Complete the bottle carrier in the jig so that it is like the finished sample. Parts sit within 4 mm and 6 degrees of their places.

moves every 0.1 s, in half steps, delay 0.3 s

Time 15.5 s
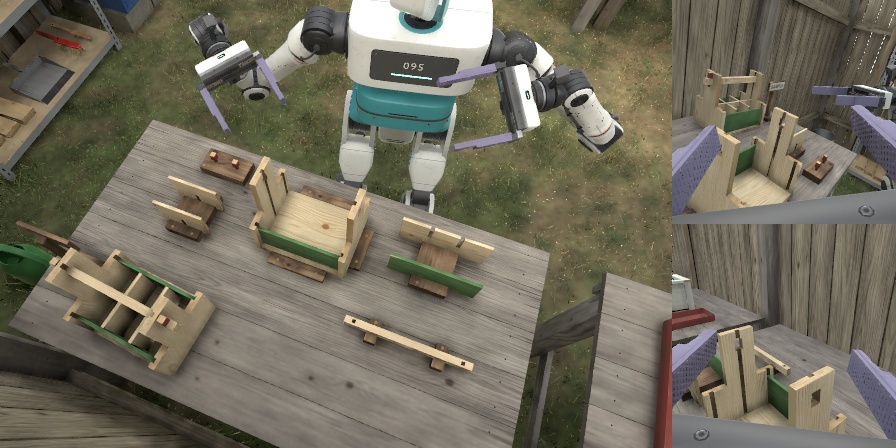C565 R453697405549510414413516453128e435760487 L553683395402507480479462590128e667735422

hold
B495500496
B482500487
B467501475
R499498507 B455501465
B449502461
R499500503 L498500501 B450502463
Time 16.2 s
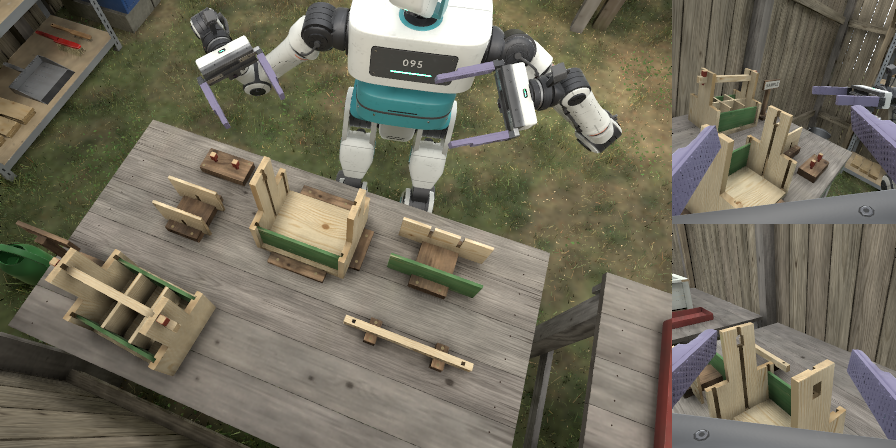C565 R451697416546511412412516456128e437760499 L551683401402507484483462591128e666735425

L500500500 B459501469
B473500479
R498502494 B490500490
R500502493 L501502494 B502501490
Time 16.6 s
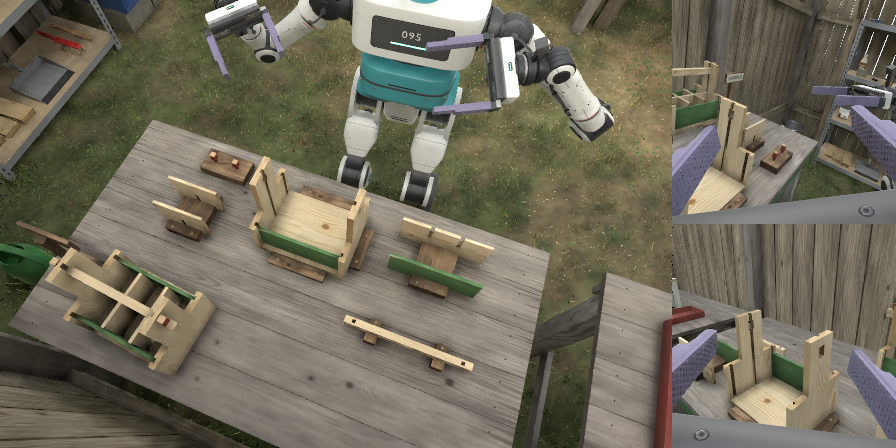C565 R449697449535510407407515466128e444760532 L547683424400507495493463592128e663735433

B509500477
R500500500 B512500460
L496500501 B514499446
R498500501 B515499438
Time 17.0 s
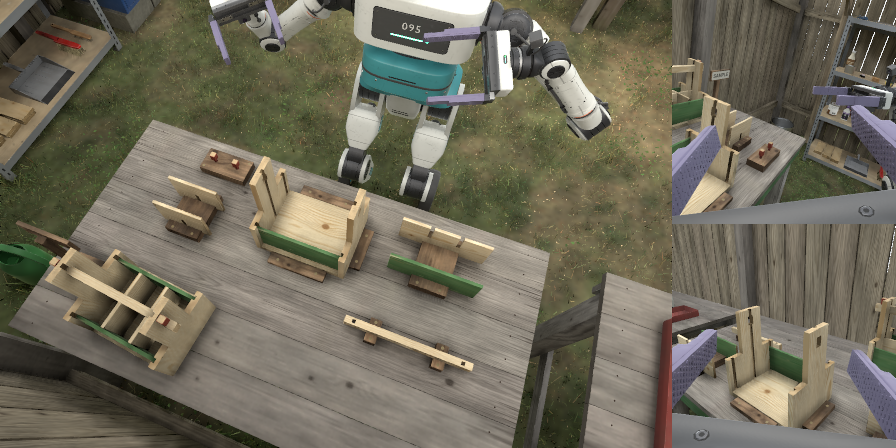C565 R447697455531511405406515471128e446760539 L544683425400507500497462593128e660735429

B516499435
B515499438
B513499446
B510499458
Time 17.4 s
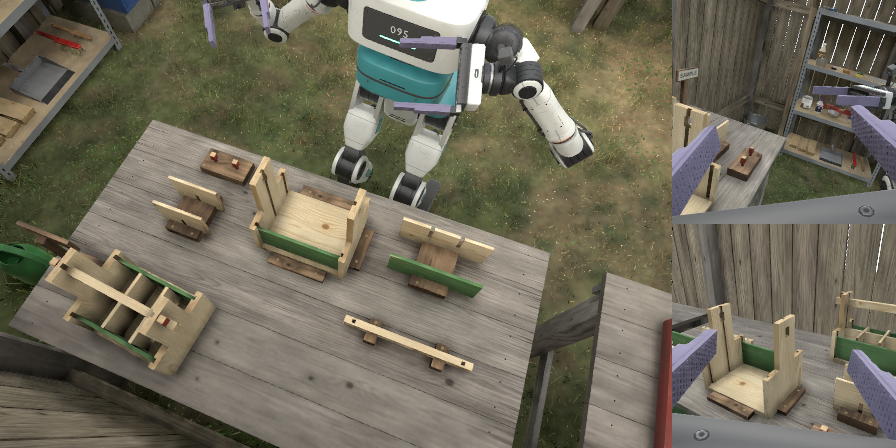C565 R436697470513511401402516489128e450760552 L525683422402507518514462592128e641735405

B507500473
R501500498 B504500491
R502500497 L503500499 B510500509
B525501526
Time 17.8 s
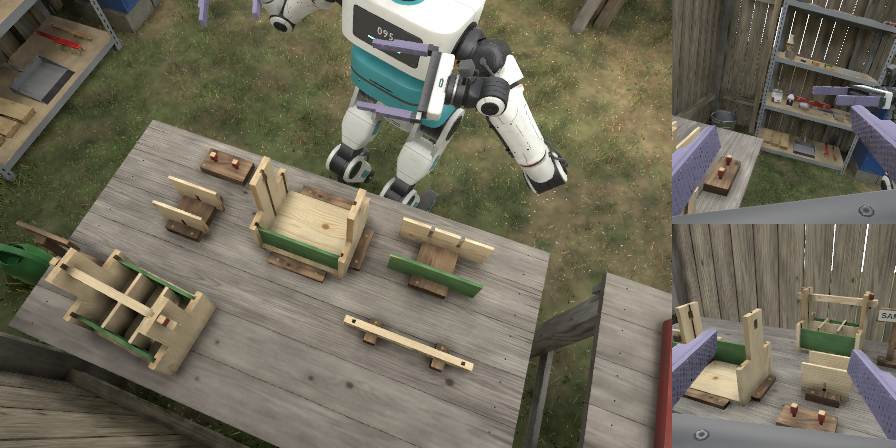C565 R429697482500510401401516502128e455760561 L511683423405507531527462589128e624735390

R497502493 L499502494 B540501539
B550502547
B552502548
B547502544
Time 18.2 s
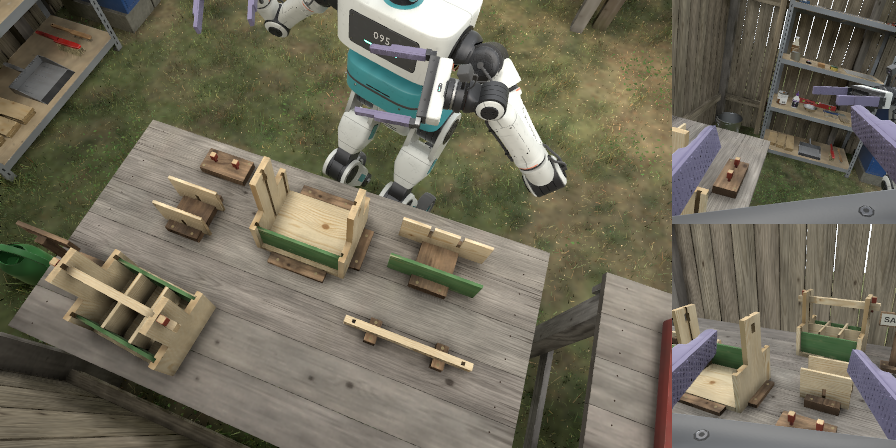C565 R425697466506510401401516495128e445760547 L511683412403507524520463590128e625735388

B537501535
B522501522
hold
R501498507 L500498506
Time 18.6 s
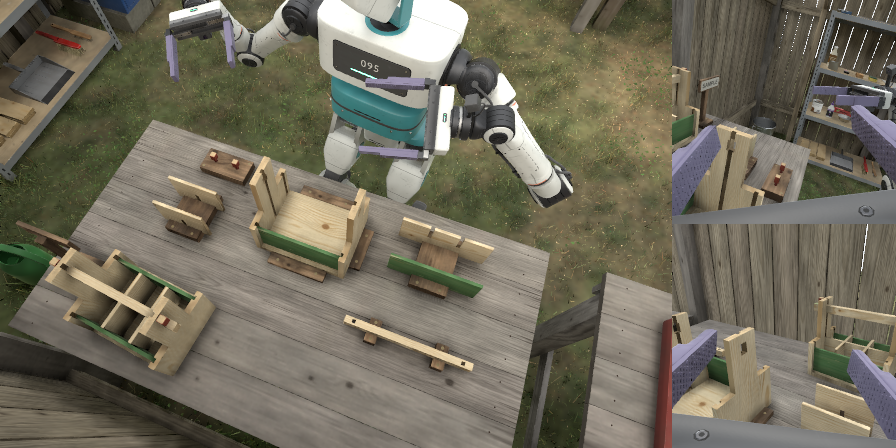C565 R419697431520511403403516482128e427760515 L511683390401507511508462592128e628735382

hold
hold
hold
hold
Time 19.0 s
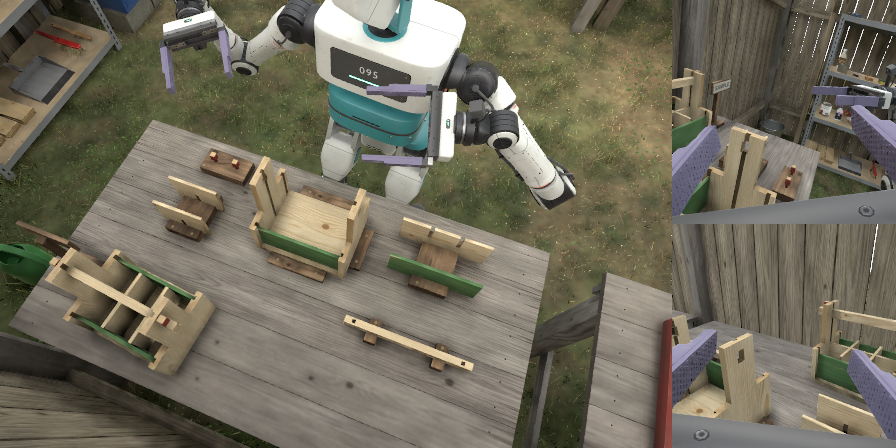C565 R419697429521510403403515481128e426760512 L512683389401507510507462592128e628735381

E501500
E514503
E537508
E560513
E566514
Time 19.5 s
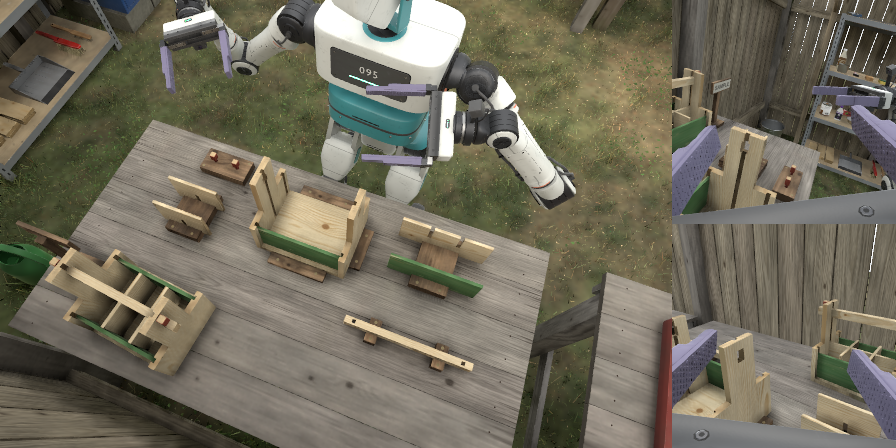C565 R419697429521511403403516481128e426760512 L512683389401507510507462592128e628735381

E550511
hold
hold
hold
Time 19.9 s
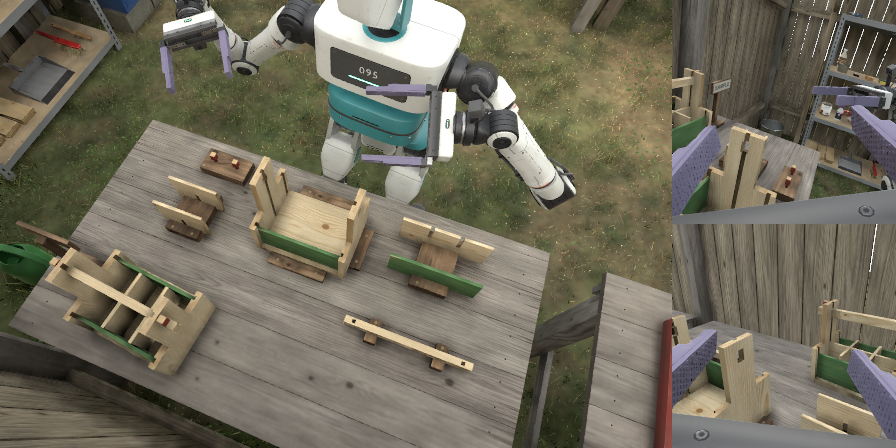C565 R419697429521511403403516481128e426760512 L512683389401507510507462592128e628735381

hold
hold
hold
R491512482504494505500 L511514495496504493494
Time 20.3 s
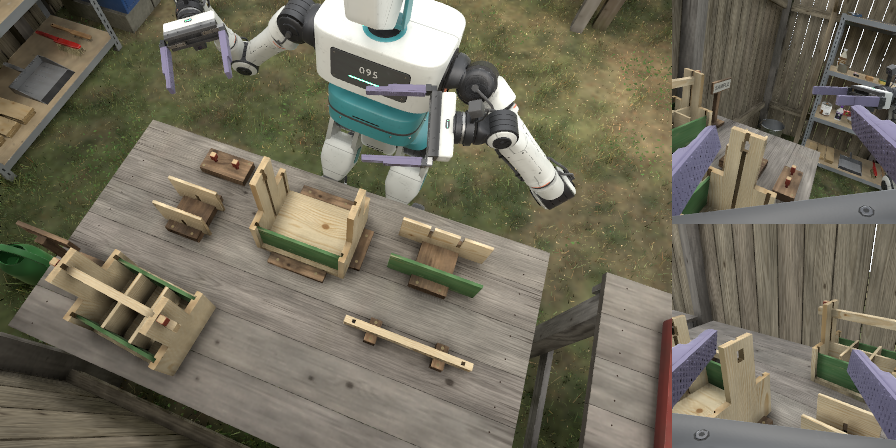C565 R419697429521511403403516481128e426760512 L512683389401507510507462592128e628735381

R479526461509490509500 L523528489490506485484
R466538441511486513500 L533540481487510478500
R461548430514480515500 L542550477485514474473
R457552425515478517500 L547554477484514472500
R457550425516478519494 L547554477483514470489
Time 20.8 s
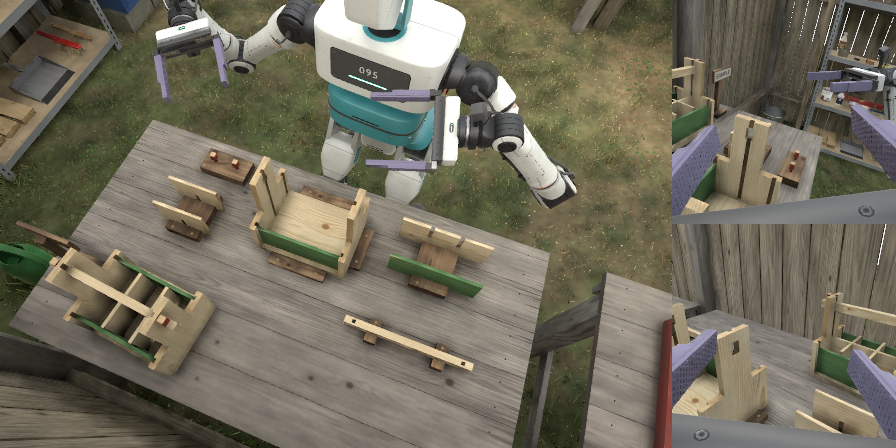C565 R416701423526516405404512476128e424758512 L515687387402515513507466594120e629735382

R461548434517478521500 L548554476482514469500
R466546445517478521485 L549556474482514469490
R474540457517478521500 L549554474483514470500
R479534470519478520488 L549554474483514470489
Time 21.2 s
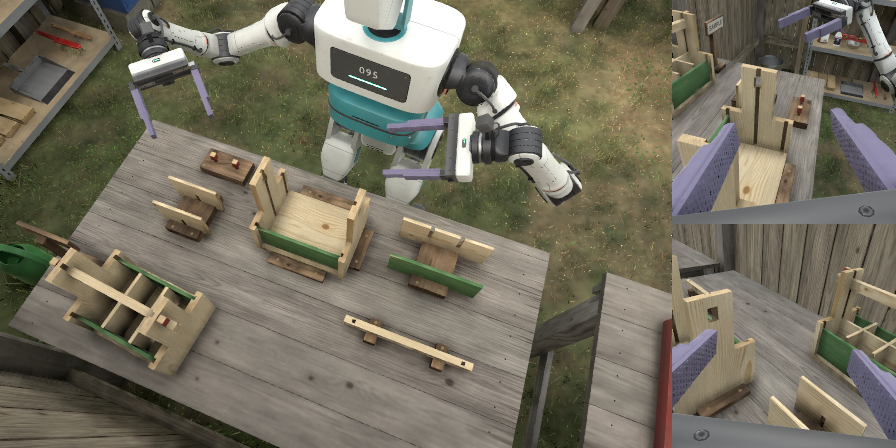C565 R405714405541533415410502457128e409743507 L527701381411541520512478597090e632732383

R485528483519478520500 L551554473482514469500
R489522492517478521487 L551554473482514469489
R492520497517478521500 L551552473481514471500
R493522499517478521487 L551552473481512471490e513472503
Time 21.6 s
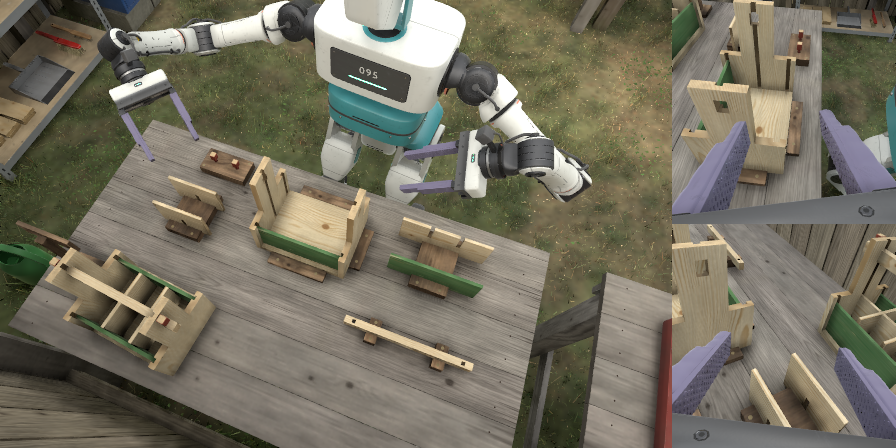C565 R401722398549551429419496441102e401729499 L538713375425562523519487597069e634726382

R493520499517478521500 L551552473482512469500e521458507
R493520499519476520488e493472445 L553552472482514469490e523454511
R493520499519476520500e494464452 L551558473483514470500e520466513
R493520499517478521487e497464457 L547566473485512474497e521474516
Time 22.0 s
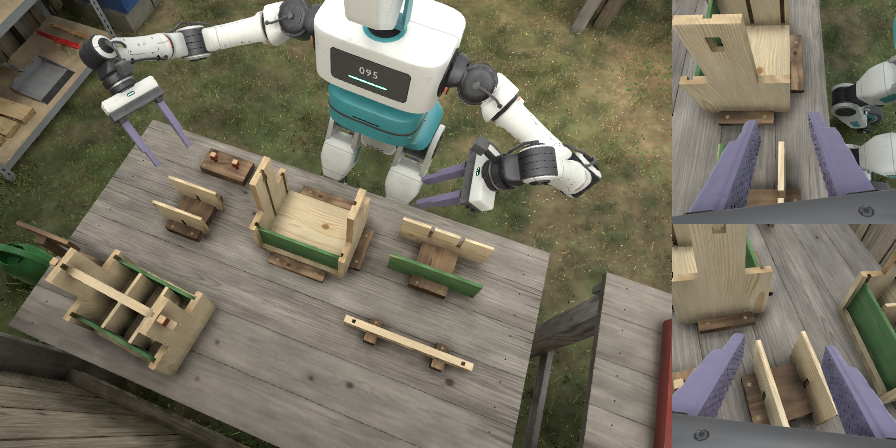C565 R399726398551565444430493429076e399725490 L548723370441578520526494596048e636722383

R493520499517478521500e499464458 L535570481489508481500e524478522
R491520500519476520488e500464455 L520568490493504490500
R490526498517476521500e501466462 L509554496496502495500
R490534498516478519496e503474470 L503536496
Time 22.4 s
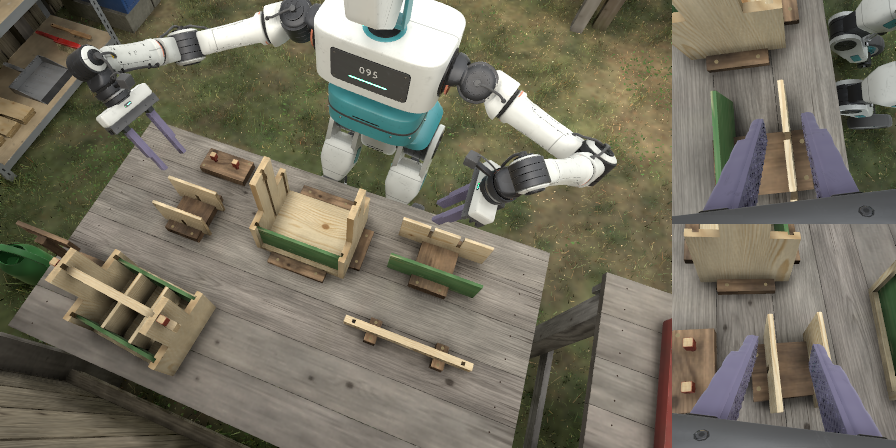C565 R398731398548581466447495415051e397716477 L559739364462591515535499594035e642713387

R492548502512484514500e500486491 L499518498
R496560500507490510500e498496510
R496552502e496500515
R500536500e497504513
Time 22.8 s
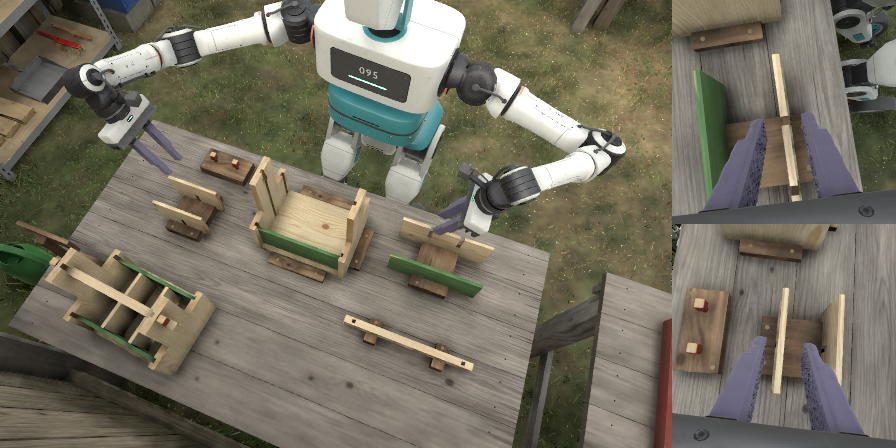C565 R396737397541589482462499408035e398710471 L560747363464592514536500593035e645711391

R500518500
hold
R500500500
hold
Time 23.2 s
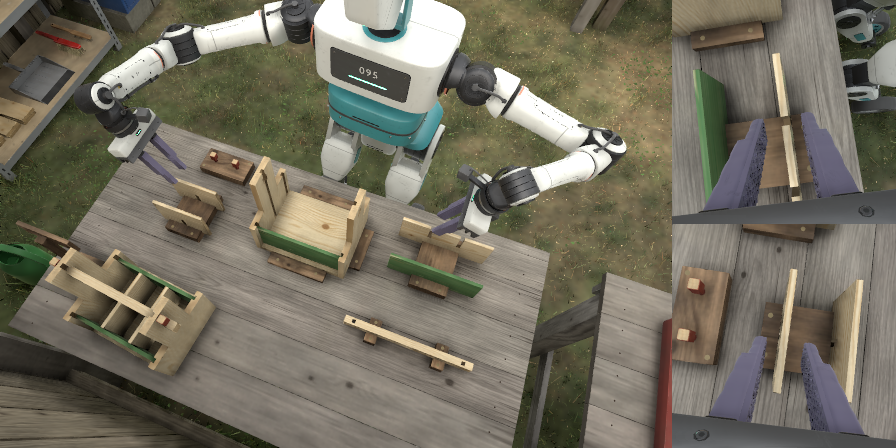C565 R395747397539591485464500407035e397710473 L560748363464592514536501593035e645710391

L500502500
L501520502
L501540502
L500550500
L498550501
L500542500
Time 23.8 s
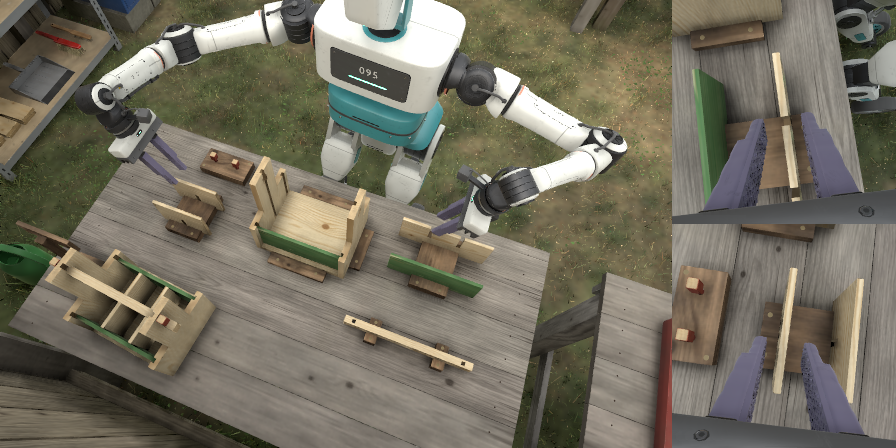C565 R395748397539591485464500407035e397711473 L560749363464592513536501593035e646709392

L500532500500500500465
L500518500
L500508500
hold
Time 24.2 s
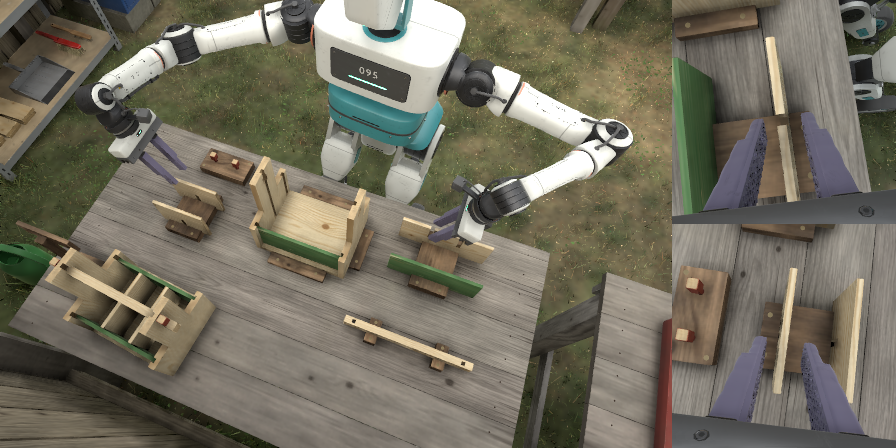C565 R395747398539591485464500407035e397711473 L560761363464592514536500593035e648706394

hold
hold
hold
hold
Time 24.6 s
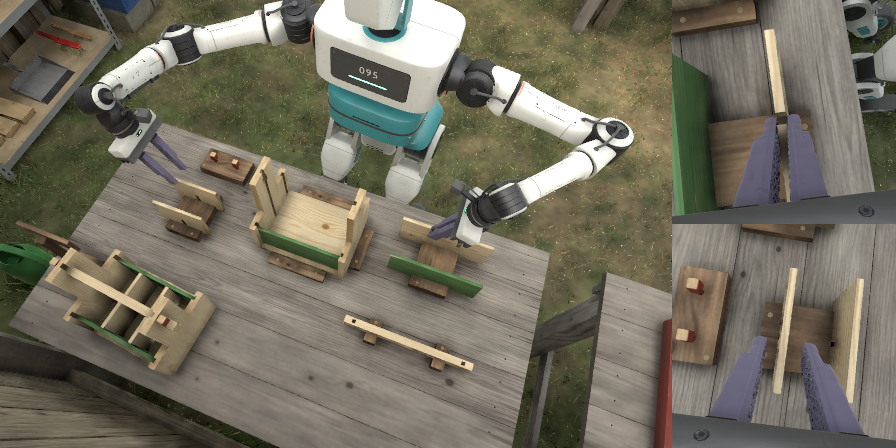C565 R395747398539591485464500407035e397711473 L560763363464592514536500593008e648706394

L500474500
L499446498
L493422495
L486408489
L477402480
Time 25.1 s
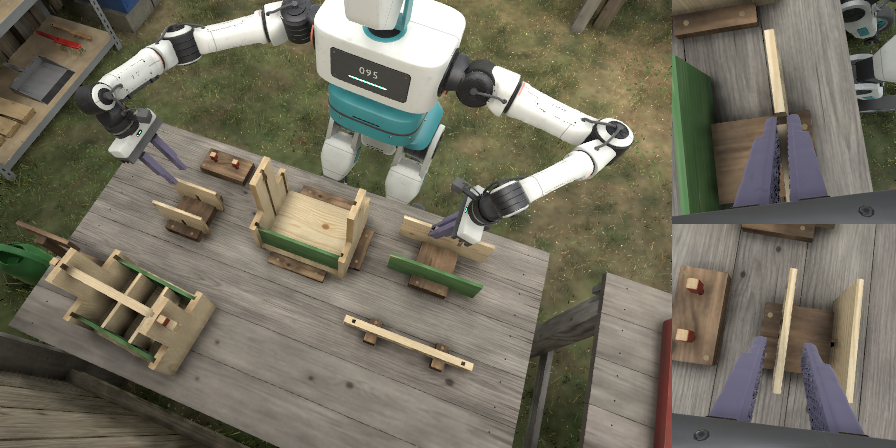C565 R395747397539591485464500407035e397711473 L560757363464592514536500593008e647707393

L466404472e413528413
L462406468e423488424
L462408468500500500500e437452440
L462406468e445434451
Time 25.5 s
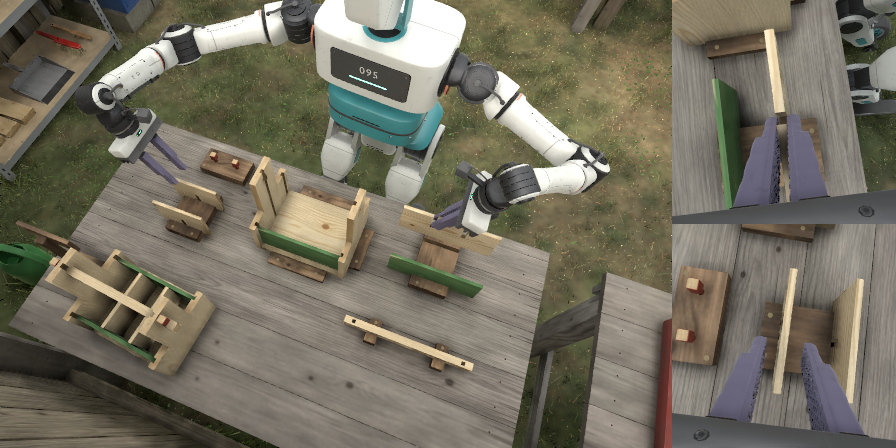C565 R395747397539591485464500407035e397711473 L555736359464592514536500593008e633718378

Re500500500 L461406466e450424462
Re500498500 L457406467e454414474
L454410474e453408481
L441418484e449414487
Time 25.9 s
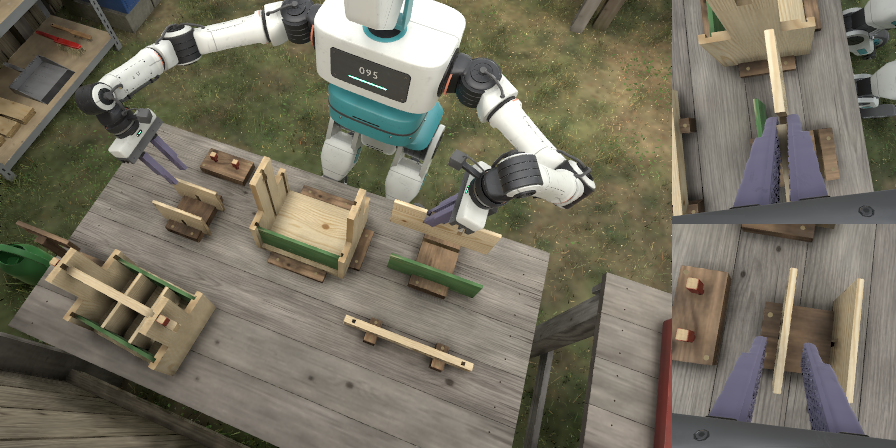C565 R395748397539591485464500407035e397711473 L548718352465592515536499593008e622709369

L425428497498500501500e443416492
L413448514497500499500e447422501
L407466528e452432506
L408482539498498501500e452446506
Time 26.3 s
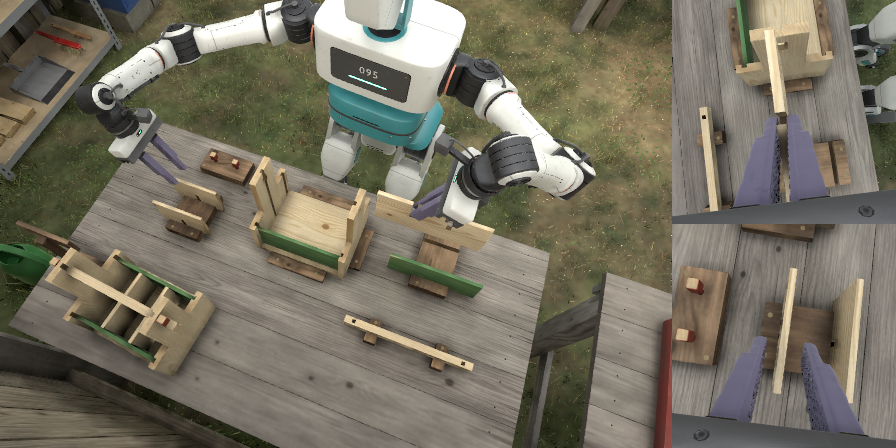C565 R395747397539591485464500407035e397710473 L534697348465592515537499593008e607685363

L406494544499498498500e445464502
L405500547
L405498547
L407498546500502500500
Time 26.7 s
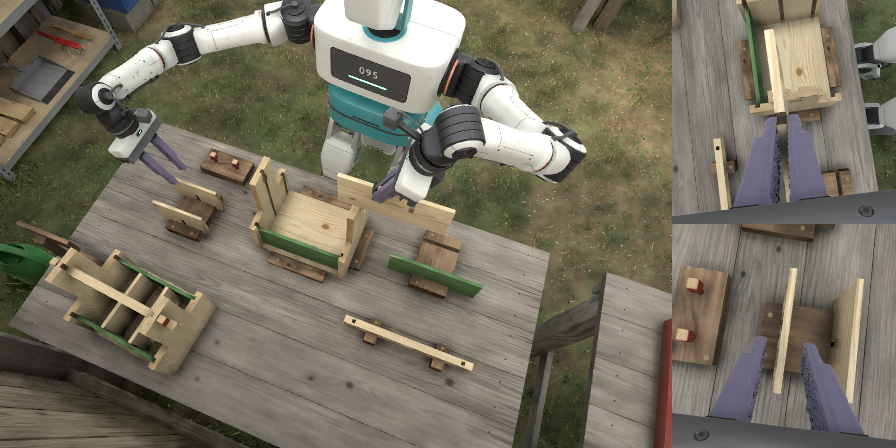C565 R395747397539591485464500407035e397710473 L513693356466593513536500593008e595672364

L408498548497502499500
L409498547497500499500
L412498543
L424506535500500500500
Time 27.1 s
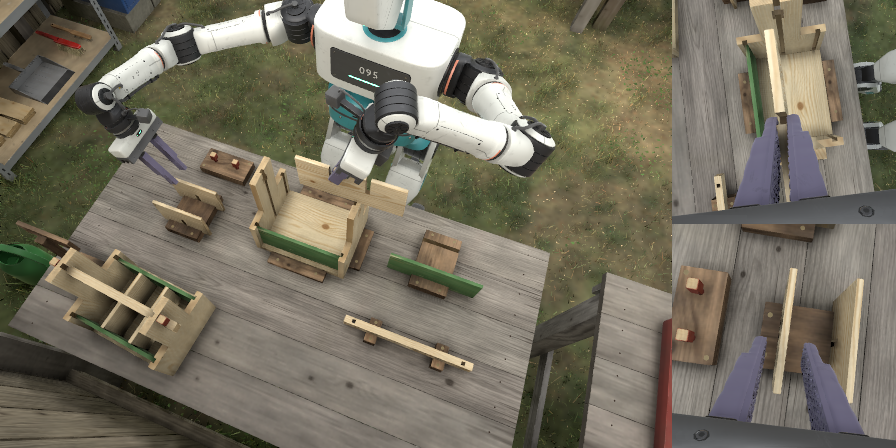C565 R395747397539591485464500407035e397710473 L492692366468594513537500593008e578668365

L441514529
L466522517
L487526506
L498518501500500500500
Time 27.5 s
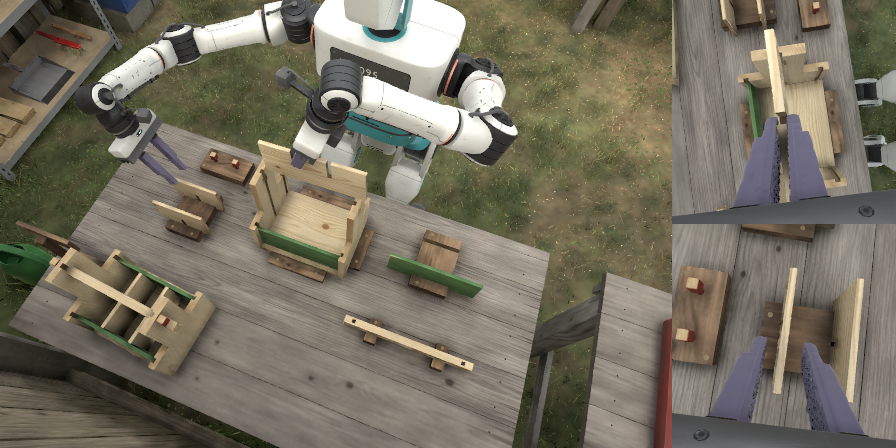C565 R395748397539591485464500407035e397710473 L475694374469594513537500593008e563666369

hold
hold
hold
hold
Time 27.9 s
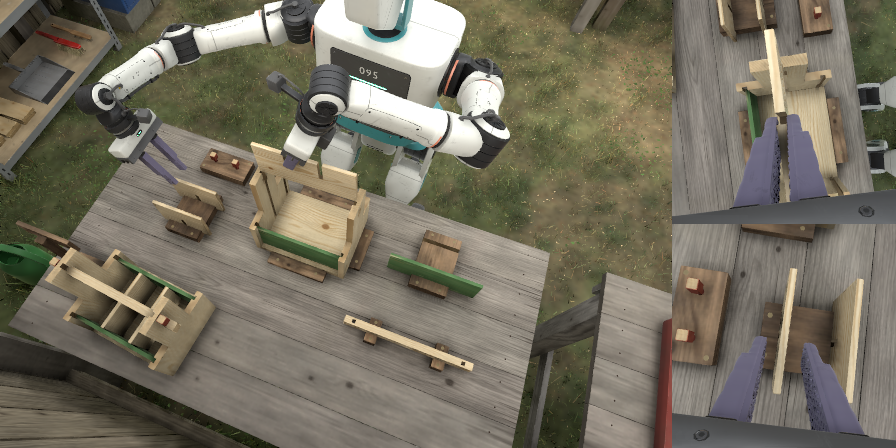C565 R395747397539591485464500407035e397710473 L473698375468594512536500593008e562667368

hold
L502502499
L503508501
L500512500
L500514500e506500499
L496514502
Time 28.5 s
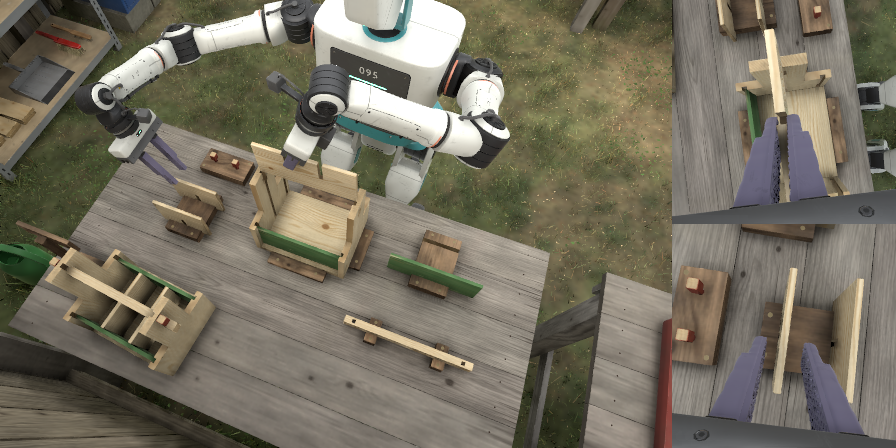C565 R395747397539591485464500407035e397710473 L474698375468594512536500593008e563668368

L495510503
L498514501501500502500
L502518499502500504500
L504530498503500505500
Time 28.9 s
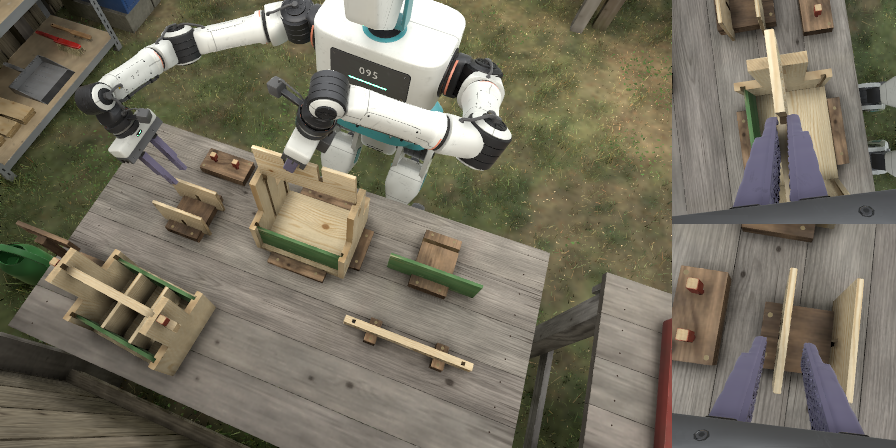C565 R395747397539591485464500407035e397711473 L473701376468594512536500593008e563668367

L504544500503500505500
L504564498
L502582499
L500590500
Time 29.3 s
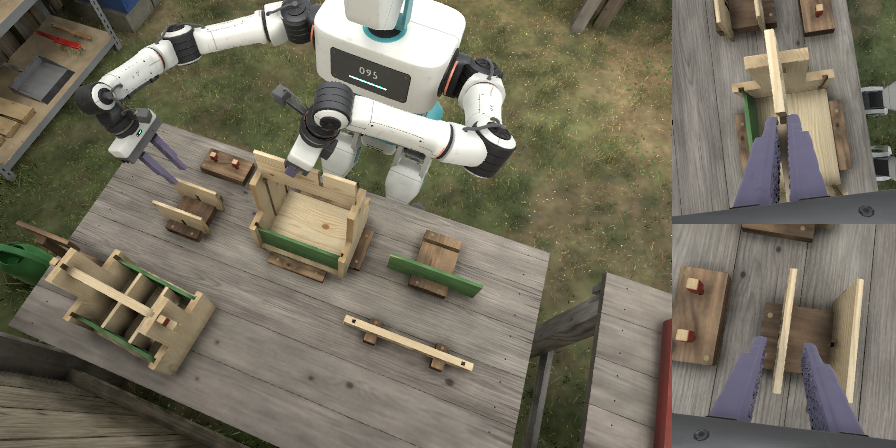C565 R395747397539591485464500407035e397711473 L474708375465593514536500593008e567673364

L500592500
L502592499
L502592499
L500592500
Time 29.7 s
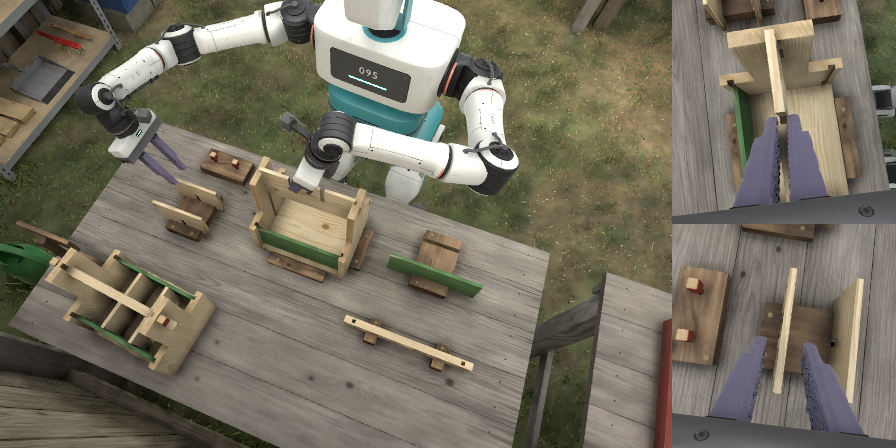C565 R395747397539591485464500407035e397711473 L474728375465592514536500593008e570683360

L500588500e512538492
L502576499e506530495
L502564499e509528496
L500548500
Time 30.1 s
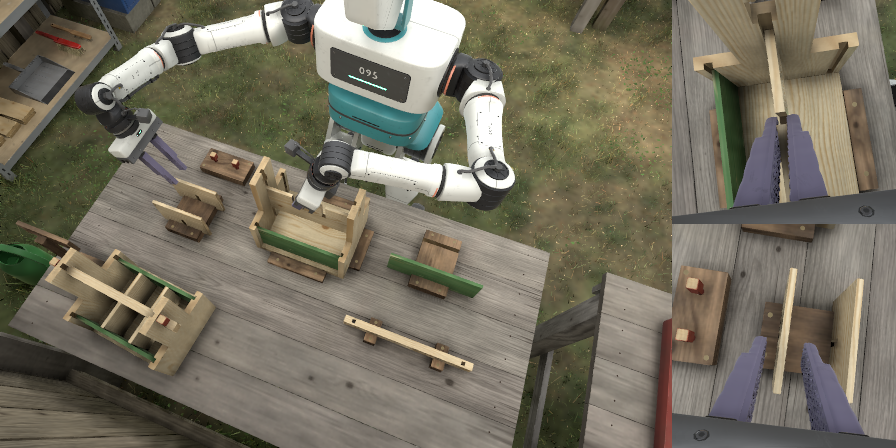C565 R395747397539591485464500407035e397710473 L474748375464592514536500593008e572692358

L500532500500500500500
L500516500
L501508502501500502522
hold
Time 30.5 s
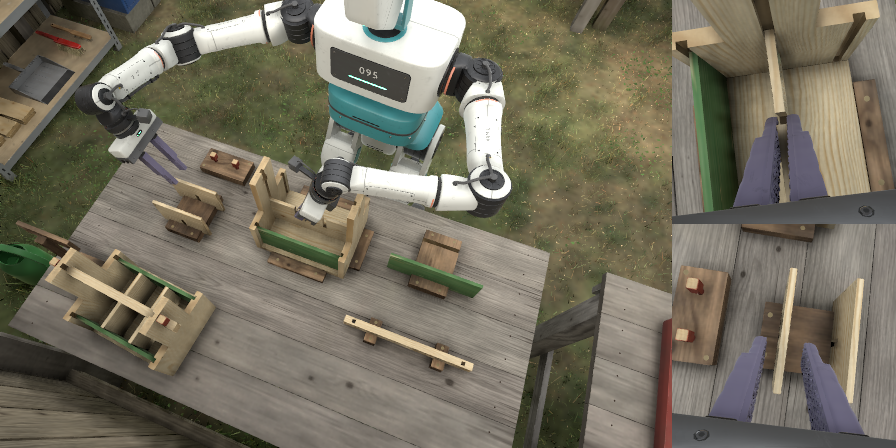C565 R395748397539591485464500407035e397710473 L474760375464592514536500593008e573697357

L500500500500500500500
hold
hold
hold
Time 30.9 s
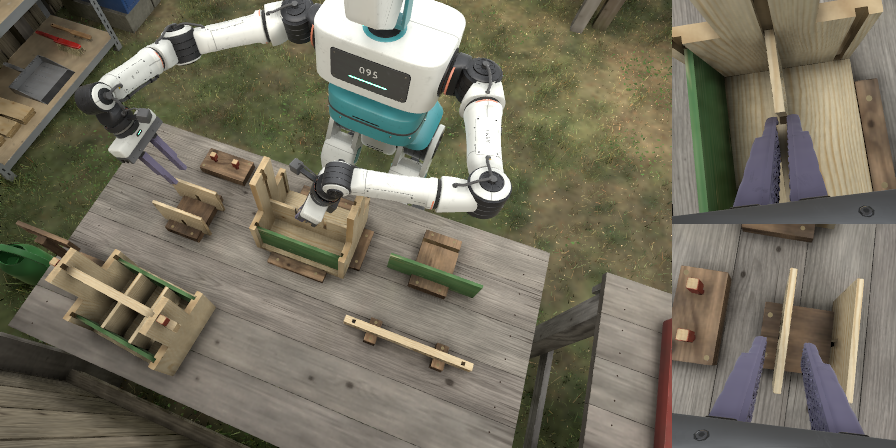C565 R395747397539591485464500407035e397710473 L474761375464592514536500593018e573698357

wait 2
R500520500 L502476499
R502542499 L502450499
R501552502 L502426499
R501552502 L502410499501500502500
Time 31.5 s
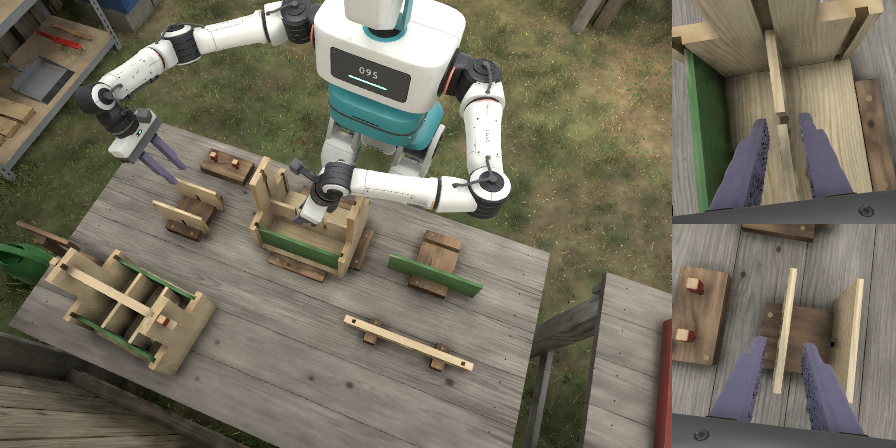C565 R395748397539591485464500407035e397710473 L474760375464592514536500593030e573698357

R500544500502500499500 L502402499
R500532500502500499465 L504406498
R500518500 L502418499
R500508500 L502432499
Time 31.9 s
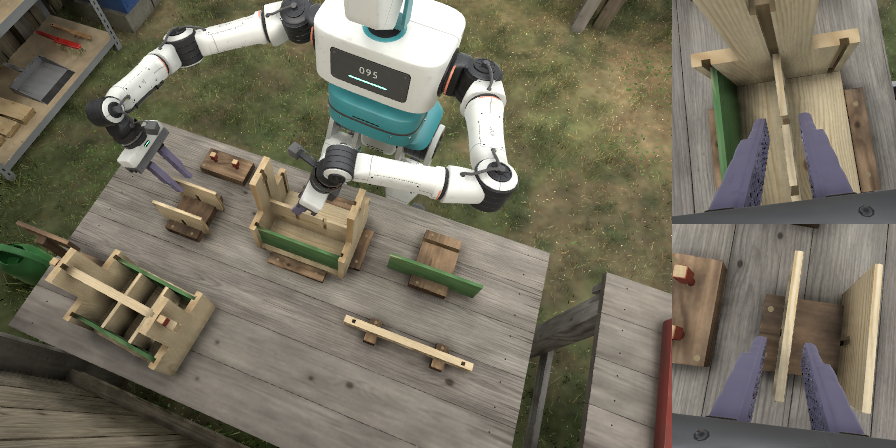C565 R396760398539591486464501407035e397715475 L475740375463592514536500593030e574689358

L502452499501500502500
L502468499
L502484499e502486504
L498494501
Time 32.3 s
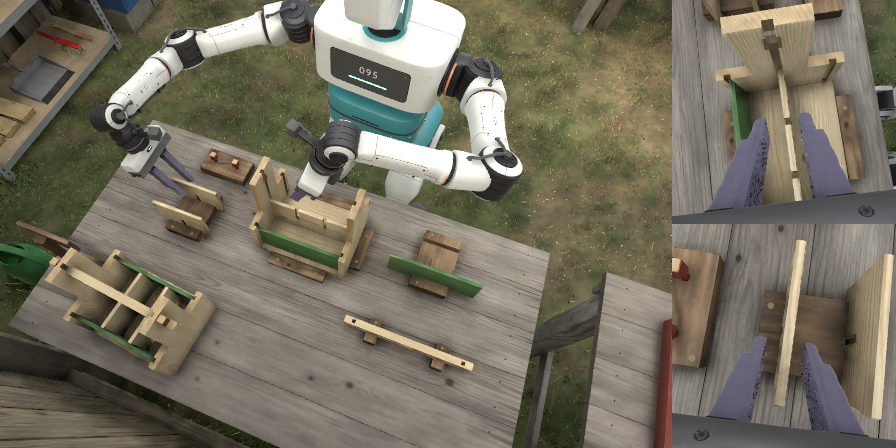C565 R396763397539591486464501407035e397716475 L475724375462591515536500593030e573682360

hold
hold
hold
hold
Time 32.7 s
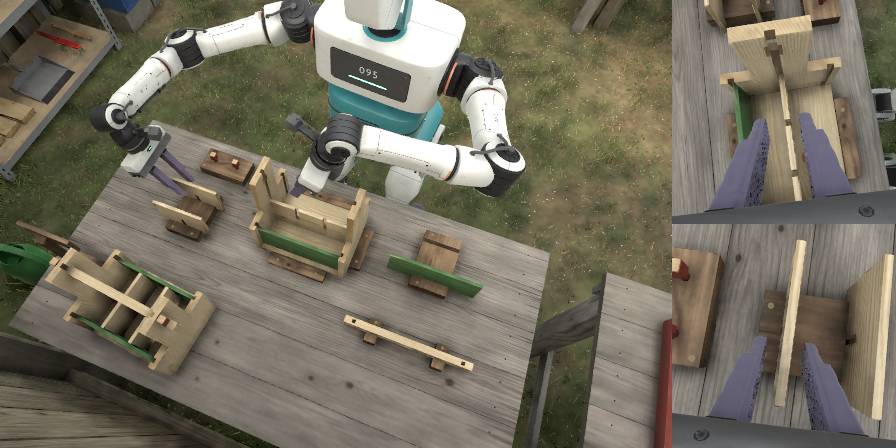C565 R396763397539591486464501407018e398716475 L475722375462591515536500593030e573681360

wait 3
R501500502
hold
hold
R501474502 L521492492
R500446500 L542482482
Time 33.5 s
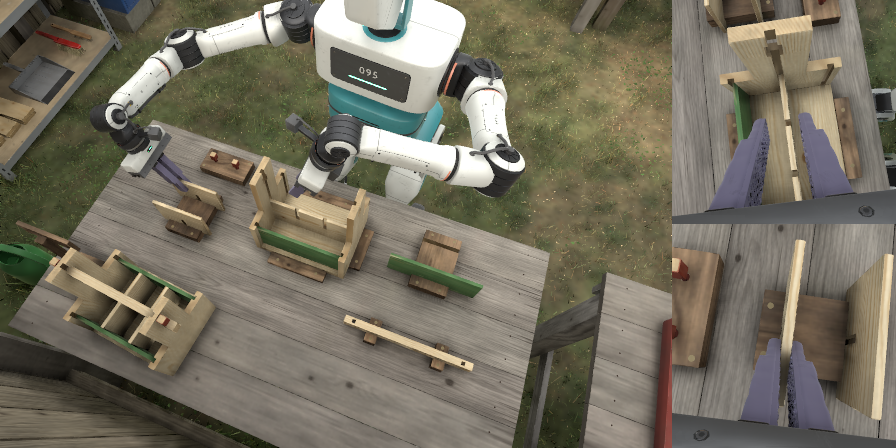C565 R396763397539591485464500407008e397716476 L475722375462591515536500593030e573681360

R505418497500502500500 L563472474
R513404489500504500500 L576466469
R531408472500512500500e500456478 L583464466
R550422453500520500500 L586468462
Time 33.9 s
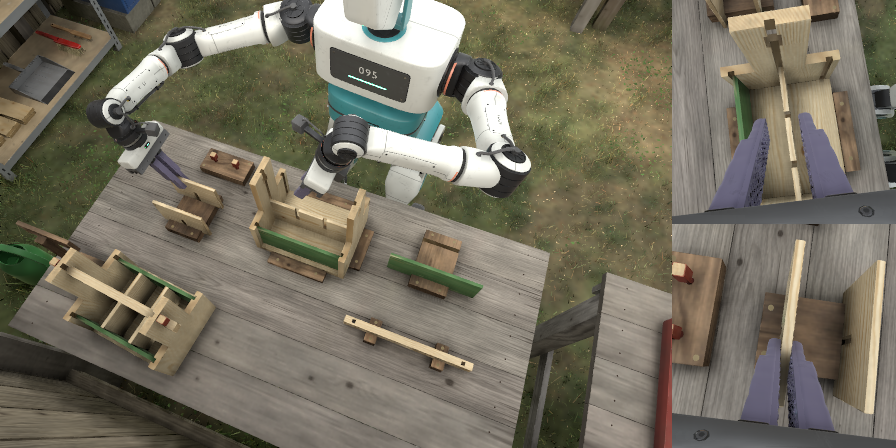C565 R396755398539591485464501407008e397712474 L481720372462591515536500593030e581681360

R565440441500526500500 L589480463
R571452436499530498500 L588496461
R575458434497532499500 L587514460e571518514
R575462434497534499500 L585528460499500498503
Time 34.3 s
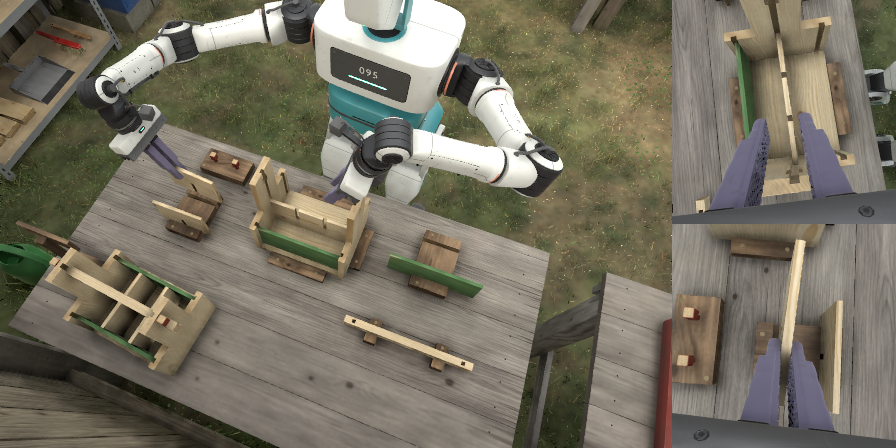C565 R404736390536591481453500412008e398705468 L500712364461591515536500593030e596682361

R575470439500536500500 L582538462
R574476442500536500500 L577546462
R573484449499536498500 L577548462
R569490455499538498500 L577548462
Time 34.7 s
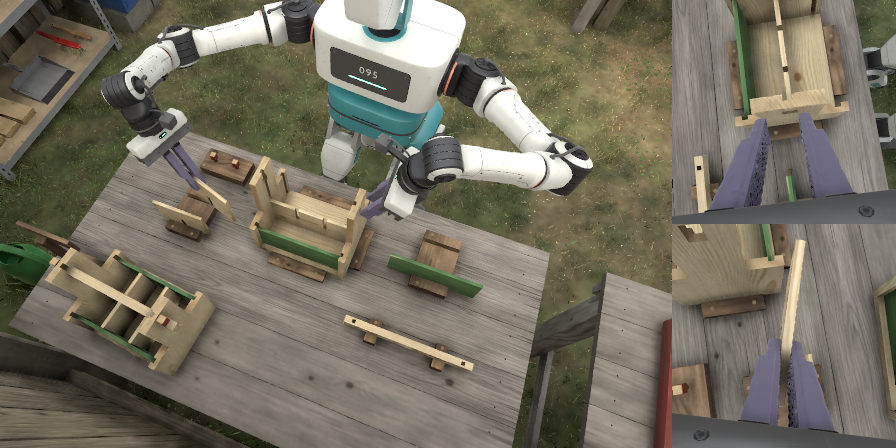C565 R421727376530591472433500426008e401702459 L519716355462591514536500593030e612688365

R566494457497538499500 L577548462500500500500
R567496458498536501500 L575552463
R567496460500536500500 L565562468
R570496466499538498500 L550570475500500500503
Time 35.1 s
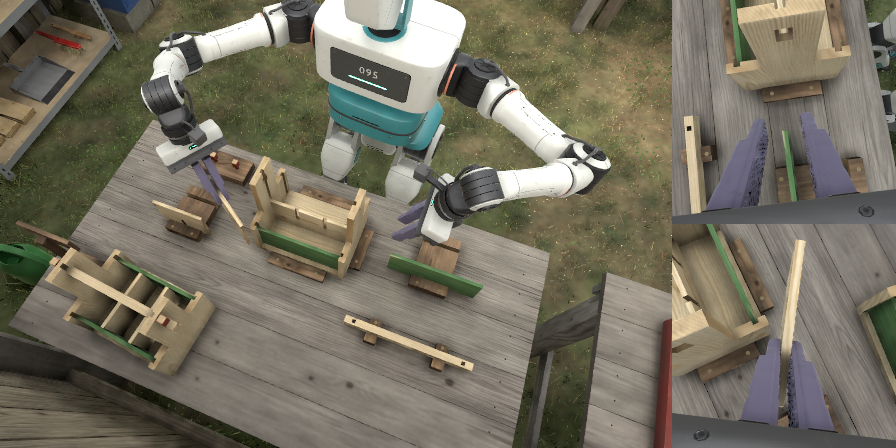C565 R435724366523591466417500445008e404700452 L534725348462591515536500593033e622693369

R577498480499538498500 L531568485
R584500499499536498500 L514560493
R591502518499536498500 L504546498
R595504529500536500500 L500532500e503498505
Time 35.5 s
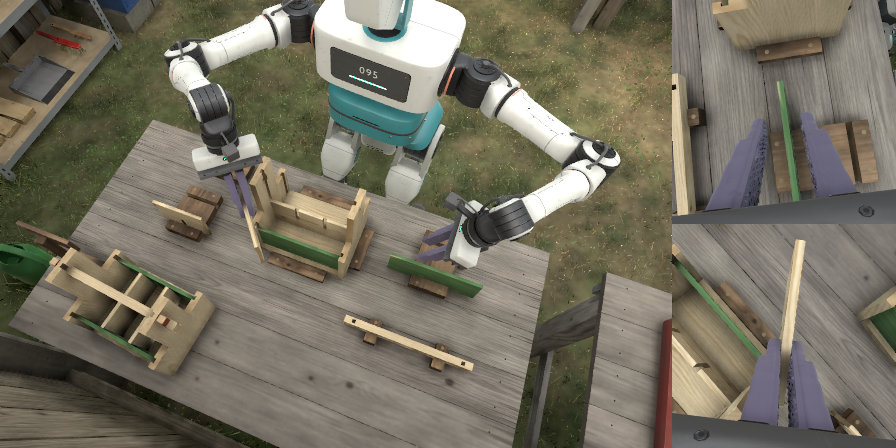C565 R452723357510591460403500474008e412696440 L550741340461591515536500593033e633700376

R595504536502536499500 L500518500e500496500
R595506538501536497500e552460461
R586508543499536498500e550446471
R572512547500534500500e550440480
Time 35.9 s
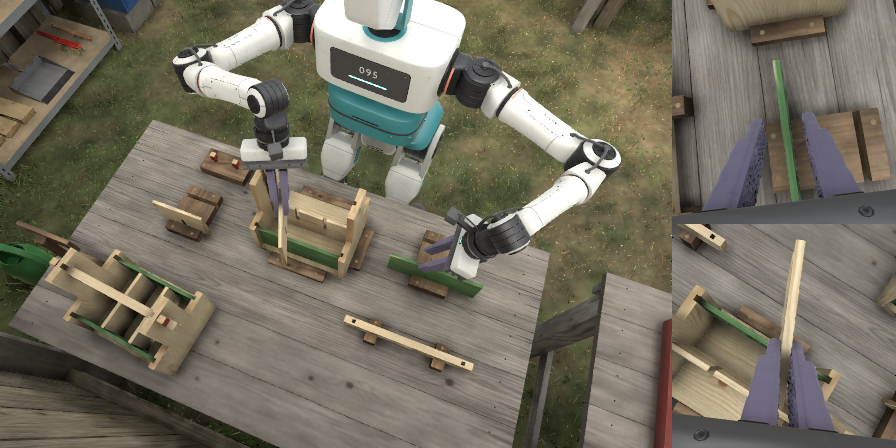C565 R470724360500591458400499498008e418693434 L551750340461591515536500593036e634701377

R551522549502530499500e536460487
R527530542501524497500e520476495
R511534526e506482504
R503530510502504499500e499494503
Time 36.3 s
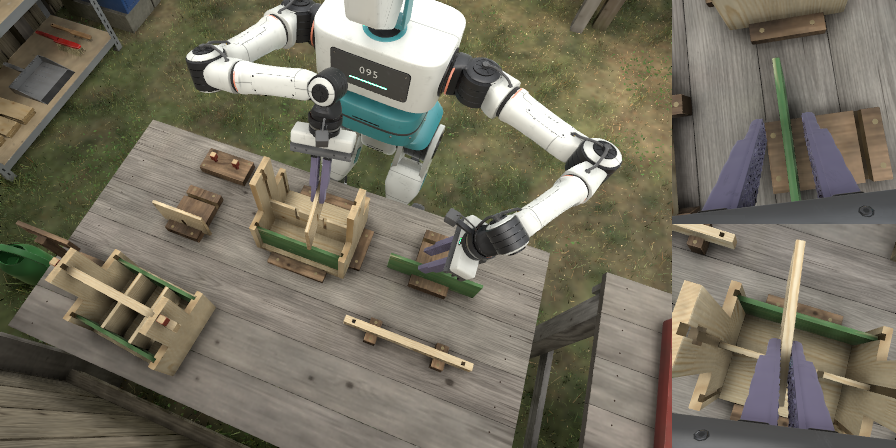C565 R489726369489591459403499525008e430682427 L551751340461591515536500593036e634701377

R501516502
hold
R500500500
hold
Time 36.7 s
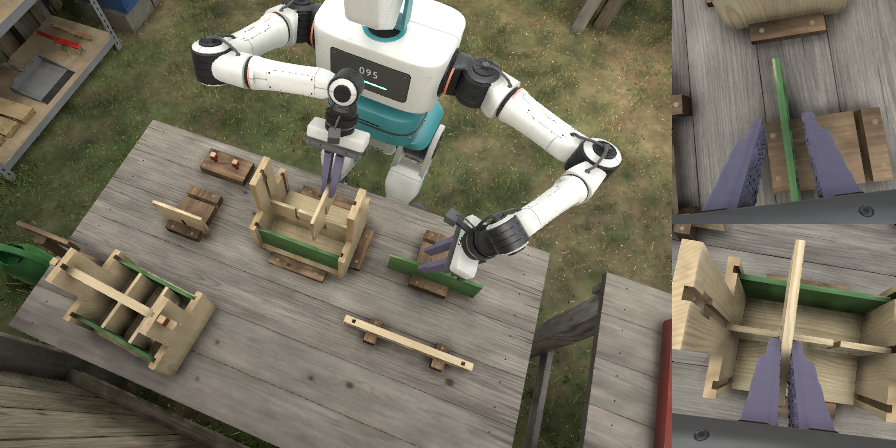C565 R492733375485591461407500536008e432679426 L551750340461591515536500593036e634701377

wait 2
R500510500
R502520499
R502528499
R500536500
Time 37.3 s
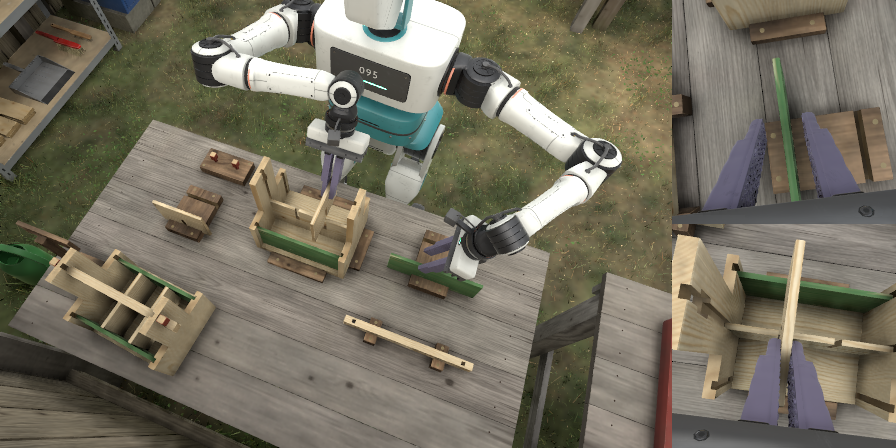C565 R493734375485591461407500536008e432679426 L551750340461591515536500593036e634701377

R500546500
R500552500
R500552500
R500550500
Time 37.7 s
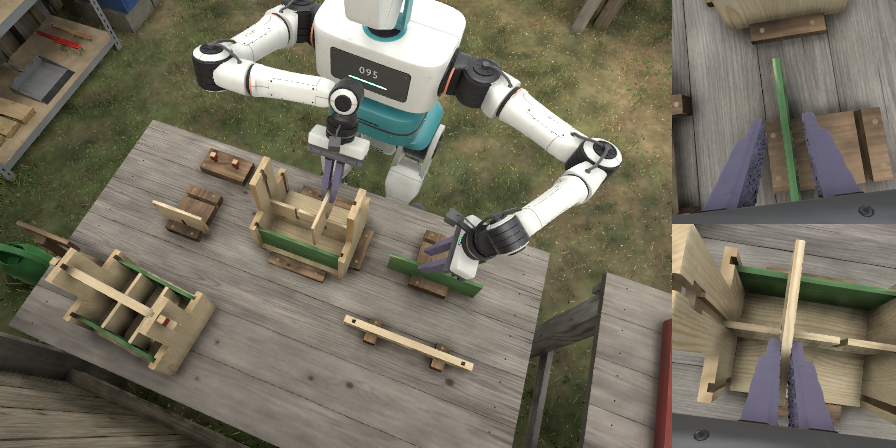C565 R493741375485591461407500536008e432683425 L551750340461591515536500593036e634701377

R499550498
R500548500
R500540500
R500528500
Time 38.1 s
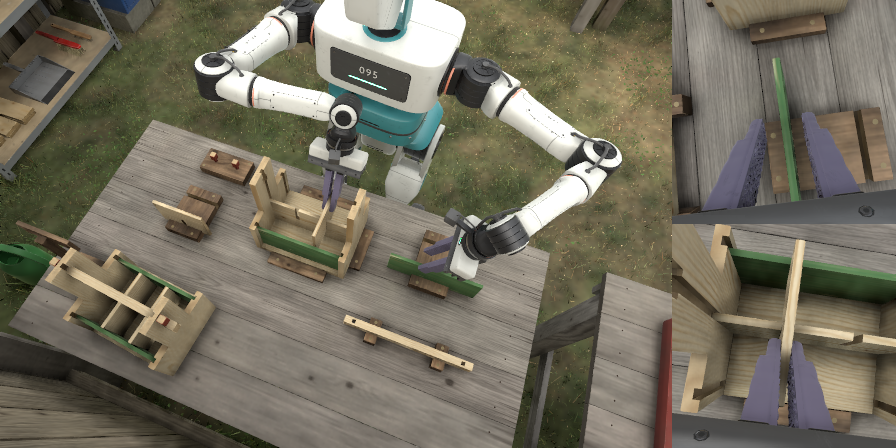C565 R493751375485591461407500536008e431688424 L551750340461591515536500593036e634701377

R500516500
R500510500500500500522
R500502500
hold
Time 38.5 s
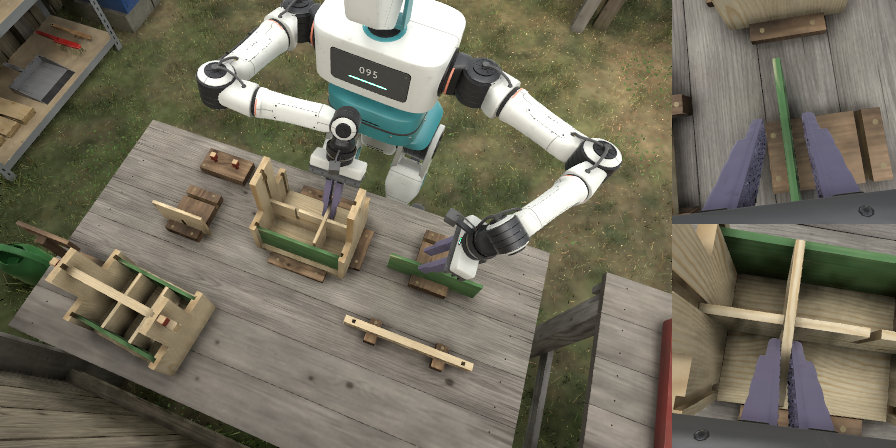C565 R493760375485591461407500536008e431693423 L551750340461591515536500593036e634701377

hold
hold
hold
hold
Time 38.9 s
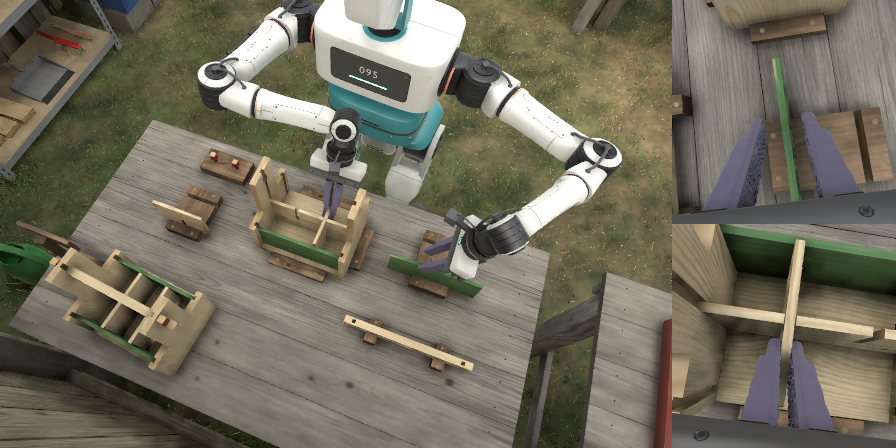C565 R493761375485591462407500536020e431693423 L551750340461591515536500593036e634701377

hold
hold
hold
R501476502 L500520500
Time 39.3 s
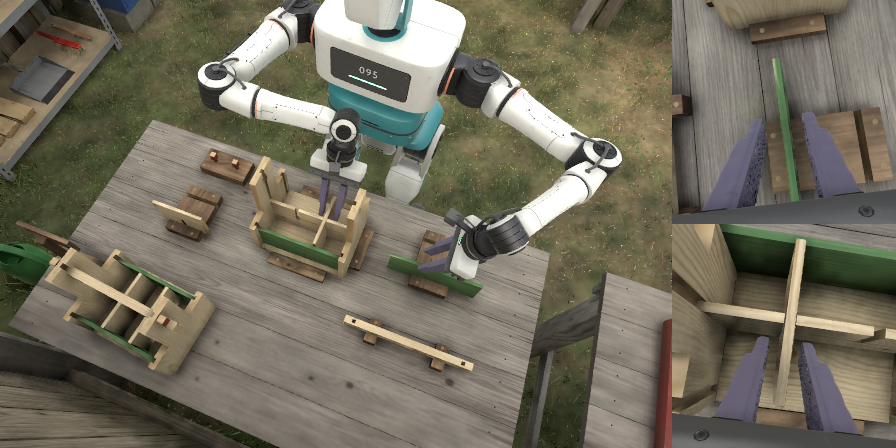C565 R493761375485591461407500536030e431693423 L551750340461591515536500593036e634701377

R501450502 L500540500
R500428504 L503550501
R500416504 L501552502
R502418504502500499500 L500544500
R501432502 L500532500500500500464
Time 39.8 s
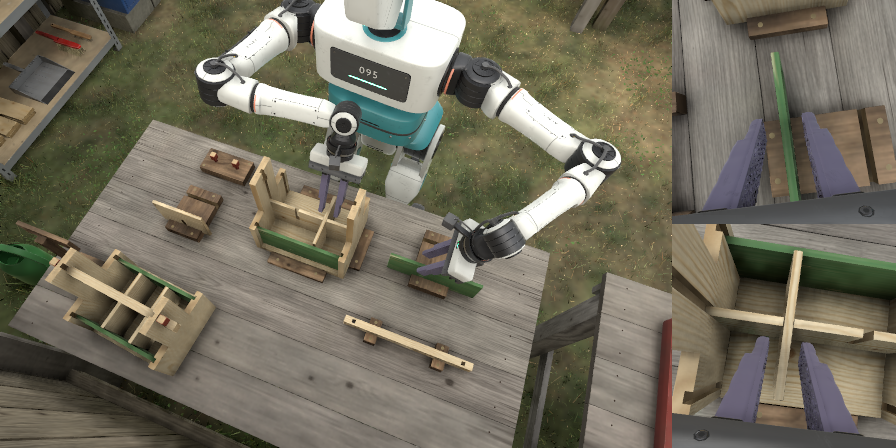C565 R493751375485591461407500536030e431689424 L551758340461591515536500593036e635703378

R501450502 L500518500
R501466502e504474507 L500508500
R500482500e503482505
R500496500e501496502
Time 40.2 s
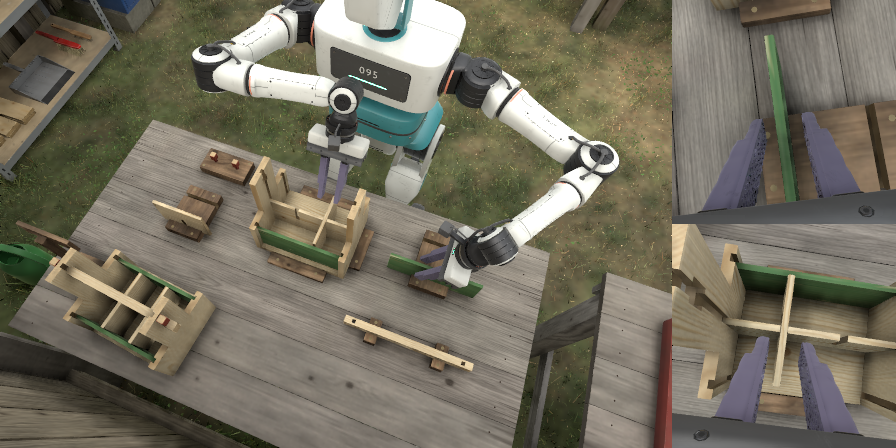C565 R493736376485591462407500536030e432681426 L551765340461591515536500593035e635705378

hold
hold
hold
hold
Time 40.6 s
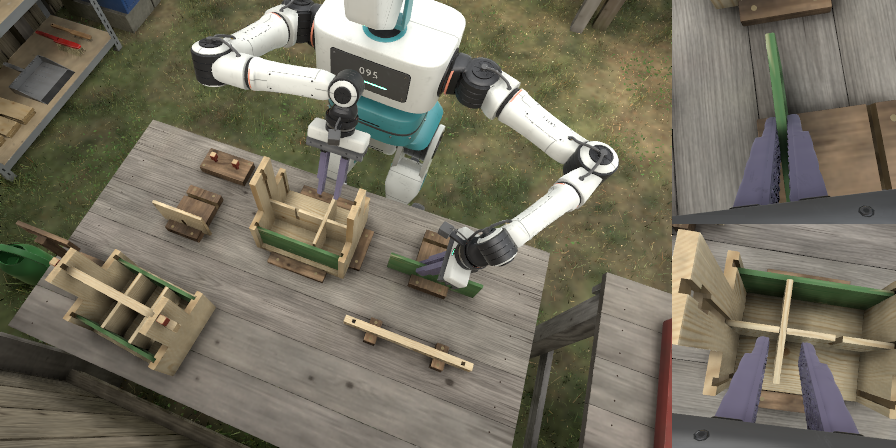C565 R493734376485591462407500536030e432679426 L551765340461591515536500593008e635705378

R483490497500492500500 L500476500
R464478495500484500500 L501450502
R444466494500476500500 L496424511
R432460493500468500500 L492412524
R429458491500466500500 L489416546
R427456491500466500500 L484428568
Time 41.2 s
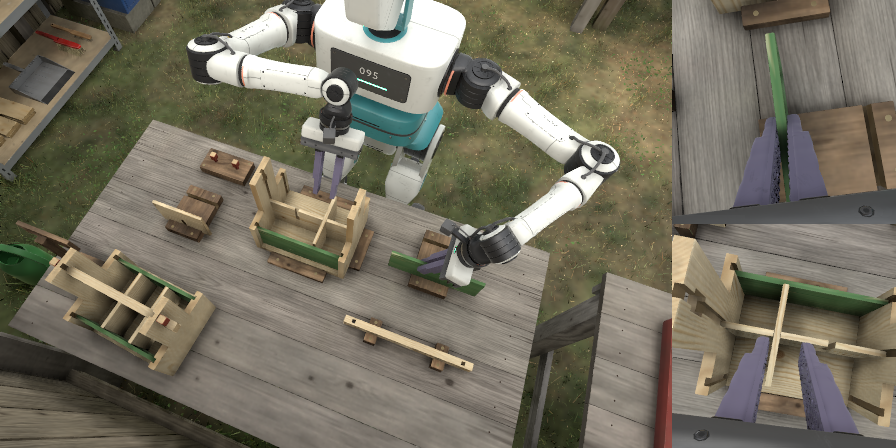C565 R489731376488591461405500530030e428679429 L551760340461591515536500593008e635704378

R427454491500464500500 L483440579e511480513
R428456493500464500500 L479448584
R426462494501464502500 L464456582
R424470495501464502500 L448464575
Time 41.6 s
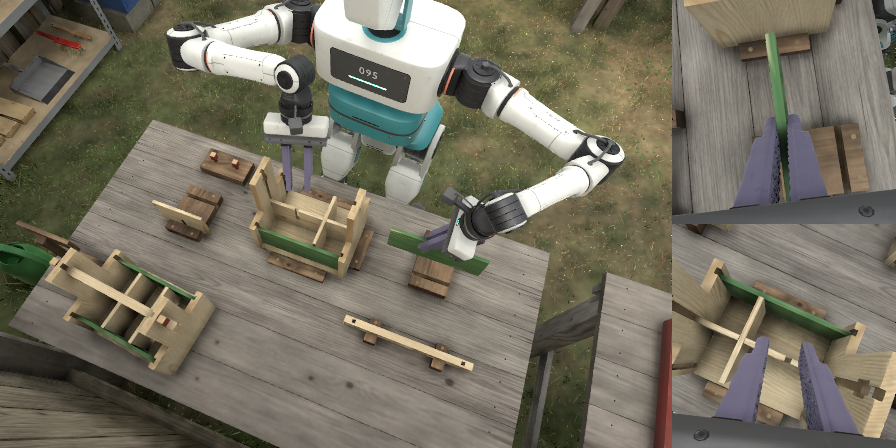C565 R472721374500591459400500502030e412682444 L548741352461591514536501593008e637699380

R422482496498466501500 L428476562502500499500
R420496499498466501500 L414486551
R418514505500464500500 L408492543501500497500e423474447
R417524507500464500503 L407496537e414468453
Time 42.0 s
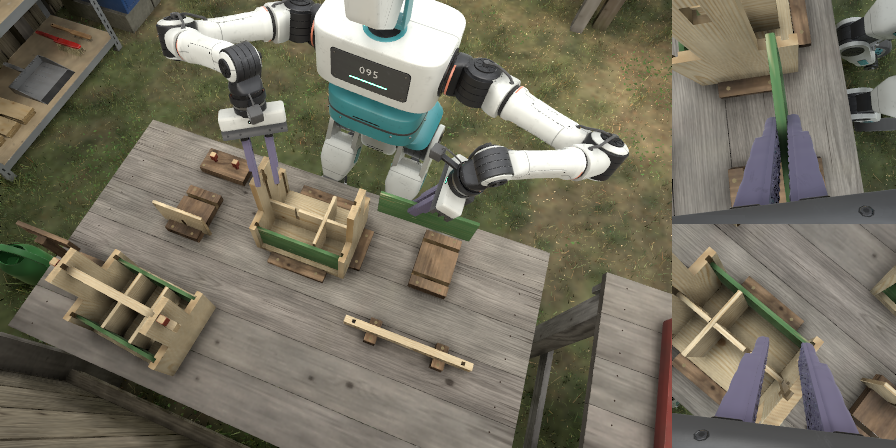C565 R457713372509592461403501478030e407684451 L541732368462591514536501593008e634697378

R415532508498466501500 L404498536
R415534508498466501500 L404498536498500501500
R415534508498464501500 L406496535497500499500
R415534508498464501500 L406496535499500498500
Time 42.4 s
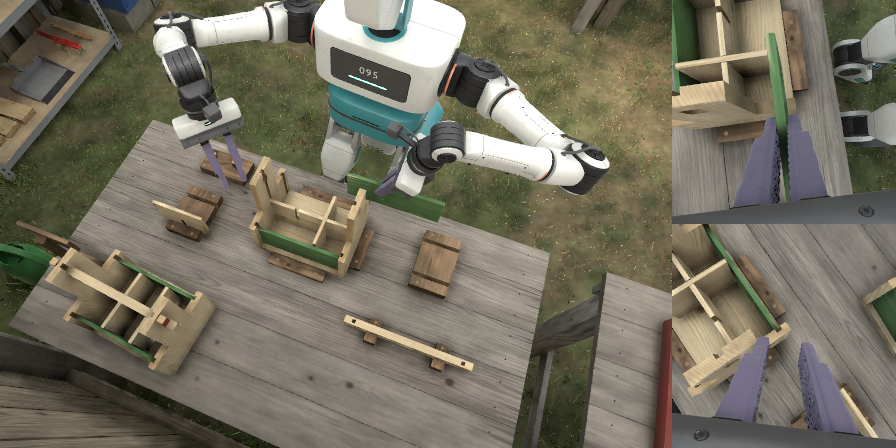C565 R437716373522591465414501450030e401692460 L518730379464592515536499593008e612689364

R413534509498466501500 L408498536
R414536511500464500500 L412498534500500500500e405476497
R414534511500464500500 L423500529e419478504
R416536510498466501500 L438504524498500501500
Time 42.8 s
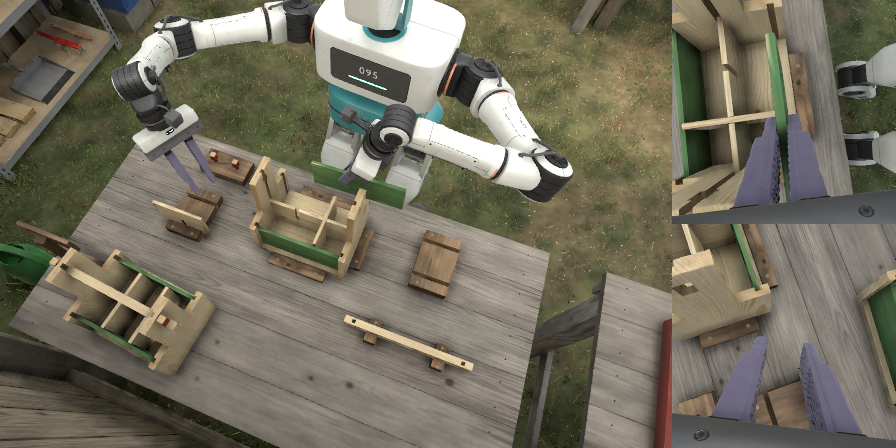C565 R417724375531590471430500428033e400697462 L497730387466593514536499593008e588684359

R421542507499468503503 L462512514
R430550508499470503500 L483520506
R452556506499480503500 L496516500
R470558503499488503500
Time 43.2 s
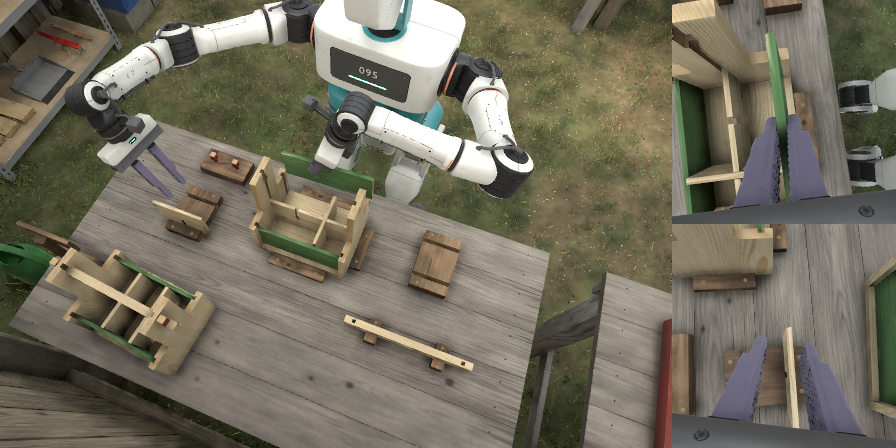C565 R401731378538590478449501414033e402697457 L482730393466593513536500593008e575681360

R485550501
R495536498
R499518498
hold
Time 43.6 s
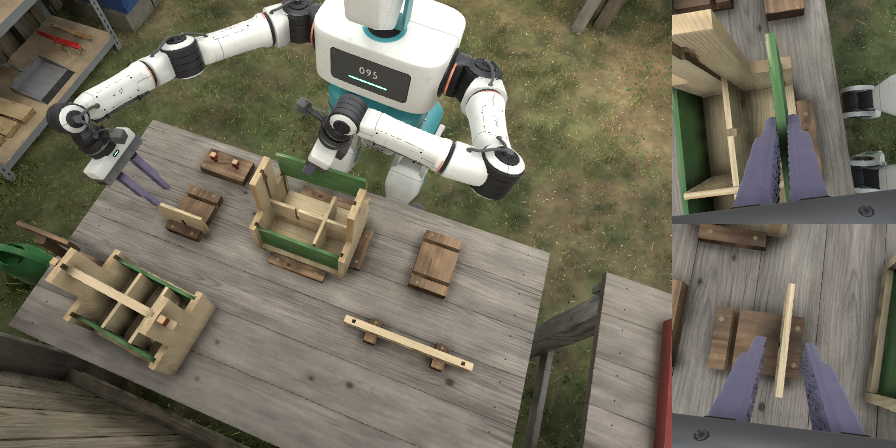C565 R389744379541590484464500407036e406699448 L480733394465593513536500593008e573682360

hold
hold
R500500500
L500504500
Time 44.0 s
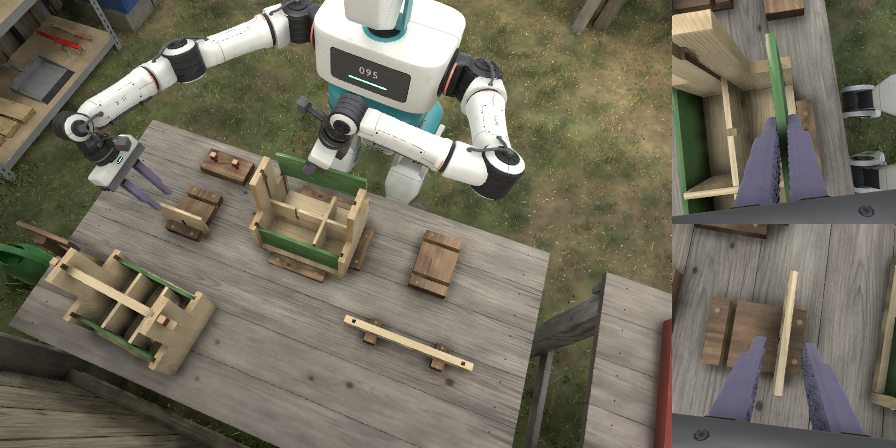C565 R389748379541590484464500407036e406700449 L480733394466593513536500593008e573682360

L500516500
L498522501
L496516502
L495512504
L499514503501500502500
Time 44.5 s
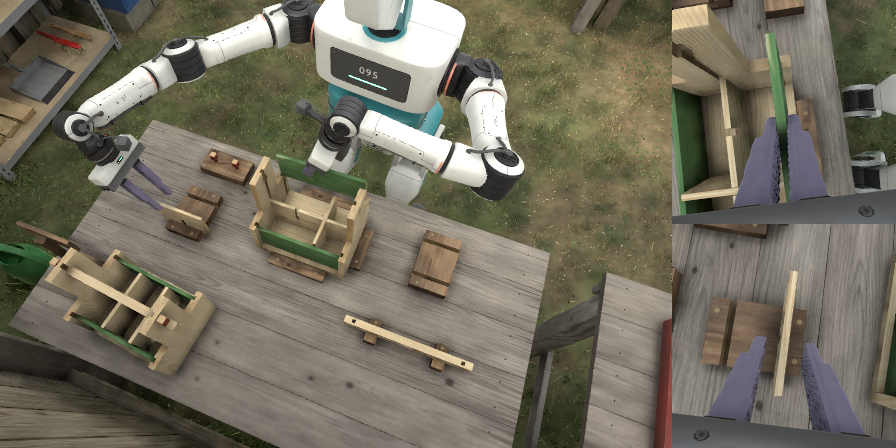C565 R389748379540590484464499407036e406700449 L480736394466593513536500593008e573683360

L502522499502500504500
L504534498503502505500
L504550498503500505500
L504566500502500504500
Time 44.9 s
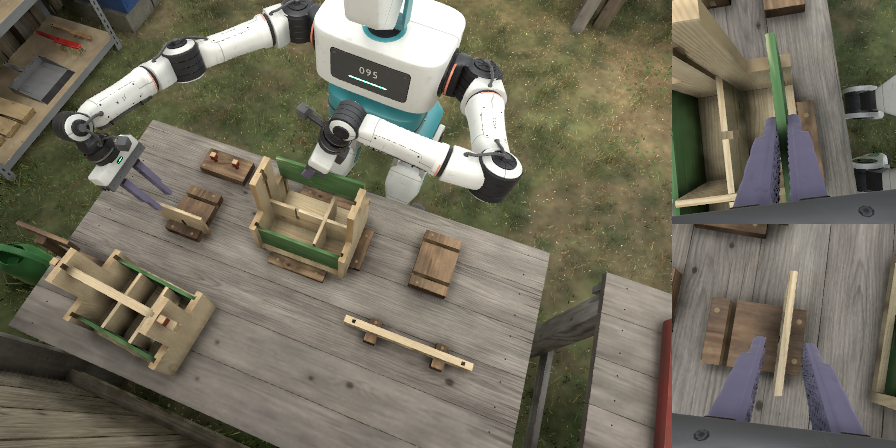C565 R389748379540590484464499407036e406700449 L480740394464592514536500593008e574686359

L503572501
L502566499
L502554499
L500540500
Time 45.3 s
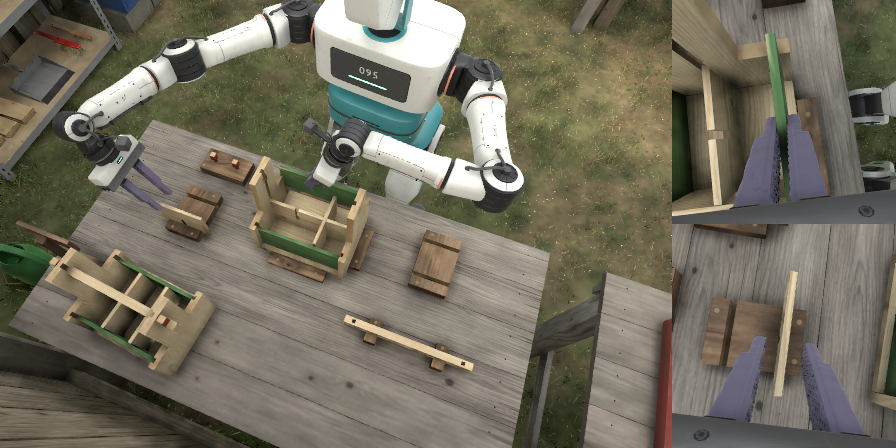C565 R389748379540590484464500407036e406700449 L480753394461591515536500593008e577694357

L500526500
L500514500
L500506500500500500522e500496500
hold
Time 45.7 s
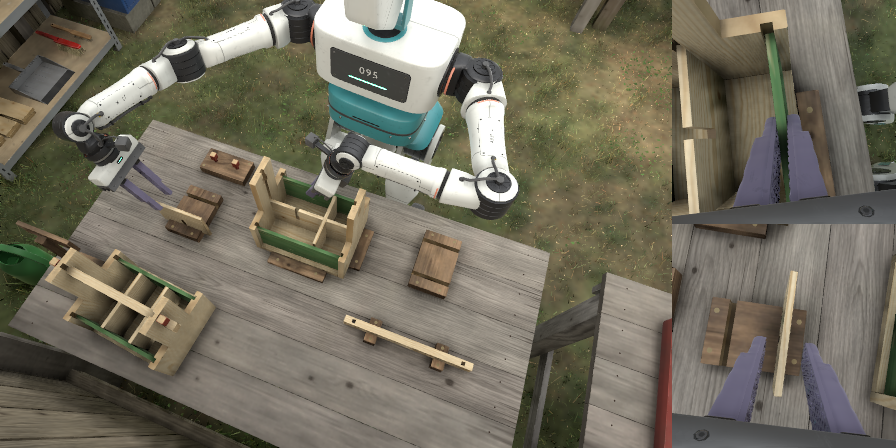C565 R389748379540590484464499407036e406700449 L480763394462591515536500593008e576699357

L500500500
hold
hold
hold
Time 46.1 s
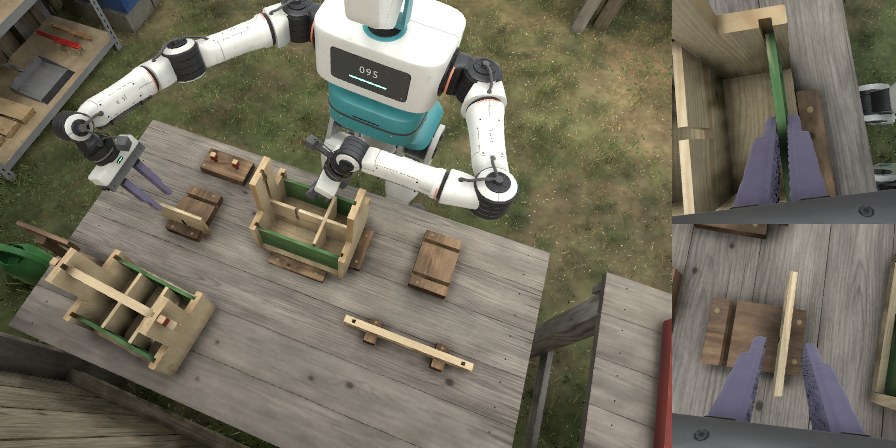C565 R389748379540590484464499407036e406700449 L480764394461591515536500593027e576698357

hold
R500520500 L503478501
R500540500 L505456502
R500552500 L505438502
R500552500 L504428503
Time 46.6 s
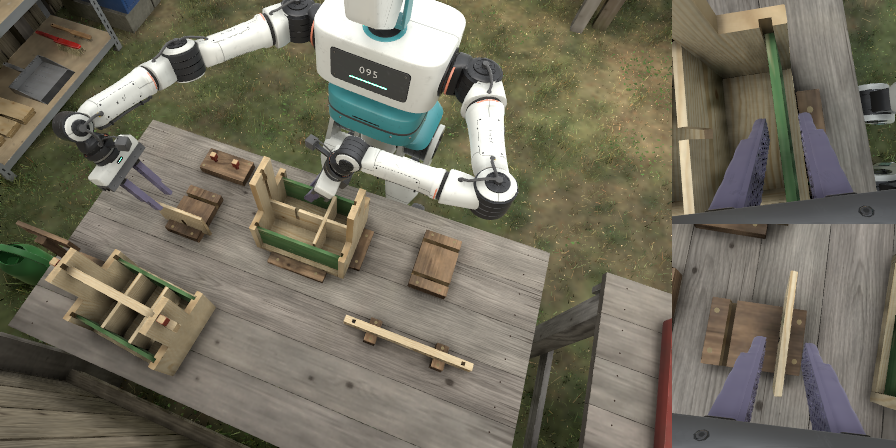C565 R389748379540590484464499407036e406700449 L480763394462591515536500593030e576698357

R500542500 L504430503499500498500
R498530501500500500464 L504440503
R500518500 L504456503
R500510500 L504472503
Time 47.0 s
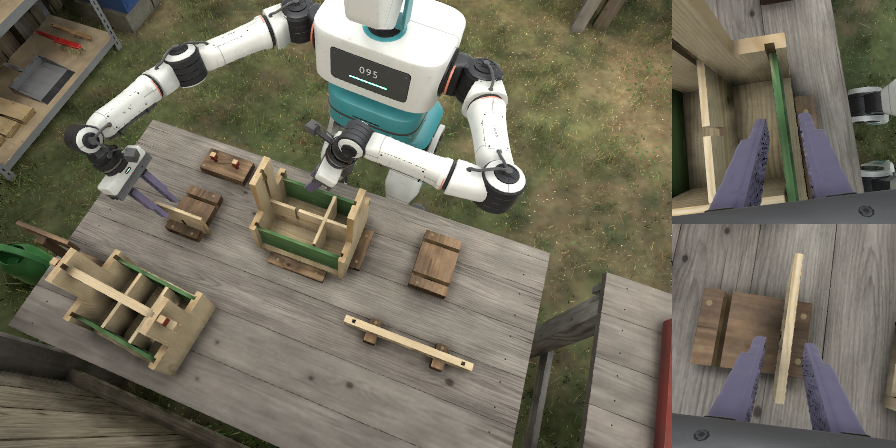C565 R389760379541590484464500407036e405706451 L482747394462591514536500593030e577690358

L503486501
L500496500
hold
hold
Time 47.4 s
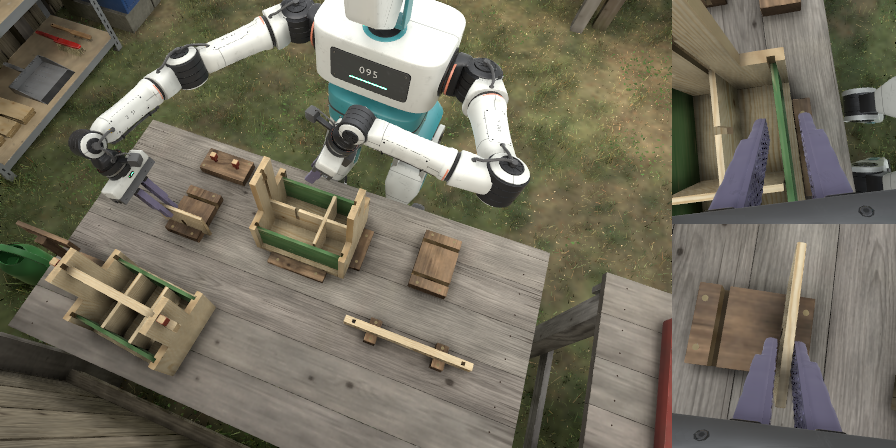C565 R389763379541590484464500407008e405708451 L482740395462591515536500593030e578687358

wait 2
R500474500 L523492493
R504448498 L548484485
R519424493500506500500 L570474479e572494505
R533414486500512500500 L584470476e592494511
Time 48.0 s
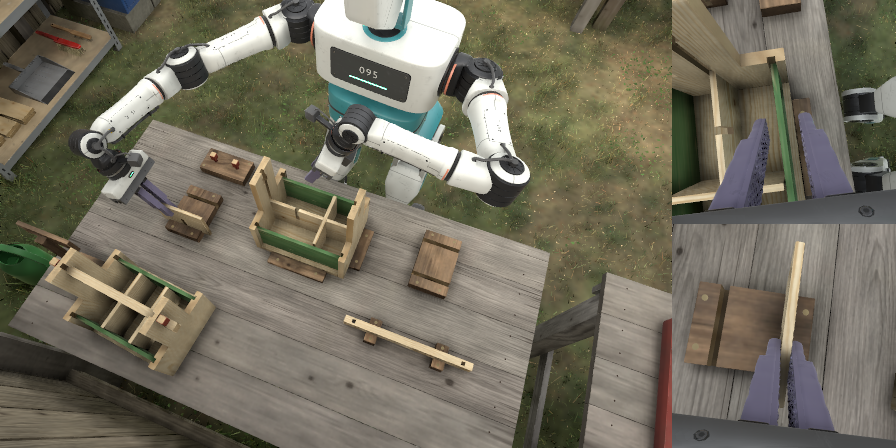C565 R388761379541590484464500407008e405707451 L484739394462591515536500593030e580687358

R550420480500518500500 L592468475
R569430473499524498500 L596468473
R579438470499528498500 L596474469
R578442468501528497500 L595478462
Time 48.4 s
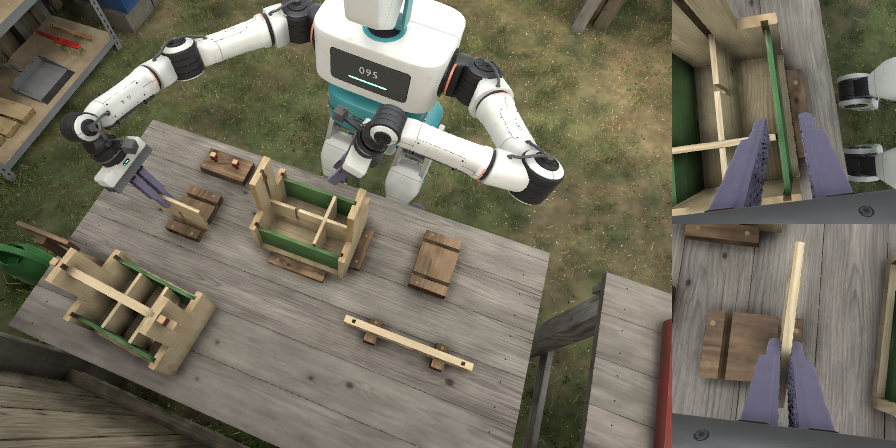C565 R394745377539590482458500409008e404702452 L499734390462591514536501593030e593686359

R582446467501530497500 L592484455
R585452465499532498500 L589490450
R583464468499534498500 L588498443501500497500e568518543
R581476469499536498500 L583502437500500496500e554514538
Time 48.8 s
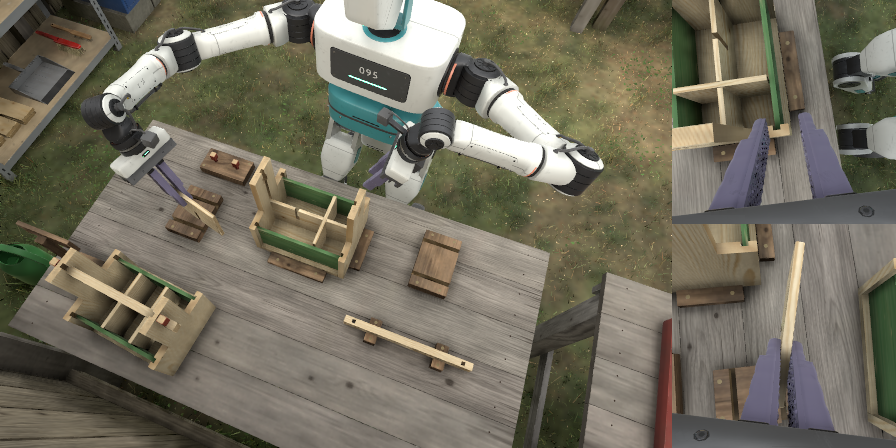C565 R413730369534590473437500422008e402699456 L523728381461591514536501593030e620691368

R579486470499536498500e507484488 L577508429498500492500e536512527
R574492470499536498500 L568514420497500490503e518512514
R574494470499536498500 L557520412494500487500e500504500
R574496473500536500500 L547526406492500484504
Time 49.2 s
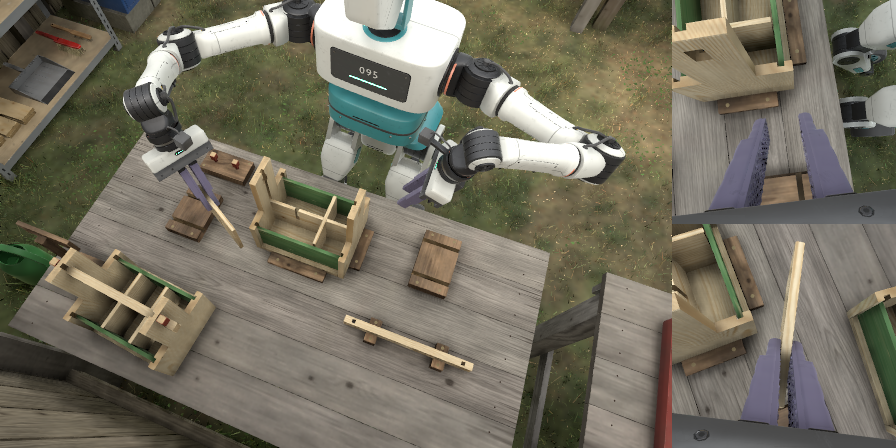C565 R429725363526590465421499439008e403697454 L539728369463592515536500593030e631694375

R571496476500536500500 L539528403493500481500
R569498482499536498500 L535530403492500479500
R563500500501536497500 L534530401489500478500
R555500522499534498500 L533528399490500480504
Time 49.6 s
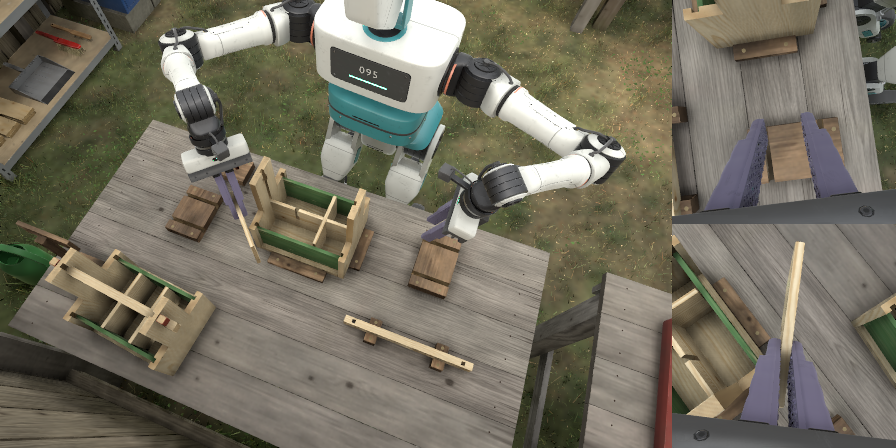C565 R448723356514590459406499466008e408692447 L552733347474596511536499593034e630695375

R549502541499534498500 L533528399490500480500
R545504551502536499500 L533530399490500480500
R543506557502536499500 L534530401490500480500
R542506558502536499500 L534528401490500480504e445488474
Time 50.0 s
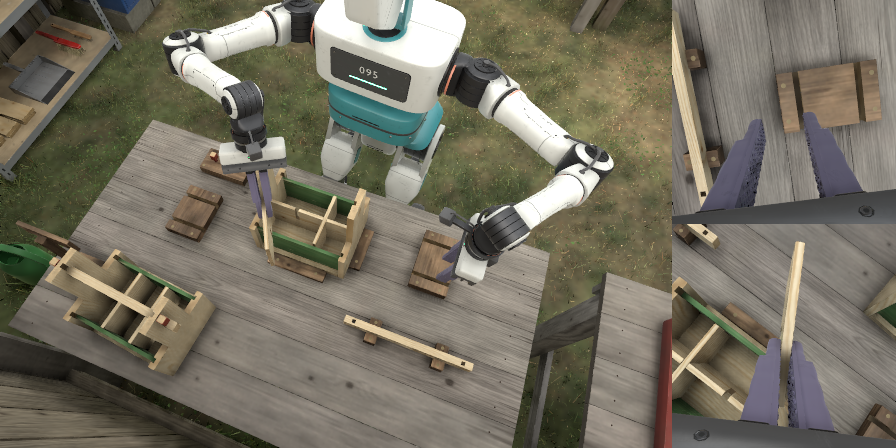C565 R461724360503589455400500492008e411688443 L560739325488599506537499593038e622695369

R538510559502536499500 L533528399488500479500
R535514558502534499500 L532526397488500479500
R528522553502528499500 L531530400490500480500
R519530544502522499500 L528534408491500482500
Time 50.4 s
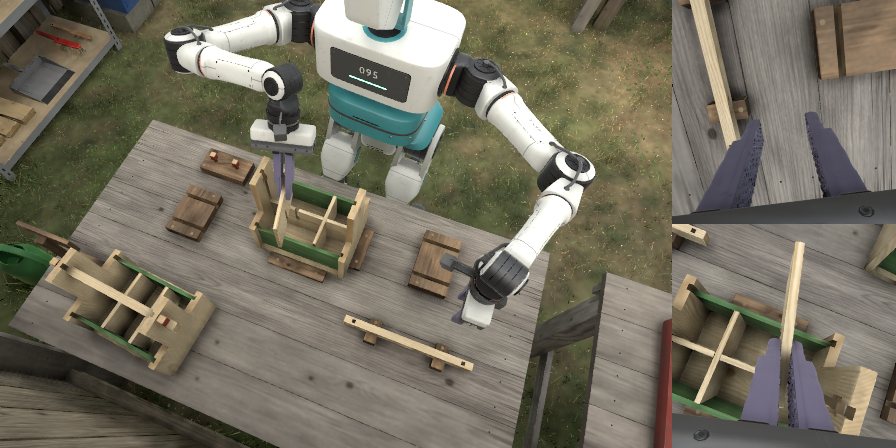C565 R469725371492590456401500517008e413685441 L567745306500600502537498593042e613694364

R510532524499512498500 L520544432491500487500
R504530507 L512552456491500491500
R501518502502500499500 L506546475
L501534488
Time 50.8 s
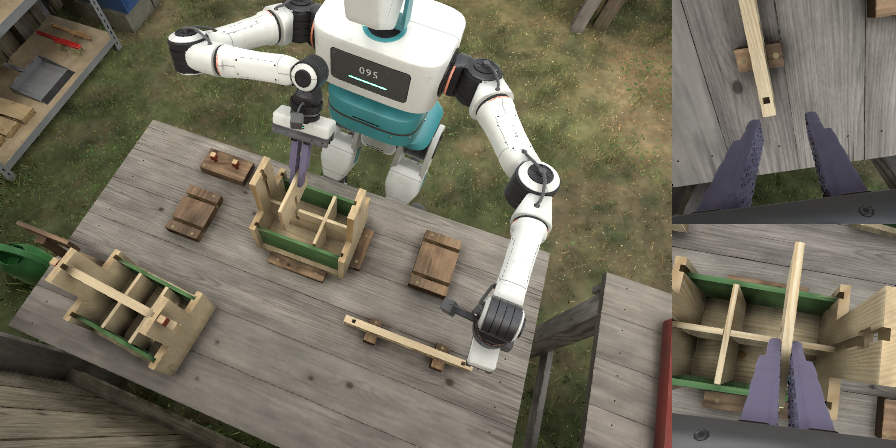C565 R474731382484590459407500536008e417684438 L575753285514599496536498593042e592695358

L498518496
hold
hold
R502508499498502501500
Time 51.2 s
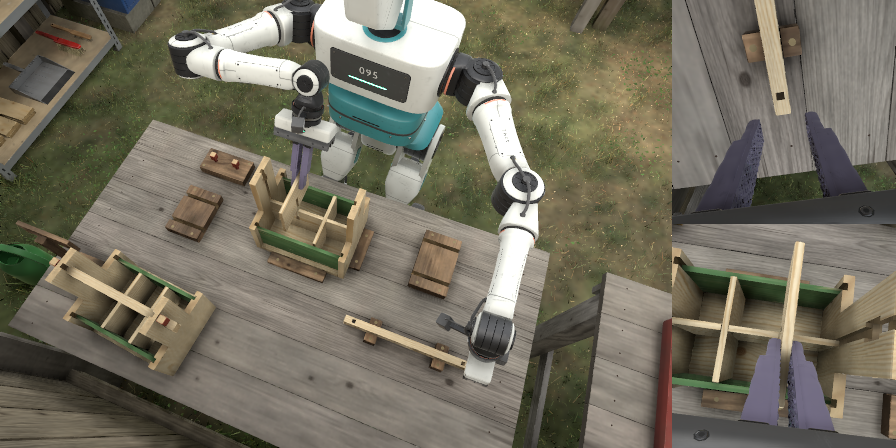C565 R475734382485590459407500536008e416685438 L576761282516599494536500593042e589698357

R502520499
R503530501
R500536500
R500544500
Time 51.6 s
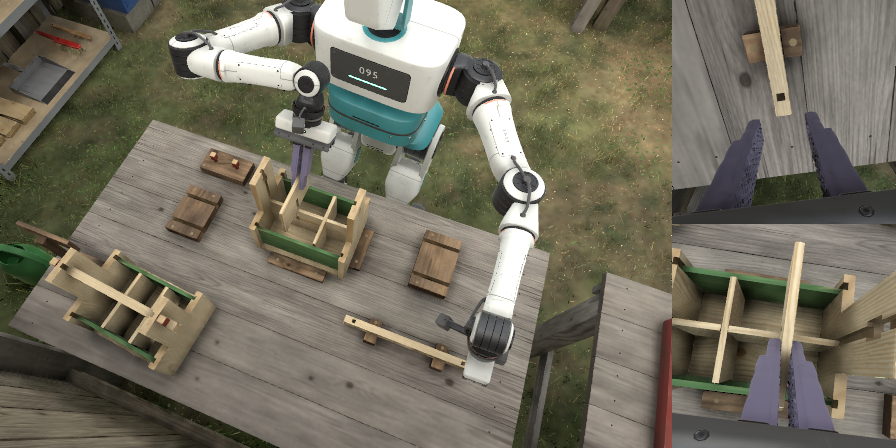C565 R475736382484590459407500537008e416686437 L576761282516598494536500593042e590698357

R498552501
R500552500
R499550498e499518498
R500548500
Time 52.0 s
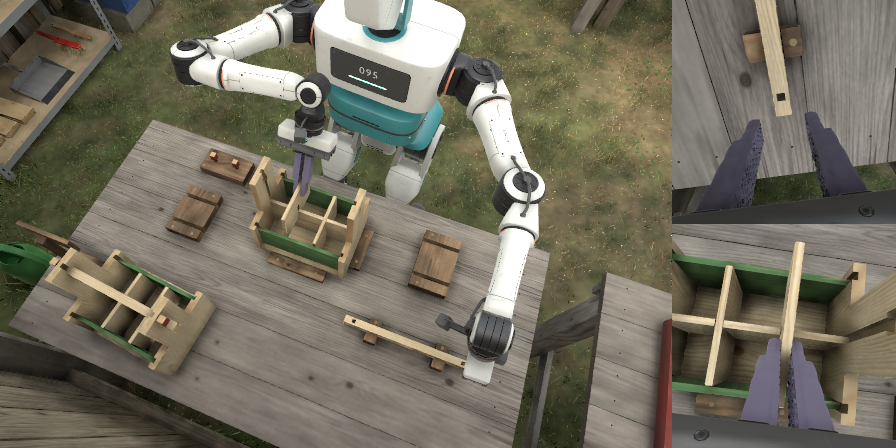C565 R475746382484590459407500537008e416691437 L576761282516598494536500593042e590698357

R500548500
R500540500
R500528500
R500516500
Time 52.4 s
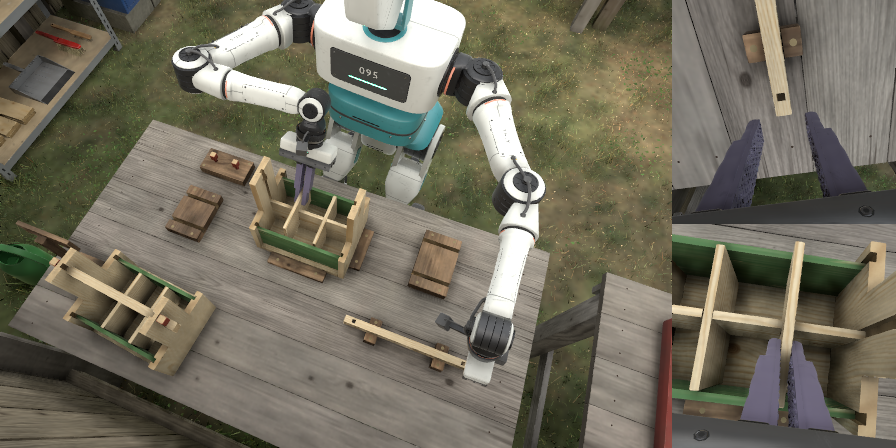C565 R475757382484590459407500537008e415696436 L576761282516598494536500593042e590698357

R500510500500500500522
R500504500
hold
R500502500
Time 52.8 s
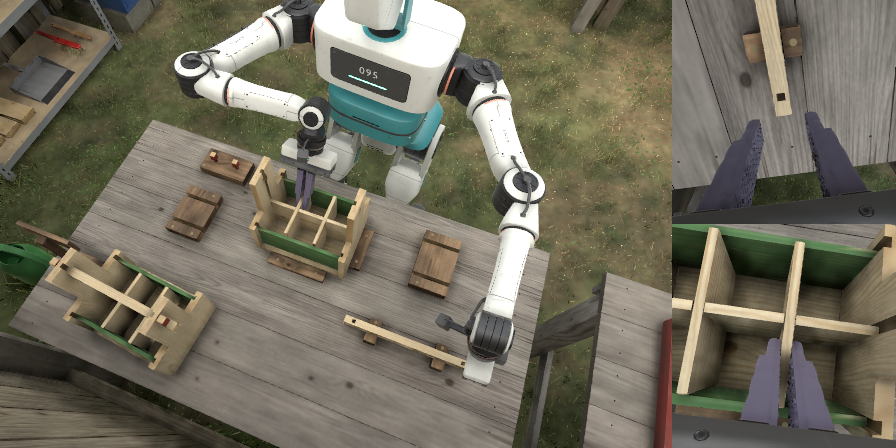C565 R475761382484590459407500537008e415698436 L576761282516598493536500593042e590698357

hold
hold
hold
hold
hold
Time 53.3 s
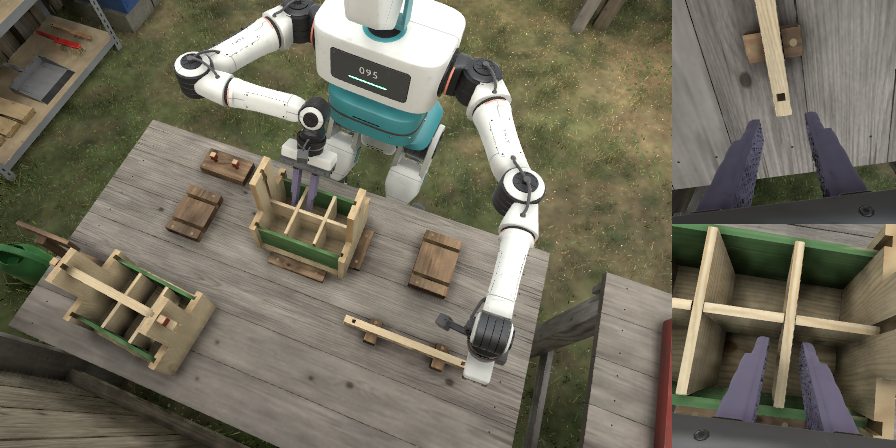C565 R475761382484590459407500537030e415699436 L576761282516598494536500593042e590699357

R502480504 L500520500
R502458508502500499500 L500542500
R503442510 L500552500
R503432510504500500500 L500550500
R503434510 L500542500
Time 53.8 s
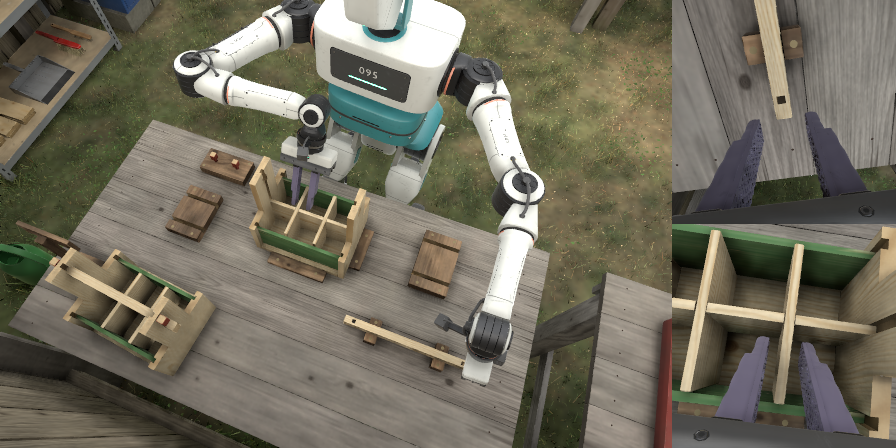C565 R475756383484590459407500537030e415696436 L576766282516598494536500593042e590701357

R504444509504500498500 L500532500500500500460
R504460507 L500518500500500500460
R502472504 L500508500500500500460
R501486502 L500502500500500500466
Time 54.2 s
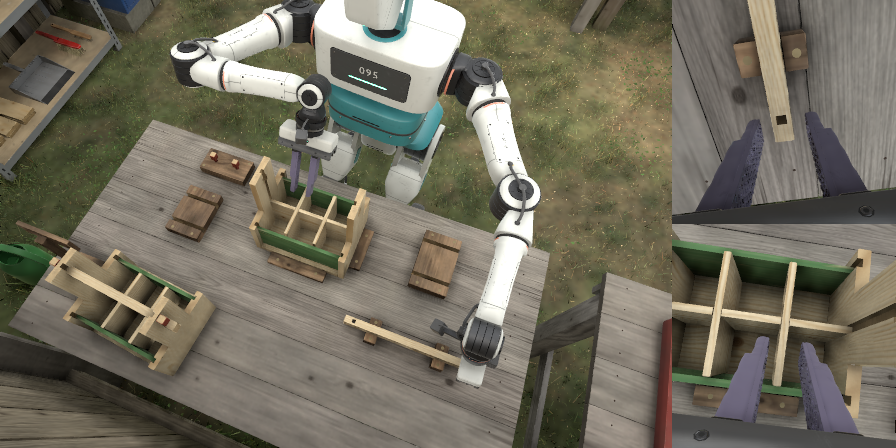C565 R476744385484591461407500536030e416690437 L576774282516598494536500593042e590704357

hold
hold
hold
hold
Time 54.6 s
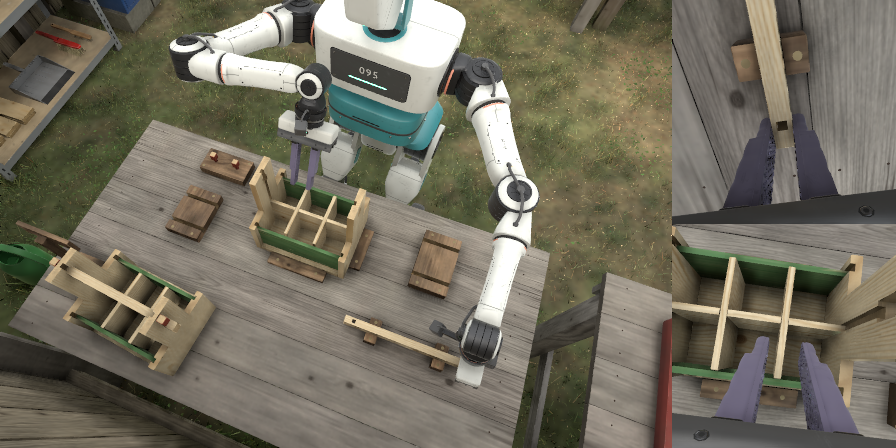C565 R476739385485591462407500537030e416687437 L576776282516598494536500593017e590705357

hold
R495494507500490500500 L500476500
R487486515500480500500 L501446502
R481480525500474500500 L503420514
R479476530500468500500 L507410528
R477474531500464500500 L518416551
R476474532502462499500 L524428571
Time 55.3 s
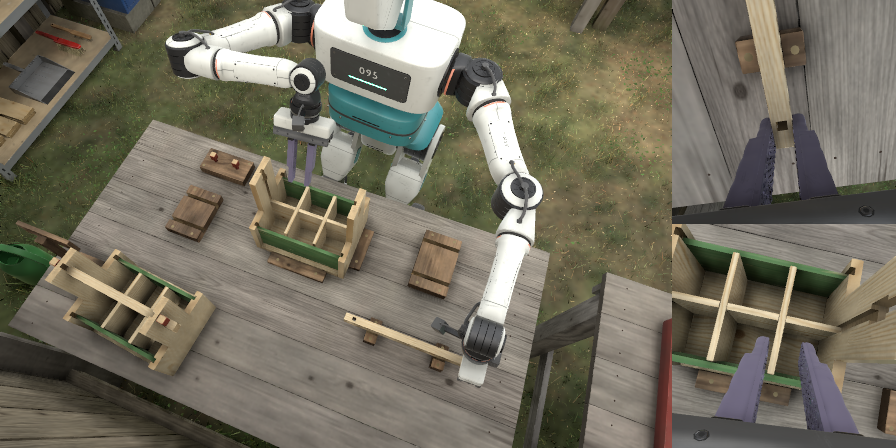C565 R474737388489591461404500527030e414687440 L576768283517598493536500593017e591703357

R476474534502462499500 L527438582
R476476534500462500500e472506565 L526444590
R472480534501464502500 L527448591
R468484534501464502500 L528448589
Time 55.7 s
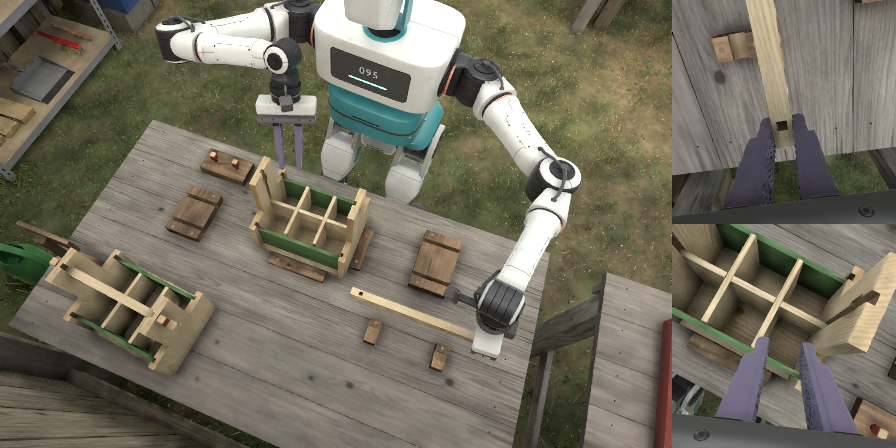C565 R468730396502591459400501495030e403690457 L580749297517598492536501593017e612694363

R459494534500462500500 L527448587
R450504534500462500504 L524448586
R438514533500462500500 L515456575e535488530
R431524532503462501505 L503466561e523476524
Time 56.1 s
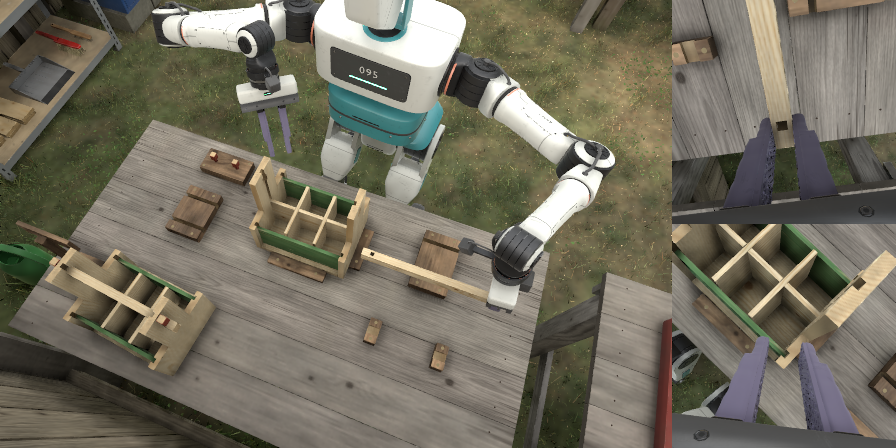C565 R461727403513591461405500467030e397694473 L587737317516598492537501593017e627693372

R426528532503464501500 L487480542e508480512
R425530533500464500506 L478492524e495488498
R423530533498462501500 L485498510e493496495
R423530533501462502500 Le497496499
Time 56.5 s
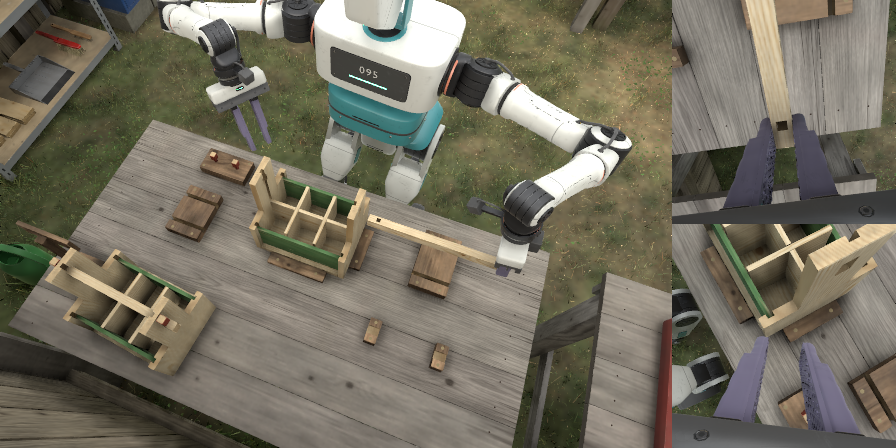C565 R448730410523591466417501445035e396699488 L588730330516598493536501593017e632690377

R424530535501462502500
R424530535501462502504
R424532535501462502500
R429536533501464502500
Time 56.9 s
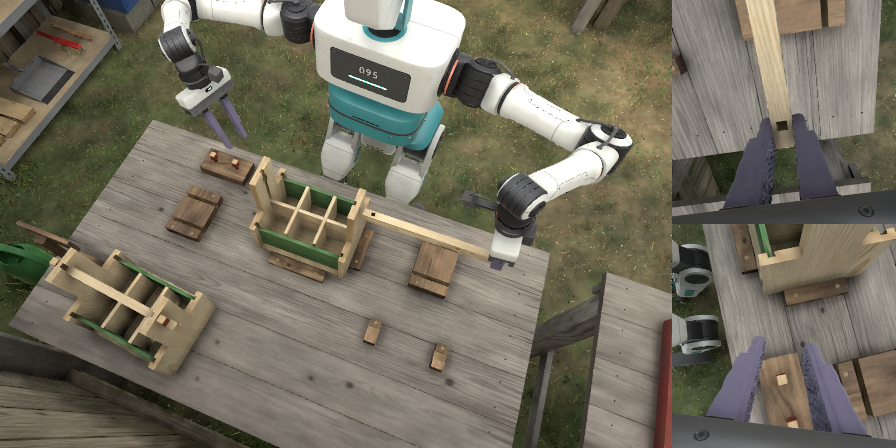C565 R431737417532591474435501424037e397702503 L586729332517598494536500593017e632689377

R445548525501472502500
R463556516499482503500
R481550507499492503500
R493536504
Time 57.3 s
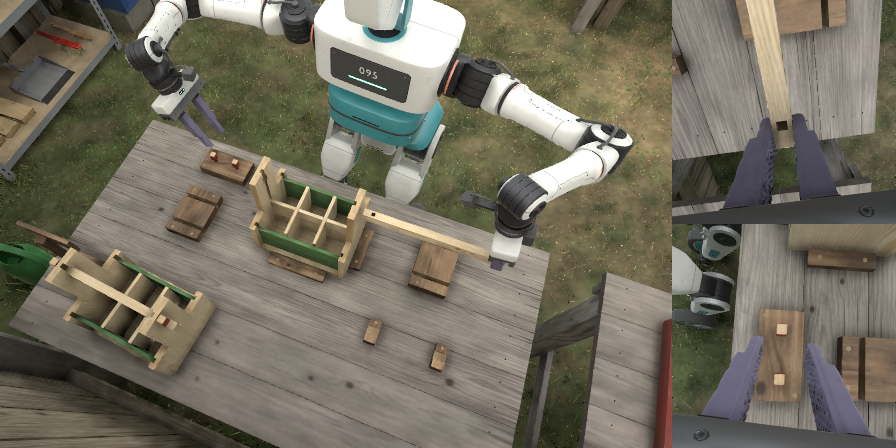C565 R414746425538591485460501408041e398704508 L586729332516598494536500593017e632688377

R498518501
R500506500500500500500
hold
hold
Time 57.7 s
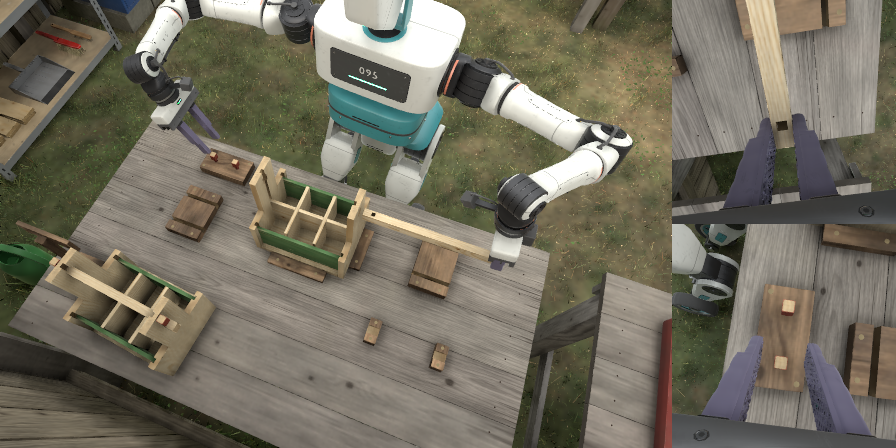C565 R411754426538591486464500407041e398705509 L586729332516598494536500593017e632688377

L493500504
L485500505501500502500
L483500506
L485500505
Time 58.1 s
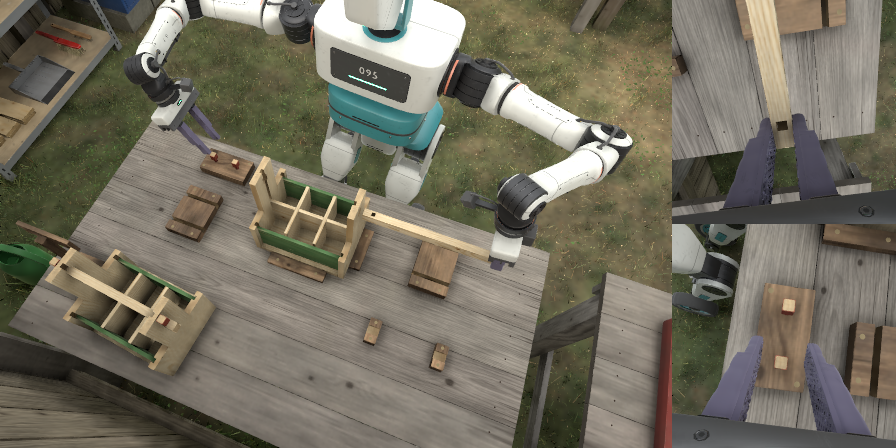C565 R411755426538591486464500407041e399705509 L586729332516598494536500593017e632688377

L486500507e495488498
L486500507e496486500
Le498492501
hold
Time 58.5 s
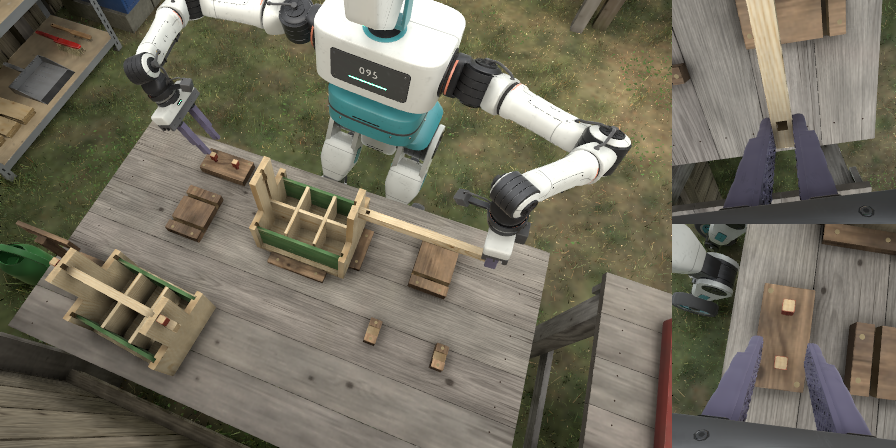C565 R411755426538591486464500407041e399705509 L582729333516598494536500593017e630687376

hold
hold
L479498508
L455498518e479482488
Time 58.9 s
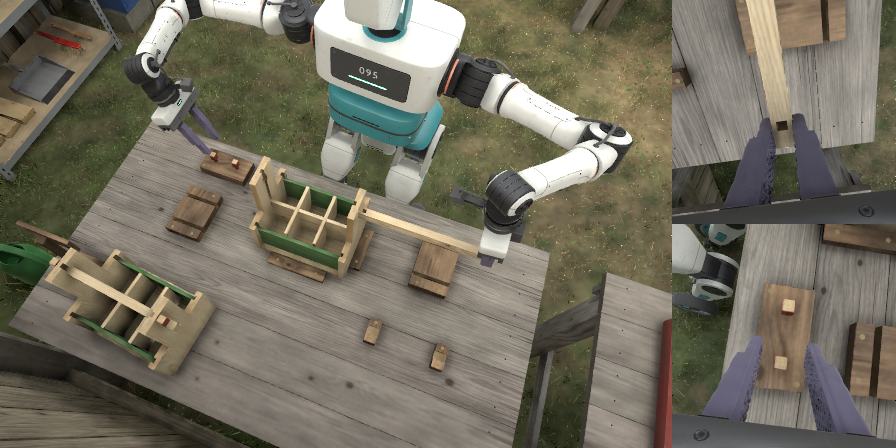C565 R412755426538591486464500407041e399705509 L581729334516599494536500593017e630686376

L436500525e469468486
L423500529e460456486
L419500531e451460482
L418500533e447470479
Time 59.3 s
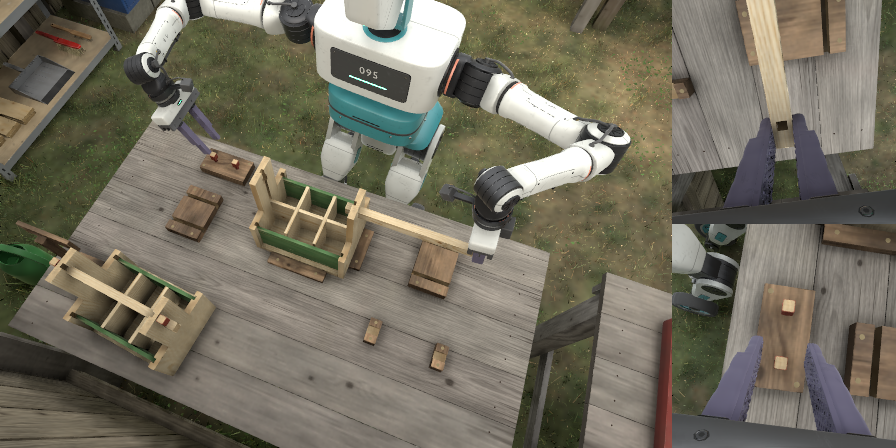C565 R411755426538591486464500407041e399705509 L572729337516598494536500593017e626682374

L418500533
L417500532
L417500532
L419500531
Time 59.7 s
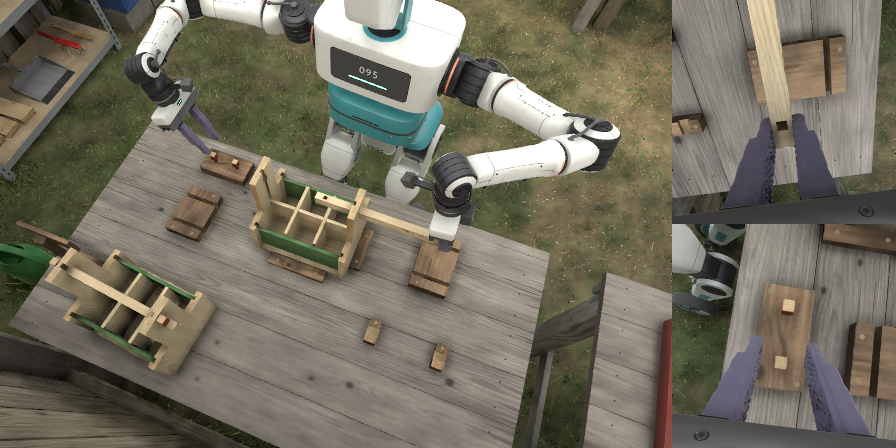C565 R411755426538591486464500407041e399705509 L556729343516598494536500593017e617676371

L431500527
L443500524e451482495
L455500518
L468498511
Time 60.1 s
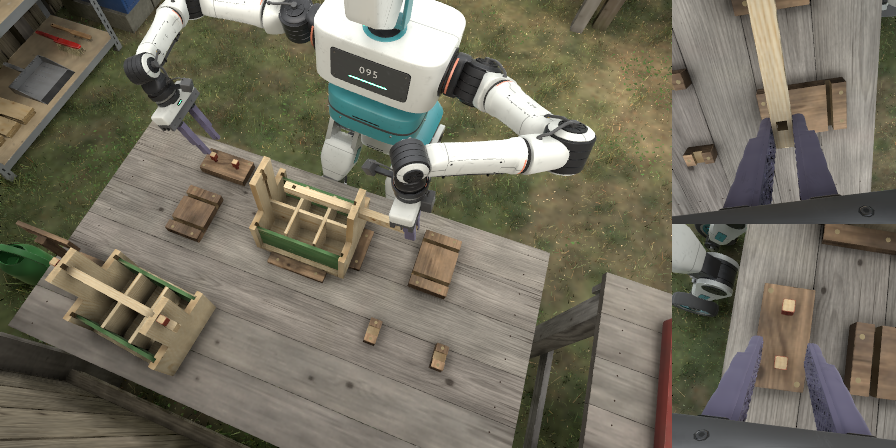C565 R411755426538591486464500407041e399705509 L538729350517598494536500593017e603672366

L476500510
L479500508
L483500506
L485500505
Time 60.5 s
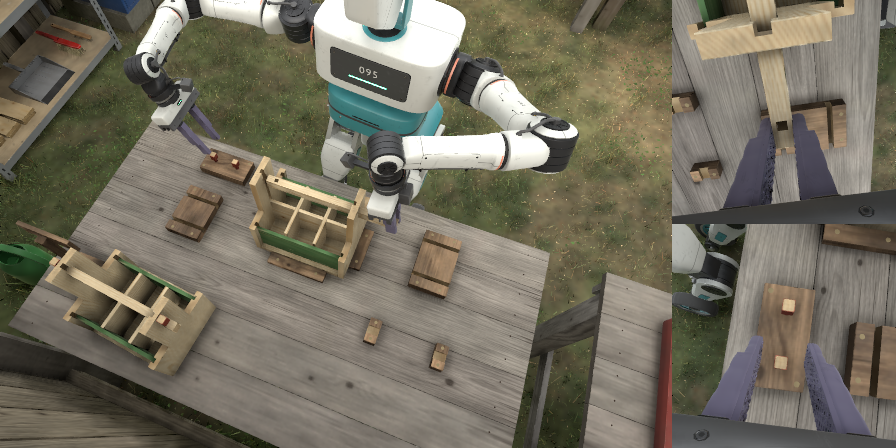C565 R411755426538591486464500407041e399705509 L529729354516598494536500593017e592669365

L490500503
L496498502
hold
hold
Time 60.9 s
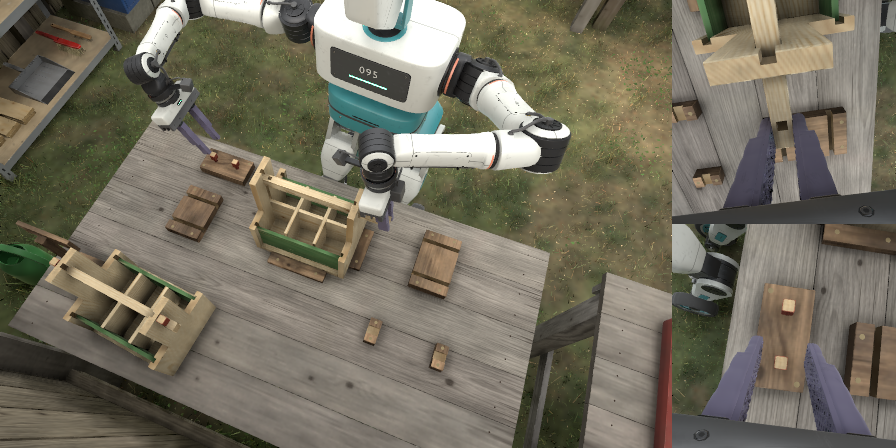C565 R411755426538591486464500407041e399705509 L526729355516599494536500593017e590668365

L487500504
L476500510
L470500512
L472500511
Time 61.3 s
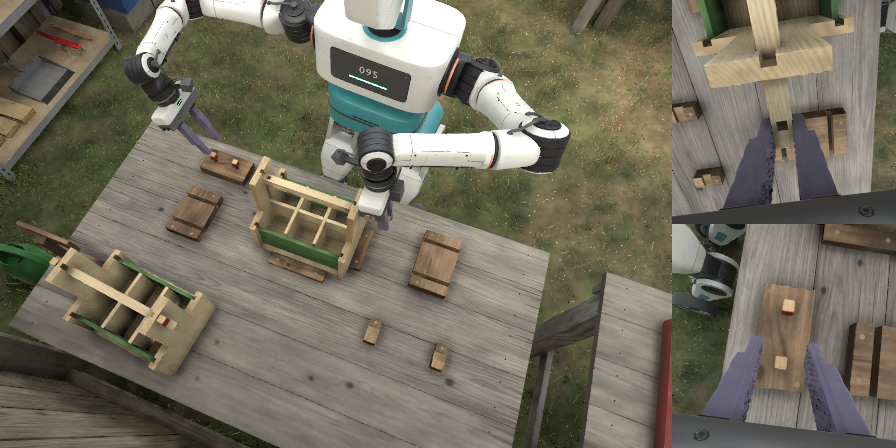C565 R412755426538591486464500407041e399705509 L525729355516599494536500593017e588668365

L476500510
L479500508
L487500504
L495500503500500500522
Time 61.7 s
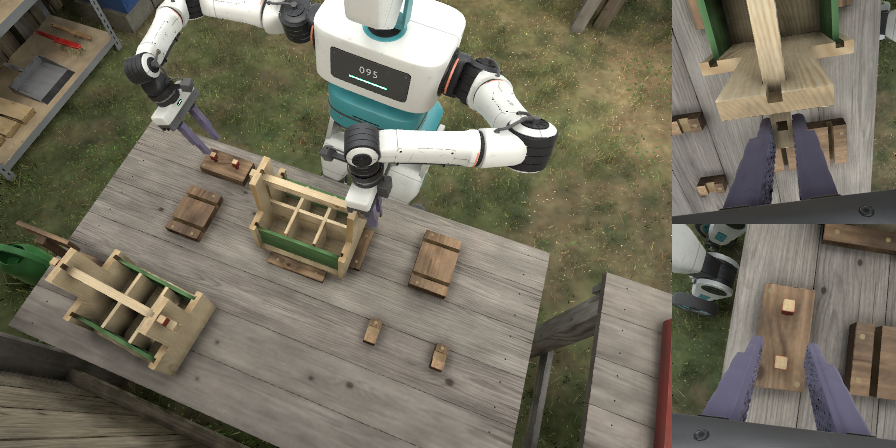C565 R411755426538591486464500407041e399705509 L518729358516598494536500593017e583667365

L498500501
L500502500
hold
hold
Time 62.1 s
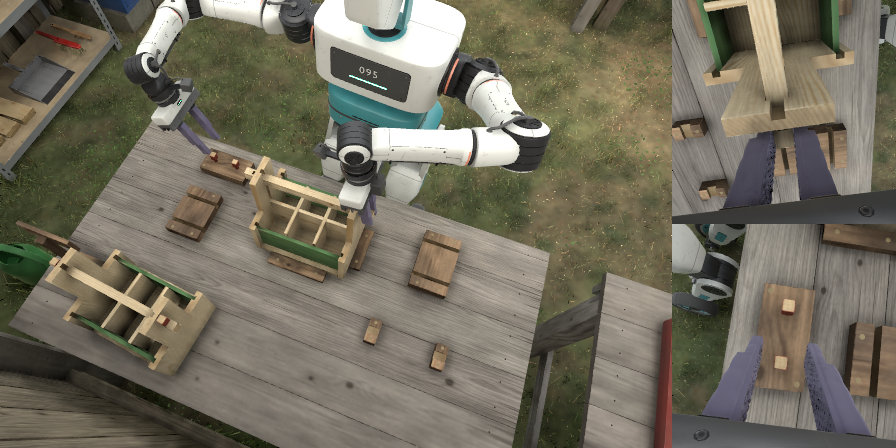C565 R411755426538591486464500407041e399705509 L517729359516598494536500593018e581667365

hold
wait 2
R500520500 L505482497502500504500
R500540500 L510462497504500507500
R501550502 L512454497504500509500
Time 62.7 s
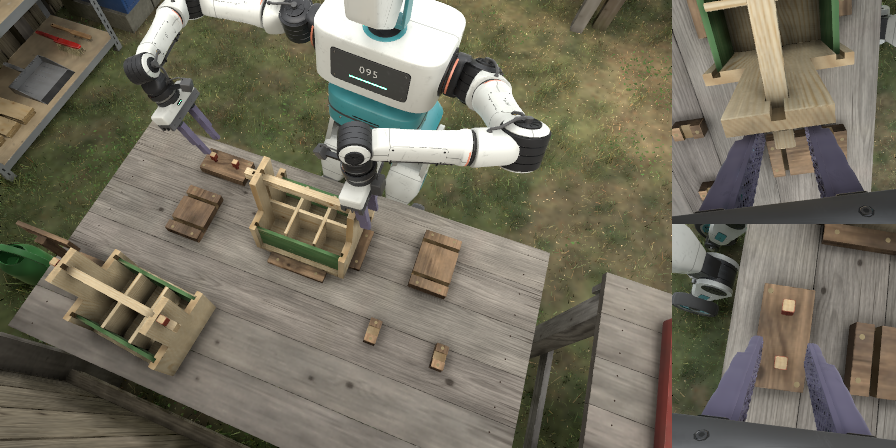C565 R411755426538591486464500407041e399705509 L517730359516599494536500593039e581667365

R501552502 L511454495503500512500
R500544500498500501500 L511462495503500510500e525488510
R500530500498500501460 L508472498
R500518500 L504486500501500502500
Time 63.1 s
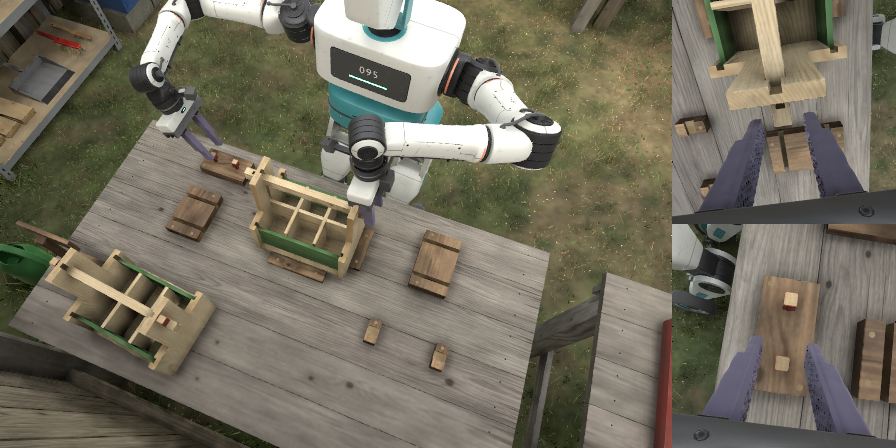C565 R412765426538591486464501407041e399706510 L519720358509600497536500593039e587666366

R500508500
hold
R500500500
hold
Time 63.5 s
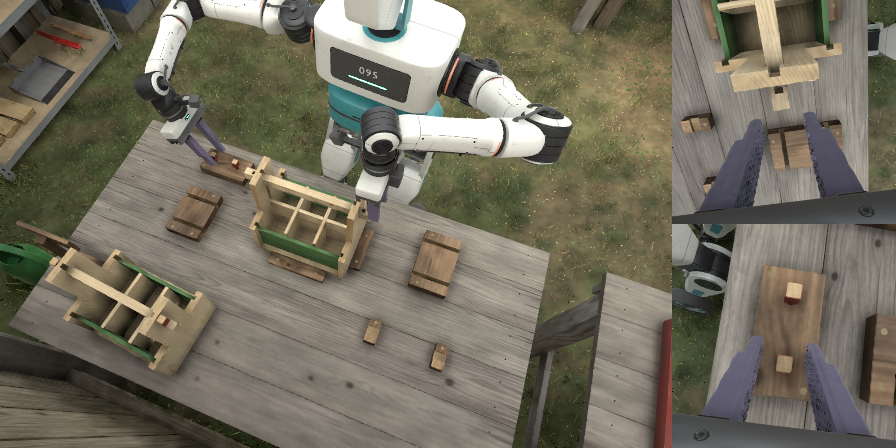C565 R412770426538591485464500407041e399706510 L520717357506600497536500593039e589664367

hold
hold
hold
R500476500 L515496499503498505511
R502448499 L532494498504494513531
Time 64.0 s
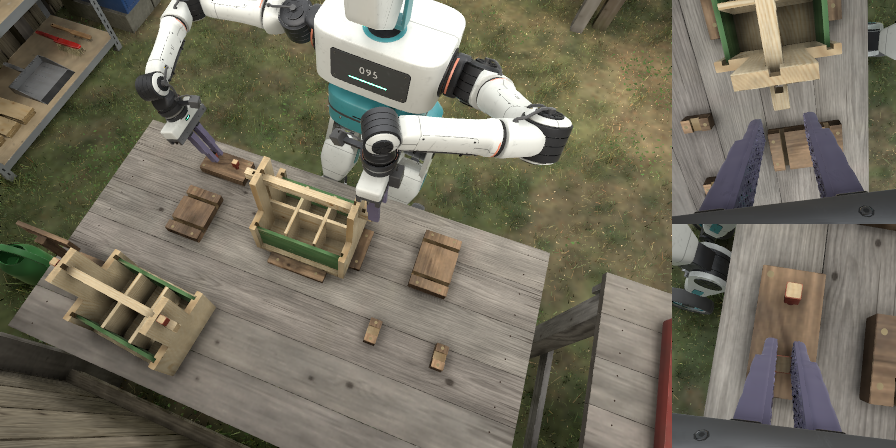C565 R412770426538591485464500407014e399706510 L520717357506600497536500593039e589664367

R507422492502500499500 L552490497506492522500
R515410481 L564488498508490525540
R525410465e486492453 L568486498509488527528
R535414454e486490440 L572486496507486528529
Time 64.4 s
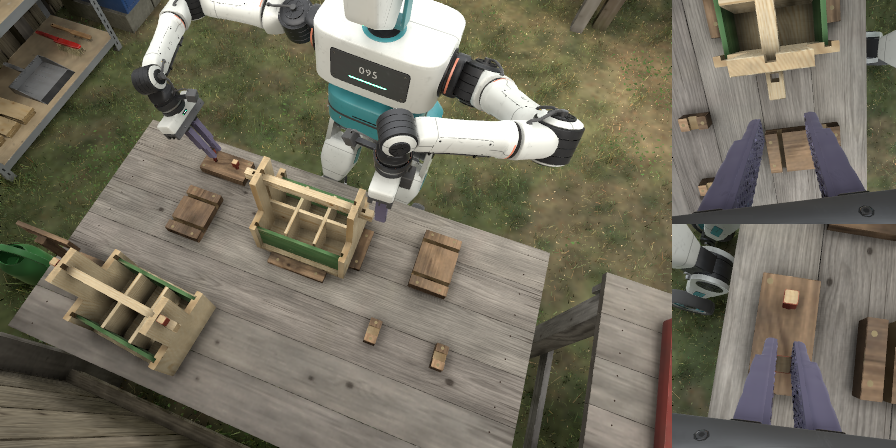C565 R412759426538591485464500407014e399706509 L527715357497600500533501595062e601668368

R539418448e488490430 L569486495507488528500
R540422445 L564486495508490525513
R542422444 L554488496507490519500
R542422446 L544492499505492515506
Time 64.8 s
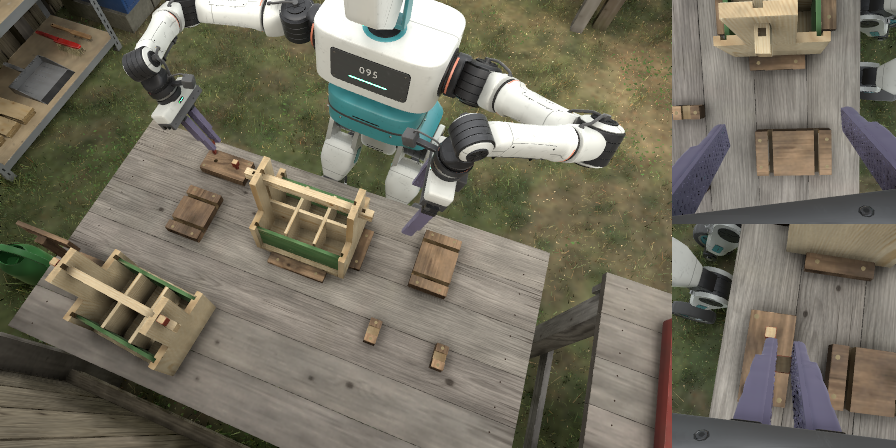C565 R419740416538591486464501407014e396704497 L542712356475597504523502597109e624678375

R540420445 L533492499503494512500
R542422444e512460425 L524494499504496509500
R544424445e518442433 L513498498
R547426446e524436439
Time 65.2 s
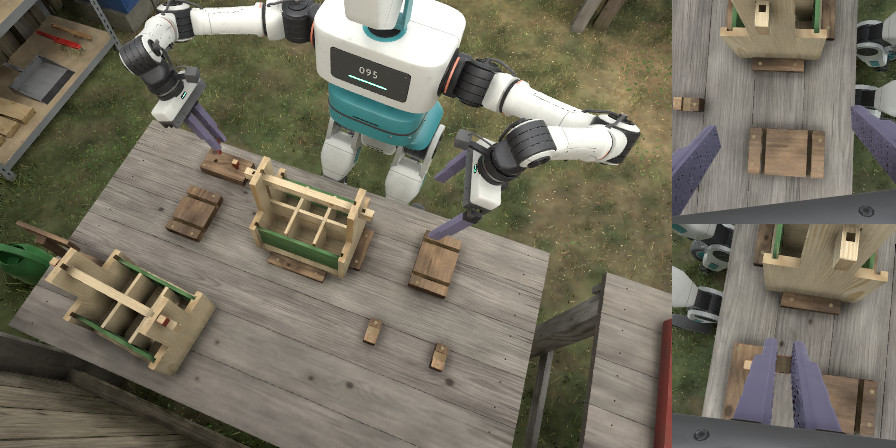C565 R428722404538591486464501407014e396699478 L552710356462592506517501599128e636686382

R556434446e529440441
R567446445e534450441
R579462448
R589476454
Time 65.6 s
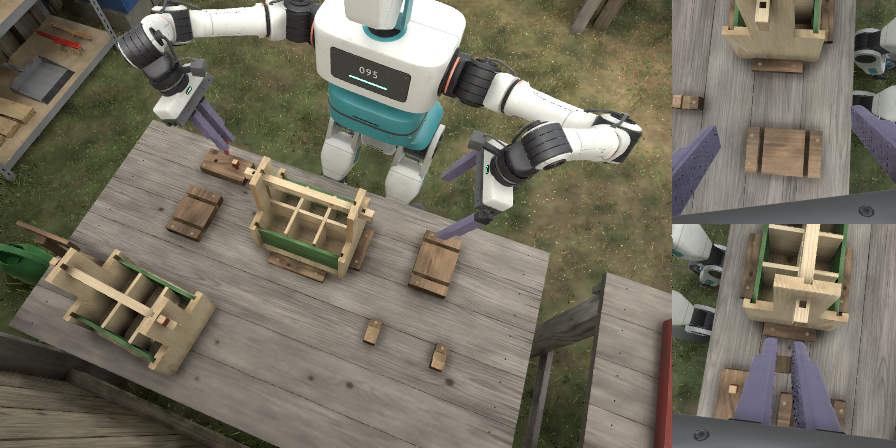C565 R437707393538591486464501407014e400689466 L554710355460591507516500599128e637687383

R593488459
R596494460
R597498461
R597500461
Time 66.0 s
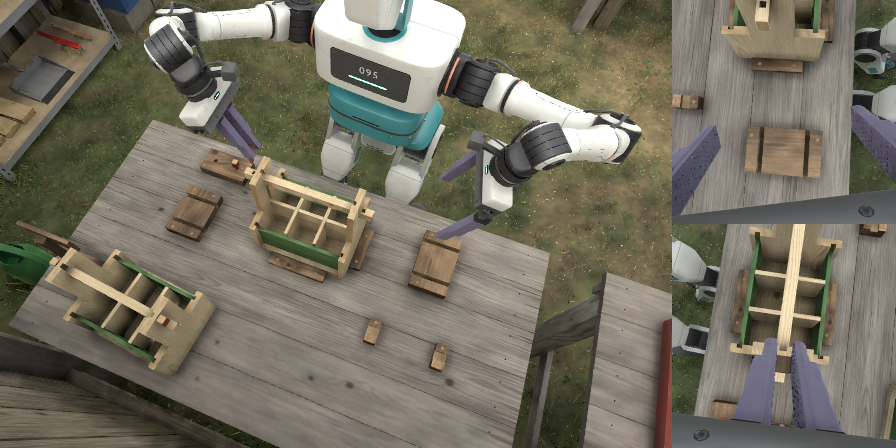C565 R458700381538591486464501407014e410679450 L554710355460591507516500599128e637687382

R597500461
R598498463
R598498463499500498500
R597498461e566480457
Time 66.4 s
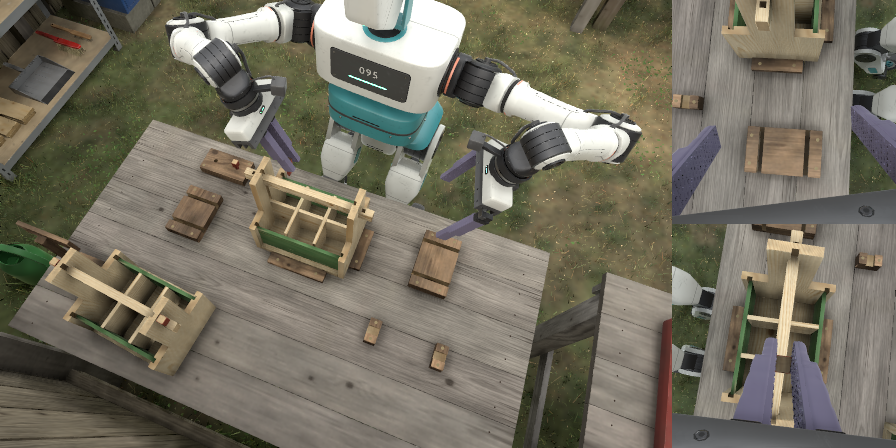C565 R480699373538591486464501407014e420675438 L554710355460592507516500599128e637687382

R597498461e570480461
R593500463
R580512468
R561524475
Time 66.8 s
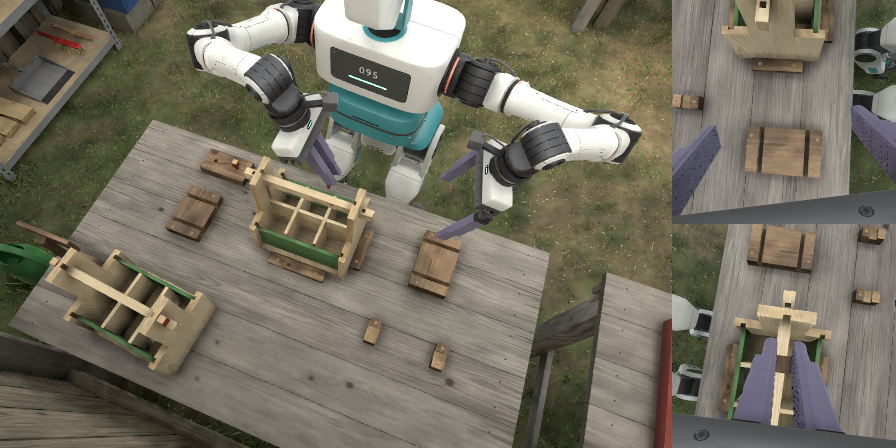C565 R502699364539591487464502407014e436671427 L554710355460592507516500599128e637687382

R534534488
R510540497
R500538500
R498532501
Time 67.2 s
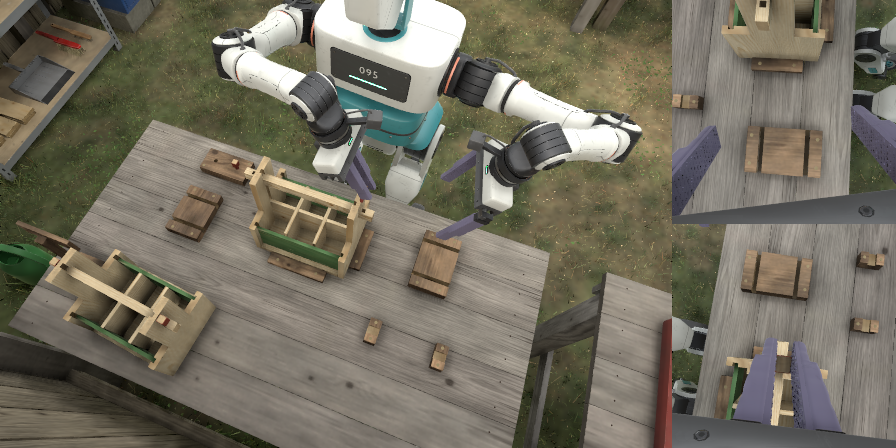C565 R516704359538591486464501407014e446672422 L554710355460591507516500599128e637687382

R500518500
hold
hold
hold
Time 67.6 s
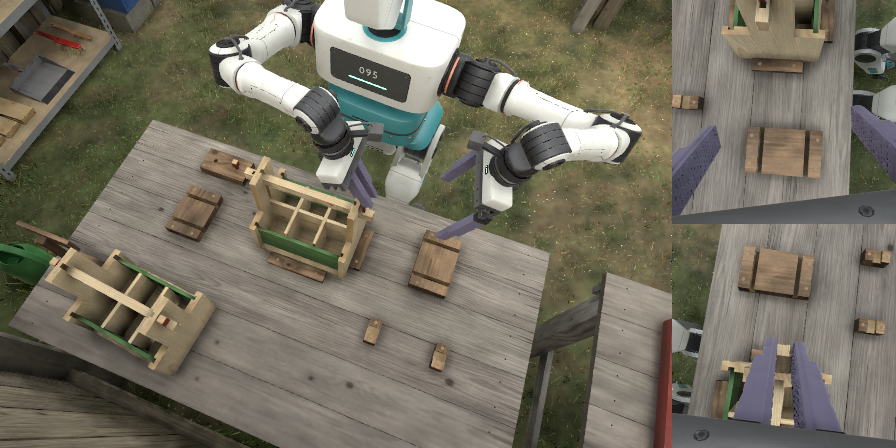C565 R516710359539591486464501407014e443675421 L554710355460591507516500599128e637687382

R500504500
R500508500
R500512500501500502500
R500512500
R503510501
R500510500
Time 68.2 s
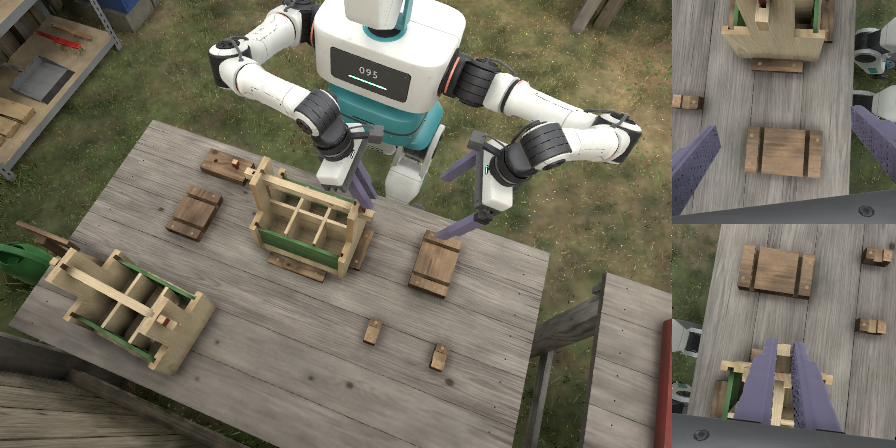C565 R516711359539591486464501407014e443676421 L554710355460591507516500599128e637687382

R500512500
R500512500
R500512500
R498512501
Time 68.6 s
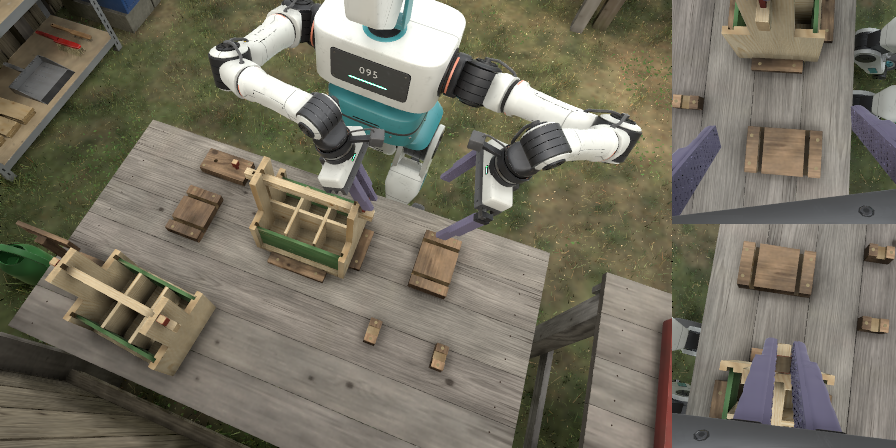C565 R516714359538591486464501407014e442677421 L554710355460591507516500599128e637687382

R498512501
R500510500
R500510500
R500510500
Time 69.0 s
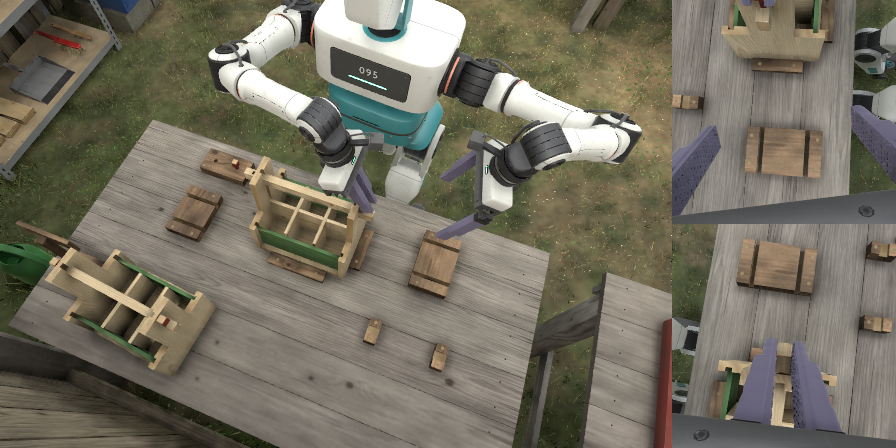C565 R516717359538591486464501407014e442678421 L554710355460591507516500599128e637687382

R500512500
R500512500
R500510500
R500510500
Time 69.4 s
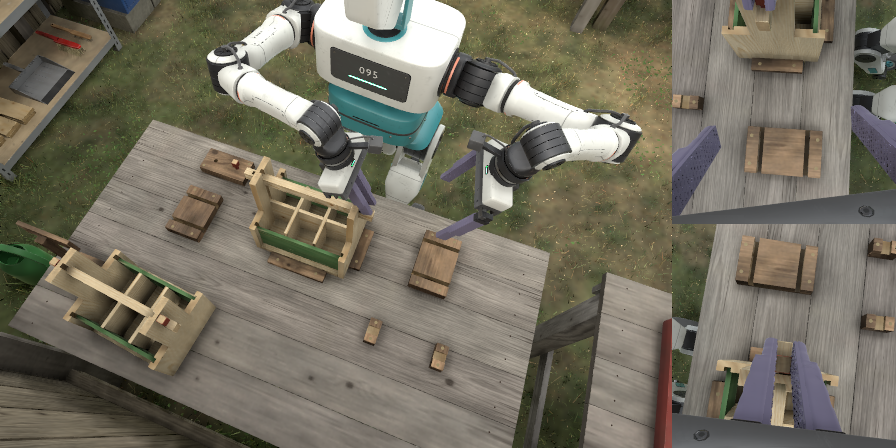C565 R516719359538591486464501407014e441679421 L554710355460591507516500599128e637687382

hold
hold
R500500500
hold
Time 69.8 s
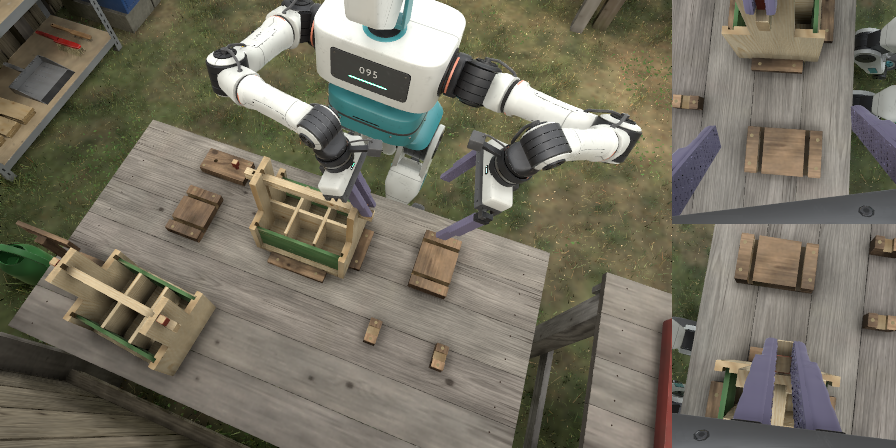C565 R516721359538591486464501407014e440681421 L554710355460591507516500599128e637687382

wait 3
R500500500500500500523
R500502500
hold
R503502501
hold
R500500500
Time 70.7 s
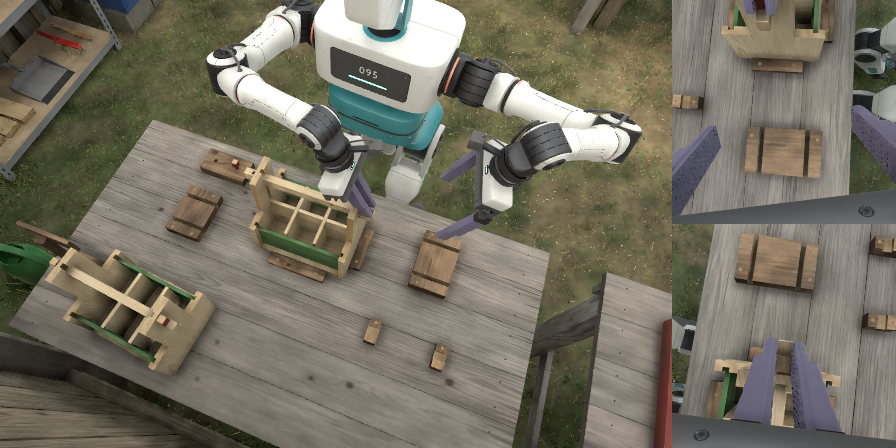C565 R516721359538591486464501407027e440681421 L554710355460591507516500599128e637687382

R498490501
R498466501
R487448506
R460444519
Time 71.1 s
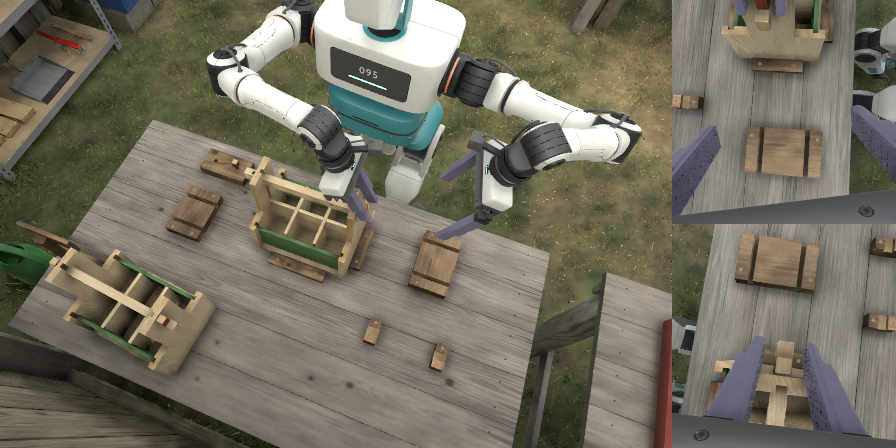C565 R516721359538591486464501407037e441681421 L554710355460591507516500599128e637687382

R432456533
R416478541
R408496545
R406500548
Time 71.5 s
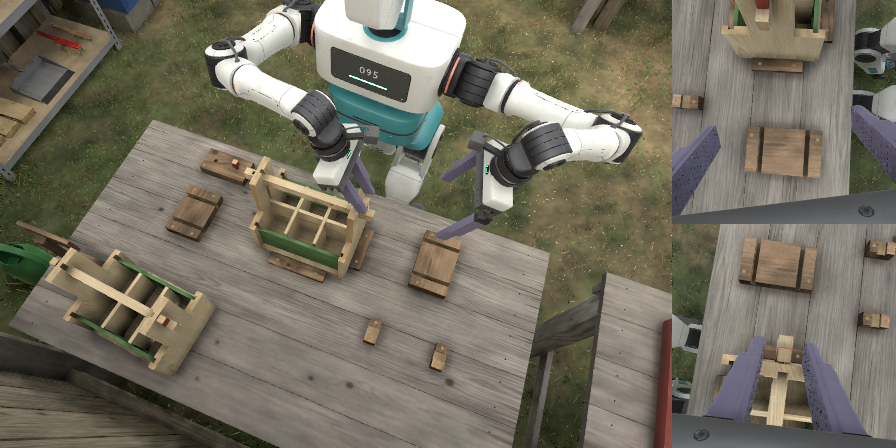C565 R510710362538591486464501407037e436676425 L554710355460591507516500599128e637687382

R406500548
R407502546
R407500546
R408500548501500502500
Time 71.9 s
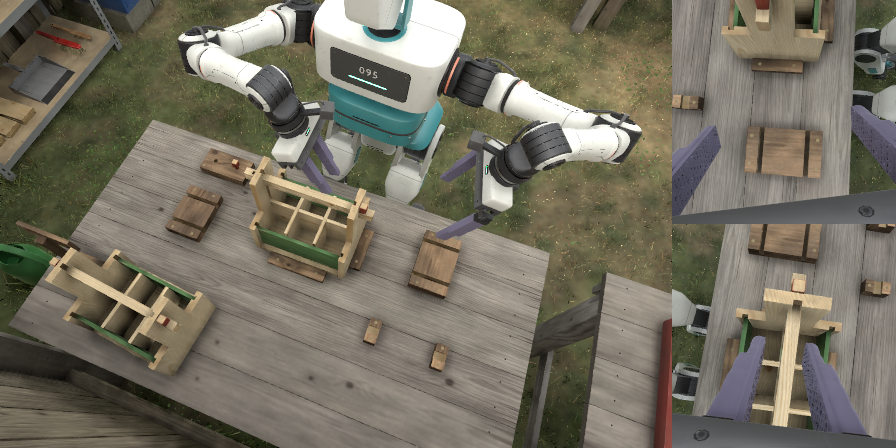C565 R490709373538591486464500407037e419679437 L554710355460591507516500599128e637687382

R408500548e455512567
R407500546e460510569
R408504549
R412516552
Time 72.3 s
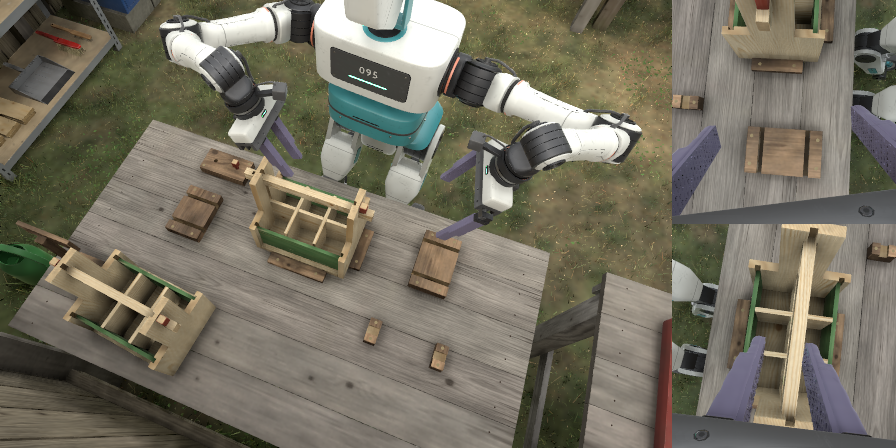C565 R469709383538591485464500407037e407683451 L554710355460591507516500599128e637687382

R419530553500500500500
R429546555
R439560557501500502503
R448570557
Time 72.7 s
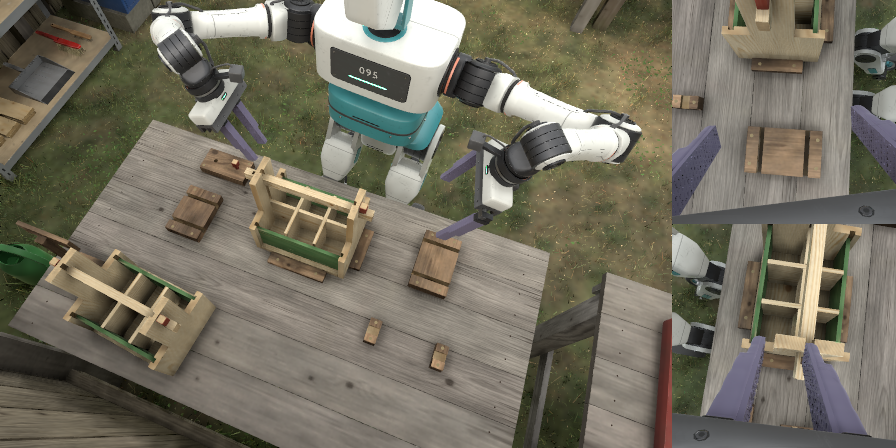C565 R449711394538591485464500407037e400689467 L554710355460591507516500599128e637687382

R455574558
R457576557502500499500
R456576555
R458578552
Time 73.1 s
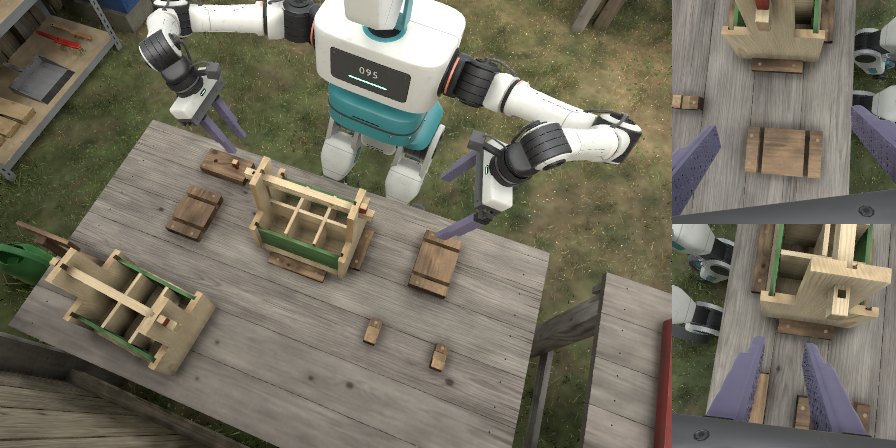C565 R436725407538591485464500407040e396697486 L554710355460591507516500599128e637687382

R466576544
R478570528
R489558514
R495544507
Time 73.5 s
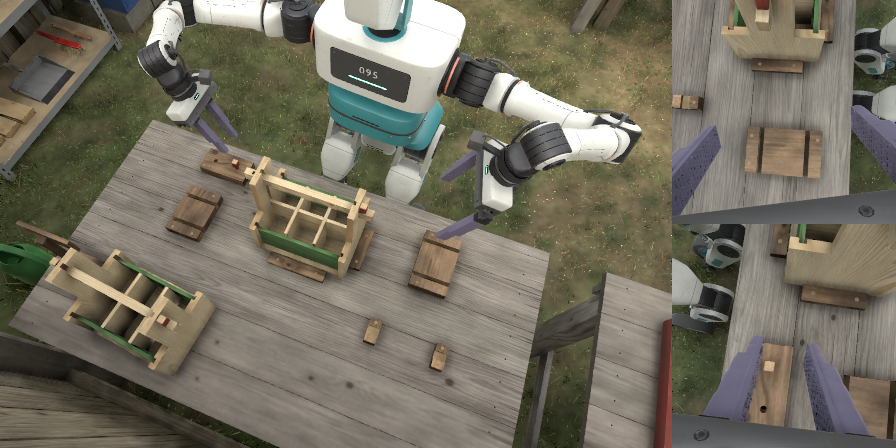C565 R427740417538591485463500407040e396702499 L554710355460591507516500599128e637687382

R496528502
R500512500
hold
hold
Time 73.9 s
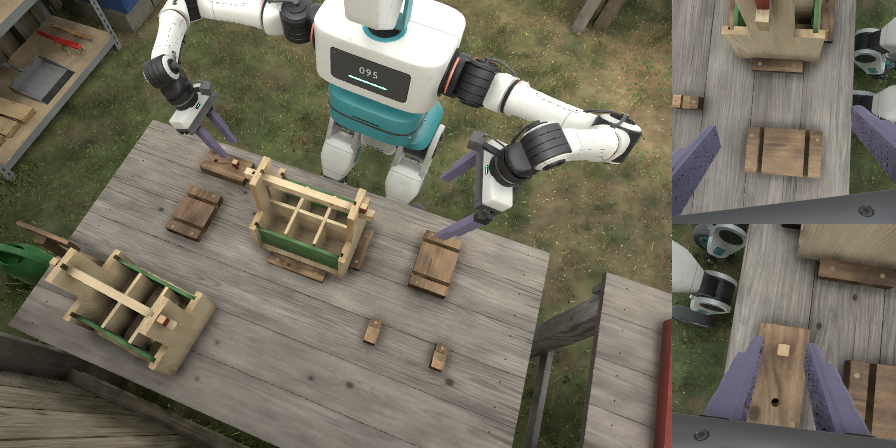C565 R424754422538591485463500407040e398704506 L554710355460591507516500599128e637687382

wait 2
R499500498
hold
R501500497
hold
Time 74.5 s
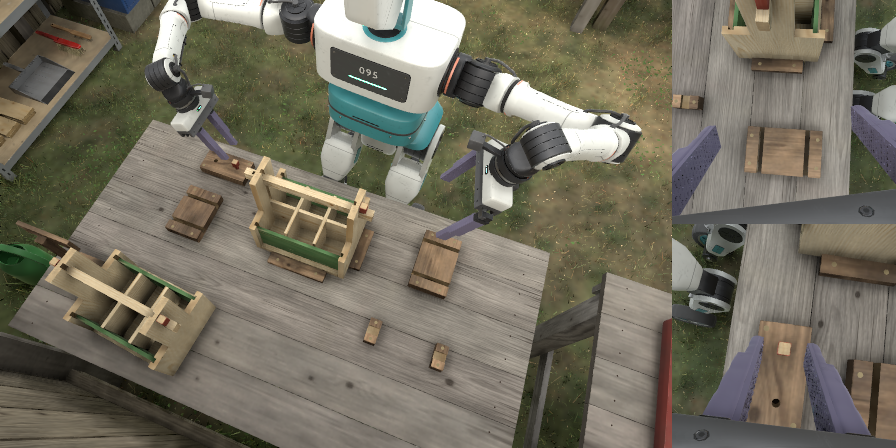C565 R424755422538591485463500407040e398704506 L554710355460591507516500599128e637687382

hold
hold
R498520501
R498540501
R500552500
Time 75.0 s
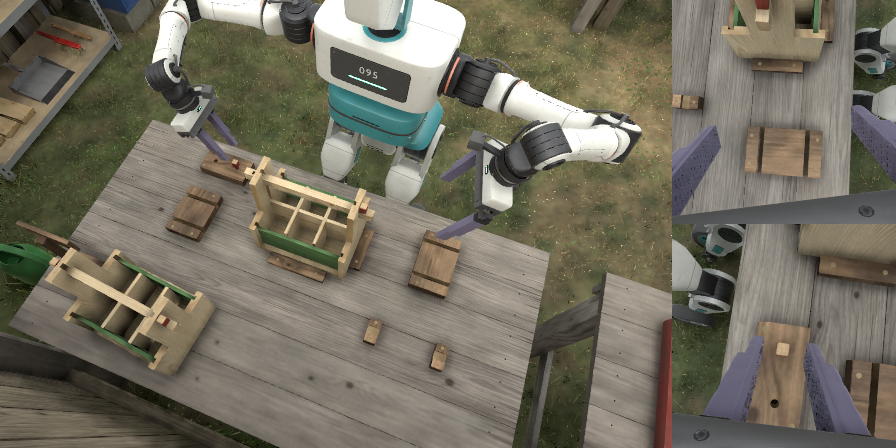C565 R424755421538591485463500407040e398704506 L554710355460591507516500599128e637687382

R500552500
R500542500
R500532500500502500460
R500518500
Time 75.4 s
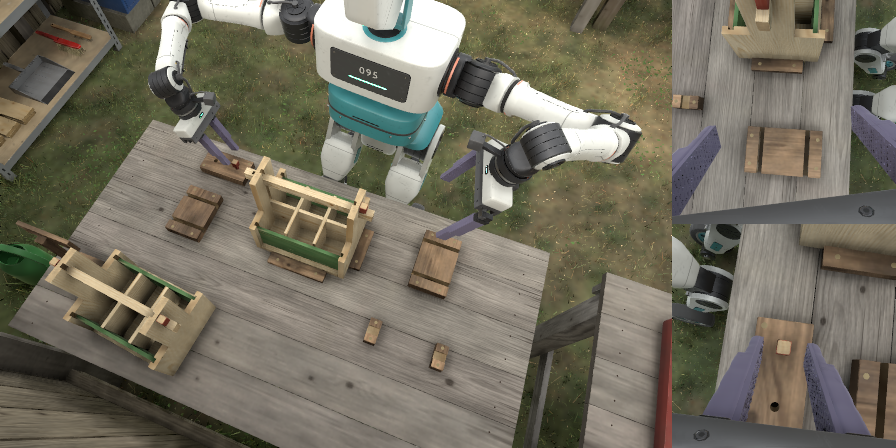C565 R424764421538591486464501407040e398706506 L554710355460591507516500599128e637687382

R500508500
hold
hold
hold
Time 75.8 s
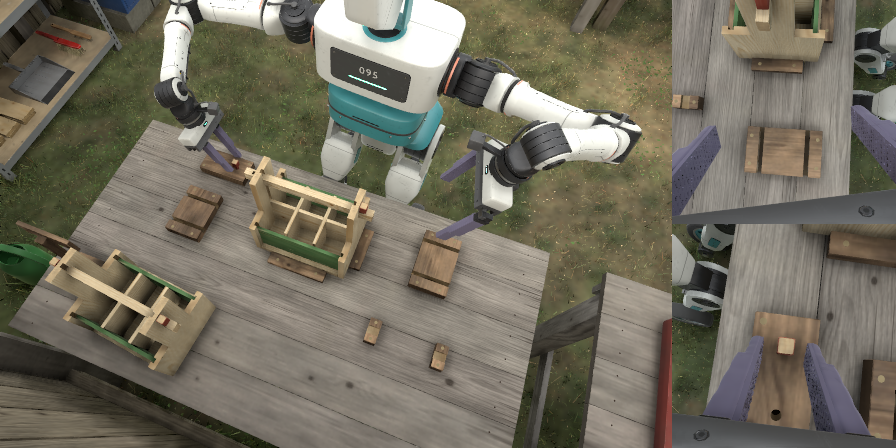C565 R424770421538591485463501407040e398706506 L554710355460591507516500599128e637687382

hold
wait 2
R500476500
R500450500
R504428494e495484489
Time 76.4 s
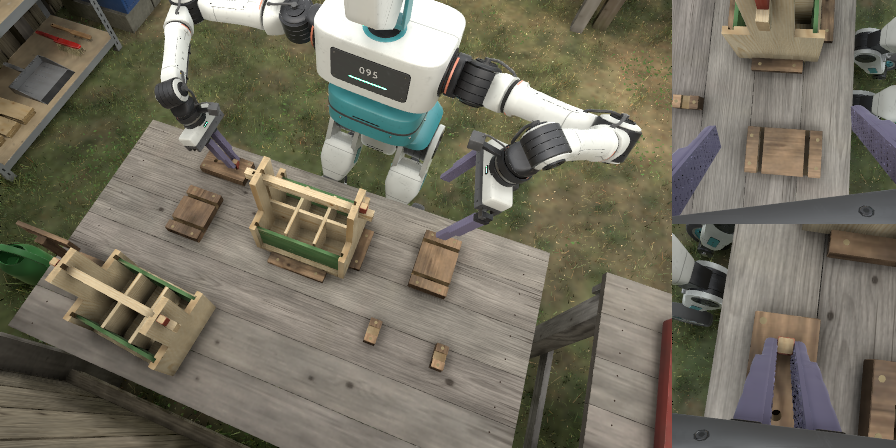C565 R424770421538591485463501407014e398706507 L554710355460591507516500599128e637687382

R508416485e493484477
R512412470e490488456
R517414458e492488439
R521416452e492480430
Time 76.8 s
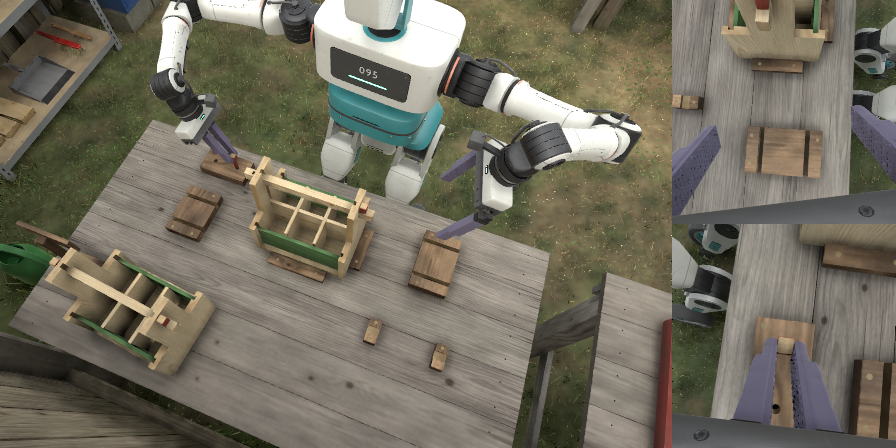C565 R424758420538591485463500407014e397704504 L554710355460591507516500599128e637687382

R522418449
R521418447
R521418447500498500500
R521418447
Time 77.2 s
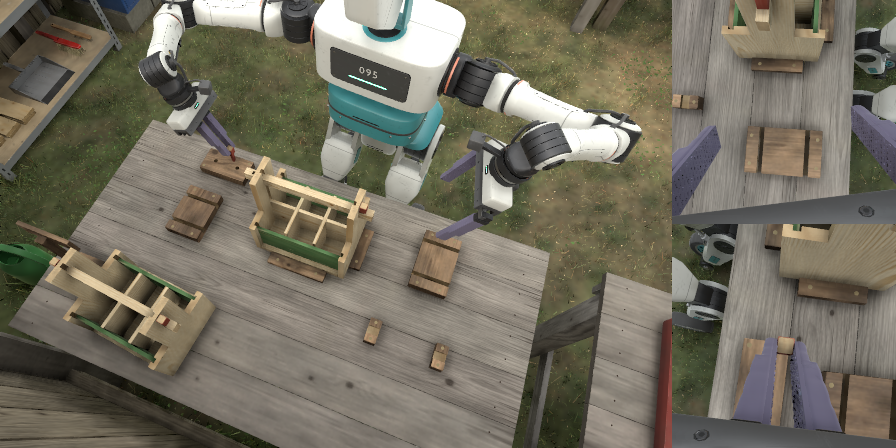C565 R428741413538591486463501407014e396701494 L554710355460591507516500599128e637687382

R521420447
R522420449
R526422449e526450438
R543442452e526458445
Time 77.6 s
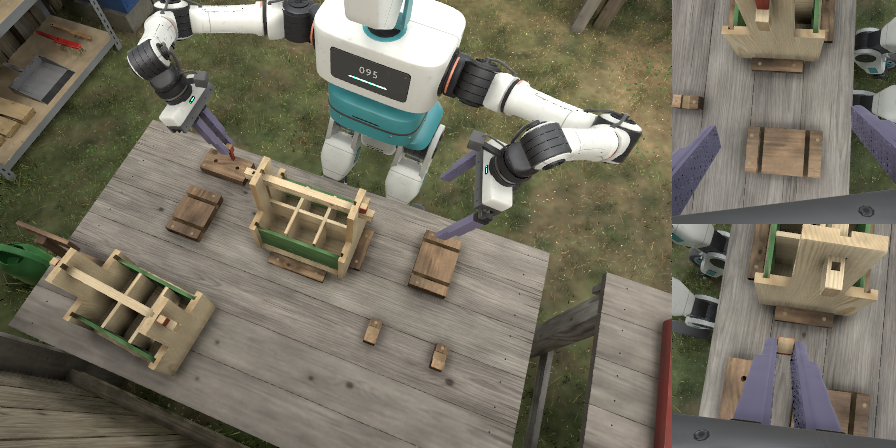C565 R432722401538591486464501407014e397695477 L554710355460592507516500599128e637687382

R559468458
R555498471
R539520483
R519530493
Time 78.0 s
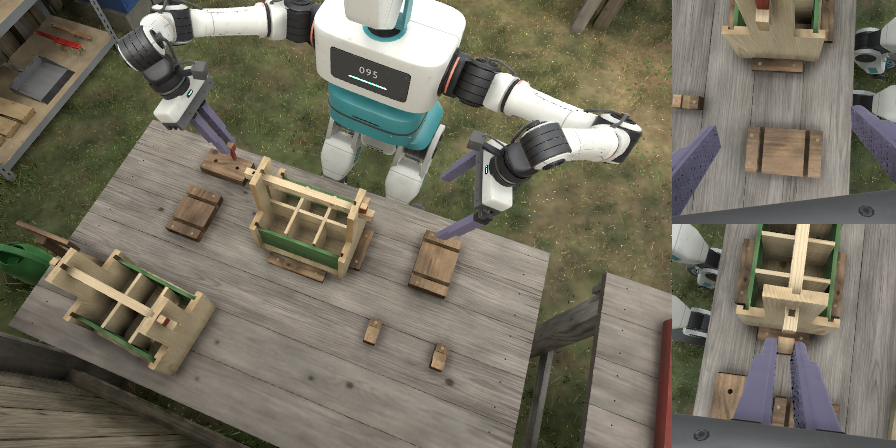C565 R441705389538592486464501407014e404684459 L554710355460591507516500599128e637687382

R505528497
R500516500
hold
hold
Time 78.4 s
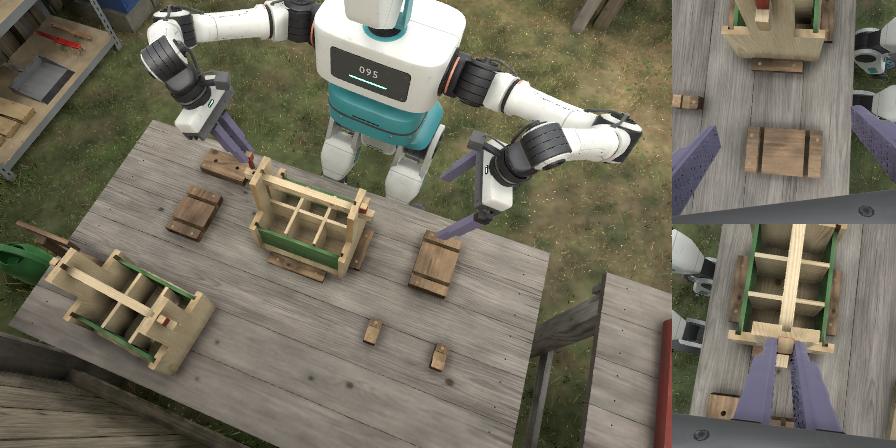C565 R448709385538591486464501407014e404686457 L554710355460591507516500599128e637687383

R500500500
hold
R500506500
R502510499
R500512500
R500510500
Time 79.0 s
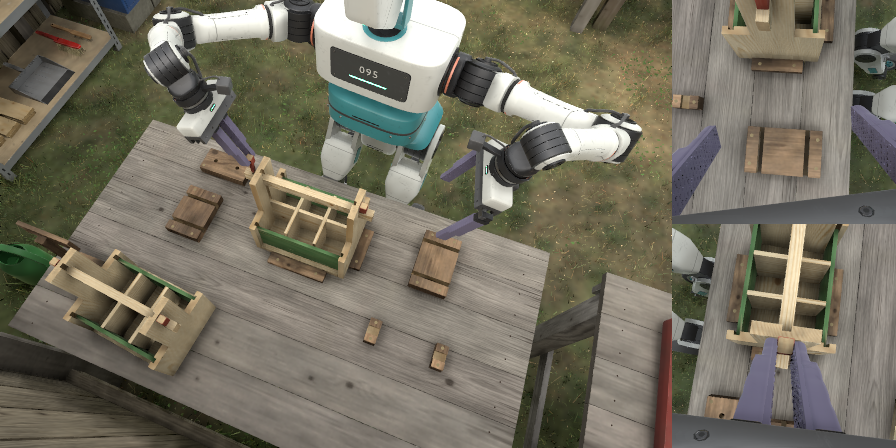C565 R448711385538591486464501407014e403687457 L554710355460591507516500599128e637687383

R501510502
R501512502
R500512500
R500512500
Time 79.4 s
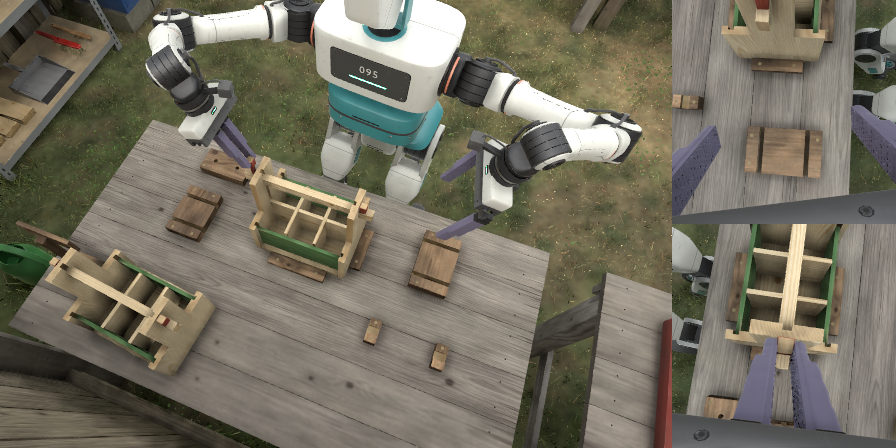C565 R448713385538591486464501407014e403688458 L554710355460591507516500599128e637687383

R500512500
R500510500
R500510500
R500512500
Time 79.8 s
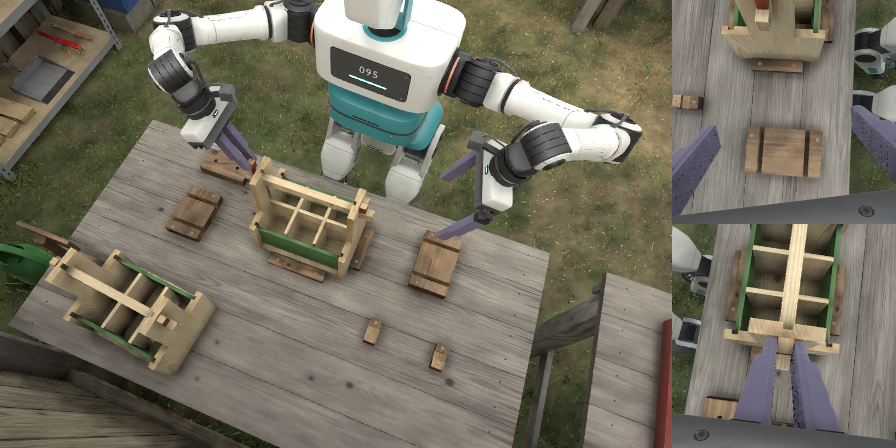C565 R449716385538591486464501407014e402689459 L554710355460591507516500599128e637687383

R500512500
R500510500
R500510500
R500512500
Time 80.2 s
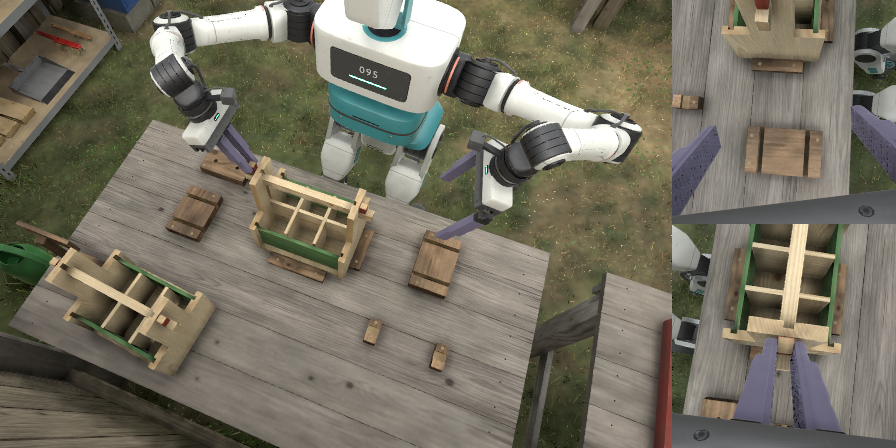C565 R449718385538591486464501407014e402690459 L554710355460591507516500599128e637687383

R500512500
R500510500
hold
R500504500501500502500
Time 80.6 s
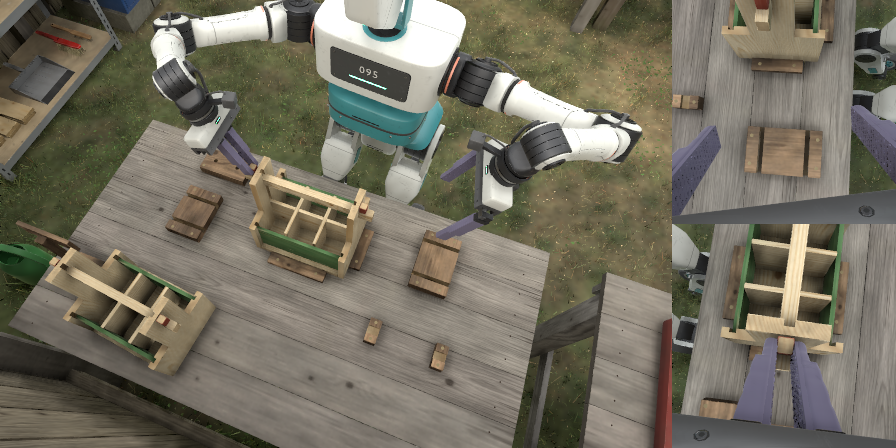C565 R448721385538591486464501407014e401692460 L554710355460591507516500599128e637687383

hold
hold
R500500500500500500500
hold
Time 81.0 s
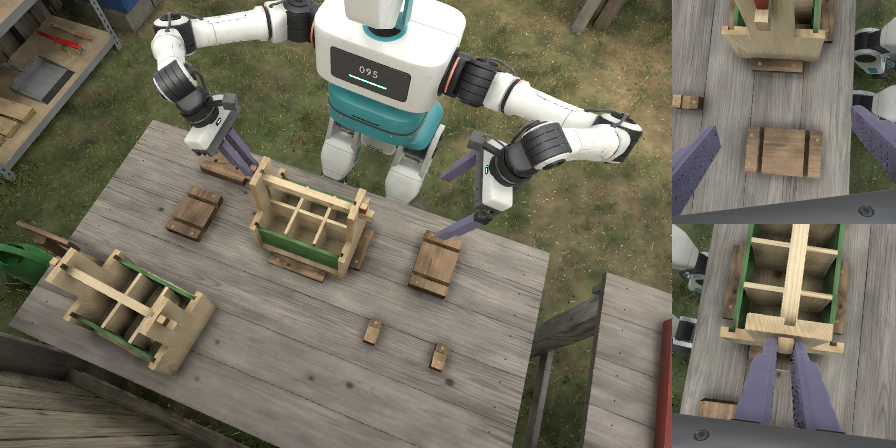C565 R448721385538592486464501407014e401692460 L554710355460591507516500599128e637687383

hold
hold
R500500500500500500523
hold
R500502500
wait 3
R500498500
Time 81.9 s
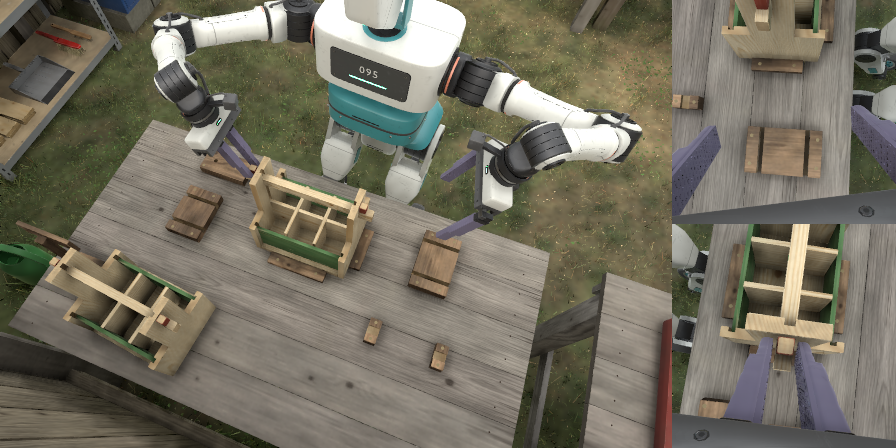C565 R448722385538592486464501407037e401692460 L554710355460591507516500599128e637687383

R491486504
R480470510500500500518
R465456519500502500500
R453448532500504500540
R450452543500508500540
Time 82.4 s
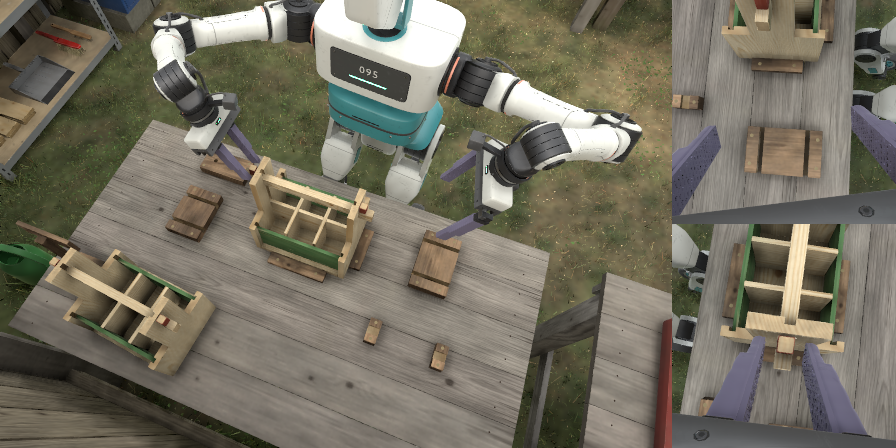C565 R448721386538592486464501407037e401691460 L554710355460591507516500599128e637687383

R451460546500510500540
R459470543500510500540
R467476536500508500536
R476482528
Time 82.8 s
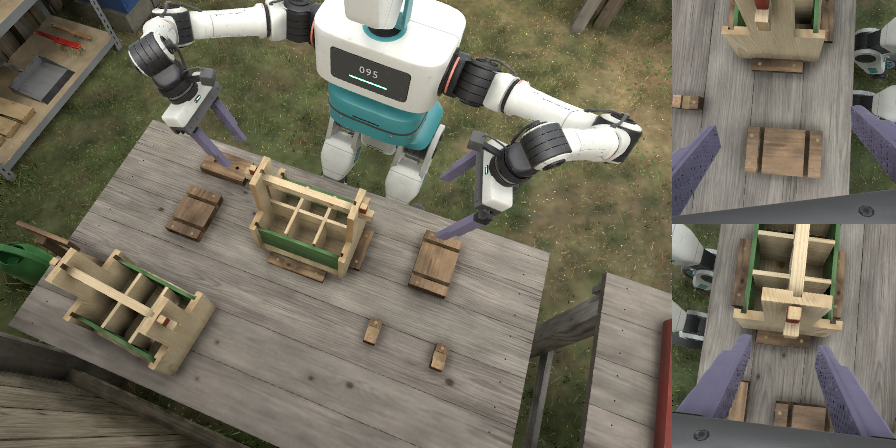C565 R437709394537591484460500409084e399688468 L554710355460591507516500599128e637687383

R482488518500504500500
R489494510
hold
hold
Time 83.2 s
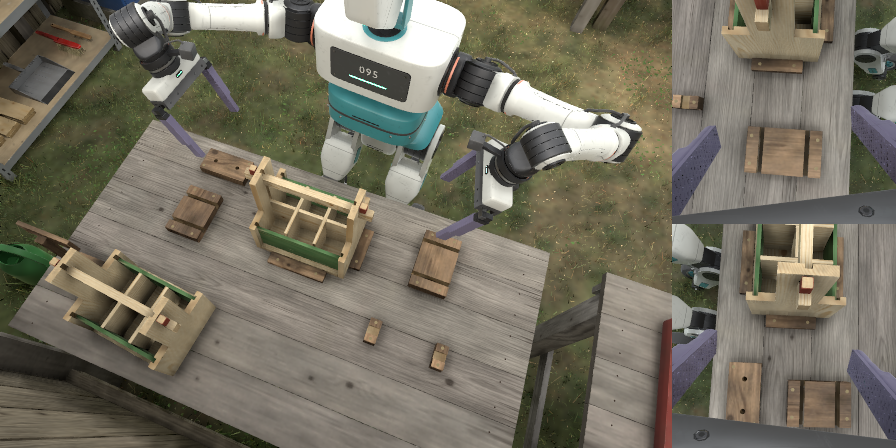C565 R430704401537591482455500411128e398688474 L554710355460591507516500599128e637687383

hold
hold
hold
hold
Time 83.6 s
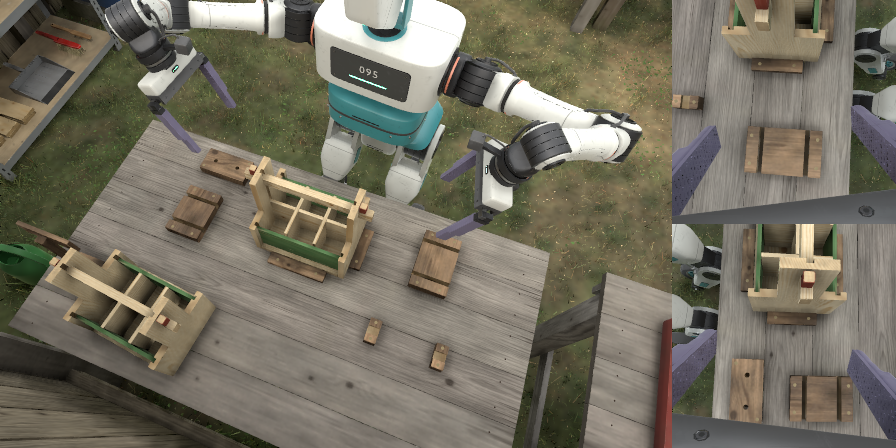C565 R429704402536591481454500411128e398688474 L554710355460591507516500599128e637687383

hold
hold
hold
hold
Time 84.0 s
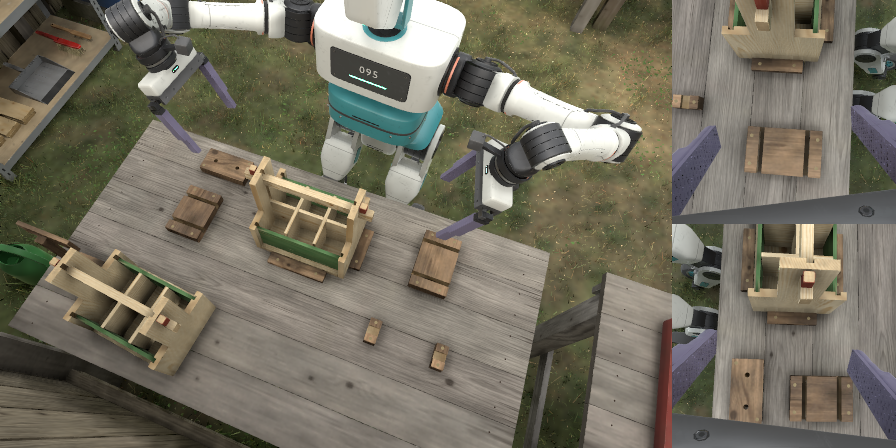C565 R429704402536591481454500411128e398687474 L554710355460591507516500599128e637687383

hold
hold
hold
hold
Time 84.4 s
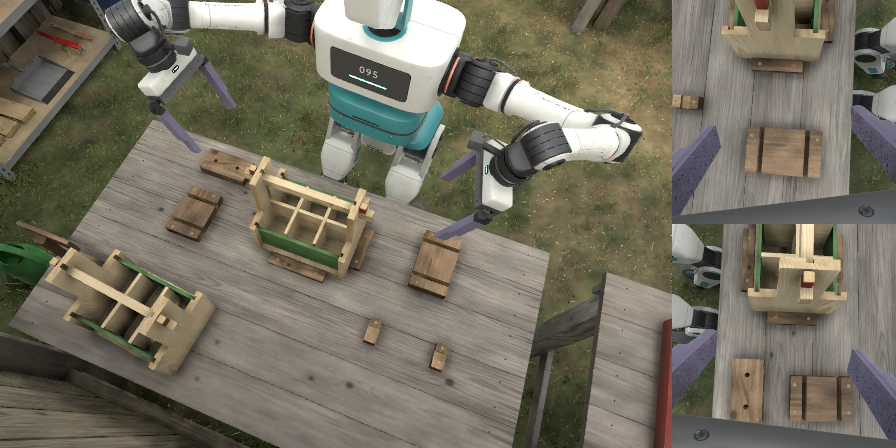C565 R429704402536591481454500411128e398687474 L554710355460591507516500599128e637687383

done
